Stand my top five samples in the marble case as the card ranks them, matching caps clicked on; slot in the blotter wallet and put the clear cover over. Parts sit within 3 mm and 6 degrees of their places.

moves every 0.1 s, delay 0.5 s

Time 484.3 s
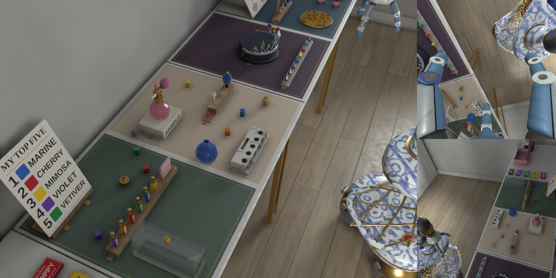C546 R639700580499600500524500403142t500418647i571541647m429541647e694675533

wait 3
Re504495501
Re507492501
Re508490502
R500501500e508490502
Re509488502
Re510486503
Re510484503
Re511483503
Re510482503
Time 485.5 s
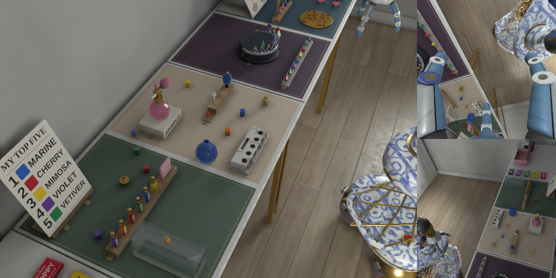C546 R639701580500600500524500403142t500418647i571541647m429541647e696673534

Re510480503
Re509480503
Re509480503
Re508480502
Re507480502
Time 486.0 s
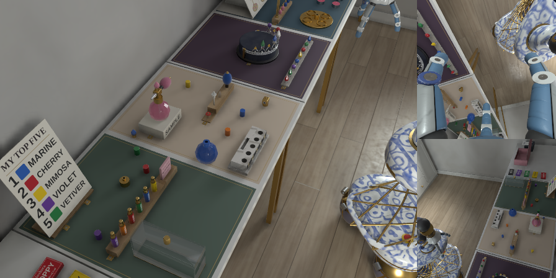C546 R639701580500600500524500403142t500418647i571541647m429541647e701665535

Re506480502
Re505480501
Re504479501
Re503479501
Re503479500
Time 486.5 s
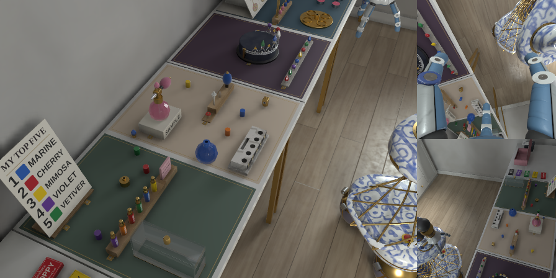C546 R639701580500600500525500403142t500418647i571541647m429541647e706654536

R501499500e502479500
Re501479500
Re500479500
Re499479500
Re498479500
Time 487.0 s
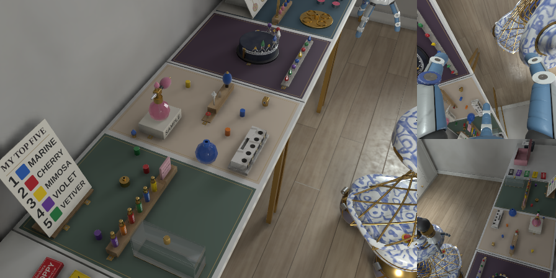C546 R639701579500600500525500403142t500418647i571541647m429541647e708643537

Re497479500
Re497482500
Re498487499
R500499501e498490499
Re498491500
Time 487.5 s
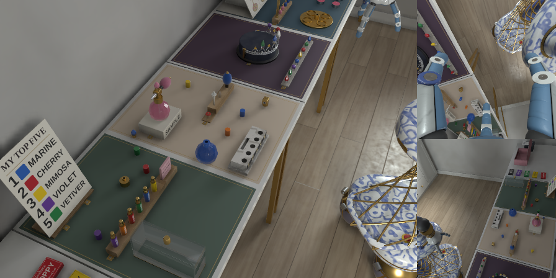C546 R639701579500600500525500403142t500418647i571541647m429541647e708631537

R500499500
Re500495500
hold
hold
hold
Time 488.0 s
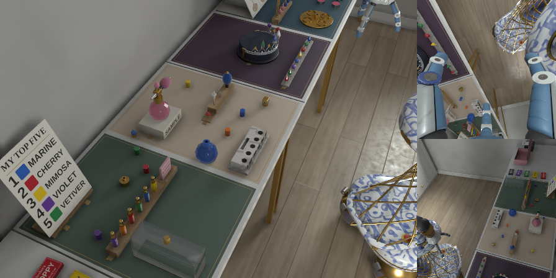C546 R639701580500600500525500403142t500418647i571541647m429541647e706623537

hold
hold
B503503498
B506508494
B510514490
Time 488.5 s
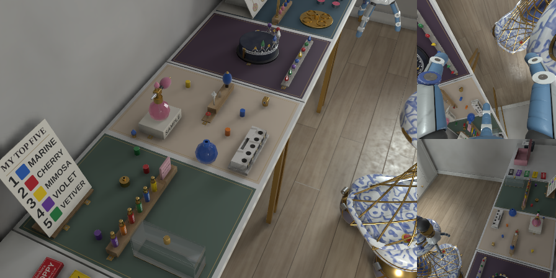C546 R639701580499600500525500403142t500418647i571541647m429541647e706620537

B514518487
B519523484
B523528481
B526532478
B528535474
B531539471
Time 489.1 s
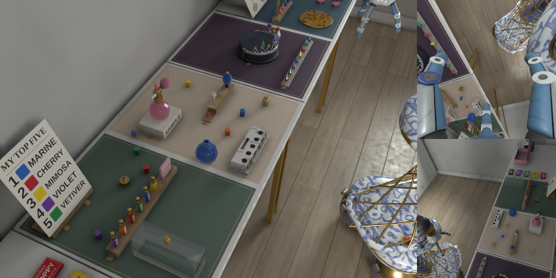C546 R638701577499600500523500403142t500418647i571541647m429541647e704620533

B535542469
B538546467
B541549465
B542551463
B544552462
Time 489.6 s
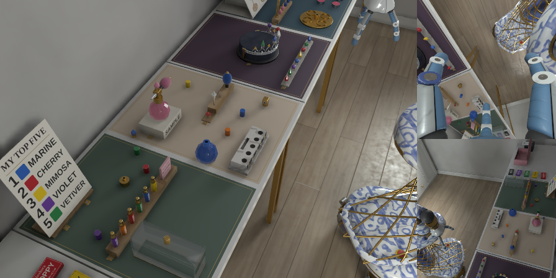C546 R634701566499600500517500401142t500418647i571541647m429541647e696620516

B545554461
B547556460
B547557459
B547556459
B546555460
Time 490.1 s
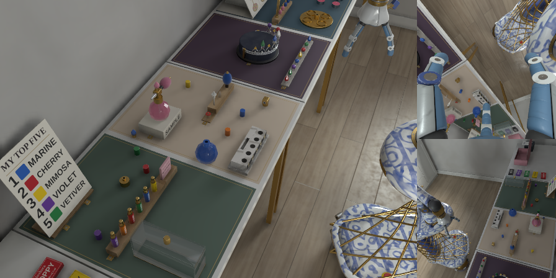C546 R623701546499600500503500400142t500418647i571541647m429541647e679620490

B546555460
B545555460
B544552462
B543551463
B540548465
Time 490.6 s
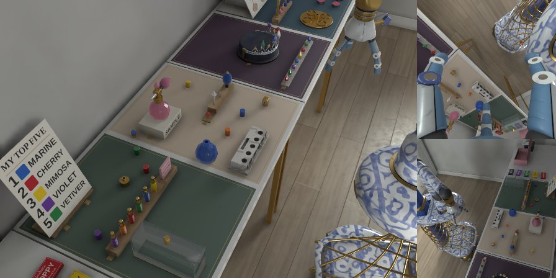C546 R608701526499600500487500401142t500418647i571541647m429541647e655620461

B537546467
B534542470
B532539472
B529535474
B525531478
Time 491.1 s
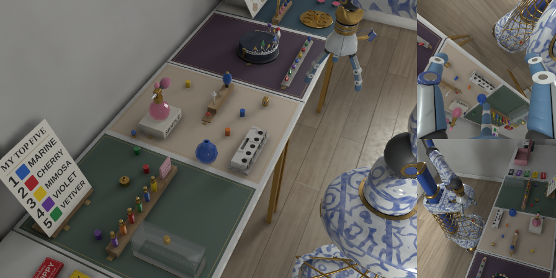C546 R591701509500600500473500404142t500418647i571541647m429541647e628620438

B521527481
B518523484
B515518487
B510513491
B506508495
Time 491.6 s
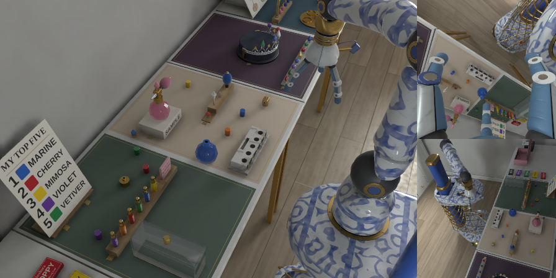C546 R576701497500600500462500407142t500418647i571541647m429541647e605620423

hold
hold
hold
hold
hold
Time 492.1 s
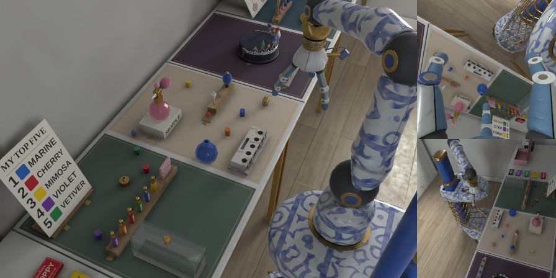C546 R568701492500600500457500410142t500418647i571541647m429541647e593620416

hold
R498492499t500503500i497499500m503498500
R492486497500501500500t500509500i492496500m507496500
R477490491500502500500t500512500i490494500m510494500
R461499484500503500500t500511500i491494500m509495500
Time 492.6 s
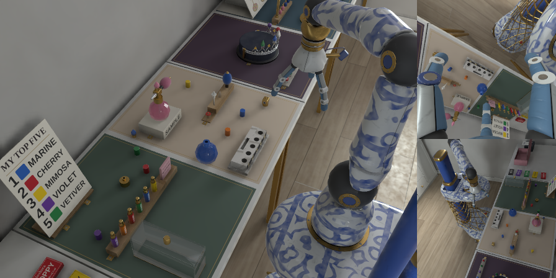C546 R568701492500600500457500410142t500418647i571541647m429541647e592620416

R453509481500505500500t500508500i491494500m509495500
R453516481499506500500t500506500i491495500m509495500
R452519481499506500500t500505500i491495500m509495500
R452520481500506501500t500505500i491495500m509495500
R452520480500507501500t500506500i491495500m509495500
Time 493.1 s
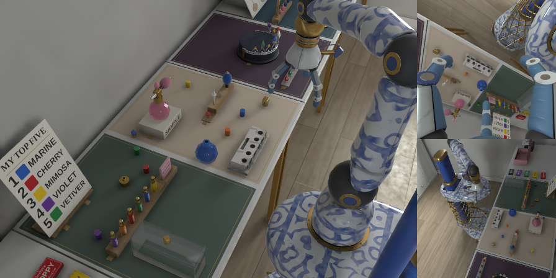C546 R561697489500600501455501411128t500428647i562536647m438536647e593620415

R452519481500507501500t500507500i490495500m509494500
R452519481500508501500t500508500i490494500m510494500
R452519481500508501500t500508500i490494500m510494500
R452519481500508501500t500508500i490494500m510494500
R452519481500508501500t500508500i489494500m511494500
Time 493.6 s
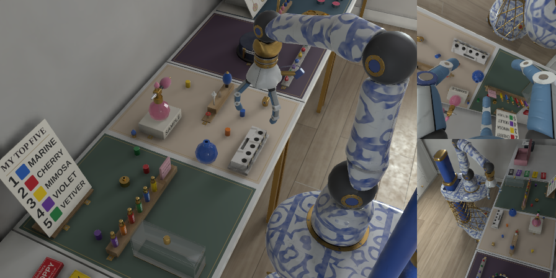C546 R535706479500600501445501416102t500438647i549528647m450529647e584620417

R452519481500508501500t500509500i489494500m511494500
R451519481500508501500t500512500i489493500m511494500
R452519482500508501500t500512500i489493500m511494500
R452520482500507501500t500513499i495497499m507496499
R451520481500507501500t500513499i494497499m506497499e461520493
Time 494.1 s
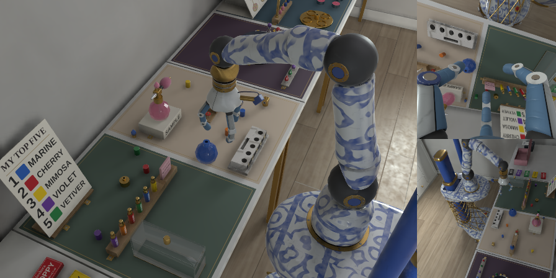C546 R509716468501600500434501425073t500449647i535520647m464520647e566622418

R451519481500507501500t500513500m504498500
R452520482500506501500t500504500i498499500m502499500
R454522483500505501500t500510496i484491493m517490493
R459526485500504501500t500502500i499499500m501499500
R467529487500503501500t500508497i492495496m509495495
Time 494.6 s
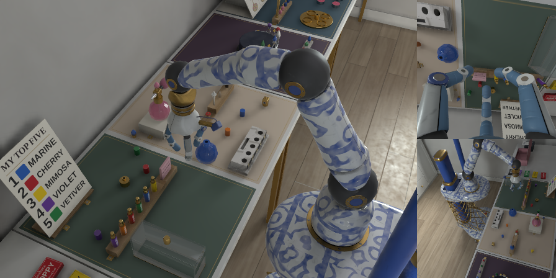C546 R482726458501600500424501435040t500467647i522512647m478513647e546630417

R480527493t500518492i482490488m518489487
R492521498t500500501i505503502m495503502
R498512500
hold
R500501501500500501500i506504503
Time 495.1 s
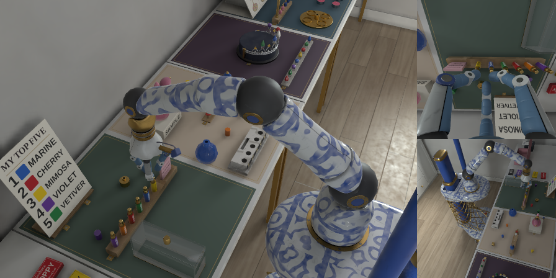C546 R458739448501600500418501443017t500479645i513507644m488507644e526644415

hold
hold
hold
R500505501t500498500i502501500m498501500
R500512502
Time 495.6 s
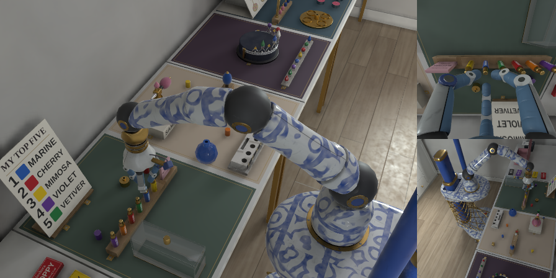C546 R454746447500600500417500444023t500480646i517510646m483510646e520650415

R499520502
R499525501
R500521501e492510499
R501514500
R501507500
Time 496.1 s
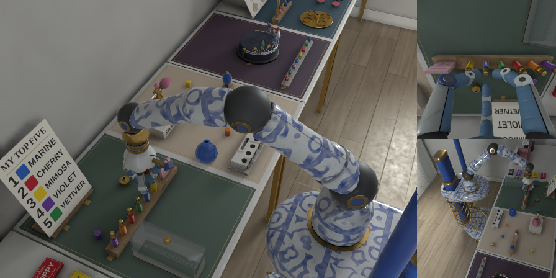C546 R455748448500600500417500444027t500478646i519511647m482511646e520650415

hold
hold
hold
R500500500t500504500i496497500m504498500
R500501500
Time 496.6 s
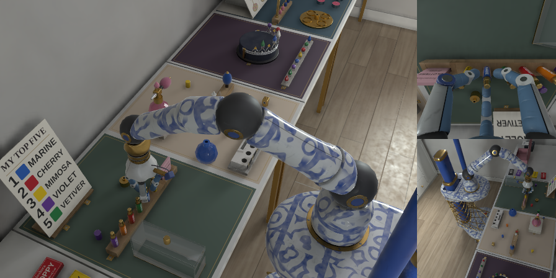C546 R454758448500600500417500444030t500477646i520511647m480511646e516655415

Rt500504500i496498500m504498500
R500501500t500504500i495498500m504498500
R500500500t500504500i495498500m504498500
R500498500t500504500i495497500m504497500
R500492500t500504500i495497500m504497500
R500485500t500501500i498499499m501499499
R500473500t500506497i491495495m509495495
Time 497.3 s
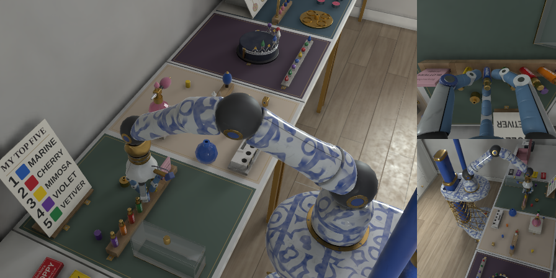C546 R454759448500600500417500444022t500481646i517509647m484510646e516655415

R500462500t500512493i484491489m516491489
R501452500t500516491i481488486m520489486
R504449502t500515492i482489488m519489488
R518461509
R533476516
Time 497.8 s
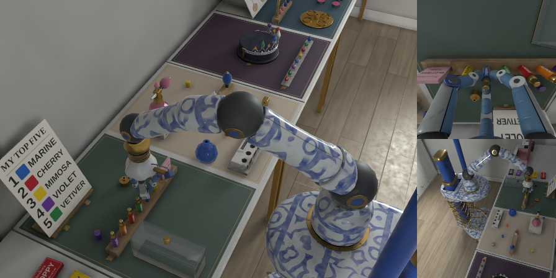C546 R454756448500600500417500444014t500485647i512507648m487508647e517654415

R544490521500501499500e526478502
R548499523e526480503
R550504523500501499500e526482506
R550504524500501500500e525484507
R550504524500501500500
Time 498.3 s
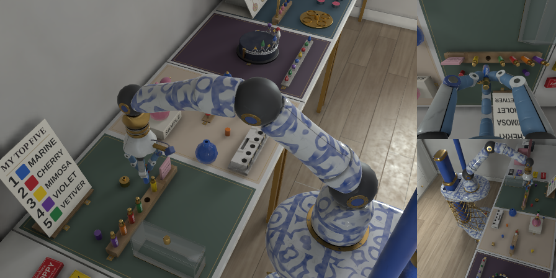C546 R458733450500600500417500444011t500486646i511506646m488507645e526643415

R549504523500501499500
R549504523500501499500
R549504524500501499500
R549504523500501499500
R548505523
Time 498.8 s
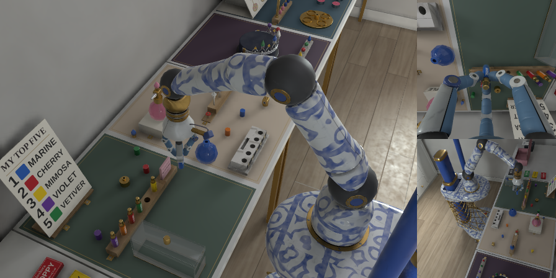C546 R483732462499600500416499445011t500486646i511506646m488507645e541632418

R546508522500501499500
R543514520
R530519514
R517522508
R507521503
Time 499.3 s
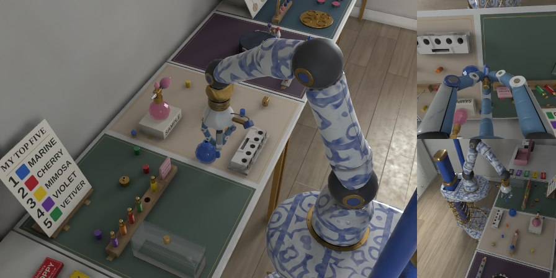C546 R510734474499600500415499447011t500486646i511506646m488507645e554627422

R502517501
R500510500
hold
R500501500t500515492m517489489
R500500500
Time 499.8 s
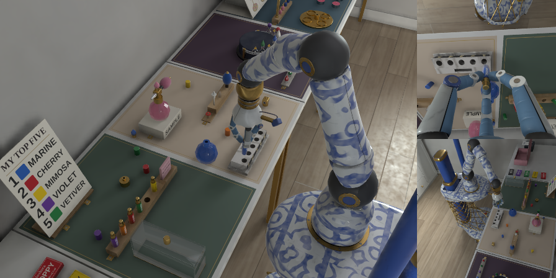C546 R529743483500600500415500447011t500486646i511506646m488507645e556627428

hold
hold
R499503501500495500500e496502500
R499506503500491500500e494504503
R499506502500490500500
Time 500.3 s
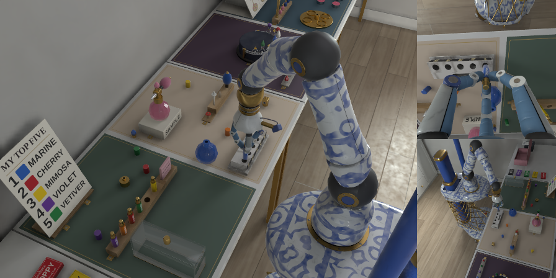C546 R530748483500600500415500447011t500486646i511506646m488507645e553628430

R500505501500492500500
R500505500500495500500
R500507500
R500509500
R500511500
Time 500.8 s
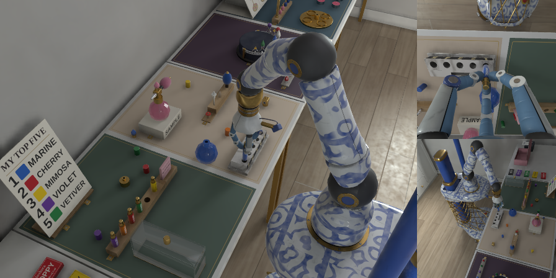C546 R529750484501600500420500440011t500486646i511506646m488506645e551629431

R500511500
R500509500
R500506500
R500503500
hold
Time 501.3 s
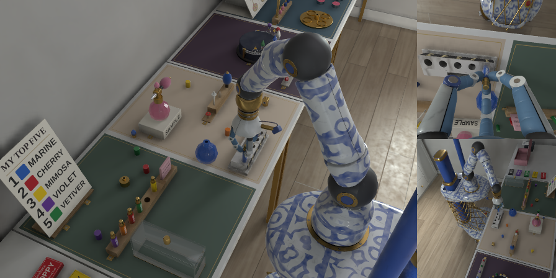C546 R529754484501600500424500435011t500486646i511506646m488507645e550631433

hold
Rt500512494i487492492m513492493
Rt500504498i495497498m505497498
Rt500499500i501500500m499500500
Rt500499500i501500500m499500500
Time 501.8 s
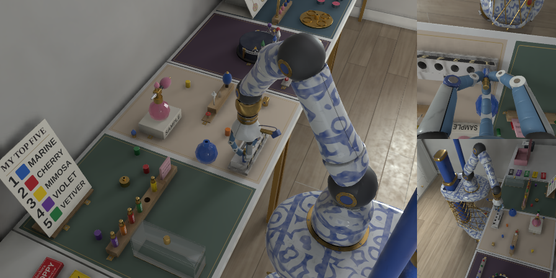C546 R529757484501600500424500435011t500486646i511506646m488507645e547633435

Rt500498500i501501500m499501500
R500499500t500498500i502501500m498501500
R500493500t500496499i503502499m497502499
R500485500
R499472500t500498500i504502500m497502500
R496462498t500499501
R484465489m498501501
R470473480500501500500t500499501i502501501
R460485474
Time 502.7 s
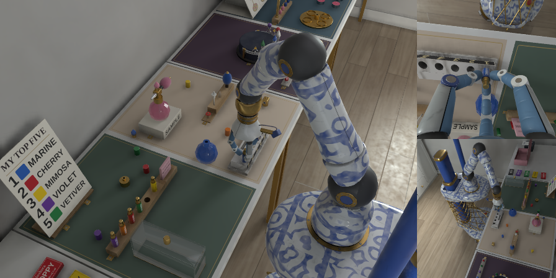C546 R529756484501600500424500436018t500482646i514508646m485508646e548632435

R456494471499502500500
R455499470499502500500e482505488
R455500470e481506487
R456500470500502501500
R457499471
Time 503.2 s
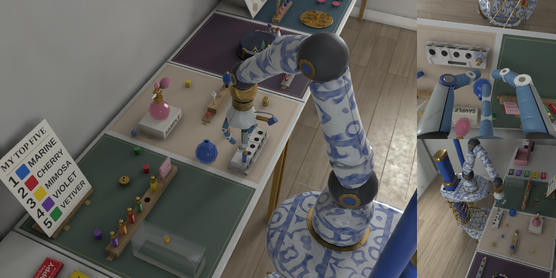C546 R522740479500600500423500436025t500479646i517510646m482510646e556626426

R456499471500502501500
R456500471
R455500470499502500500
R456499471499502500500
R456499471500502501500
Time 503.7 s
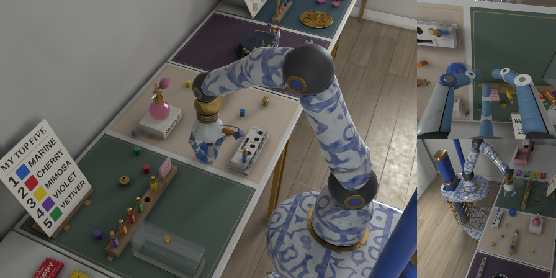C546 R498738464501600500421500439026t500479647i518510647m482510646e547629419

R457500471e477518486
R456501471500501501500
R457502471500502501500
R461509474
R468516479
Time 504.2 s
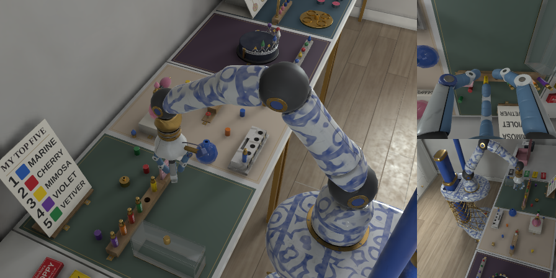C546 R474738448501600500419501441026t500479647i518510647m482510646e535636414

R480520487
R492518495
R499511500
hold
hold
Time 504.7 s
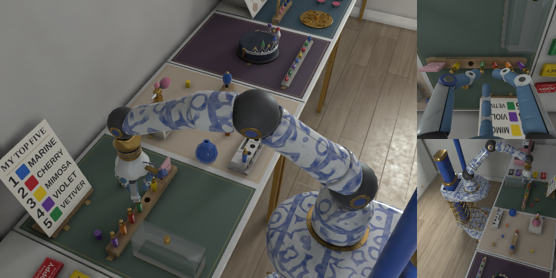C546 R451739432501600500417501444026t500479647i518510647m482510646e522648407

R500500500
hold
hold
R501505501t500498500i502501500m498501501
R501512501
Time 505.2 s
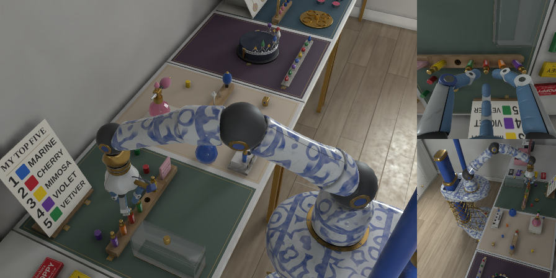C546 R445746429500600500417500444026t500479647i518510647m482510646e517654407

R500520500m498501500
R501525500
R501521501
R500514501
R500506500
hold
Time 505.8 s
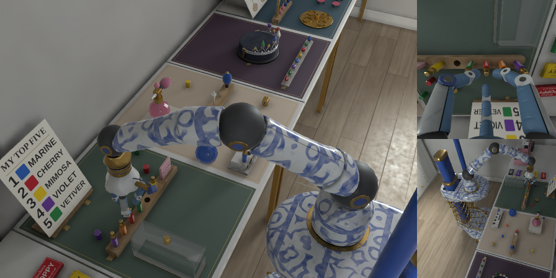C546 R445749429500600500417500444028t500478647i519511647m481511647e516655407

hold
R500500500t500503500i497499500m502499500
R500501500t500506500i495497500m504498500
R500501500
R500501500t500506500i495497500m504498500
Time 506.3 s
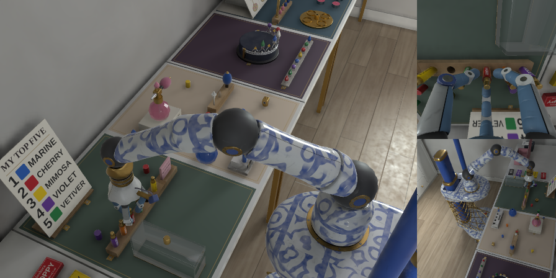C546 R445758429500600500417500444030t500477647i520511647m480511646e514658407

Rt500506500i495497500m504498500
R500498500t500505500i495497500m504498500
R500492500t500506500i495497500m504498500
R500485500t500503498i496497497m504498498e504495496
R500474500t500509495i488493493m511493494
R500463500t500514491i481489487m518489488
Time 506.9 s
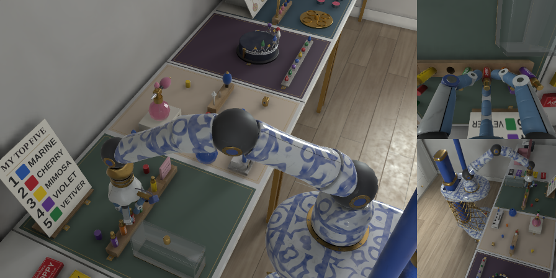C546 R445759429500600500417500444020t500483647i515509647m484509646e514658407

R502455501t500516491i480489486m520488487
R506452504i480489487
R518460514m519489488
R532473524i481490488
R540486529
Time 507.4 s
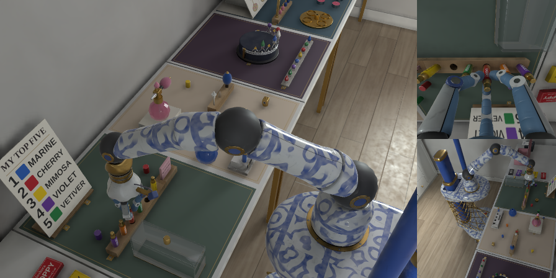C546 R445752429499600500417500444013t500487647i512507647m486508647e516656406

R542494531500501499500
R543498531e524480507
R544498531500501499500e523483507
R544498531e523484509
R543498532e523486510
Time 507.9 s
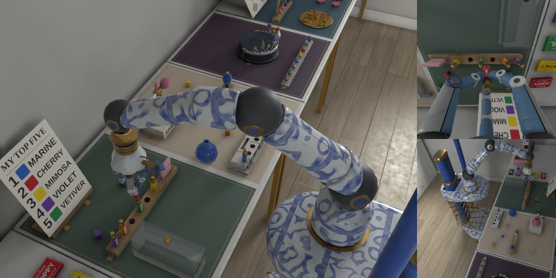C546 R453731435499600500417499444011t500488646i511506646m487508646e526644409

R544497532500501500500e523488510
R544497531
R543497531500501499500
R542498531
R543498532t500514492i480491487
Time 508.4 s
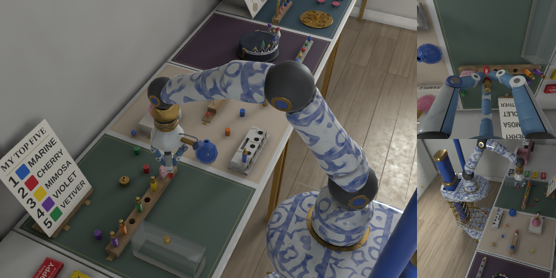C546 R476730451499600500417499445011t500488646i511506646m487508646e540633414

R544498532
R544499531500501499500
R543499531
R543502531
R540508530
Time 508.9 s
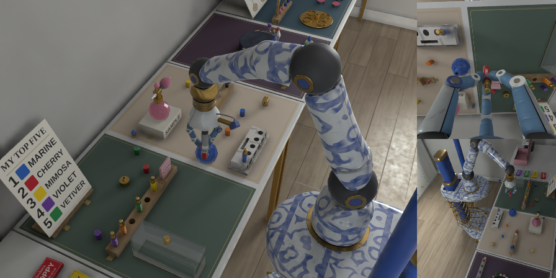C546 R500729468499600499416499446011t500488646i511506646m487508646e552627419

R530522522501501500500
R518535513
R508536506i480491488m520489487e480510514
R503530502e482510510
R501523499
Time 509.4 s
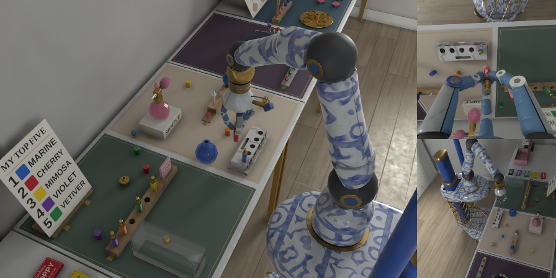C546 R524728485500600499415499447011t500489646i511506646m486508646e559625425

R500517499500500500500
R500509500
hold
R499500499
hold
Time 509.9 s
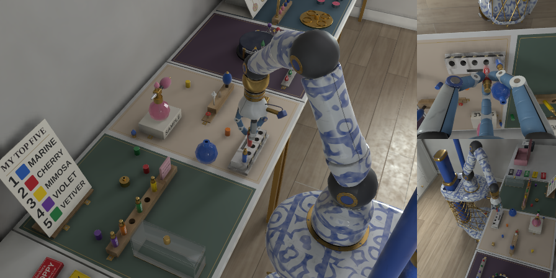C546 R533744492500600500415500447011t500489646i511506646m487508646e552629433

R500500500
hold
hold
R501502501500499503500
R502505501501498505500
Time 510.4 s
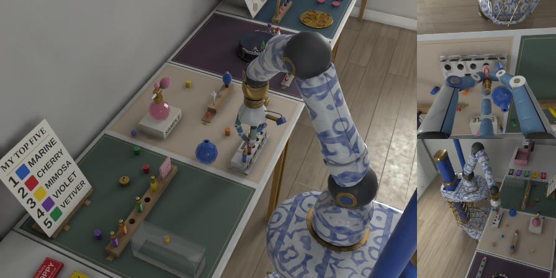C546 R533749492500600500415500447011t500489646i511506646m487508646e550631435

R502505501501499504500
R500505500
R500506500
R501507500
R501509500
R500510500
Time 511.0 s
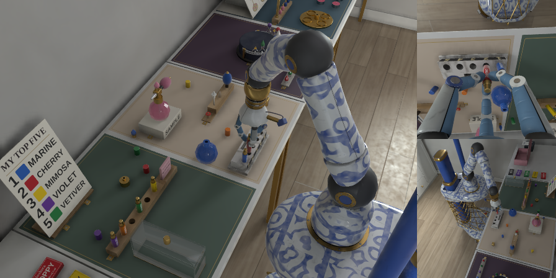C546 R534750492496600500416497446011t500489646i511506646m487508646e552631436

R500510500
R500509500
R500507500
R500504500
hold
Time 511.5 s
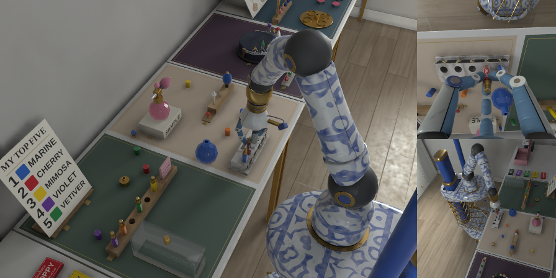C546 R534754492495600500416496446011t500489646i511506646m487508646e551632438

Rt500513494i480492488m521489487
hold
hold
R500500500t500507496i489496494m511494494
Rt500500499i499500500m500499500
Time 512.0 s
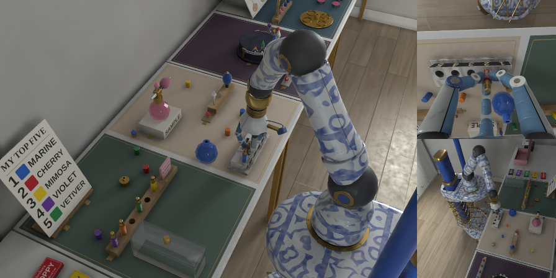C546 R534758492495600501416496446011t500489646i511506646m487508646e549634440

Rt500499500i501500500m499500500
Rt500498500i501501500m499501500
Rt500498500i502501500m499501500
R500498500t500497500i502501500m498501500
R500492500t500494500i505503500m496503500
R499484500
R499469500t500496500m498501500
R495459498m501500500
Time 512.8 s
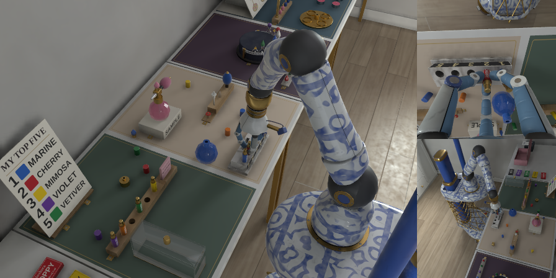C546 R534758492495600501416496446015t500487646i513507647m485509647e549634440

R481462491t500499500m501499500
R464473484499499499500
R453485478499499498500
R450495476e480505487
R449499476500499499500
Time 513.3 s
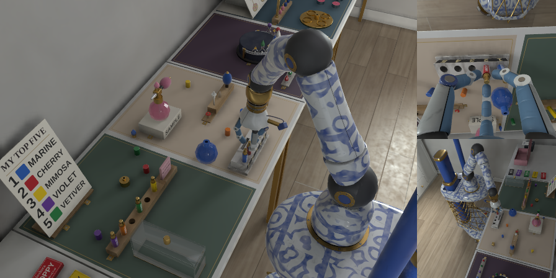C546 R533751492494600501416496446025t500480646i518510647m481511646e552631436

R448500476500499499500
R448500476
R448500475500499499500
R449500475
R450500476
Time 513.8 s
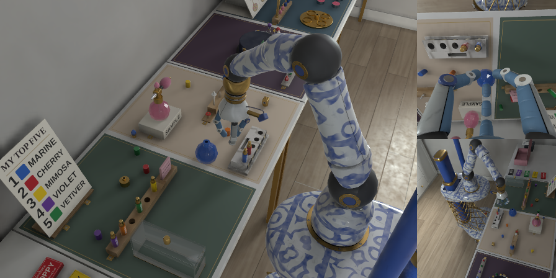C546 R515738483496600500416497446026t500480646i518511647m482510646e551628427

R450500477499500500500
R449502477
R454509478500499500500e472524492
R462515482500499500500
R476519489
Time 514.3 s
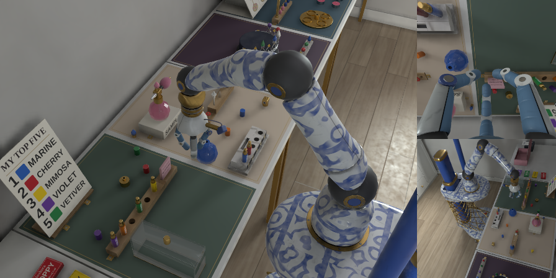C546 R487738470499600500417500444026t500480646i518511647m482510646e538635422

R490520496
R498512499
R500504500
hold
hold
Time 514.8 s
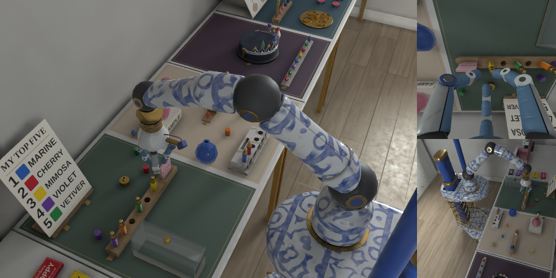C546 R462741458501600500417501444026t500480646i518511647m482510646e524647418

hold
R501506501t500497500i502501500m498501500
R501513501
R501520501
R501524500
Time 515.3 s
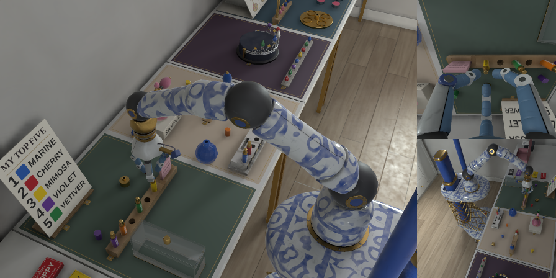C546 R459747457500600500417500444026t500480646i518511647m482510646e521650418

R501521500
R500513500
R500506500
hold
hold
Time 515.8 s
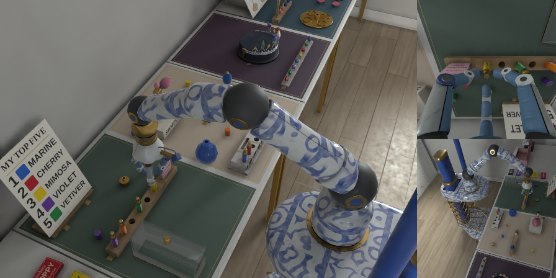C546 R459752458500600500417500444030t500477646i520511647m480511646e519652419

hold
R500500500t500504500i496498500m504498500
R500501500
Rt500504500i496497500m504498500
R500501500t500504500i495497500m504498500
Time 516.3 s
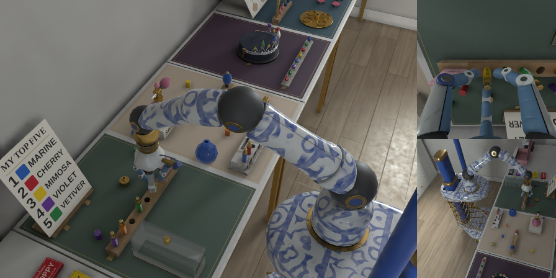C546 R459759458500600500417500444031t500477646i520512647m480511646e517654420

Rt500504500m504498500
R500498500t500504500i495498500m504498500
R500492500t500504501i495497500m504497500
R500486500t500504501i495497500m505497500
R501475500t500502499i495497498m505497498
R503463502t500508494i488493492m512493492e511485495
R510457505t500514491i481489486m519489487
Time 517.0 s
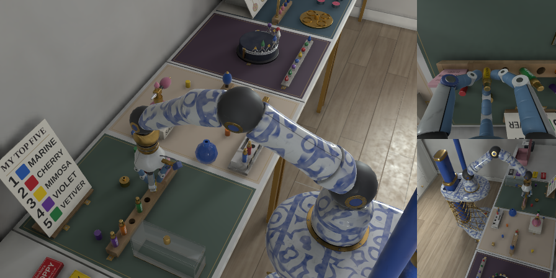C546 R459759458500600500417500444018t500483646i514508647m485509647e517655420

R518456510t500516491i480489486m520489486
R529464517500501499500i481489487
R538474521i482489488m520491487
R543484524500501500500m520491488
R546491525
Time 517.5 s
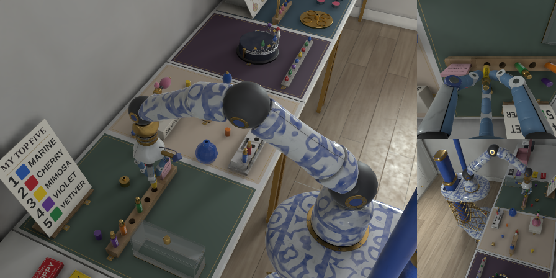C546 R460748458500600500417500444013t500485647i512507647m487507647e521650418

R546494525500501499500
R546494526
R546494526500501499500
R546494525e519491505
R546495525e517492505
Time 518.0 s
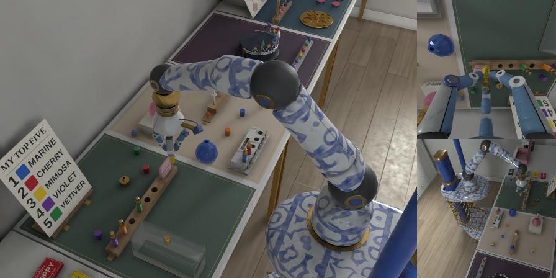C546 R476732467499600500417500445011t500486646i511506646m488506646e535637420

R546496525500501499500e517493507
R547497525e516494508
R546499525500501500500e514496508
R545503525
R544509525
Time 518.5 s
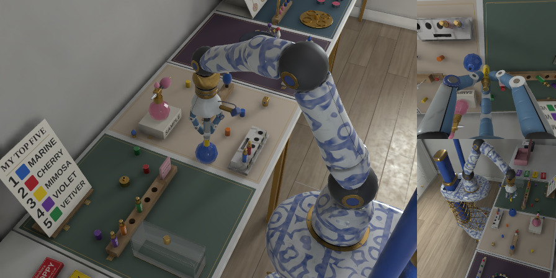C546 R502728481500600500416500446011t500486646i511506646m488506646e547630424

R532523518
R519535510i483488488
R509534504
R503528501
R500522500
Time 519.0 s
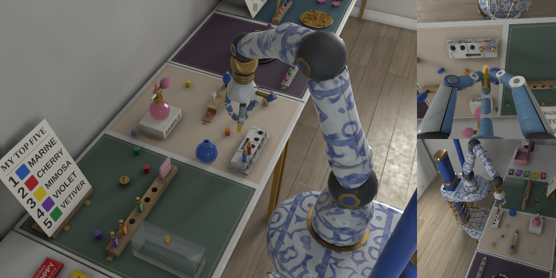C546 R527728494499600500415499447011t500486646i511506646m488506646e556627429

R500518500
R500510500
R500503500
hold
hold
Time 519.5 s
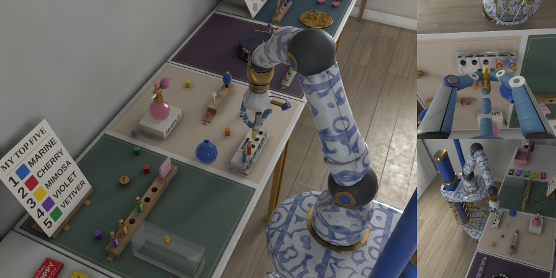C546 R537743499500600499415500447011t500486646i511506646m488506646e552631437

R500506500501496500500
R500512500501491500500
R500511500501490500500
R500507500501492500500
R500505499501495500500
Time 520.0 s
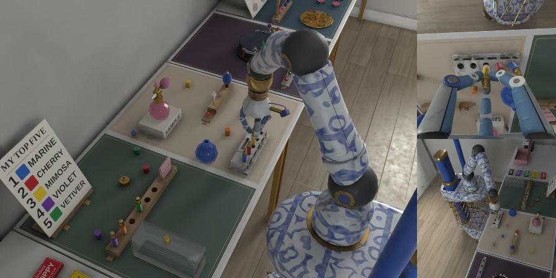C546 R537748499500600500415500447011t500486646i511506646m488506646e550633439

R500506500
R500509500
R500511500
R500511500
R500509500e494505504
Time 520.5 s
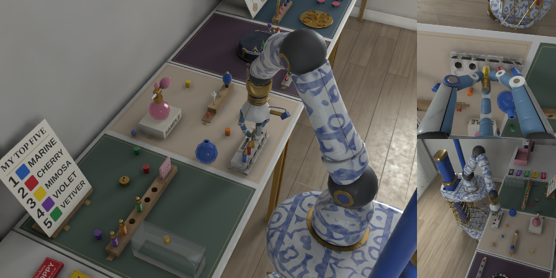C546 R537753500500600502423501436011t500486646i511506646m488506646e549634441

R500506500e495504502
R500505500i484487489m520492488
R500505500
hold
hold
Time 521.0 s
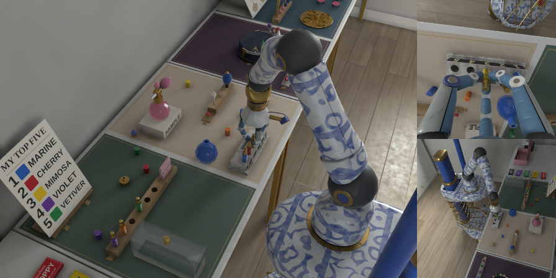C546 R537758500500600502424501435011t500486646i511506646m488506646e548636444

R500504500499500500500t500507497i491493495m510496495
Rt500501500i499500500m501500500
Rt500499500i501500500m499500500
R500505499t500498500i501501500m499501500
R500502499t500498500i501501500m499500500
R500498500t500497500i502501500m498501500
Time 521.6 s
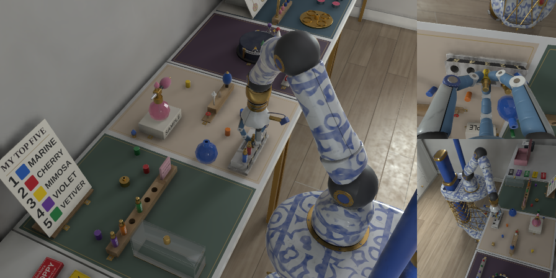C546 R537758500500600502424501435011t500486645i511506646m488506646e547636444

R500493500t500497500i503502500m497501500
R500485500
R500472500i503502500m497502500
R498461498i503502500
R487462489t500499500
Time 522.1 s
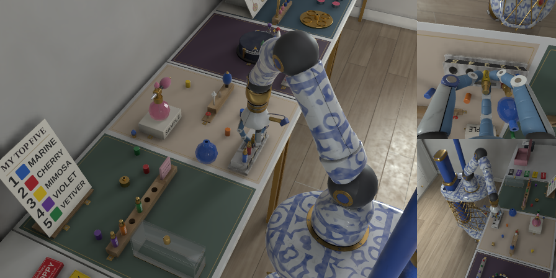C546 R537759500500600501424501435016t500483646i513507646m486508646e547637445

R475470478
R465483469500501499500t500499501
R462493465
R460499464499501500500e491499481
R459500464499501501500
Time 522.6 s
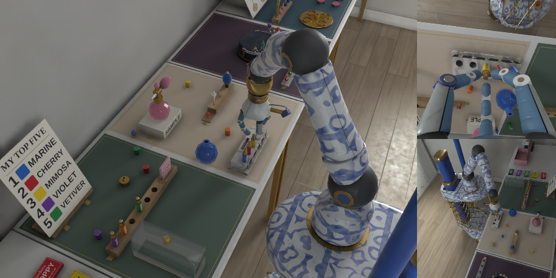C546 R537748499500600502424501435023t500480646i517509646m483509646e551632439

R460500464499502500500
R461499464
R460499465
R460500464499501501500
R461500464499502501500
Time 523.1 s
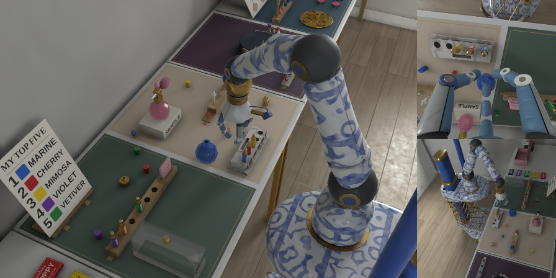C546 R519739483500600502423501436025t500479647i518510646m482510646e552628427

R460499464
R460499465500502500500e483510483
R461500465e481511483
R460500464499501501500e482512485
R460500464499501501500
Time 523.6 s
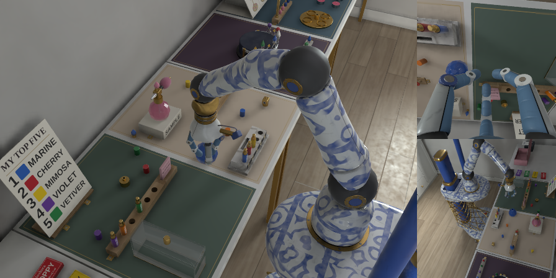C546 R497739464500600501421501438025t500479647i518510646m482510646e546630419

R460500464499502501500
R460499464
R461499465500501501500
R461500464500501500500
R460501464499501500500
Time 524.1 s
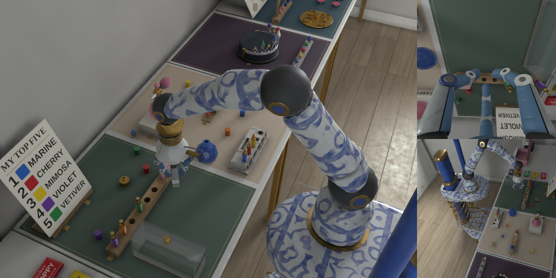C546 R475739445501600500419501441025t500479647i518510646m482510646e536635410

R461503465499501501500
R465509469e478529488
R471516474
R482520484
R493518495
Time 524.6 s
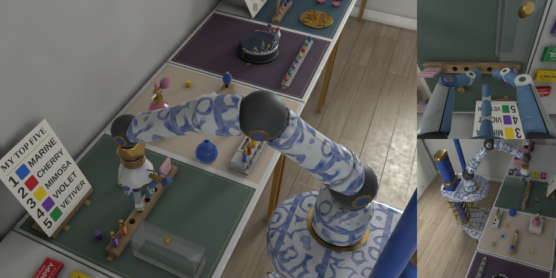C546 R453738425501600500418501443025t500479647i518510646m482510646e525645403

R499511499
R500504500
hold
R500500501
hold
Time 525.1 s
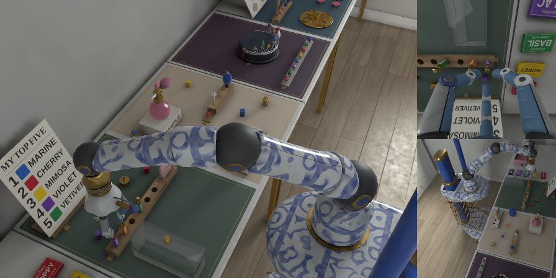C546 R436744410501600500417501444025t500479647i518510646m482510646e513661398

hold
R500505501t500498500i502501500m498502500
R501511502
R501518502t500498500
R501522501
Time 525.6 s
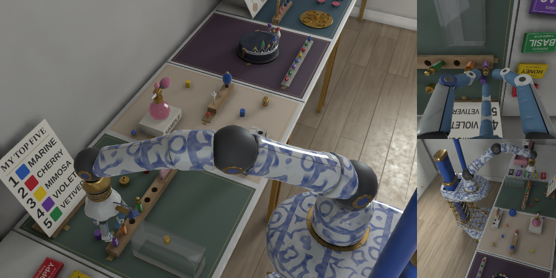C546 R436747410500600499417500444025t500479647i518510646m482510646e513662398

R500519500m499500500
R500513500
R500507500
hold
hold
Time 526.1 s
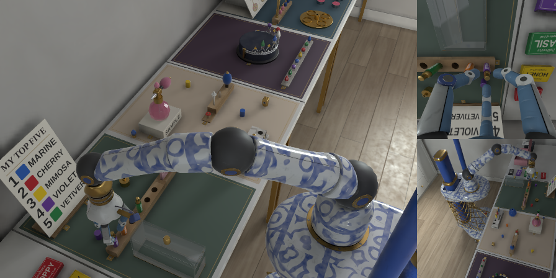C546 R436753410500600499417500444030t500477647i520511646m481512646e512663398

hold
Rt500505500i496498500m504498500
R500501500
Rt500506500i496498500m504498500
R500501500t500506500i496498500m504498500
Rt500505500i496498500m504498500
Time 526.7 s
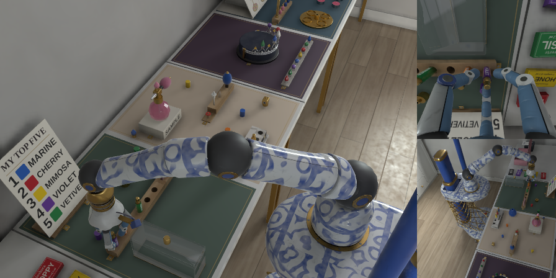C546 R436758410500600499417500444030t500477647i520511646m480512646e510666398

R501498500t500505500i496498500m504498500
R500492500t500506500i496497500m504497500
R500485500t500501499i499499499m501499499
R500474500t500507496i491495495m508495495
R500463500t500512493i484490490m516491490
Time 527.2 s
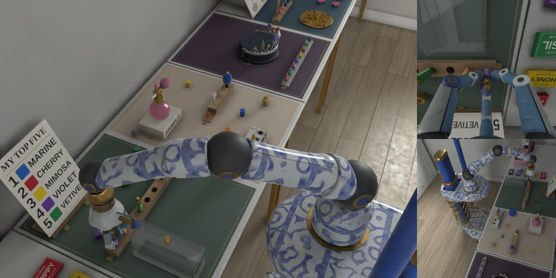C546 R436759410500600499417500444018t500485647i515509647m484509647e510666398

R502454501t500516491i480488487m520489487
R505451505e512482501
R516460516
R528473527
R536486534500501499500
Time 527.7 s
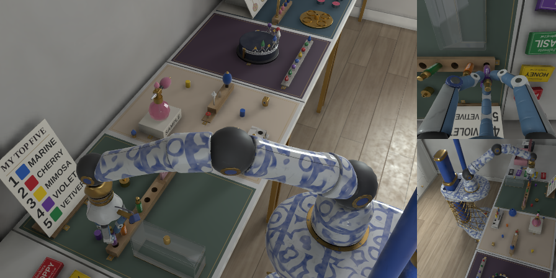C546 R436750410500600499417499444013t500488647i513508646m487508646e512663399

R538494535
R539498536
R539499537
R540498538
R540497538501501500500e522483510
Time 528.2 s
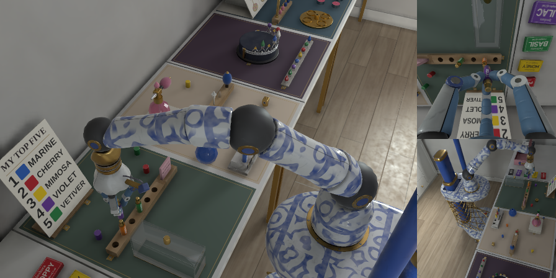C546 R445730419499600499417499444011t500489646i513507646m488507646e521650401

R540498537e521485509
R539498536e519487511
R539498537
R539498536500501499500
R539498536
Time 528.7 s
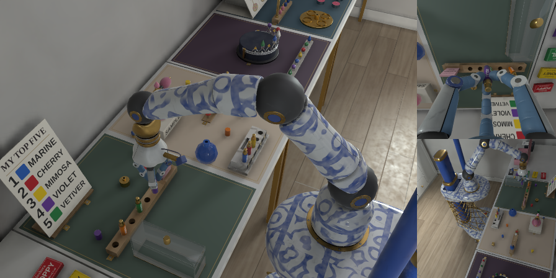C546 R466729438500600499417499444011t500489646i513507646m488507646e534637408

R539497537i480490487m519490489
R538497536
R539498536
R540498537501501499500
R539498537
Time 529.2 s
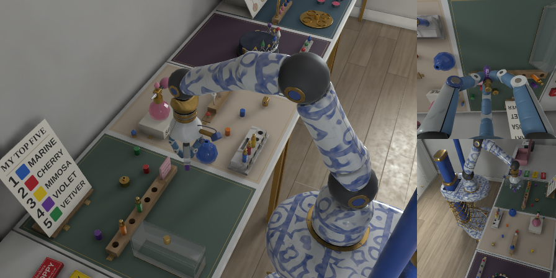C546 R488729458499600499416499446011t500489646i513507646m488507646e545630414

R538499536500501500500e504500511
R539500537
R539500536
R538500536
R538503536
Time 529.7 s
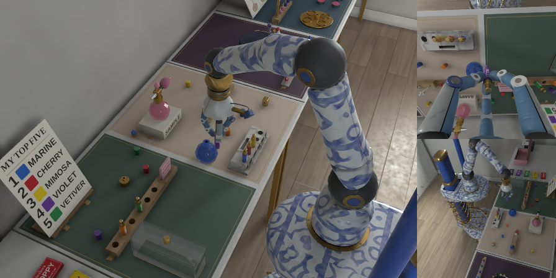C546 R510728478500600500416500446011t500489646i512507646m488507646e553627421

R537509535
R528522526
R518534516501501500500
R508535507
R503530502e487511511
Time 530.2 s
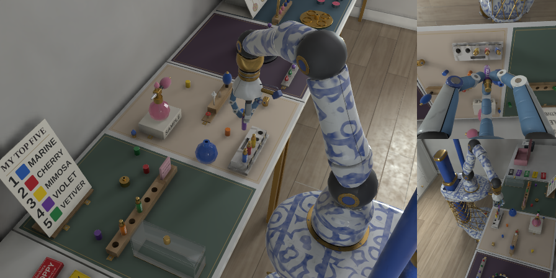C546 R531728497499600499415499447011t500489646i512507646m488507646e556627429

R500522500
R499517499
R500510500
R500504500
hold
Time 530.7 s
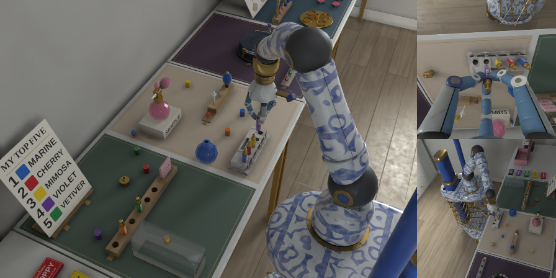C546 R542742508500600500415499447011t500489646i512507646m488507646e552633441

Rm520491488
hold
hold
R500504500500497501500
R499507501499495502500
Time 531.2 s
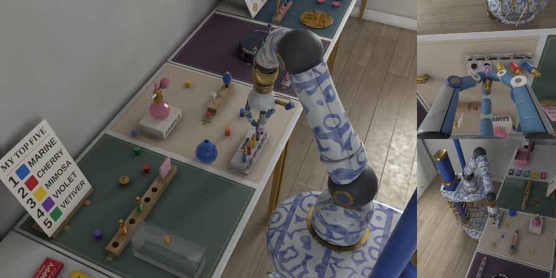C546 R542748508500600500415500447011t500489646i512507646m488507646e548636444

R500507502499496501500
R500506501
R500506500
R500507500
R500509500
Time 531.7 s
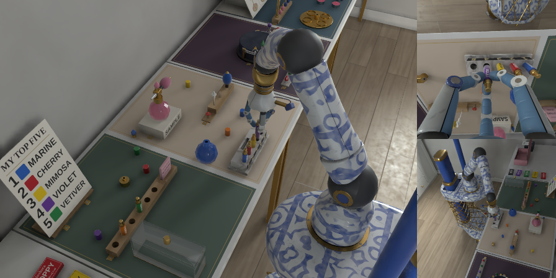C546 R542750507499600500417499445011t500489646i512507646m488508646e549636444

R500510500
R500510500
R501509499
R501507499
R500504500
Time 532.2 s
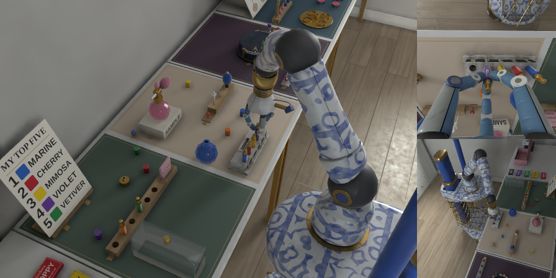C546 R541753508498600499418498443011t500489646i512507646m488508646e548638447

hold
hold
R500500500t500510495i484492491m515493492
Rt500504499i494497498m505498498
Rt500499500i501500500m499500500
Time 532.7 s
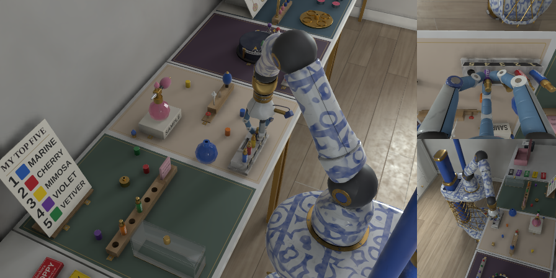C546 R542758508498600499418498443011t500489646i512507646m488508646e547640450

Rt500499500i501501500m499501500
Rt500498499i501501499m499501499
R500499500t500498500i502501500m499501500
R500493500t500493500i504502500m496502500
R500484500i505503500m495503500
R499471500i503501500m497502500
R496460498t500497500
R485462488
R472472478m500499501
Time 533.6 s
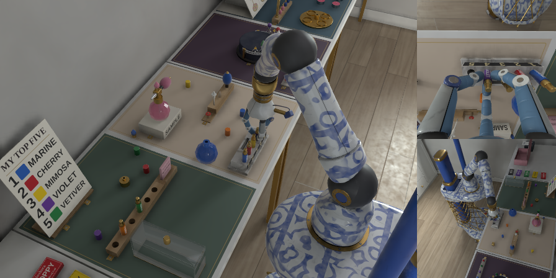C546 R542758508498600499418498443017t500486646i515509646m485509646e547640450

R462484471e495492474
R458494468
R456499466
R457500467500500500500
R457500467
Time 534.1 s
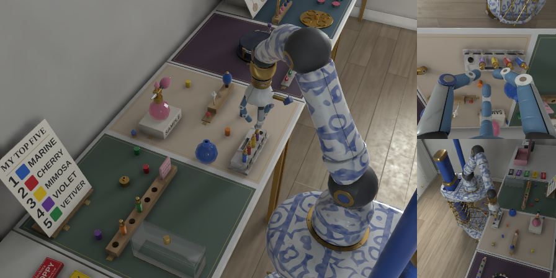C546 R537741504498600499418498443027t500479646i519510646m482511646e551633441

R457499466500500500500
R457499467
R457500467
R456500467500500500500e482508484
R456499466e481510483
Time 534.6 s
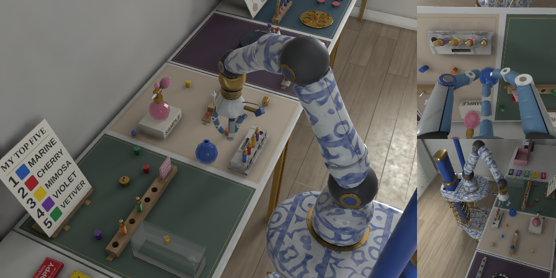C546 R514738487499600500418499443026t500479646i519510646m482510647e548631429

R456499466
R457500467499501500500
R458500467
R458500467500500500500
R457500467
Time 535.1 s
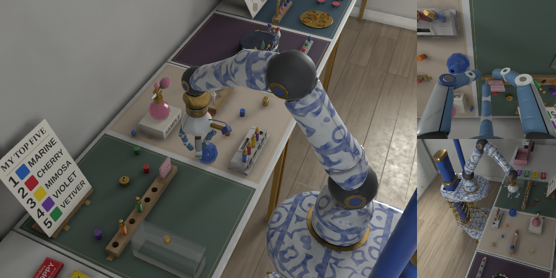C546 R490738469500600500418500443026t500479646i519510646m482510647e540633421

R457502468
R462509471e478522488
R469516476
R480519485
R491518494
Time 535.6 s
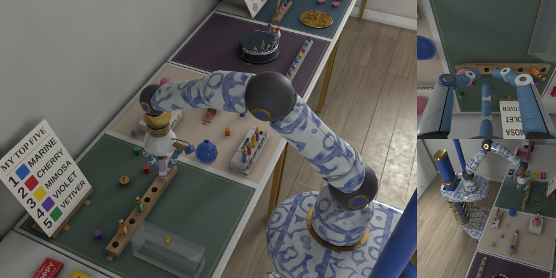C546 R466738451501600500417501444026t500479646i519510646m482510647e530640413

R498511499
R501505500
hold
hold
hold
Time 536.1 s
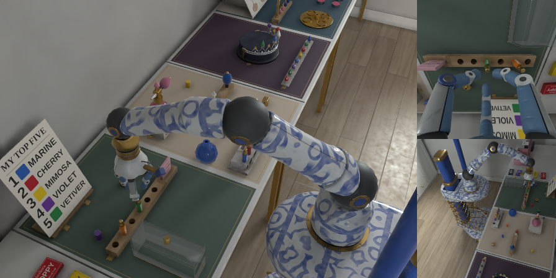C546 R450744439501600500417501444026t500479646i519510646m482510647e519651408

R500506501t500498501i501501501m498501500
R500513501
R500520500t500498500i501501500
R500524500
R501521500
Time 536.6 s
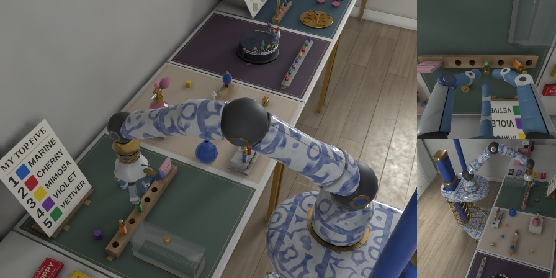C546 R450747438500600500417500444026t500479646i519510646m482510647e518652408

R501514500
R500507500
hold
hold
hold
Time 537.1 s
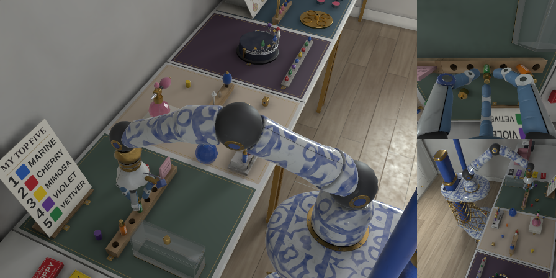C546 R450756439500600500417500444030t500477646i520511646m480511647e516656409

hold
R500500500t500502500i498499500m503499500
R500501500t500504500i496498500m505498500
Rt500504500
R500501500t500504500i496498500m505497499
R501500500t500504500i496498500m505497499
R501498500t500504500i496498500m505497500
R500492500t500504500i496498500
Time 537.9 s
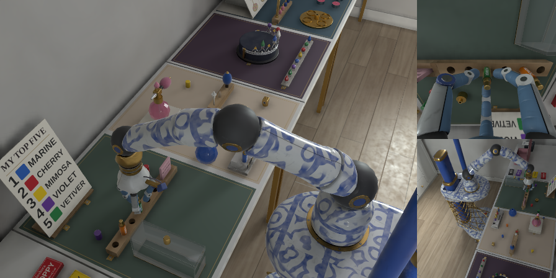C546 R450759439500600500417500444030t500477646i520511646m480511647e515657409

R500485500t500504500i496497500m504498500
R503475503t500503499i496497498m504497498
R508466507t500508496i488493493m512493493e513483498
R521467517t500514492i481489487m518489487
R532474526t500515491i480489486m520489486
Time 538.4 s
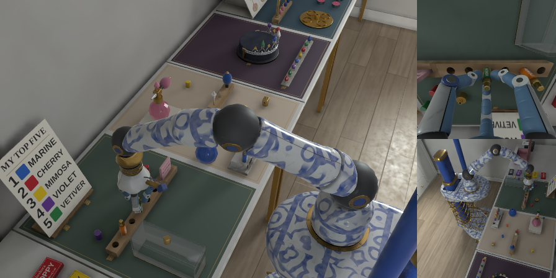C546 R450759439500600500417500444016t500483646i514508647m487508646e515657409

R538482532500501500500i481489487m519489487
R541486533m518490488
R541488534i482489488
R542489534t500514493
R541489534500501499500
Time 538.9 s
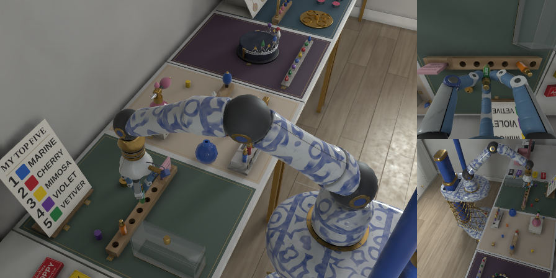C546 R454745442500600500417500444012t500485646i512507646m489506646e521649409

R541488534e518488510
R541488534
R541488533
R541489533500501499500
R541489534
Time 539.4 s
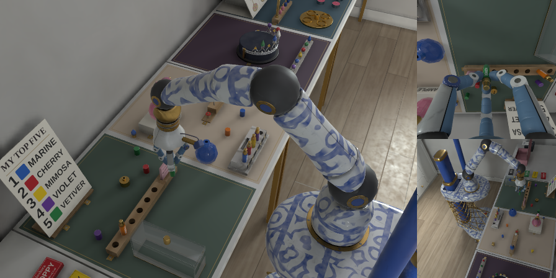C546 R476738460499600500417499444011t500486646i512507646m489506646e534637416

R541490535
R542491535
R542494534501501499500
R541497533e506501512
R542499534500501500500e503503515
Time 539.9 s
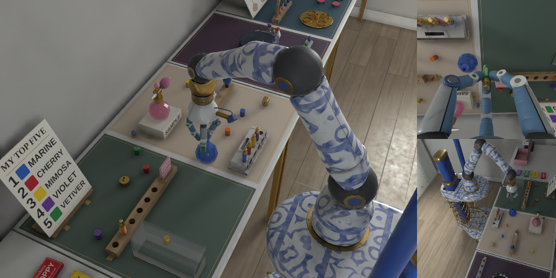C546 R499731478499600500416499445011t500485646i512507646m490506646e545631423

R541500534
R542503535
R539508532
R530522524
R520534517
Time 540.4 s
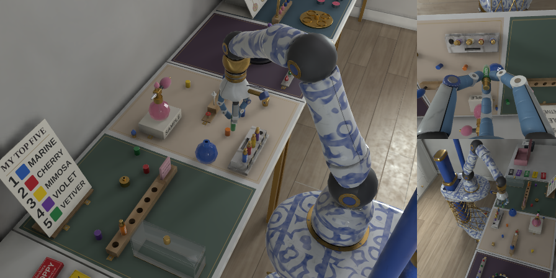C546 R522728497500600500416500446011t500485646i512507646m490506646e551629430

R510535508
R503530502
R500523499
R500518499e492507505
R500510500
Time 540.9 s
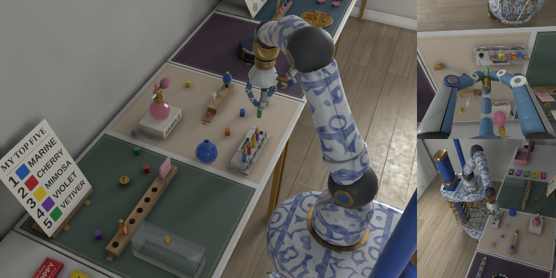C546 R543732513500600499415499447011t500485646i512507646m490506646e552633442

hold
hold
hold
R500500500
R500501500500501500500
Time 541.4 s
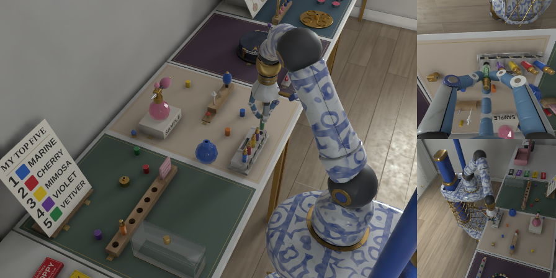C546 R545747515500600500415500447011t500485646i512507646m490506646e548638449

R498503500500502499500
R497506501500503498500
R497507501
R499506500
R500505500
R500506500
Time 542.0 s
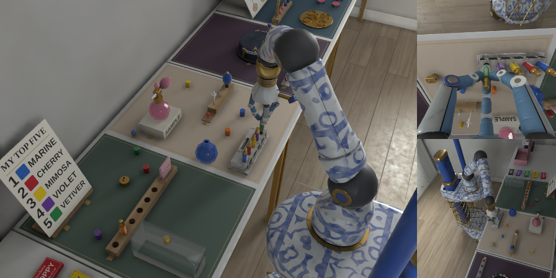C546 R545749515500600500415500448011t500485646i512507646m490506646e548639449

R500509500
R501511500
R501511500
R500509500
R500506500
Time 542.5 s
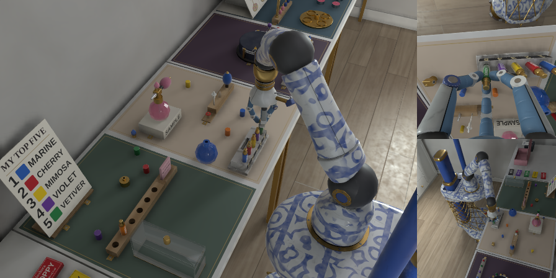C546 R544752516502600500414501450011t500485646i512507646m490506646e546641451

R500504500
hold
hold
R500501499t500508497i490494495m509494495
Rt500499500i499500500m501500500
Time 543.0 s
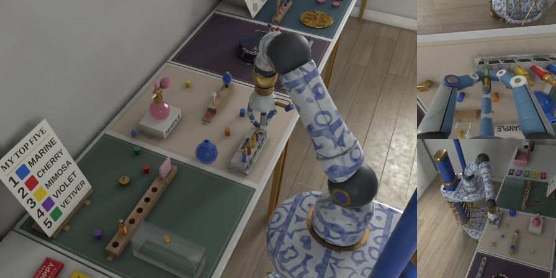C546 R544758516502600500414501450011t500485646i512507646m490506646e545643453

R500501500i501500500m499501500
Rt500498500i501501500m499501500
Rt500498500i502501500m498501500
R500499500t500498500m498501500
R500492500t500496500i505503500m494503500
R500484500
R499470500i503502500
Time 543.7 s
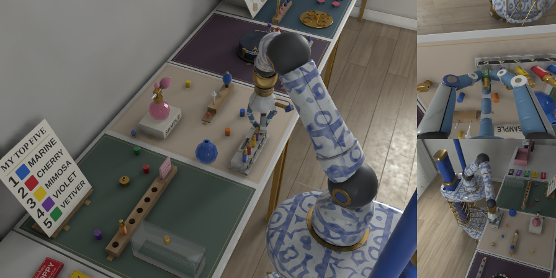C546 R544758516502600500414502450014t500484646i514508647m488507646e545643453

R495459499
R479462496500500501500m499501500
R461474494e491496483
R449487492500501501500e483503487
R445497491501501502500e481507491
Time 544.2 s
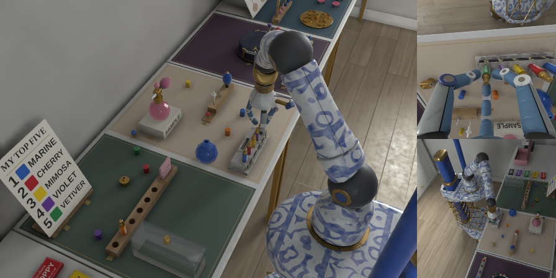C546 R544753516502600500414502450025t500479646i518510646m483509646e545642452

R445502491
R445505491501500502500
R445507491501501503500
R446508491501501503500
R446509491501500503500
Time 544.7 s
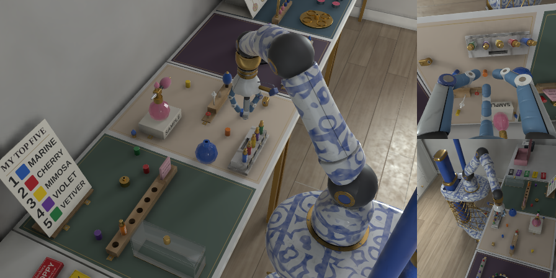C546 R527739513500600501413500450026t500479646i518510646m482510646e544638443

R446509491501500503500
R446509491502501503500e477522496
R447509491502501503500e477524496
R447509491501501503500e479526499
R447509492501500503500e479529502
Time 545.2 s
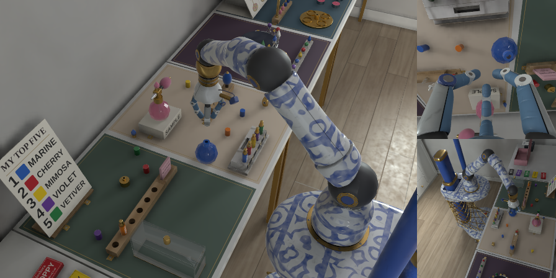C546 R497742508497600503413498451026t500479646i518510646m482511646e533645441

R445510491501500503500
R446512491
R453517493501500502500
R461523495501500502500
R476524497
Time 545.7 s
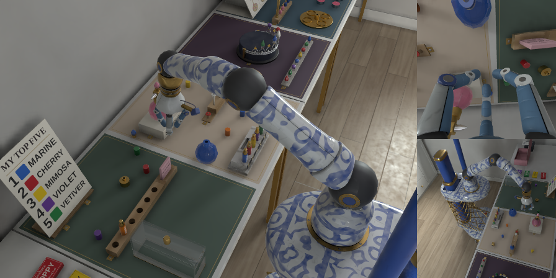C546 R467747504493600505412496452026t500479646i518510646m482511646e521658440

R490521500
R498512501
R500505501
hold
hold
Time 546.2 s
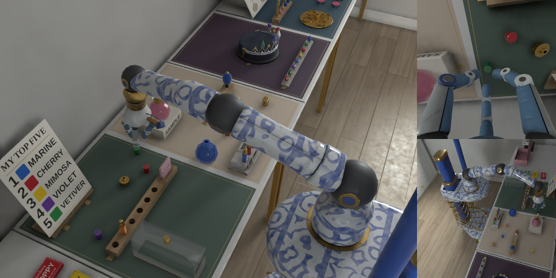C546 R442756499491599506412495452026t500479646i518510646m482511646e511680444

hold
hold
R500504502t500497500i502502500m498501500
R500509503
R499514503
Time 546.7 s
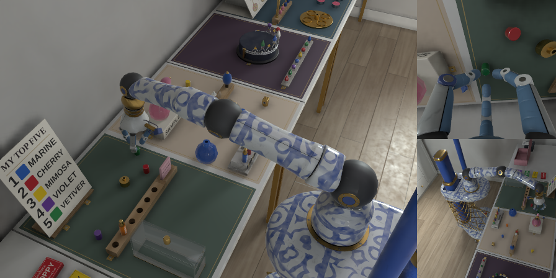C546 R441761499490599506412494452026t500479646i518510646m482511646e510685446

R500517502
R500515501i501500500
R500510500
hold
R500501500
hold
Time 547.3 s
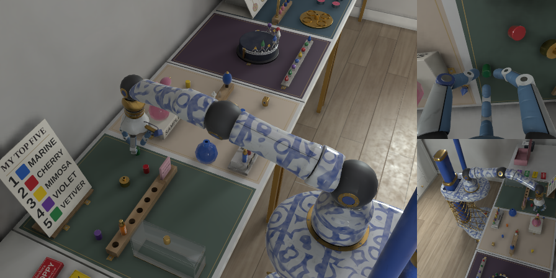C546 R441764500490599506412494452031t500476646i520512646m480511646e510688447

hold
R500500500t500504500i496498500m504498500
R500501500
Rt500504500i496498500
R500501500t500504500i496497500m504498500
R501500500t500504500i496497500m504498500
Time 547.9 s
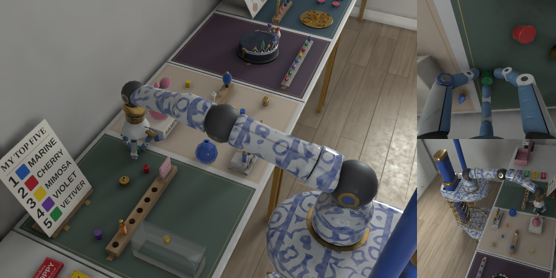C546 R441769501490599506412494452032t500476646i521512647m480512646e510691447

R501498500t500504500i496497500
R500491500t500504500i495497500m504498500
R500483500t500500501i499500500m504498500
R505470501t500509495i487493492m513493493
R512461502t500520488i474485481m525485482
R526464504t500528481i466480470m532481471e508458488
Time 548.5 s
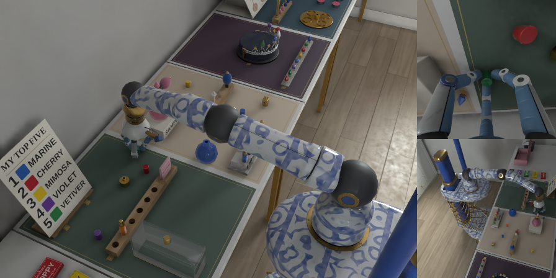C546 R441769501490599506412494452020t500482646i516509647m485509646e510691447

R540474505499499499500t500527483i467481472
R548481506499499498500m531482473
R551486507499499498500m530482474
R552489508499499497500
R552489508499498497500
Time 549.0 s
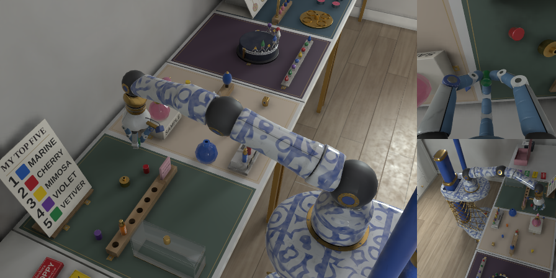C546 R443757501490599506412494452013t500485646i513507646m488507646e511681446

R552488508
R552488508499498497500e519476498
R551488508499498497500e518480499
R550489508499498497500
R551489508499499497500
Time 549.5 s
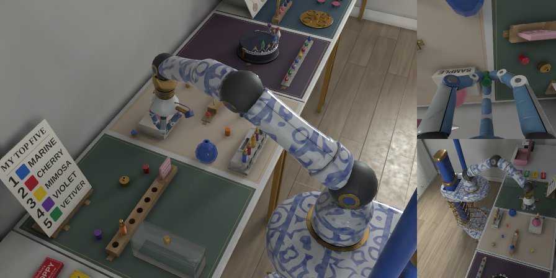C546 R468747504491599505413495451012t500485645i513507646m489507645e520659441

R551489508499499497500
R551489508499498498500
R551488508499498498500
R551488508499499497500
R550489507499499497500e517491502
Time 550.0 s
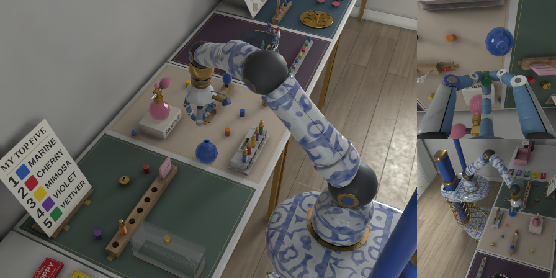C546 R496741508494600503415497448012t500485645i513507646m489507645e532645440

R549493507499499498500e515493503
R545498507
R535506505
R522513503499500499500
R510517502
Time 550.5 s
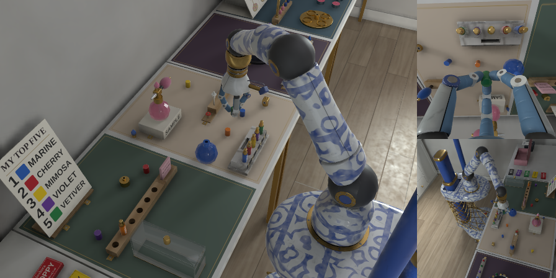C546 R524735512498600502416499446012t500485645i513507646m489507645e545636441

R503516501
R501510500
R500504500
hold
Rm529481474
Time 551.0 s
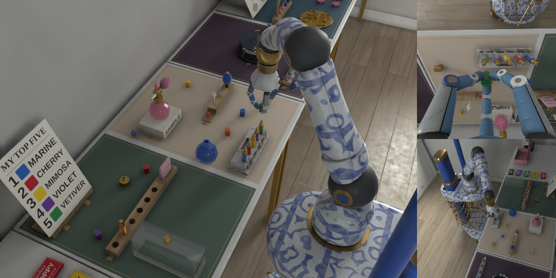C546 R545736515499600500417499445012t500485645i513507646m489507645e551634444

hold
hold
R499504501501500502500
R498509502501500504500
R499512501501500503500
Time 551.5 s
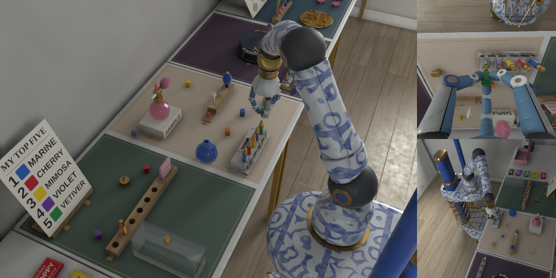C546 R545741515500600500417500445012t500485645i513507646m489507645e550636446

R500514500
R500514499
R500513500
R500512500
R500512500
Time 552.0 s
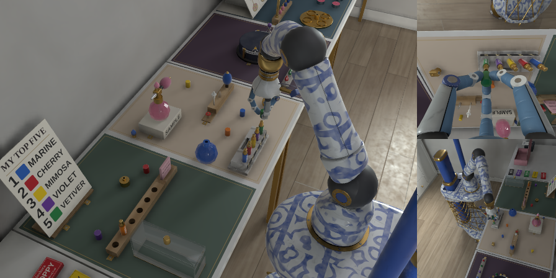C546 R545743515497600501417498445012t500485645i513507646m489507645e551636447

R500512500
R500511500
R500510500e495505504
R500512500e494506504
R500511500t500525484m531482475
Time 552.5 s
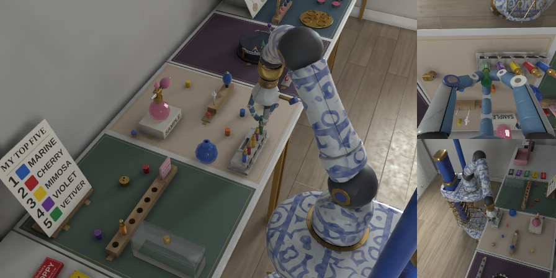C546 R545750516496600501417497445012t500485645i513507646m489507645e550638450

hold
R499505500
R499499500
R500496500
R500493500
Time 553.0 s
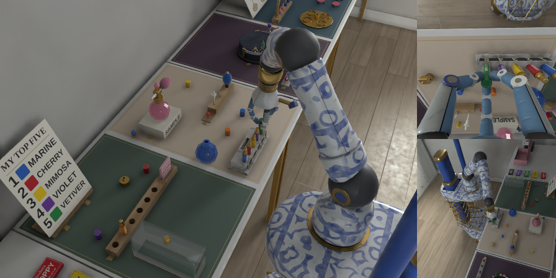C546 R545753516496600502417498445012t500486645i512507645m489507644e548640452

R500493500
R500496500
hold
hold
hold
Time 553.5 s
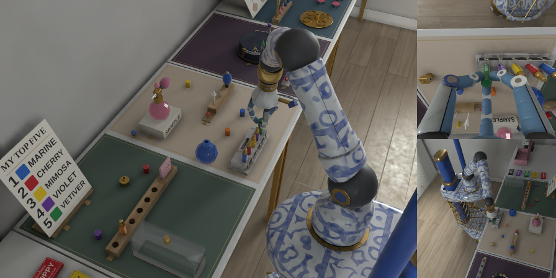C546 R545753516496600501417497445012t500486645i512507645m488507645e549640451

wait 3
R500503500t500519489i474485482m525485482
R500506500t500507497i490494495m509494495
R500506500t500499500i501500500m499500500
Rt500499500m499501500
Rt500499499i501501499m499501499
R500499500t500499499i501501499m499501499
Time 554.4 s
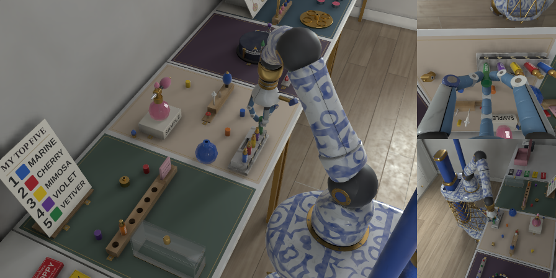C546 R545751516496600501417497445012t500486645i512507645m488507645e549639451

R500494500t500498500m499501500
R500486499t500498500i501501500m499501500
R496474497t500499500
R489466492i502501501m498501501
R476472481500499500500t500499501i503501501m497501501
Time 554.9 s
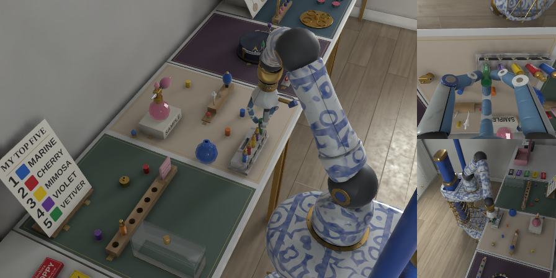C546 R545753516496600501417497445017t500483645i514508646m486508645e549640451

R466485472t500498501i503501501m497501501
R460494468499499500500e493494476
R459498467499498500500t500498501m498501501e491497478
R458500466e492498480
R459500466500499501500i501501500e492498481
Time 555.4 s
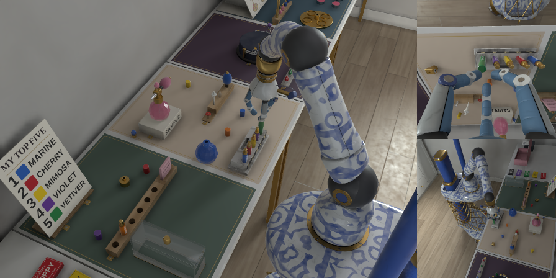C546 R541741513496600502417498445021t500481645i516509646m485510645e551635446

R459500467500498501500
R459500467
R458500467
R458501467499498501500
R459502466
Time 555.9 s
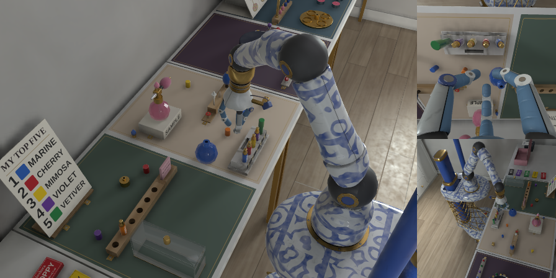C546 R519738495496600501418497443026t500479647i518510646m482511647e548632433

R459502467500498501500
R459502466500498501500
R459502467500498501500e483510484
R459501467500498501500
R458501466
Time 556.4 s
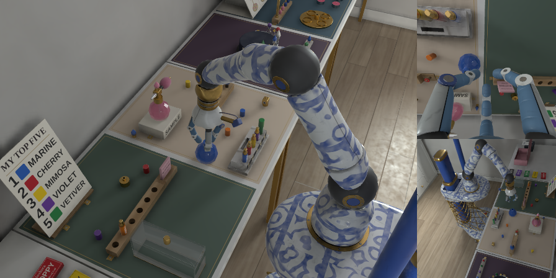C546 R496739477495600501420497440027t500478647i519511646m481511647e543632424

R459502467499498501500
R459502467
R459502466500498501500
R459502466500498501500
R460502468500498501500e479522487
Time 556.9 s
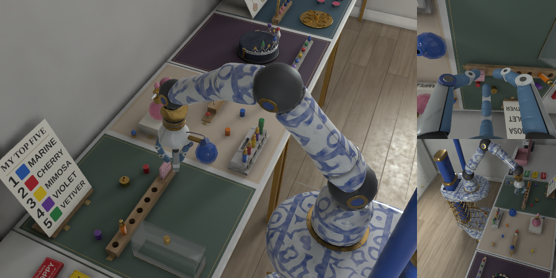C546 R474739459494600501422496437027t500478647i519511646m481511647e534637416

R459502467e478525487
R459502466500499501500e478527490
R459504467499498501500e478531493
R461512469
R464521472500499501500
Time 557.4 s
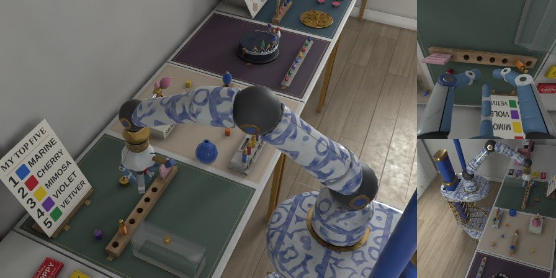C546 R451740441494600501424496435027t500478647i519511646m481511647e524646410

R473530479
R483536487
R492532494
R497522499
R500512500
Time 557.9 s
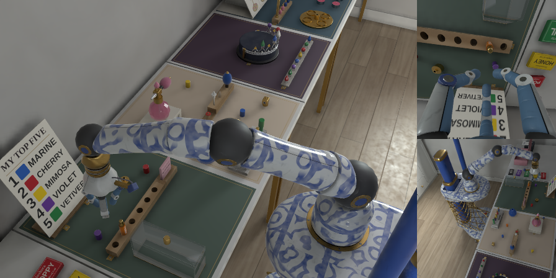C546 R429744423494600500426496433027t500478647i519511646m481511647e511663405

R500505501
hold
hold
hold
R500504502t500498500i502501500m498501500
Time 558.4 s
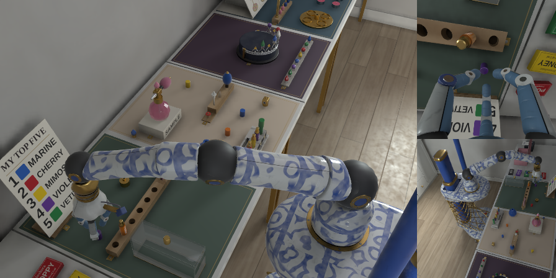C546 R422759418494600500426496433027t500478647i519511646m481511647e504678404

R499510504
R499515504t500498500
R500519502
R500516500
R500511500
R500506500
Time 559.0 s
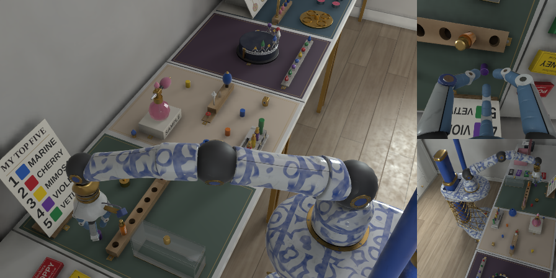C546 R422761418493600500426495433028t500478647i519511646m481511647e504679405

hold
hold
hold
hold
R500500500t500503500i498499500m503498500
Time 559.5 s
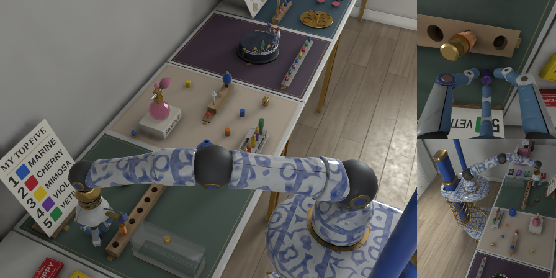C546 R422769419493600500426495433032t500476647i521512647m480512647e503683405

R500501500t500505500i496498500m505497500
Rt500505500
R500501501t500505500i496498500m505497500
R500500501t500505500i496497500m505497500
R500498500t500505500i496497500m505497500
R500491500t500505500i496497500m505497500
R501482500t500505498i494497497m507496497
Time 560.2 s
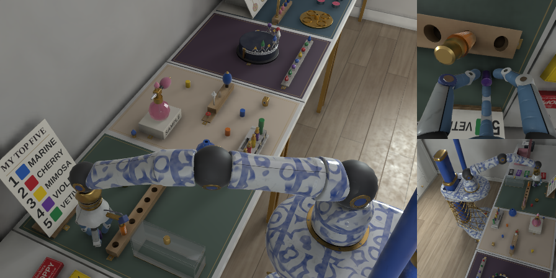C546 R422770419493600500426495433026t500479647i519511647m482510647e503684405

R502468501t500516491i480489487m520488486
R505457503t500525483i469482475m531482473
R512453509t500528481i466481471m534480469e512467498
R520457516500501499500t500527482i467481473m533481471e517463498
R529466522500502499500
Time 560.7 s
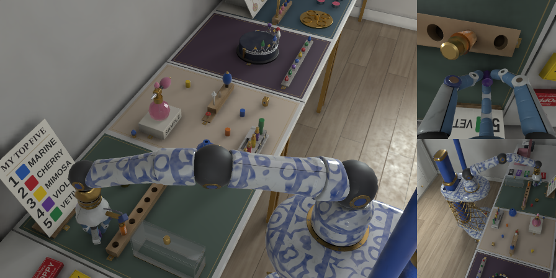C546 R422767420493600500426495433016t500485647i515509647m487508648e503683406

R537476528500503499500t500526483
R541486531500503499500
R542492533500503499500
R543495533500503498500
R543496533500503498500e520478508
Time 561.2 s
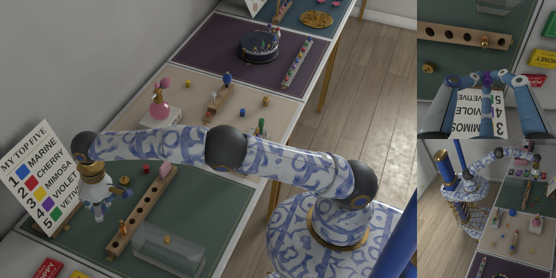C546 R428745425493600500426495433012t500487646i514508646m489507646e509668405

R542496532500503498500e519480508
R543495533500503498500e520481510
R542495533500503499500e519483511
R542496533500503499500
R543496532500503498500
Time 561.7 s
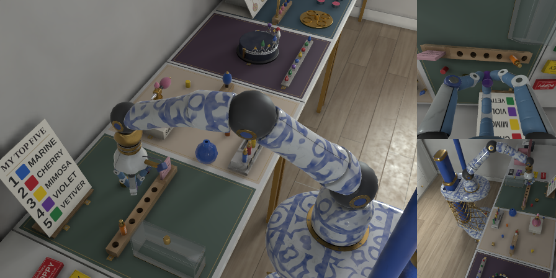C546 R451740441494600500422495438012t500487646i514508646m489507646e522648409

R543495533500503498500
R542495533500503498500
R541495532500504498500
R542496532
R542496532500503499500e513494510
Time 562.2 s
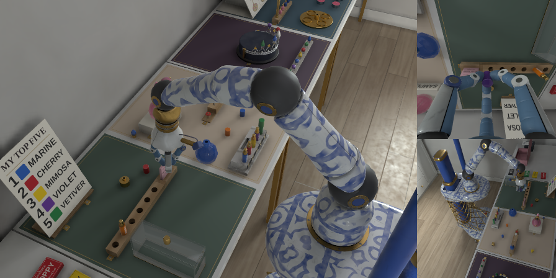C546 R474737459495600500419496442012t500487646i514508646m489507646e533638414

R542496532500503499500e511496510
R542495533500503499500
R543495533500503498500
R542496532500503498500
R542496532501503499500
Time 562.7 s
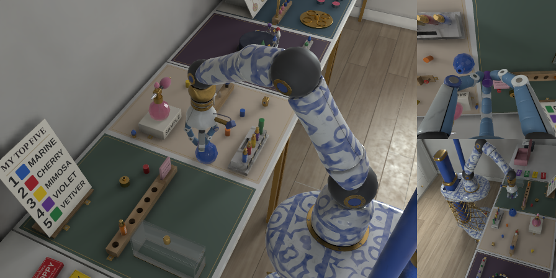C546 R498735476497600500415497447012t500487646i514508646m489507646e543632422

R542496532
R541499531500502499500
R537504529e499506518
R527511522
R518517513
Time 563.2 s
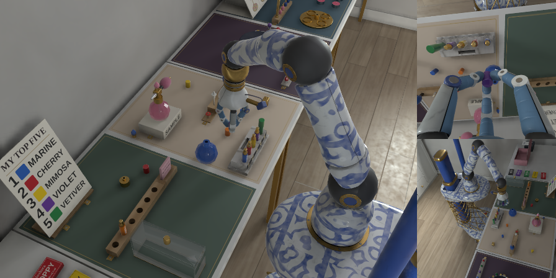C546 R521733493499600499412499452012t500487646i514508646m489507646e549630429

R509519506
R503516502
R500509500
R499504499
hold
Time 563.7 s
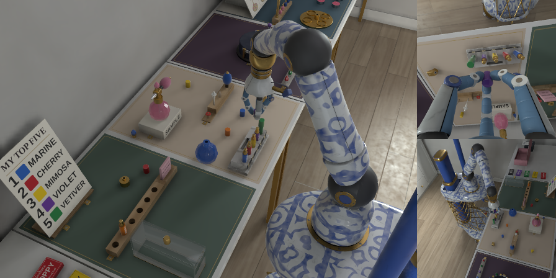C546 R539735508499600499411499454012t500487646i514508646m489507646e551632438

hold
hold
R500504499501500502500
R500509497503500503500
R501512497
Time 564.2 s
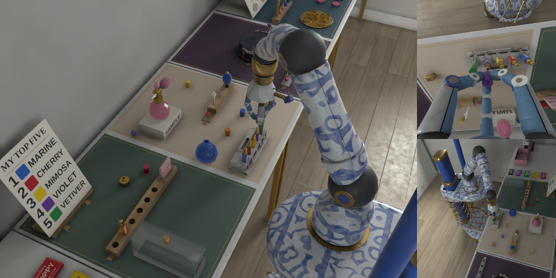C546 R541742508500600500411499454012t500487646i514508646m489507646e549634442

R500513499501500501500
R500514500
R500513500
R500513500
R500512500i466482472m532480471
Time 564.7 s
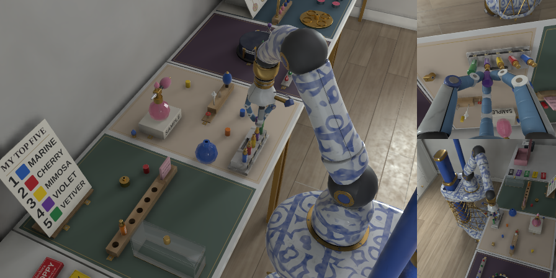C546 R541744508497600502411498454012t500487646i514508646m489507646e550634441

R501511500
R501511500
R500510499
R500512499i468481474m533481471
R500512499
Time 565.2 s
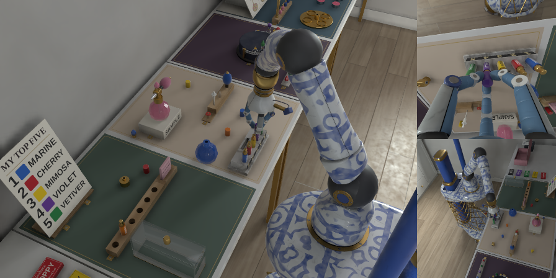C546 R541751508497600503411498454012t500487646i514508646m489507646e548636445

R500511500
R499505500e495504500
R499499500
R499496500499496500500
R500493500499492500500
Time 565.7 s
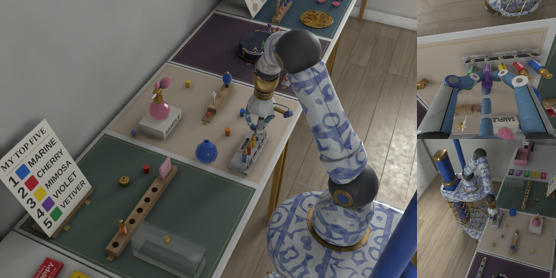C546 R541754508496600503411498454012t500487645i513509645m488507646e548637446

R500493500500493500500
R500496500500496500500
R500499500500498500500
hold
hold
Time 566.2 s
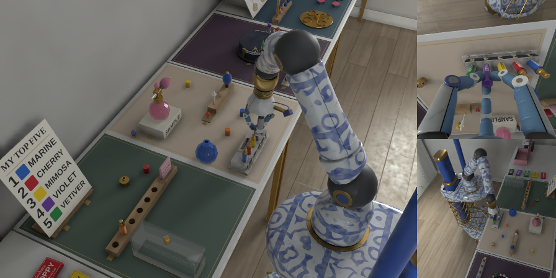C546 R541753508496600502413498450012t500487645i513509645m488506646e547637446

R500502500t500520488i475485482m526485481
R500505500t500507497i491494496m510494495
R500505500t500499500i500500501m499500500
R500503500t500499500i501501500m499501500
Rt500499499i501501499m499501499
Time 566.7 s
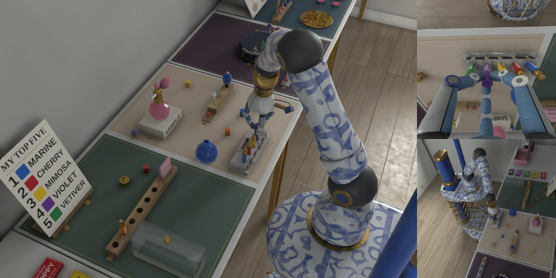C546 R541751508496600502416498445012t500487645i513509645m488506646e549636445

R500498500t500499499i501501499m499501499
R500491500t500497499i503501499m498502499
R500483500t500497500i503501500
R500478500i502501500m497502500
R500477500t500498501i501500501
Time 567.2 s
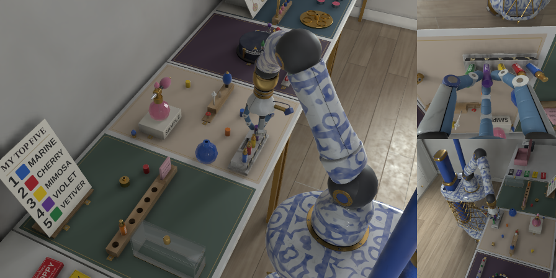C546 R541753508496600502416498445017t500484646i515510646m486507647e548637446

R500482500t500498501m498501501
R500489500t500498501i501500501
R500494500m499501501
hold
Rt500499500
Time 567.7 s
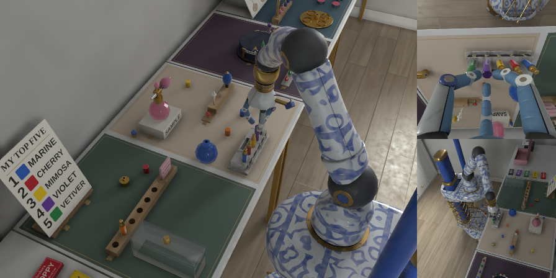C546 R541745508496600502416498445023t500481645i517511645m483510646e550634443

hold
hold
B500495500
B500487500
B500478500
B500470499
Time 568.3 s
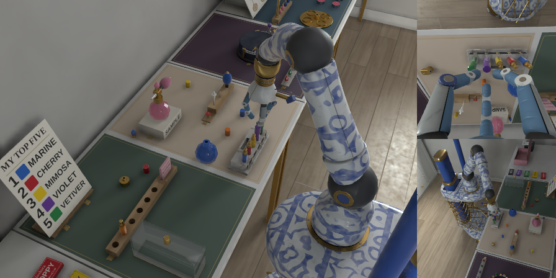C546 R541741508496600502416498445027t500479646i518511646m482511647e552632441

B500463499
B500457500
B500452500
B500447499
B500446499
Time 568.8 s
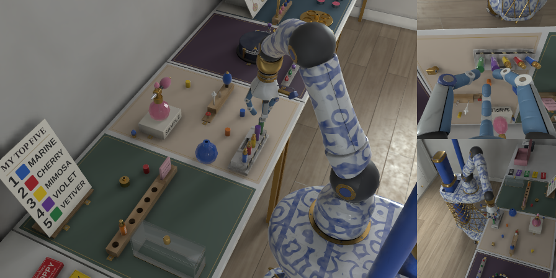C546 R544741514496600502416498445027t500479646i518511646m482511647e554632445

B500446500
B500447500
B500449499
B500454499
B500459499
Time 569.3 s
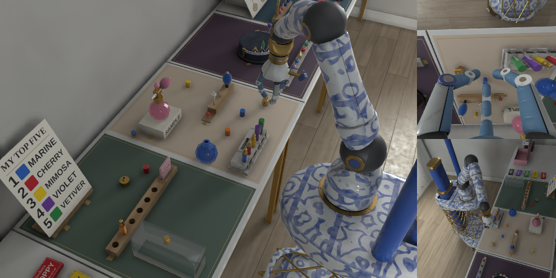C546 R555741537496600502416498446027t500479646i518511646m482511647e565632467

B500466500
B500474500
B500483500
B500492500
hold
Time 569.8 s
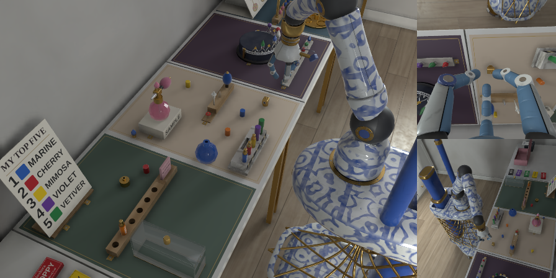C546 R567741562496600502416498446027t500479646i518511646m482511647e577632492

hold
hold
hold
R498492500t500497500i503501500m498501500
R492484501
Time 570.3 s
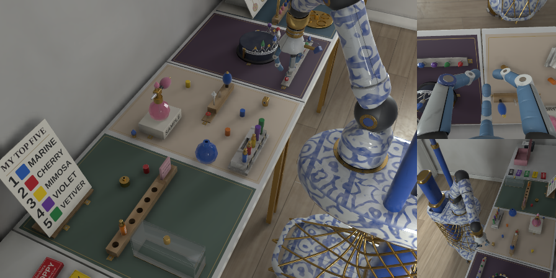C546 R571741571496600502416498446027t500479646i518511646m482511647e582632504

R476483504501501501500t500498500i502501500m498501500
R458487508501502502500
R448494510501503502500
R446501509502504502500
R446505509502504503500
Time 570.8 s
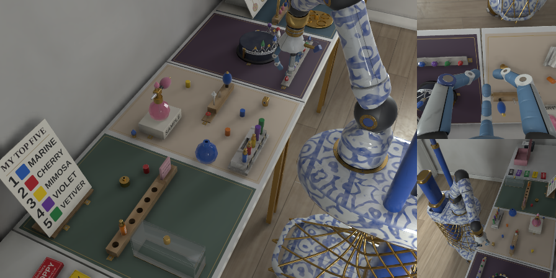C546 R570739571496600502416498446029t500477646i519511646m481511647e583632503

R445505509502504504500e473520505
R445505510502505504500
R444505509503505504500
R445505510503505504500
R445506510503505504500
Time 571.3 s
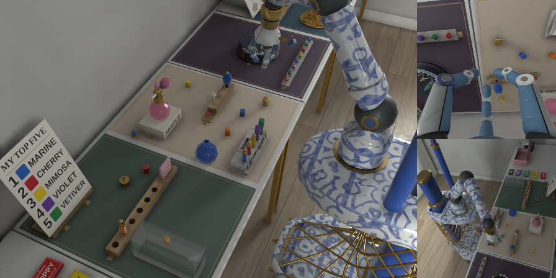C546 R546735575494600505413497450032t500476646i521512646m480512647e575636503

R446511509503504504500
R447515509502504504500
R449521509502504504500
R453526509502504504500
R459532508502503503500
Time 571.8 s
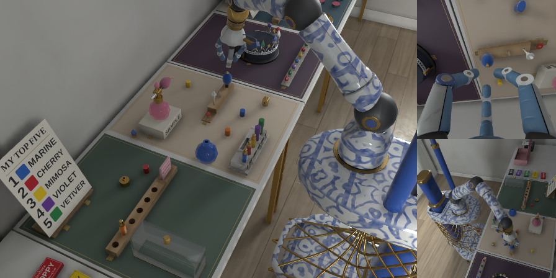C546 R516737581489599509409493458032t500476646i521512646m480512647e561648507

R468535507502502503500
R481531504
R492523502
R498513502
R500505502
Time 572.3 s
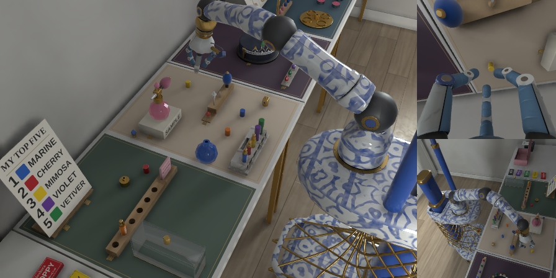C546 R489748585485598513407490465032t500476646i521512646m480512647e550669514

hold
R500500500
hold
hold
R499504502
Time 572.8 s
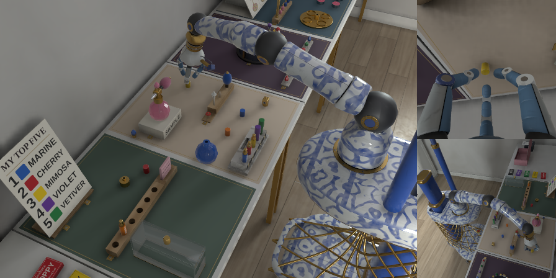C546 R481760587483597515407489466032t500476646i521512646m480512647e546684519

R498509504
R498515505
R498517503
R499516501
R500511501
R500505501
hold
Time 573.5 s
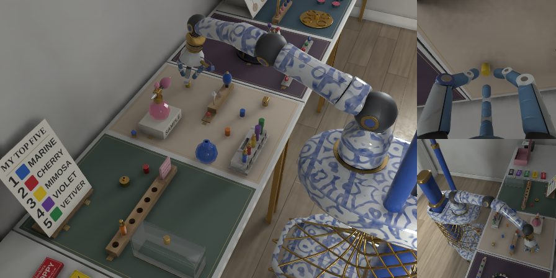C546 R481762588483597515407489466032t500476646i521512646m480512647e546687520

hold
hold
R501500500t500505500i496498500m505497500
R501501500
R500501500i496498500
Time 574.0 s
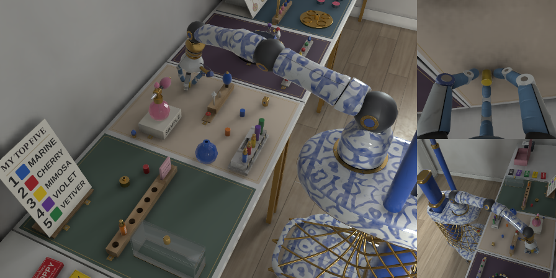C546 R480769589483597515407489466032t500476646i521512646m480512647e546692522

Rt500505500i496497500m505497500
Ri496497500m505497500
R500498500t500504500i496497500m505497500
R500491500i498499500
R500482499t500510495i486493492m514492491
R502469496t500521488i474485481m526485480e498479492
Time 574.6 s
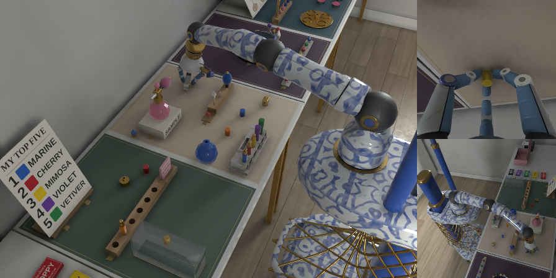C546 R481769589483597515407489466023t500480646i517510647m484510647e546692522

R506460491499500499500t500528481i466481470m534480469e499469485
R513460479499499498500t500527482i467481472m532481472
R521469468
R525476460499499497500t500526483
R527480457498498496500
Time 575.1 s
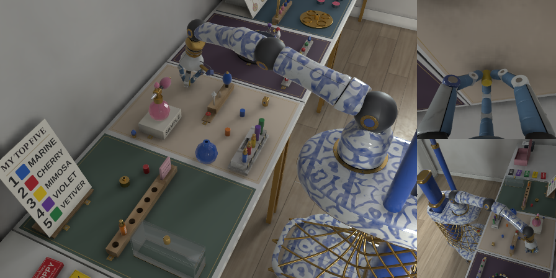C546 R480766589482597515407488466015t500484647i515508647m488507647e546690521

R527482457497498496500
R528483456497498496500
R528485456497498496500
R528487456497498496500
R528490456497498496500e520474472
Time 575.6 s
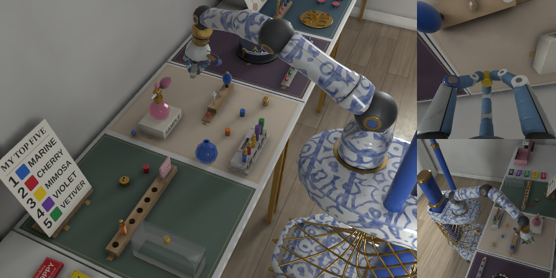C546 R489748576484598514407490465012t500486645i513507646m489507646e547665506

R529491455497498495500
R528492456497498495500
R528492456497498496500
R529492455498497496500
R528491455498498496500
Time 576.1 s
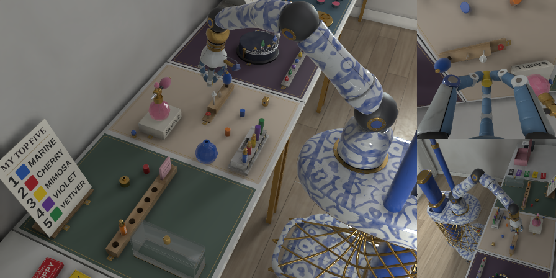C546 R504739553489599509408493462012t500486645i513507646m489507646e557644490

R528491456498498496500
R528492456498498496500
R528496457498499497500
R526501460498499497500
R520508469
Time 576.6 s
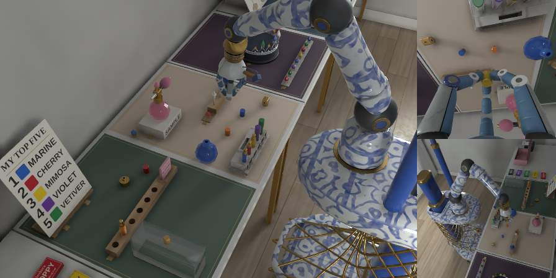C546 R519735528494600504409497458012t500486645i513507646m489507646e573631477

R512515481
R505518491
R502516497
R500509500
R500504500
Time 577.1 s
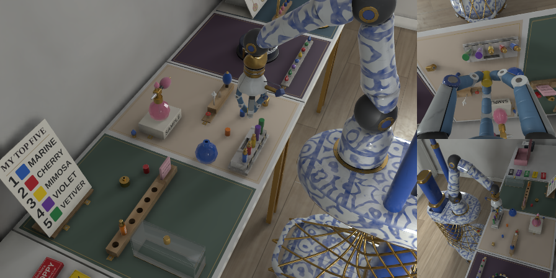C546 R534733505499600501410499456012t500486645i513507645m489507646e593623473

hold
hold
Rm531481473
hold
R500500500
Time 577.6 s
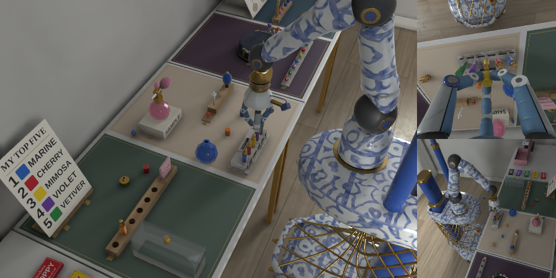C546 R537740499500600500410500455012t500486645i513507645m489507646e591623472

R500505501502500505500
R500511502504500509500
R500514501503500507500
R500514500e490503494
R500514500e487505494
R500513500
R500512500
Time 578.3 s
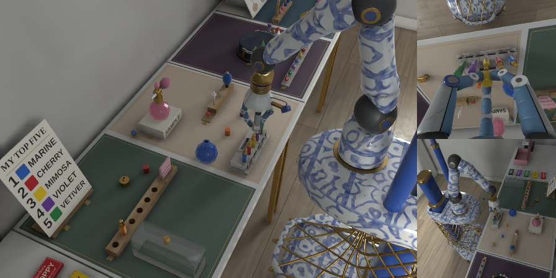C546 R537742500495600502411497455012t500486645i513507645m489507646e591623472

R500512500
R500512500
R501511500
R501509500
R500511500
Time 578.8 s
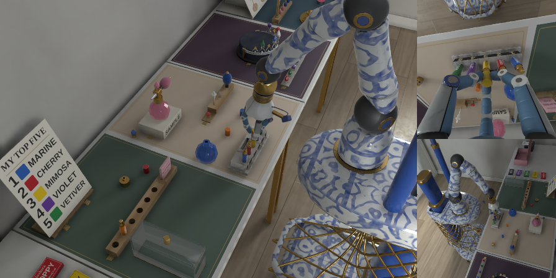C546 R537750500491600504411494455012t500486645i513507645m489507646e587625470

R500511499
R500509499
R500503500i469481475m533481472
R500497500
R500494500
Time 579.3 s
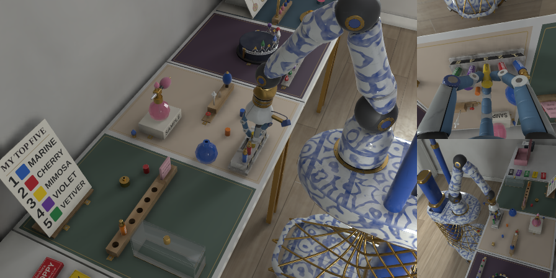C546 R537754500491599504411494455012t500486645i513508645m489507646e582626470

R501492500
R501493500
R500496500
hold
hold
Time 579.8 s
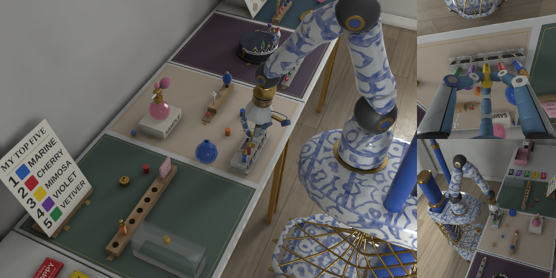C546 R537753500491600504411494455012t500486645i512508645m488507646e583626470

hold
R500504500t500513493i482489489m518489488
R500507500t500500499i499500500m501500500
R500506500t500499500i501500500m499500500
R500503500t500499500i501501500m499501500
Rt500499499i501501499m499501499
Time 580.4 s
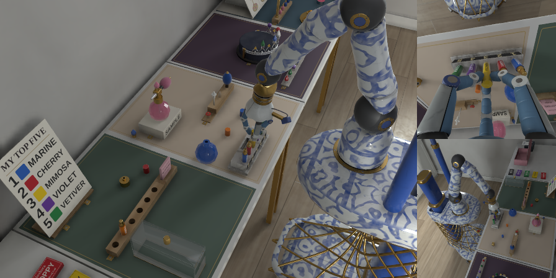C546 R537751500491600504411494455012t500486645i512508645m488507646e585625470

R500498500t500498499i502501499m499501499
R500493500
R499485500t500499500m499501500
R495473498t500499501i501500501m497502500
R487465497t500498502i502500502
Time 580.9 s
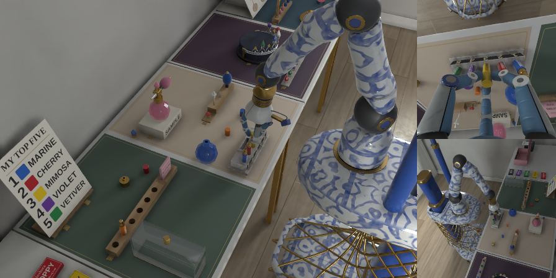C546 R537753500491600504411494455017t500484645i514509646m486508647e583626470

R471472493500499500500t500498502m497502501
R456485490500498499500t500498501i502500501
R448495487500498499500e463514483
R447500487500498500500t500499500e460517483
R447502487499498501500e461520487
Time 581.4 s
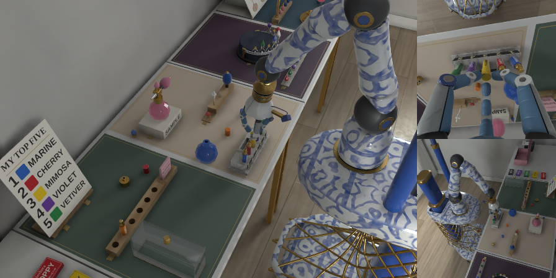C546 R536747500491600504411494455021t500482645i516510645m484509646e589624471

R446504487499498501500
R447505487499498500500
R447506487499498500500
R448507488499497501500
R448507488499497501500
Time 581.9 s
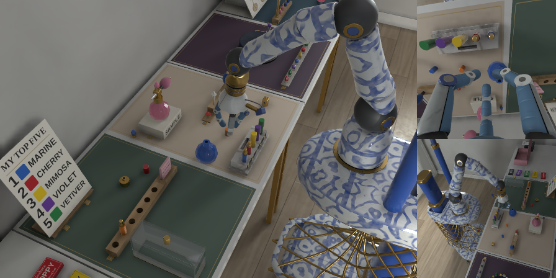C546 R514738494492600504412495453026t500479646i518510647m482511647e578629465

R448506488499498501500
R446508488499498501500
R448512488499498501500
R452518489
R463528492499499501500
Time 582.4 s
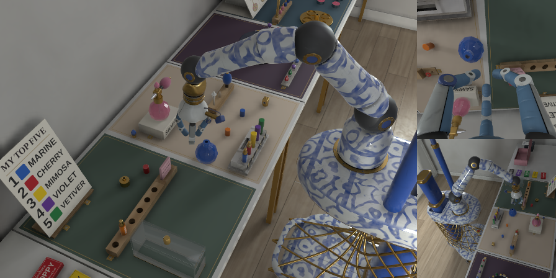C546 R485741487494600502414496449026t500479646i518510647m482511647e558643461

R476535495
R487532498
R495523500
R499513501
R500504501500499501500
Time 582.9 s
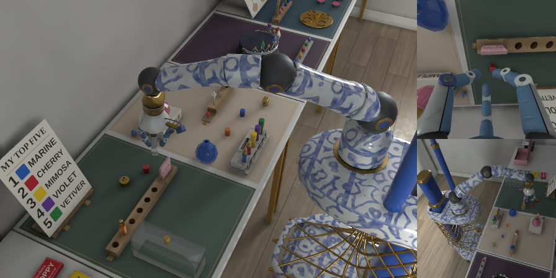C546 R457746481494600501416496446026t500479646i518510647m482511647e539668465

R500501500
hold
hold
hold
R499504501t500497500i502502500m498501500
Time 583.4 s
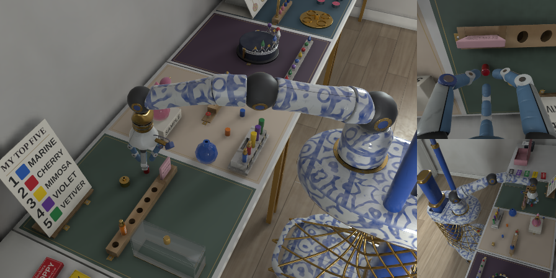C546 R451760480494600501416495446026t500479646i518510647m482511647e533682467

R498509502
R498514502i502501500
R499517501
R500514501
R500510501
R500505500
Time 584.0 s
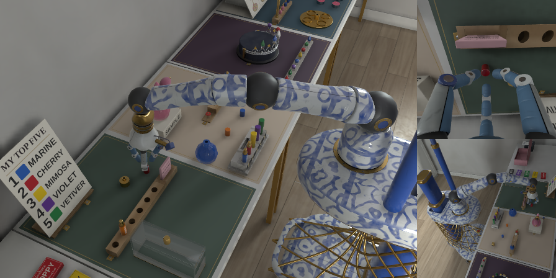C546 R450761480493600501417495445027t500478646i519511647m481511647e533682467

Re500502496
hold
hold
R500501501t500502500i497499500m503498500
Rt500505500i496498500m505497500
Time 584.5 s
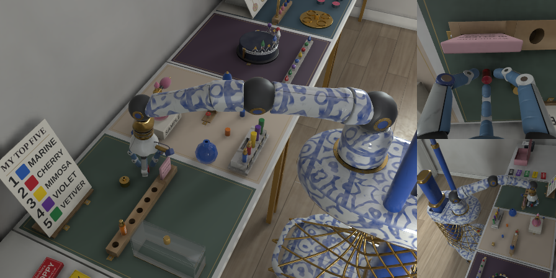C546 R450768481493600501417495445031t500476646i520512647m480512647e532686468

R500501500
R501501500t500505500i496497500m505497500
R501500500t500505500i496497500m505497500
R500497500i496497500m505497500
R499490500t500505500i495497500m505497499
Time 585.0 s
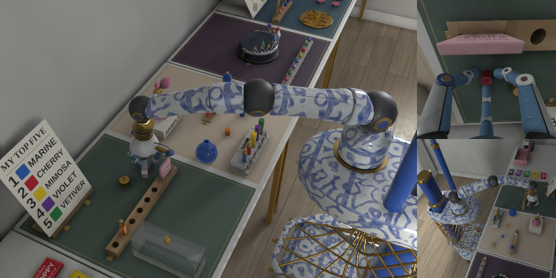C546 R450769480493600501417495445031t500476646i520512647m480511647e532687467

R500481500t500505497i492496496m508495495
R503466501500501500500t500516491i479488486m521488485
R507455501t500525483i468482473m532482473
R518452503500501499500t500528482i466481471m533481471
R530457504t500527483m532482472
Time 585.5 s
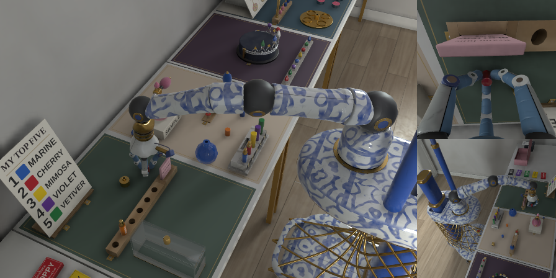C546 R450769480493600501417495445017t500483647i515508647m486508648e532687467

R542467505500502498500m532481472
R549478506500502498500
R553486507500502498500e535456490
R555489508500502497500e535462492
R555490508500503497500
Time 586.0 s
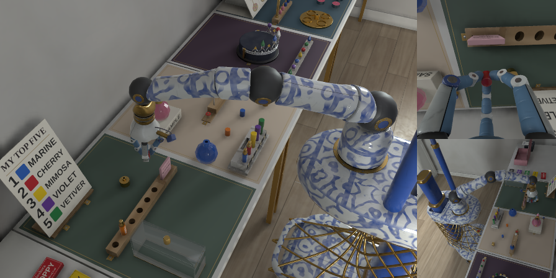C546 R453751481493600501416495446012t500485645i513507646m489507646e536673466

R555491508
R555491507500502497500
R555491507500502497500
R555491508500502497500
R555491508500502497500
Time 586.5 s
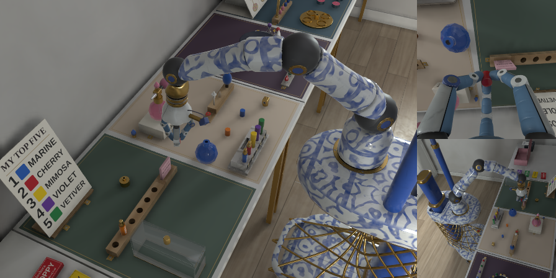C546 R479739484495600500414496449012t500485645i513507646m489507646e554647461

R553493508500502498500
R550498507500502498500
R540507506t500526484i467482472m531480473
R526515504
R513518502
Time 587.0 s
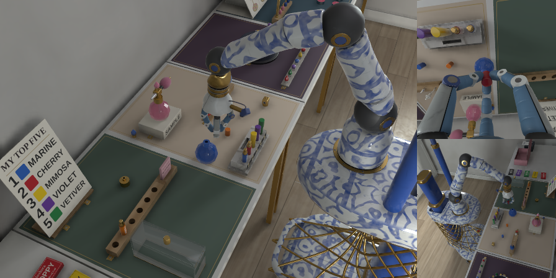C546 R509734488497600500412498453012t500485645i513507646m489507646e576630464

R504516501
R500510500e490503493
R500504500
hold
hold
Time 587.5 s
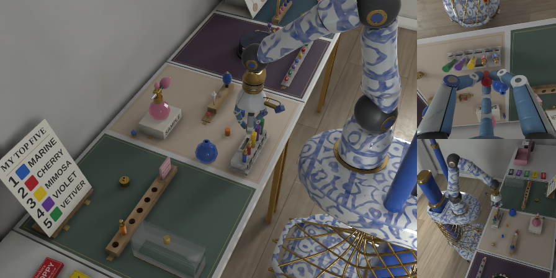C546 R532736491499600499411499455012t500485645i513507646m489506646e592623470

hold
hold
R499506502500500502500
R498511503500500503500
R499513503500500502500
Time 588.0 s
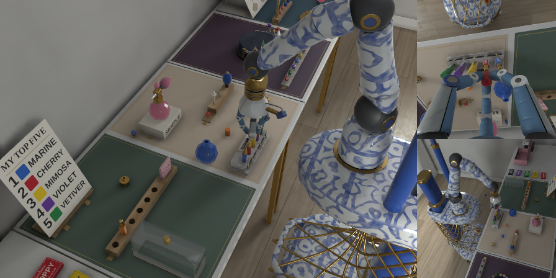C546 R533741491500600500411500455012t500485645i513507646m489506646e589624468

R500514501
R500514500
R501513500
R501512500
R500512500
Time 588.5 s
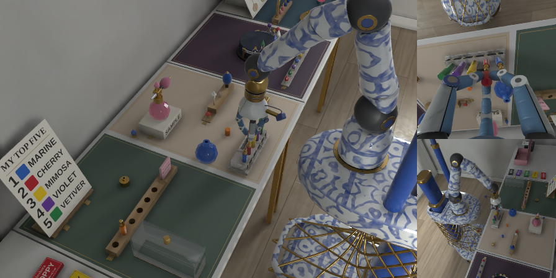C546 R533744492497600500411497455012t500485645i513507646m489506646e588625468

R500511500
R500513500
R500510500
R500511499t500526483i468482474m533482472
R500511499
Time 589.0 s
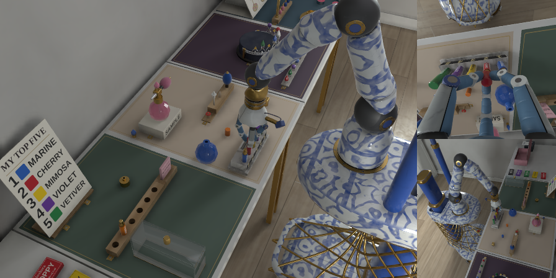C546 R533751492497600500411497455012t500485645i513507645m489506646e582627467

R501509500
R501503500
R500497500
R500494500
R500492500
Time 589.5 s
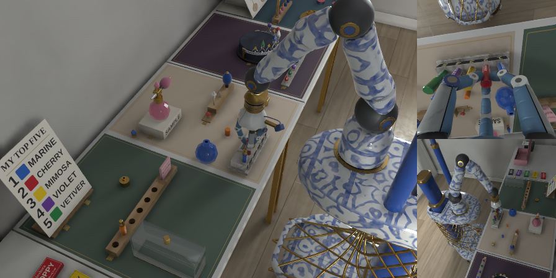C546 R533754492497600500411497455012t500485645i512507644m488506645e579628467

R500493500
R500496500
hold
hold
hold
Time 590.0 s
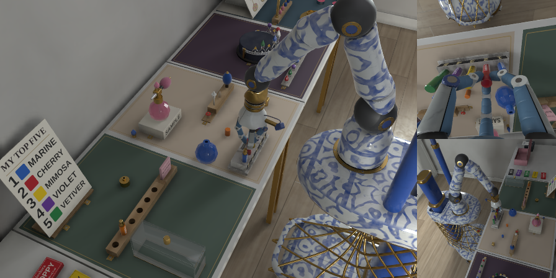C546 R533752492497600500411497455012t500486645i513507645m489506646e580628467

hold
R500504500t500514493i482490489m518489488
R500507500t500499500i499500500m501500500
R500506500i501500500m499500500
R500503500t500499500i501501500m499501500
Rt500499499i501501499m499501499
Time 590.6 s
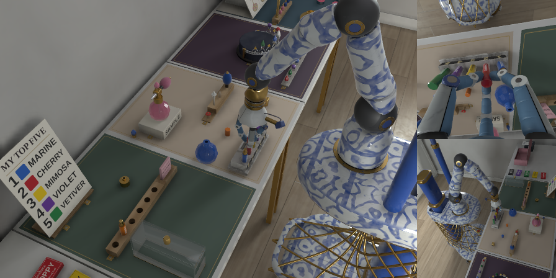C546 R533751492497600500411497455012t500486645i513507645m489506646e582627467

R500498500t500498499i501501499m499501499
R500492500i501501499m499501499
R500485501i501501500
R500473507t500499501i502501501m497502501
R499465516t500499501m496502501
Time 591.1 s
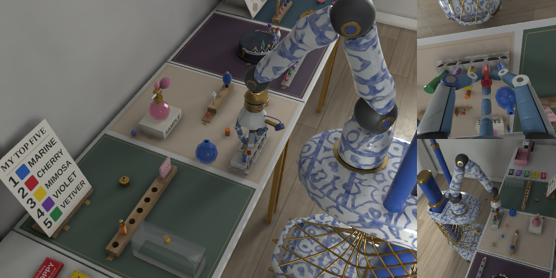C546 R533753492497600500411497455017t500483646i515508646m486508646e580628467

R499473532t500498502i502501501
R499486546500499499500t500498501e491503508
R498495554e479508508
R498499555500499499500
R499503556500499499500
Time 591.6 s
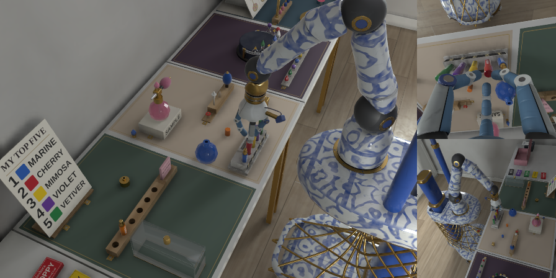C546 R533744494497600500411497455022t500481645i517510645m484509646e585625468

R499507554501499499500
R498516551501499499500
R498526545
R499536535501499500500
R500539523e475523520
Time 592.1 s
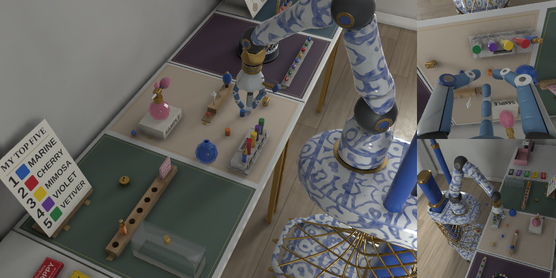C546 R532738520498600499411498454026t500479646i518510646m482510646e581627474

R500533512
R499524504
R500512500
R500504499
hold
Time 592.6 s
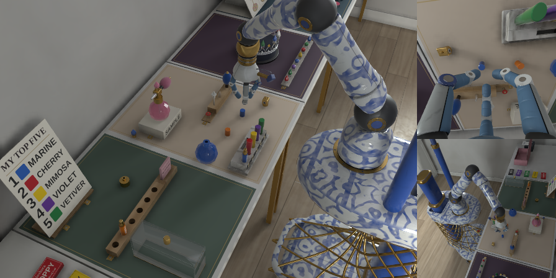C546 R532752544500600499412500452026t500479646i518510646m482510646e565638488

hold
R500500500
hold
R500501500t500497500i503502500m498502500
R500504502
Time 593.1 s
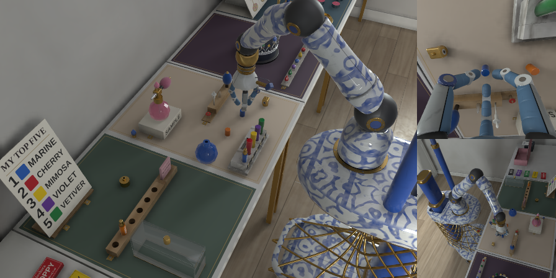C546 R532760546500600500412500452026t500479646i518510646m482510646e559644493

R499509503m498501500
R499515503
R499518501
R500515500
R500510500
R500505500
hold
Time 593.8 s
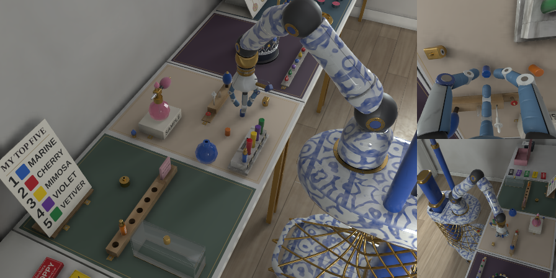C546 R531763547500600500412500452032t500476646i521512646m480512646e558645494

hold
R500500500t500502500i499499500m502499500
R500501500t500504500i497498500m504498500
R500502500t500504500
Rt500504500i497498500m504498500
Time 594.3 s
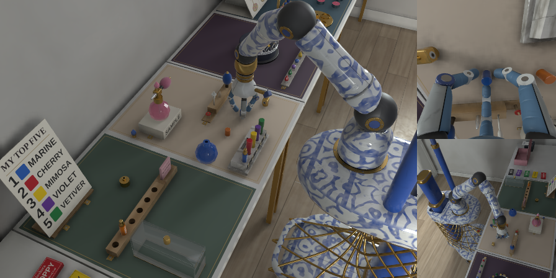C546 R531769547500600500412500452032t500476646i521512646m480512646e556648496

Rt500504500i497498500m504498500
R501497500t500504500i497498500m504498500
R501491500t500504500i496498500m504498500
R500483499t500504500m504497500
R499470498t500501500i500501500m501499500
R499458494t500510495i487492493m514492492e515480481
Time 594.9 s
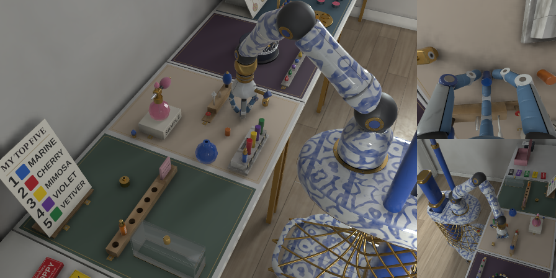C546 R531770547500600500412500452023t500481646i518510646m484510646e556649497

R500455485t500520488i474485482m526485481
R499456475t500527482i466480472m533481471
R499460467500501499500m531482473
R499464462m530484475
R499474456t500525484
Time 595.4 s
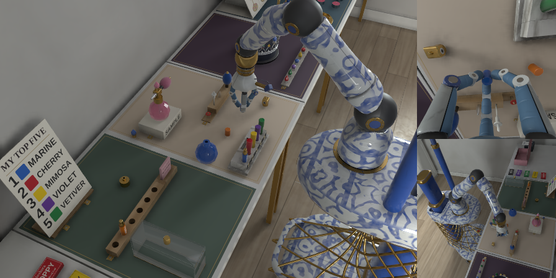C546 R531760547499600500412499452017t500484647i516509647m486508647e559644494

R499483452
R499489449499501499500
R499491448
R499492449
R499493449500501500500i467479472m530485476e521493488
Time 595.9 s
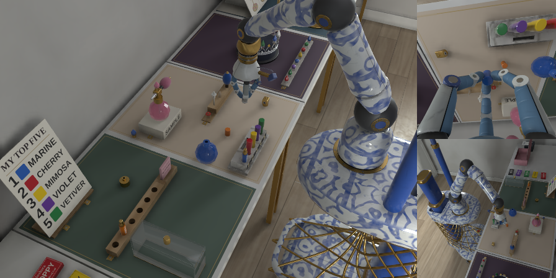C546 R531738530499600501412500453012t500487645i514509646m490506645e573631480

R499496450t500522486i470480475m527486479
R499501455t500523486i469479474m528486478
R499509466t500524485i467479472m530485476
R500516479t500524484
R500518490t500522486i469481474m527486479
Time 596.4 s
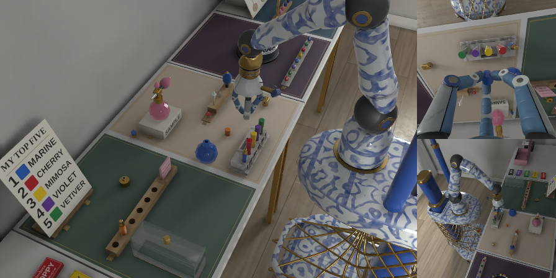C546 R530733503500600500411500454012t500487645i514509646m490506645e587625471

R500515498t500518490i473483480m522489485
R500509500t500517491i475484482m520490487
R500504500
hold
hold
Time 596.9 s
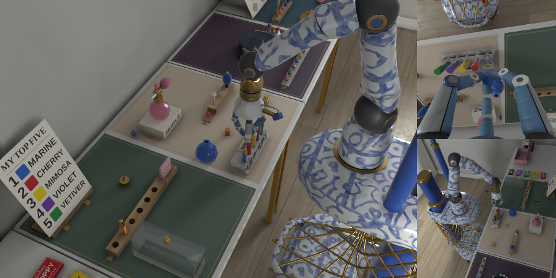C546 R529737484500600500411500455012t500487645i515508646m491506645e591624466

hold
R499506502497500499500
R497512503494500498500
R497514503495500499500
R500514501
R501513500
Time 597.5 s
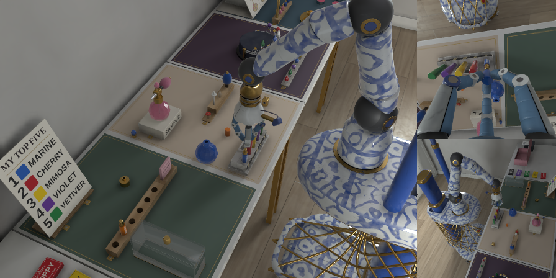C546 R529741484500600500411500455013t500486645i515508646m490507645e588625465

R500513500
R500513500
R501511500
R500511500t501518490i474485481m520490487
R500511500
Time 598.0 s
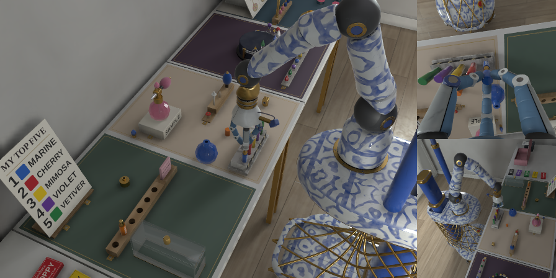C546 R529746485502600494411499455013t500486645i515508646m490507645e581627465

R500511500t501520488i471483478m522488484
R501512499t501523486i468481475m525486482
R501510499t500525484i467481474m528483476
hold
R501502499
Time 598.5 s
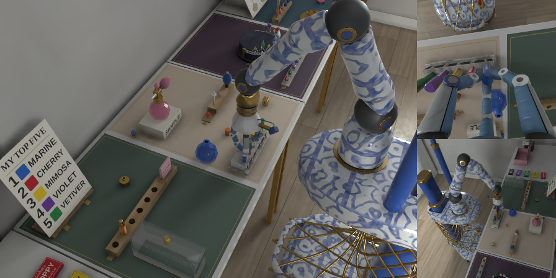C546 R529753485501600494411499455013t500486645i515508646m490507645e576630465

R501496499500499499500e503499496
R501492499500495499500
R500490500500492500500t500522486i470480477m526486480
R500493501500493501500t500517491i477484484m520490487
R499497500500496500500
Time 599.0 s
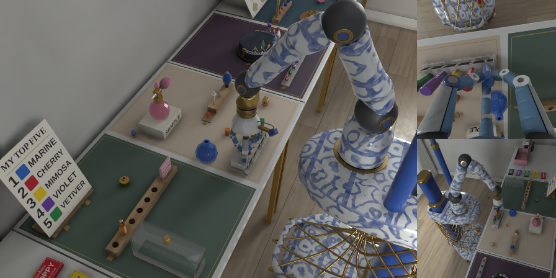C546 R529754485501600494411498455011t500487645i515510645m491504643e575630465

hold
Rt500518490
hold
hold
hold
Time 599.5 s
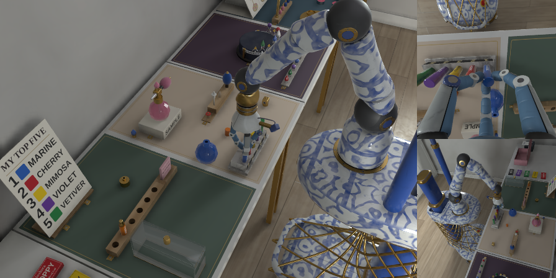C546 R529751485502600494415498447011t500487645i514511646m491504643e577629465

R500503500t500509495i487491493m511495494
R501506500t500499500i499500500m501500500
R501506500i501500500m499500500
R500504500t500499500i501501500m499501500
R500501500t500499499i501501499m499501499
R500498500t500498499i502501499m498501499
R500492500
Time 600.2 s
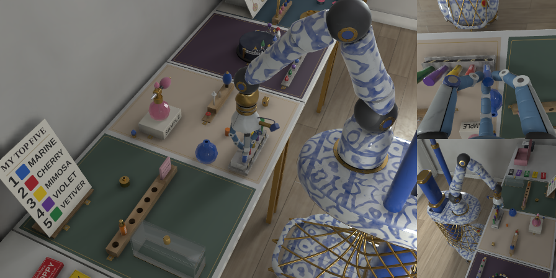C546 R529751485502600494416499446012t500486645i514510646m491504644e577629465

R499484500
R494472499t500498501i500500501m496503502
R485465497500499500500t500497501i500499500m495504502
R469473494501499500500i500499501m495504503
R454487491t500498501
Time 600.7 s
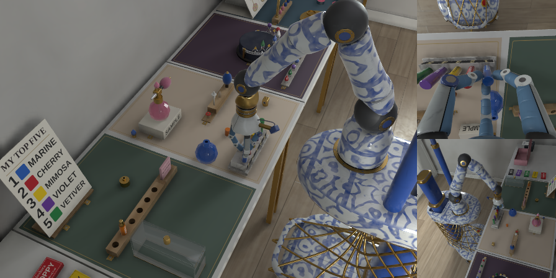C546 R529753485502600494416499446018t500483645i517512646m489505644e576630465

R446496489502499501500m498502501e466520484
R445500489
R444501488502499502500
R444503489
R445503489501500502500
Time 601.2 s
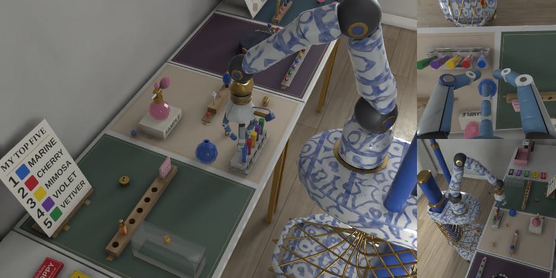C546 R522739483502600495416499445024t500480646i518512646m484509645e581628465

R447505489501499502500
R451511490501499501500
R459518492
R474522495500500502500
R488521498e490516497
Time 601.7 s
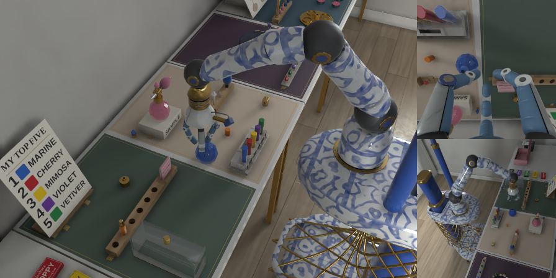C546 R492738478502600498417500444027t500479647i518511647m482511646e561641458

R497512500
R499505500
hold
hold
hold
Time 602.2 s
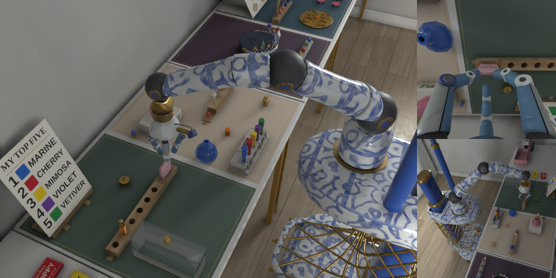C546 R469745473501600500417501444027t500479647i518511647m482511646e545659458

R499504500
R499508500
R499512500500501499500
R499514500
R499512500500500500500
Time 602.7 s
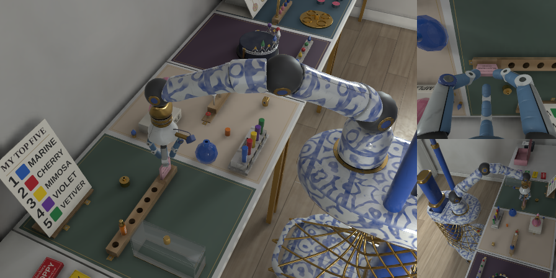C546 R468749473500600500417500444027t500479647i518511647m482511646e544661457

R500508500
hold
R500501500
hold
hold
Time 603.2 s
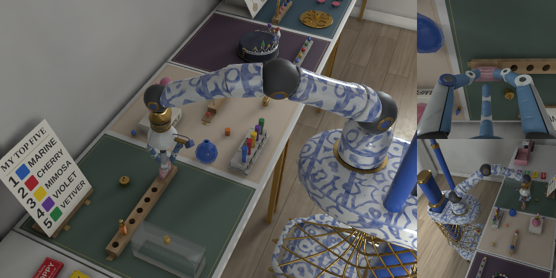C546 R467754473501600500417501444027t500479647i518511647m482511646e542664458

R500500500t500503500i498498500m502499500
R500501500t500505500i496497500m504498500
Rt500505500i496497500
Rt500505500i495497500m504498500
Rt500505500i495497500m504498500
Rt500505500i495497500m504498500
Rt500505500i495497500m504498500
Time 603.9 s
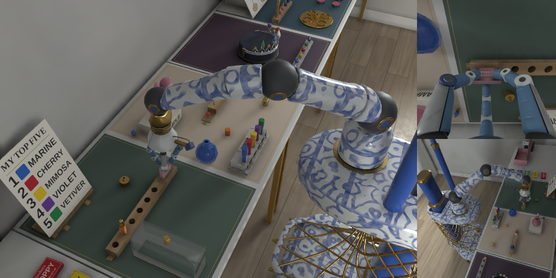C546 R467756473500600500417500444025t500480647i518511647m482510646e542665458

Rt500500499i495497500m499500500
Rt500499499i494497499
Rt500499500i494497499
Rt500503499i496498497m505497498
R500498500t500507498i493496495m510495496
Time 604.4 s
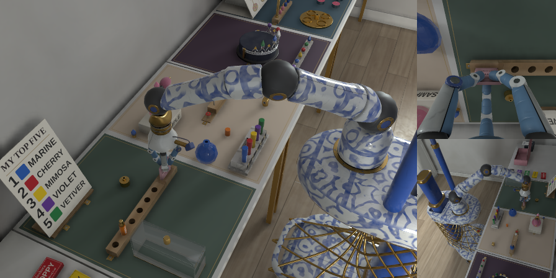C546 R467756473500600500417500444012t500487647i512507647m487508647e541665458

R500493500t500507497i492496494m511494495
R501487500
R502476501
R505467503i493498496
R516463508
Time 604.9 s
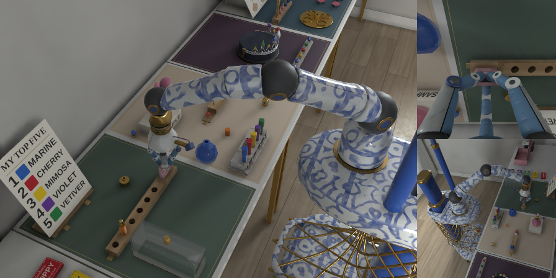C546 R467756473500600500417500444008t500488646i507503647m486508647e541665458

R528465512
R536468516
R540473519e532466501
R542477520
R543480520
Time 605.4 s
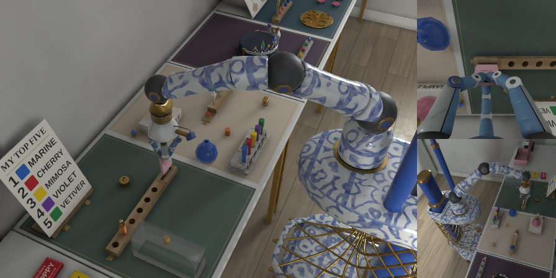C546 R469744474500600500417500444005t500490646i506502645m487507647e544660458

R546484521
R546488521
R546492521
R547495522i493499497m510494495
R547497522
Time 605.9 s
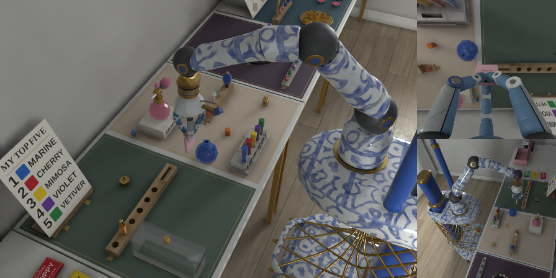C546 R489729483499600500417499444005t500490645i506502645m487507647e560641460

R546501522
R542510519
R534519516
R519524509
R508524504
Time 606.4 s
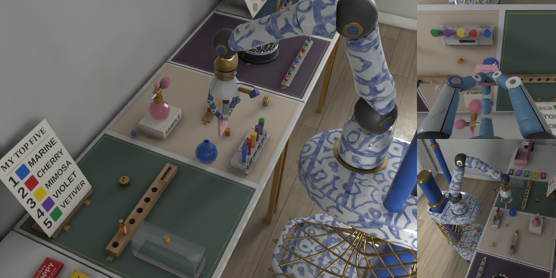C546 R514725494499600499417499444005t500490645i506502645m487507647e580628466

R502521501
R500516500e487504494
R500509500
R500503500
hold
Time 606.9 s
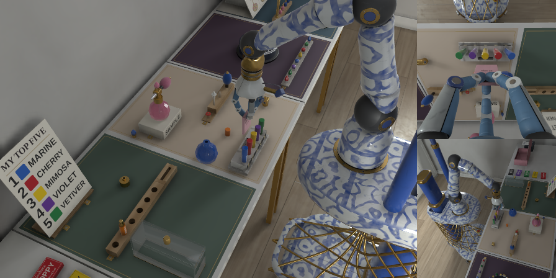C546 R531733502500600499417500444005t500490645i507502646m487507647e591624472

R500500500
hold
hold
R501505500503501503500
R502511500505502506500
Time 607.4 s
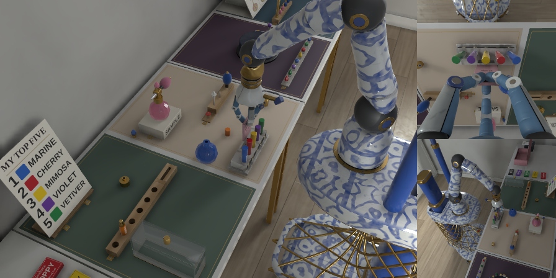C546 R532739502500600500417500444005t500490645i507502646m487507647e585625470

R502515500504502505500i493500497
R500516501
R499515500
R500512500
R501509500
R500508500
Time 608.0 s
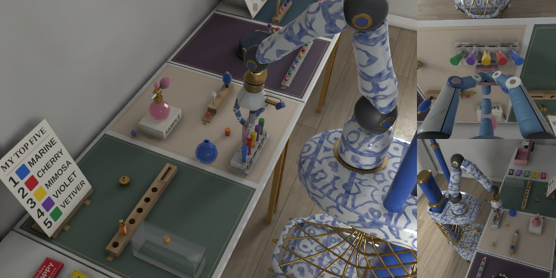C546 R532742502495600504416498445005t500490645i507502646m487507647e586625470

R500508500
R500508500499500499500
R499506501496500493500
R497504501494500487500
R497504501492499484500
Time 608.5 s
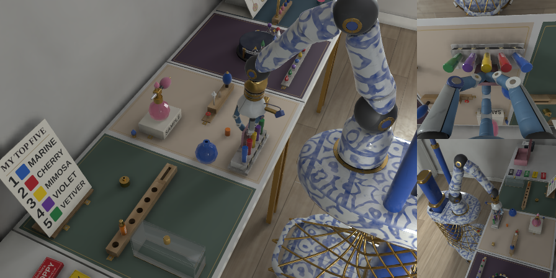C546 R532749502495600505416498446005t500490645i506502646m487507647e581627469

R497504501491499483500
R497504501491500483500e465525503
R498504501492500484500i492497496m509495496
R499504501494500487500
R500504501495500490500
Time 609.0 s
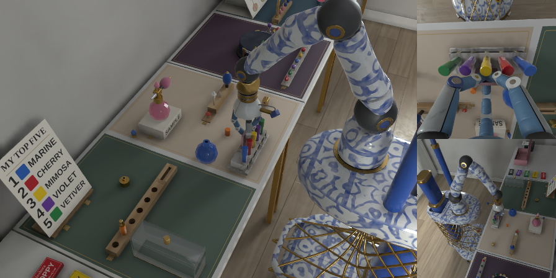C546 R531753502507600499416506446005t500490645i507502646m487507647e573631469

R500502500
hold
hold
hold
R501500500500500499500i492499496
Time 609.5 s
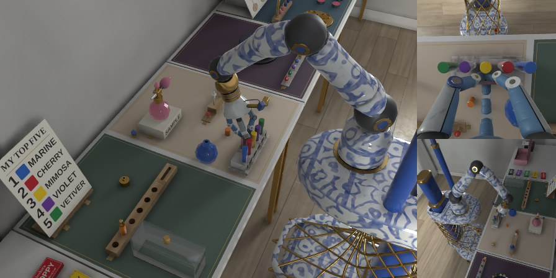C546 R531755503535593485420521443006t500490646i507501646m487507646e557643472

R501499500t500503498i496501497m507497497
R500498500t500498499i502504499m503499499
R500497500t500495500i507507500m500501500
R500492500t500495501i507507501m500501500
R500484499t500495501i506507501
R498471496500502500500i504505501
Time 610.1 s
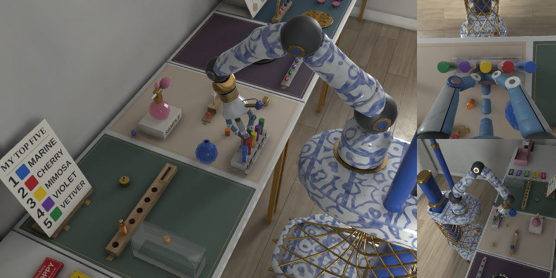C546 R531755503537592484421522443006t500489646i507501646m487507646e555645473

R494462490501504500500t500499500i501501500
R487467476502508501500t500501500i499499500
R479478463504513501500e510493481
R476487456505516501500e505498478
R476492456504517502500e503500480
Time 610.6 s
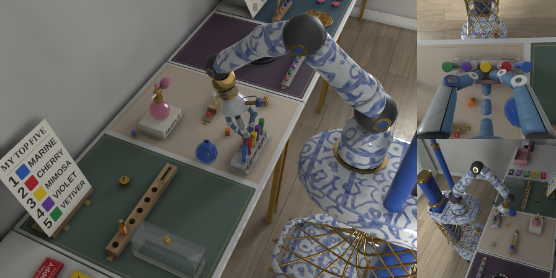C546 R531751502537591484421522443017t500484647i514508646m485509647e557643473

R478494460504517502500
R479495461504517502500
R480495462505518502500
R482495465505518502500
R482496467504517503500
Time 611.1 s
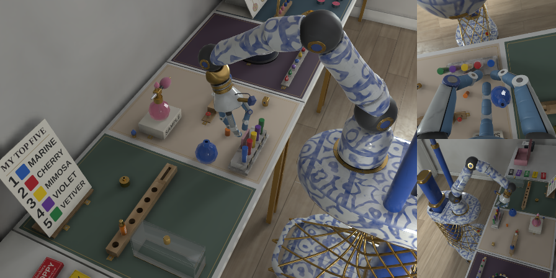C546 R522736488532593483411524460017t500483647i514508646m486508646e564637465

R482496468504517503500
R482495467505518502500
R483496467505518502500e502506480
R483496467505517502500e502507479
R483495467505517502500e501508480
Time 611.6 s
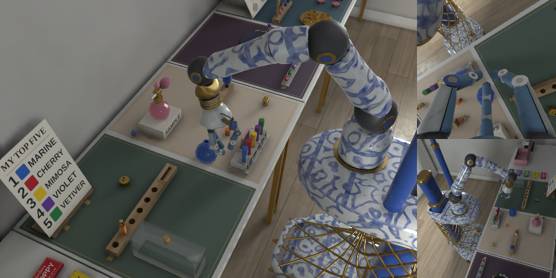C546 R511733467523596483403523493017t500484647i514508646m486508646e565638456

R482495467504517503500
R482496466505518503500
R481496465505518502500
R481496464505517502500
R479495462505517503500
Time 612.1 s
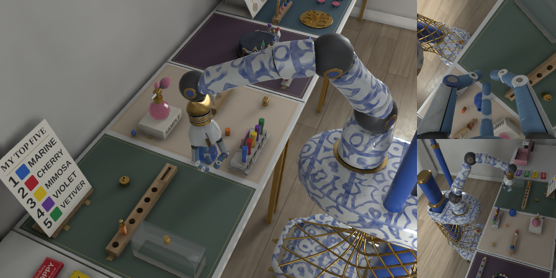C546 R501731449514598486405518527017t500484647i514508646m486508646e566641446

R478494460504518503500
R476495457504518503500
R475497455504516502500
R476504456503513502500
R479512463502510502500
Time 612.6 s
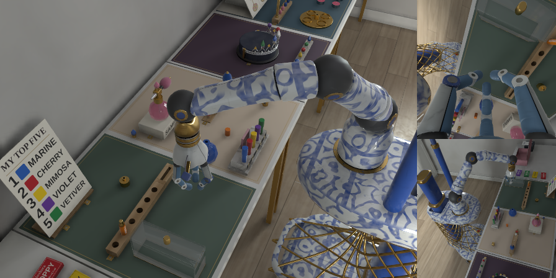C546 R490729430507599492419511557017t500484647i514508646m486508646e565648436

R487517477501506501500
R495518490
R499512498
hold
R499500500
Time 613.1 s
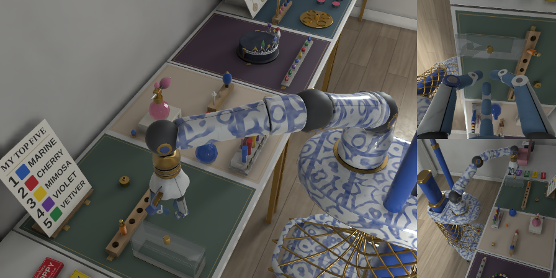C546 R477727407502600499439502580017t500484647i514508646m486508646e555666428

hold
hold
R500506501t500497500i503501500m497501500
R499514501500501501500t500495500i505503500m495502500
R499520501t500495500e504505492
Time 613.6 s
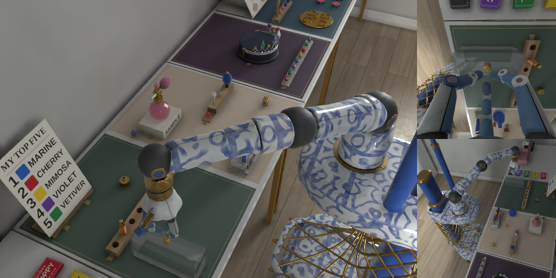C546 R474734401501600500444500583017t500484647i514508646m486508646e550675428

R499523501m497502500
R499520500
R500515501
R500507500
R500502500
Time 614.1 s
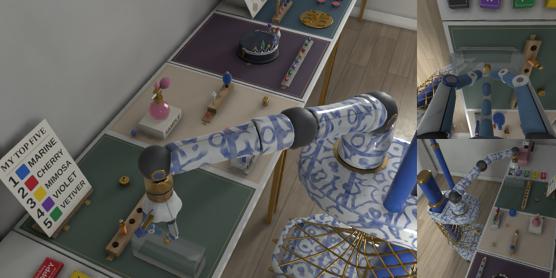C546 R473737401500600500444500583021t500481647i516509646m484509646e550676427

hold
hold
R500501500t500503500i498499500m502499500
Rt500505500i496498500m504498500
R500501500t500505500
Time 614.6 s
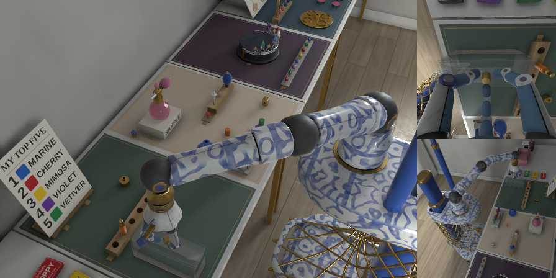C546 R473746401500600500444500583028t500478647i519511646m481511646e550679425

Rt500505500i496497500m504498500
Rt500505500i496497500m504498500
Rt500505500i496497500m504498500
R500501501t500500499i496498500m500499500
R500501501t500499499i498499500m499500500
R500500500t500510495i490495494m510493494
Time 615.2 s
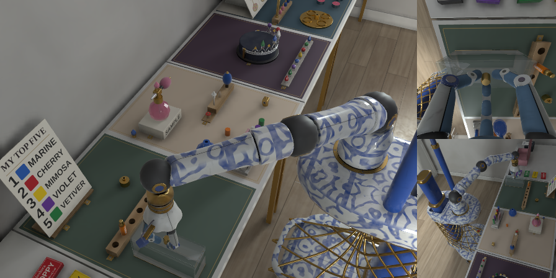C546 R473746401500600500444500583021t500482647i516510647m484510646e550679425

R500498500t500518492i482490488m520488488
R500492500t500518492i482490488m521488488
R501483501t500517492i482489488m521487487
R504470505500498500500t500518490i480488486m523485484
R507460511500496500500t500516492i482489488m521486486
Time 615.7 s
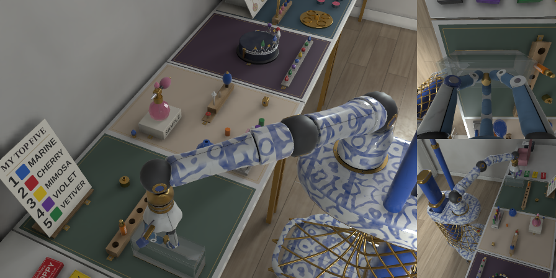C546 R473747401500600500444500583016t500484647i513507647m485509647e550679425

R514463524500491500500t500518490i480488486m523485484
R522472536500487500500t500519489i477487484m525483482
R527478542500484500500t500520488i476486482m526483480e532454504
R528483543501482500500
R525486540501481500500i477486483
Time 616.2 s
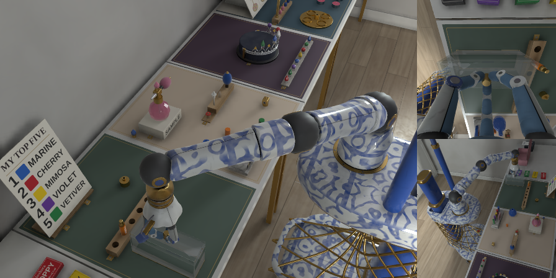C546 R473740402500600500444500583012t500487646i511507646m487509647e551675426

R523487538501481499500
R523487537501481499500
R522487536501482500500
R521487535501482500500
R520488534501482499500
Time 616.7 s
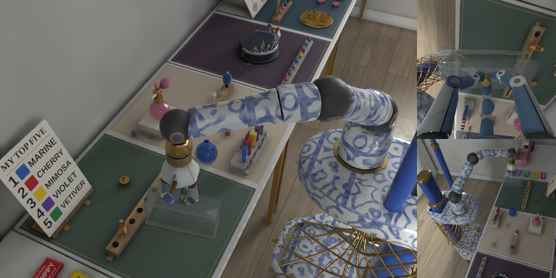C546 R485726420499600499425500566011t500488646i511506646m487509646e565652429

R519489533501482499500
R520489534500481500500e517484520
R521491534500481500500e517485521
R521493534501482499500
R520495535501482499500
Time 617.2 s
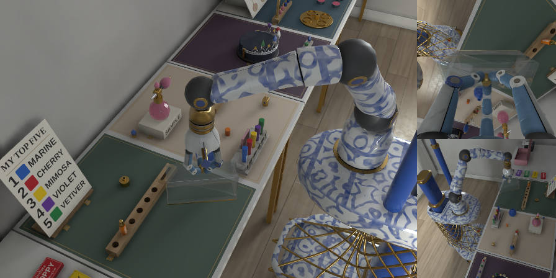C546 R497719440499600500407499537011t500488646i511506646m487509646e576637440

R521496535500482500500i476487483m526482480
R522497537500482500500
R524497538501481499500
R524498540501481499500
R525498542501482500500
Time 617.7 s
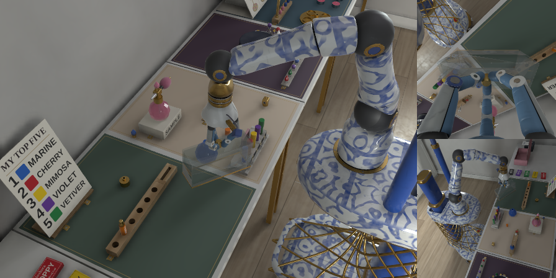C546 R508715458499600500400499503011t500488646i511506646m487509646e586628452

R527498544500484500500
R527500543500485499500
R522504536501488499500
R516507527501492500500
R510510517
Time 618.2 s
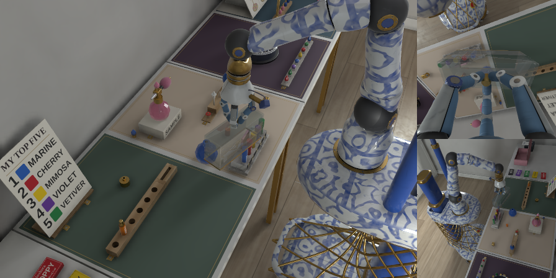C546 R521714478500600500405500468011t500488646i511506646m487509646e596622466

R506512510501499499500
R502508504
R500503501500500500500
hold
hold
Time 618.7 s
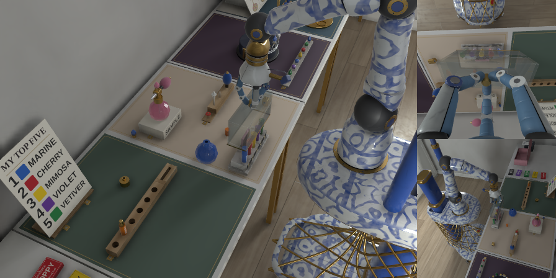C546 R534716498499600500416499446011t500488646i511506646m487509646e605621476

R499507500503499500500
R498515500505499500500
R499522500e484503487
R500526500e480504485
R500525500
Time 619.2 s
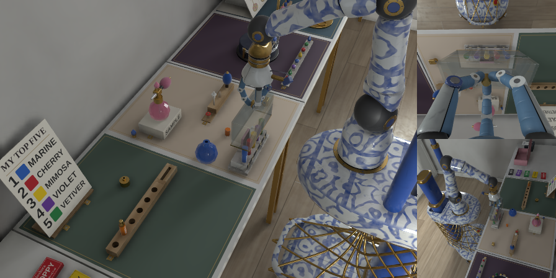C546 R535720501500600500417500445011t500488646i511506646m487509646e603621475

R500522501
R501516500t499520488i477488483m525481480
R500510500
R500504500
R500501500
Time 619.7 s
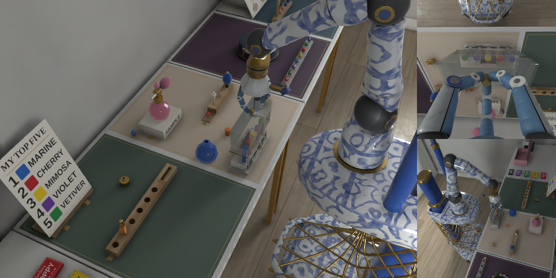C546 R535729501500600504417502444011t500488646i511506646m487509646e596622470

hold
hold
R500501499500499500500t499520488i477487484m526482480
R500502499500498500500t499520488
R500503499t499520488
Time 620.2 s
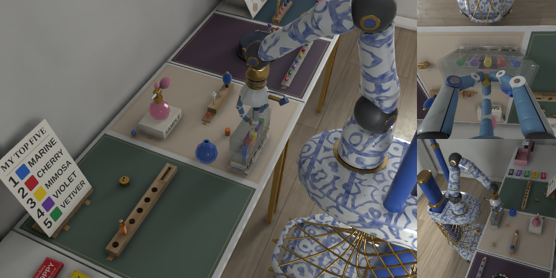C546 R535737501500600504417502444011t500487646i510507645m486508646e590624467

R501505500t499520488i478487484
R501507500t499520488
R500509500t499520488
R499509500t499520488i478488484
R500509500t499520488
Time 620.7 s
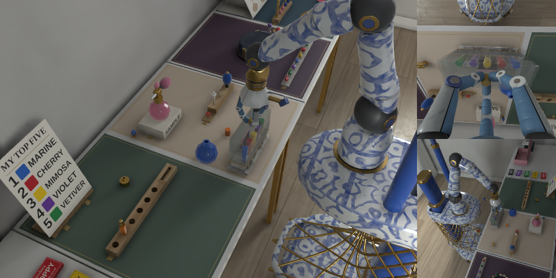C546 R534738501500600505418502443011t500487646i510507645m486508646e589624467

R500507500t499520488
R500505500t498520488
R500503500t498520489
R500503500t498520489i478488485
Rt498520488
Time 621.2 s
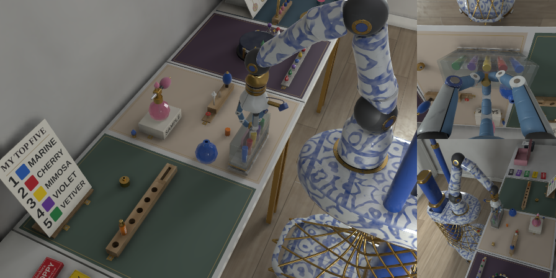C546 R535743501500600505418502442011t500487646i510506645m486508646e586626466

Rt498520488
Rt498520488i479488485
Rt498520489
R500504501t499516492i484491490m521486486
R500503501t500505497i494497497m508495496
Rt500499500i500501500m499500500
Rt500499500i501501500m499500500
Rt500499500i501501500m498501500
Rt500498500i502501500m498501500
R501501500t500493500i506503500m495503500
R501497500t500485501i513507501m489506501
R501490500t500478500i520511501m482510500
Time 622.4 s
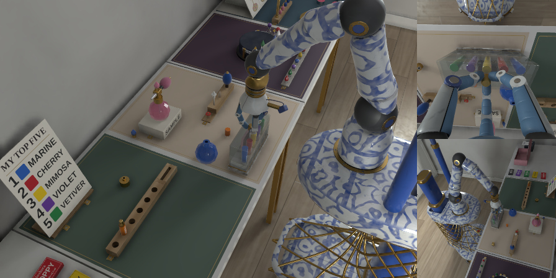C546 R534745501499600505418502442014t500486646i511507645m485509646e584626465

R501478500t500480500i519511501m483510500
R503467499t500484500i516509501m485508500
R512461495t500492500i509505500m493504500
R523461492
R528470492
R526478492
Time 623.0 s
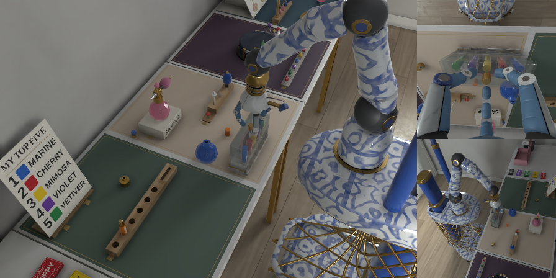C546 R535742501500600505418502443046t500468647i525515646m473516646e586626466

R519486493
R513491496
R506496498
hold
hold
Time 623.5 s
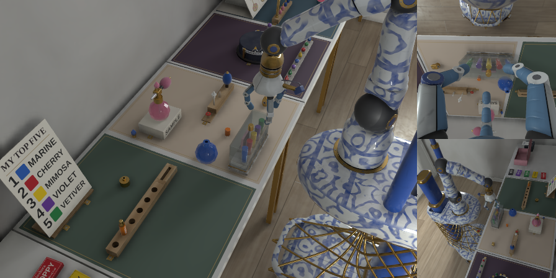C546 R544724498499600504418502442070t500457646i537521646m463521646e611620480

hold
hold
hold
hold
hold
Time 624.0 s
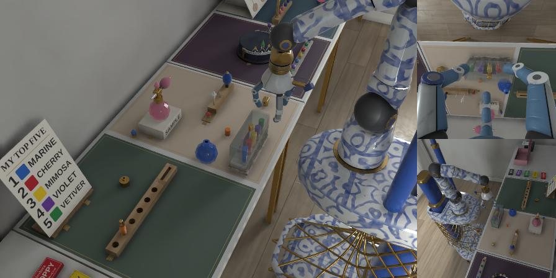C546 R549720496499600504418502443070t500457646i537521646m463521646e621621487

hold
hold
hold
hold
hold
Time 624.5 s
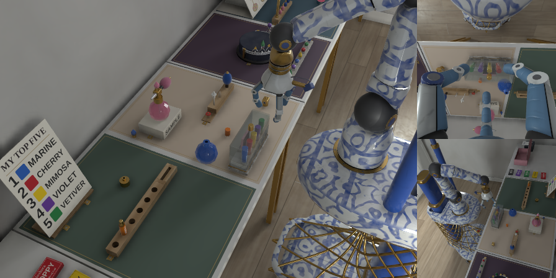C546 R549720496500600504418502442070t500457646i537521646m463521646e621621487

hold
hold
hold
hold
hold
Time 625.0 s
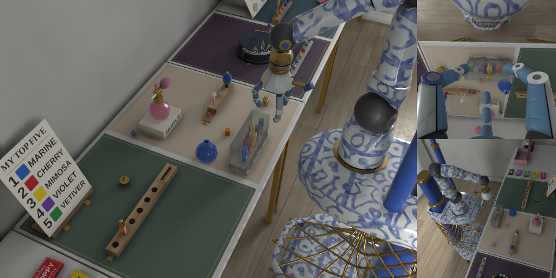C546 R549720496500600504418502442070t500457646i537521646m463521646e621621487

done
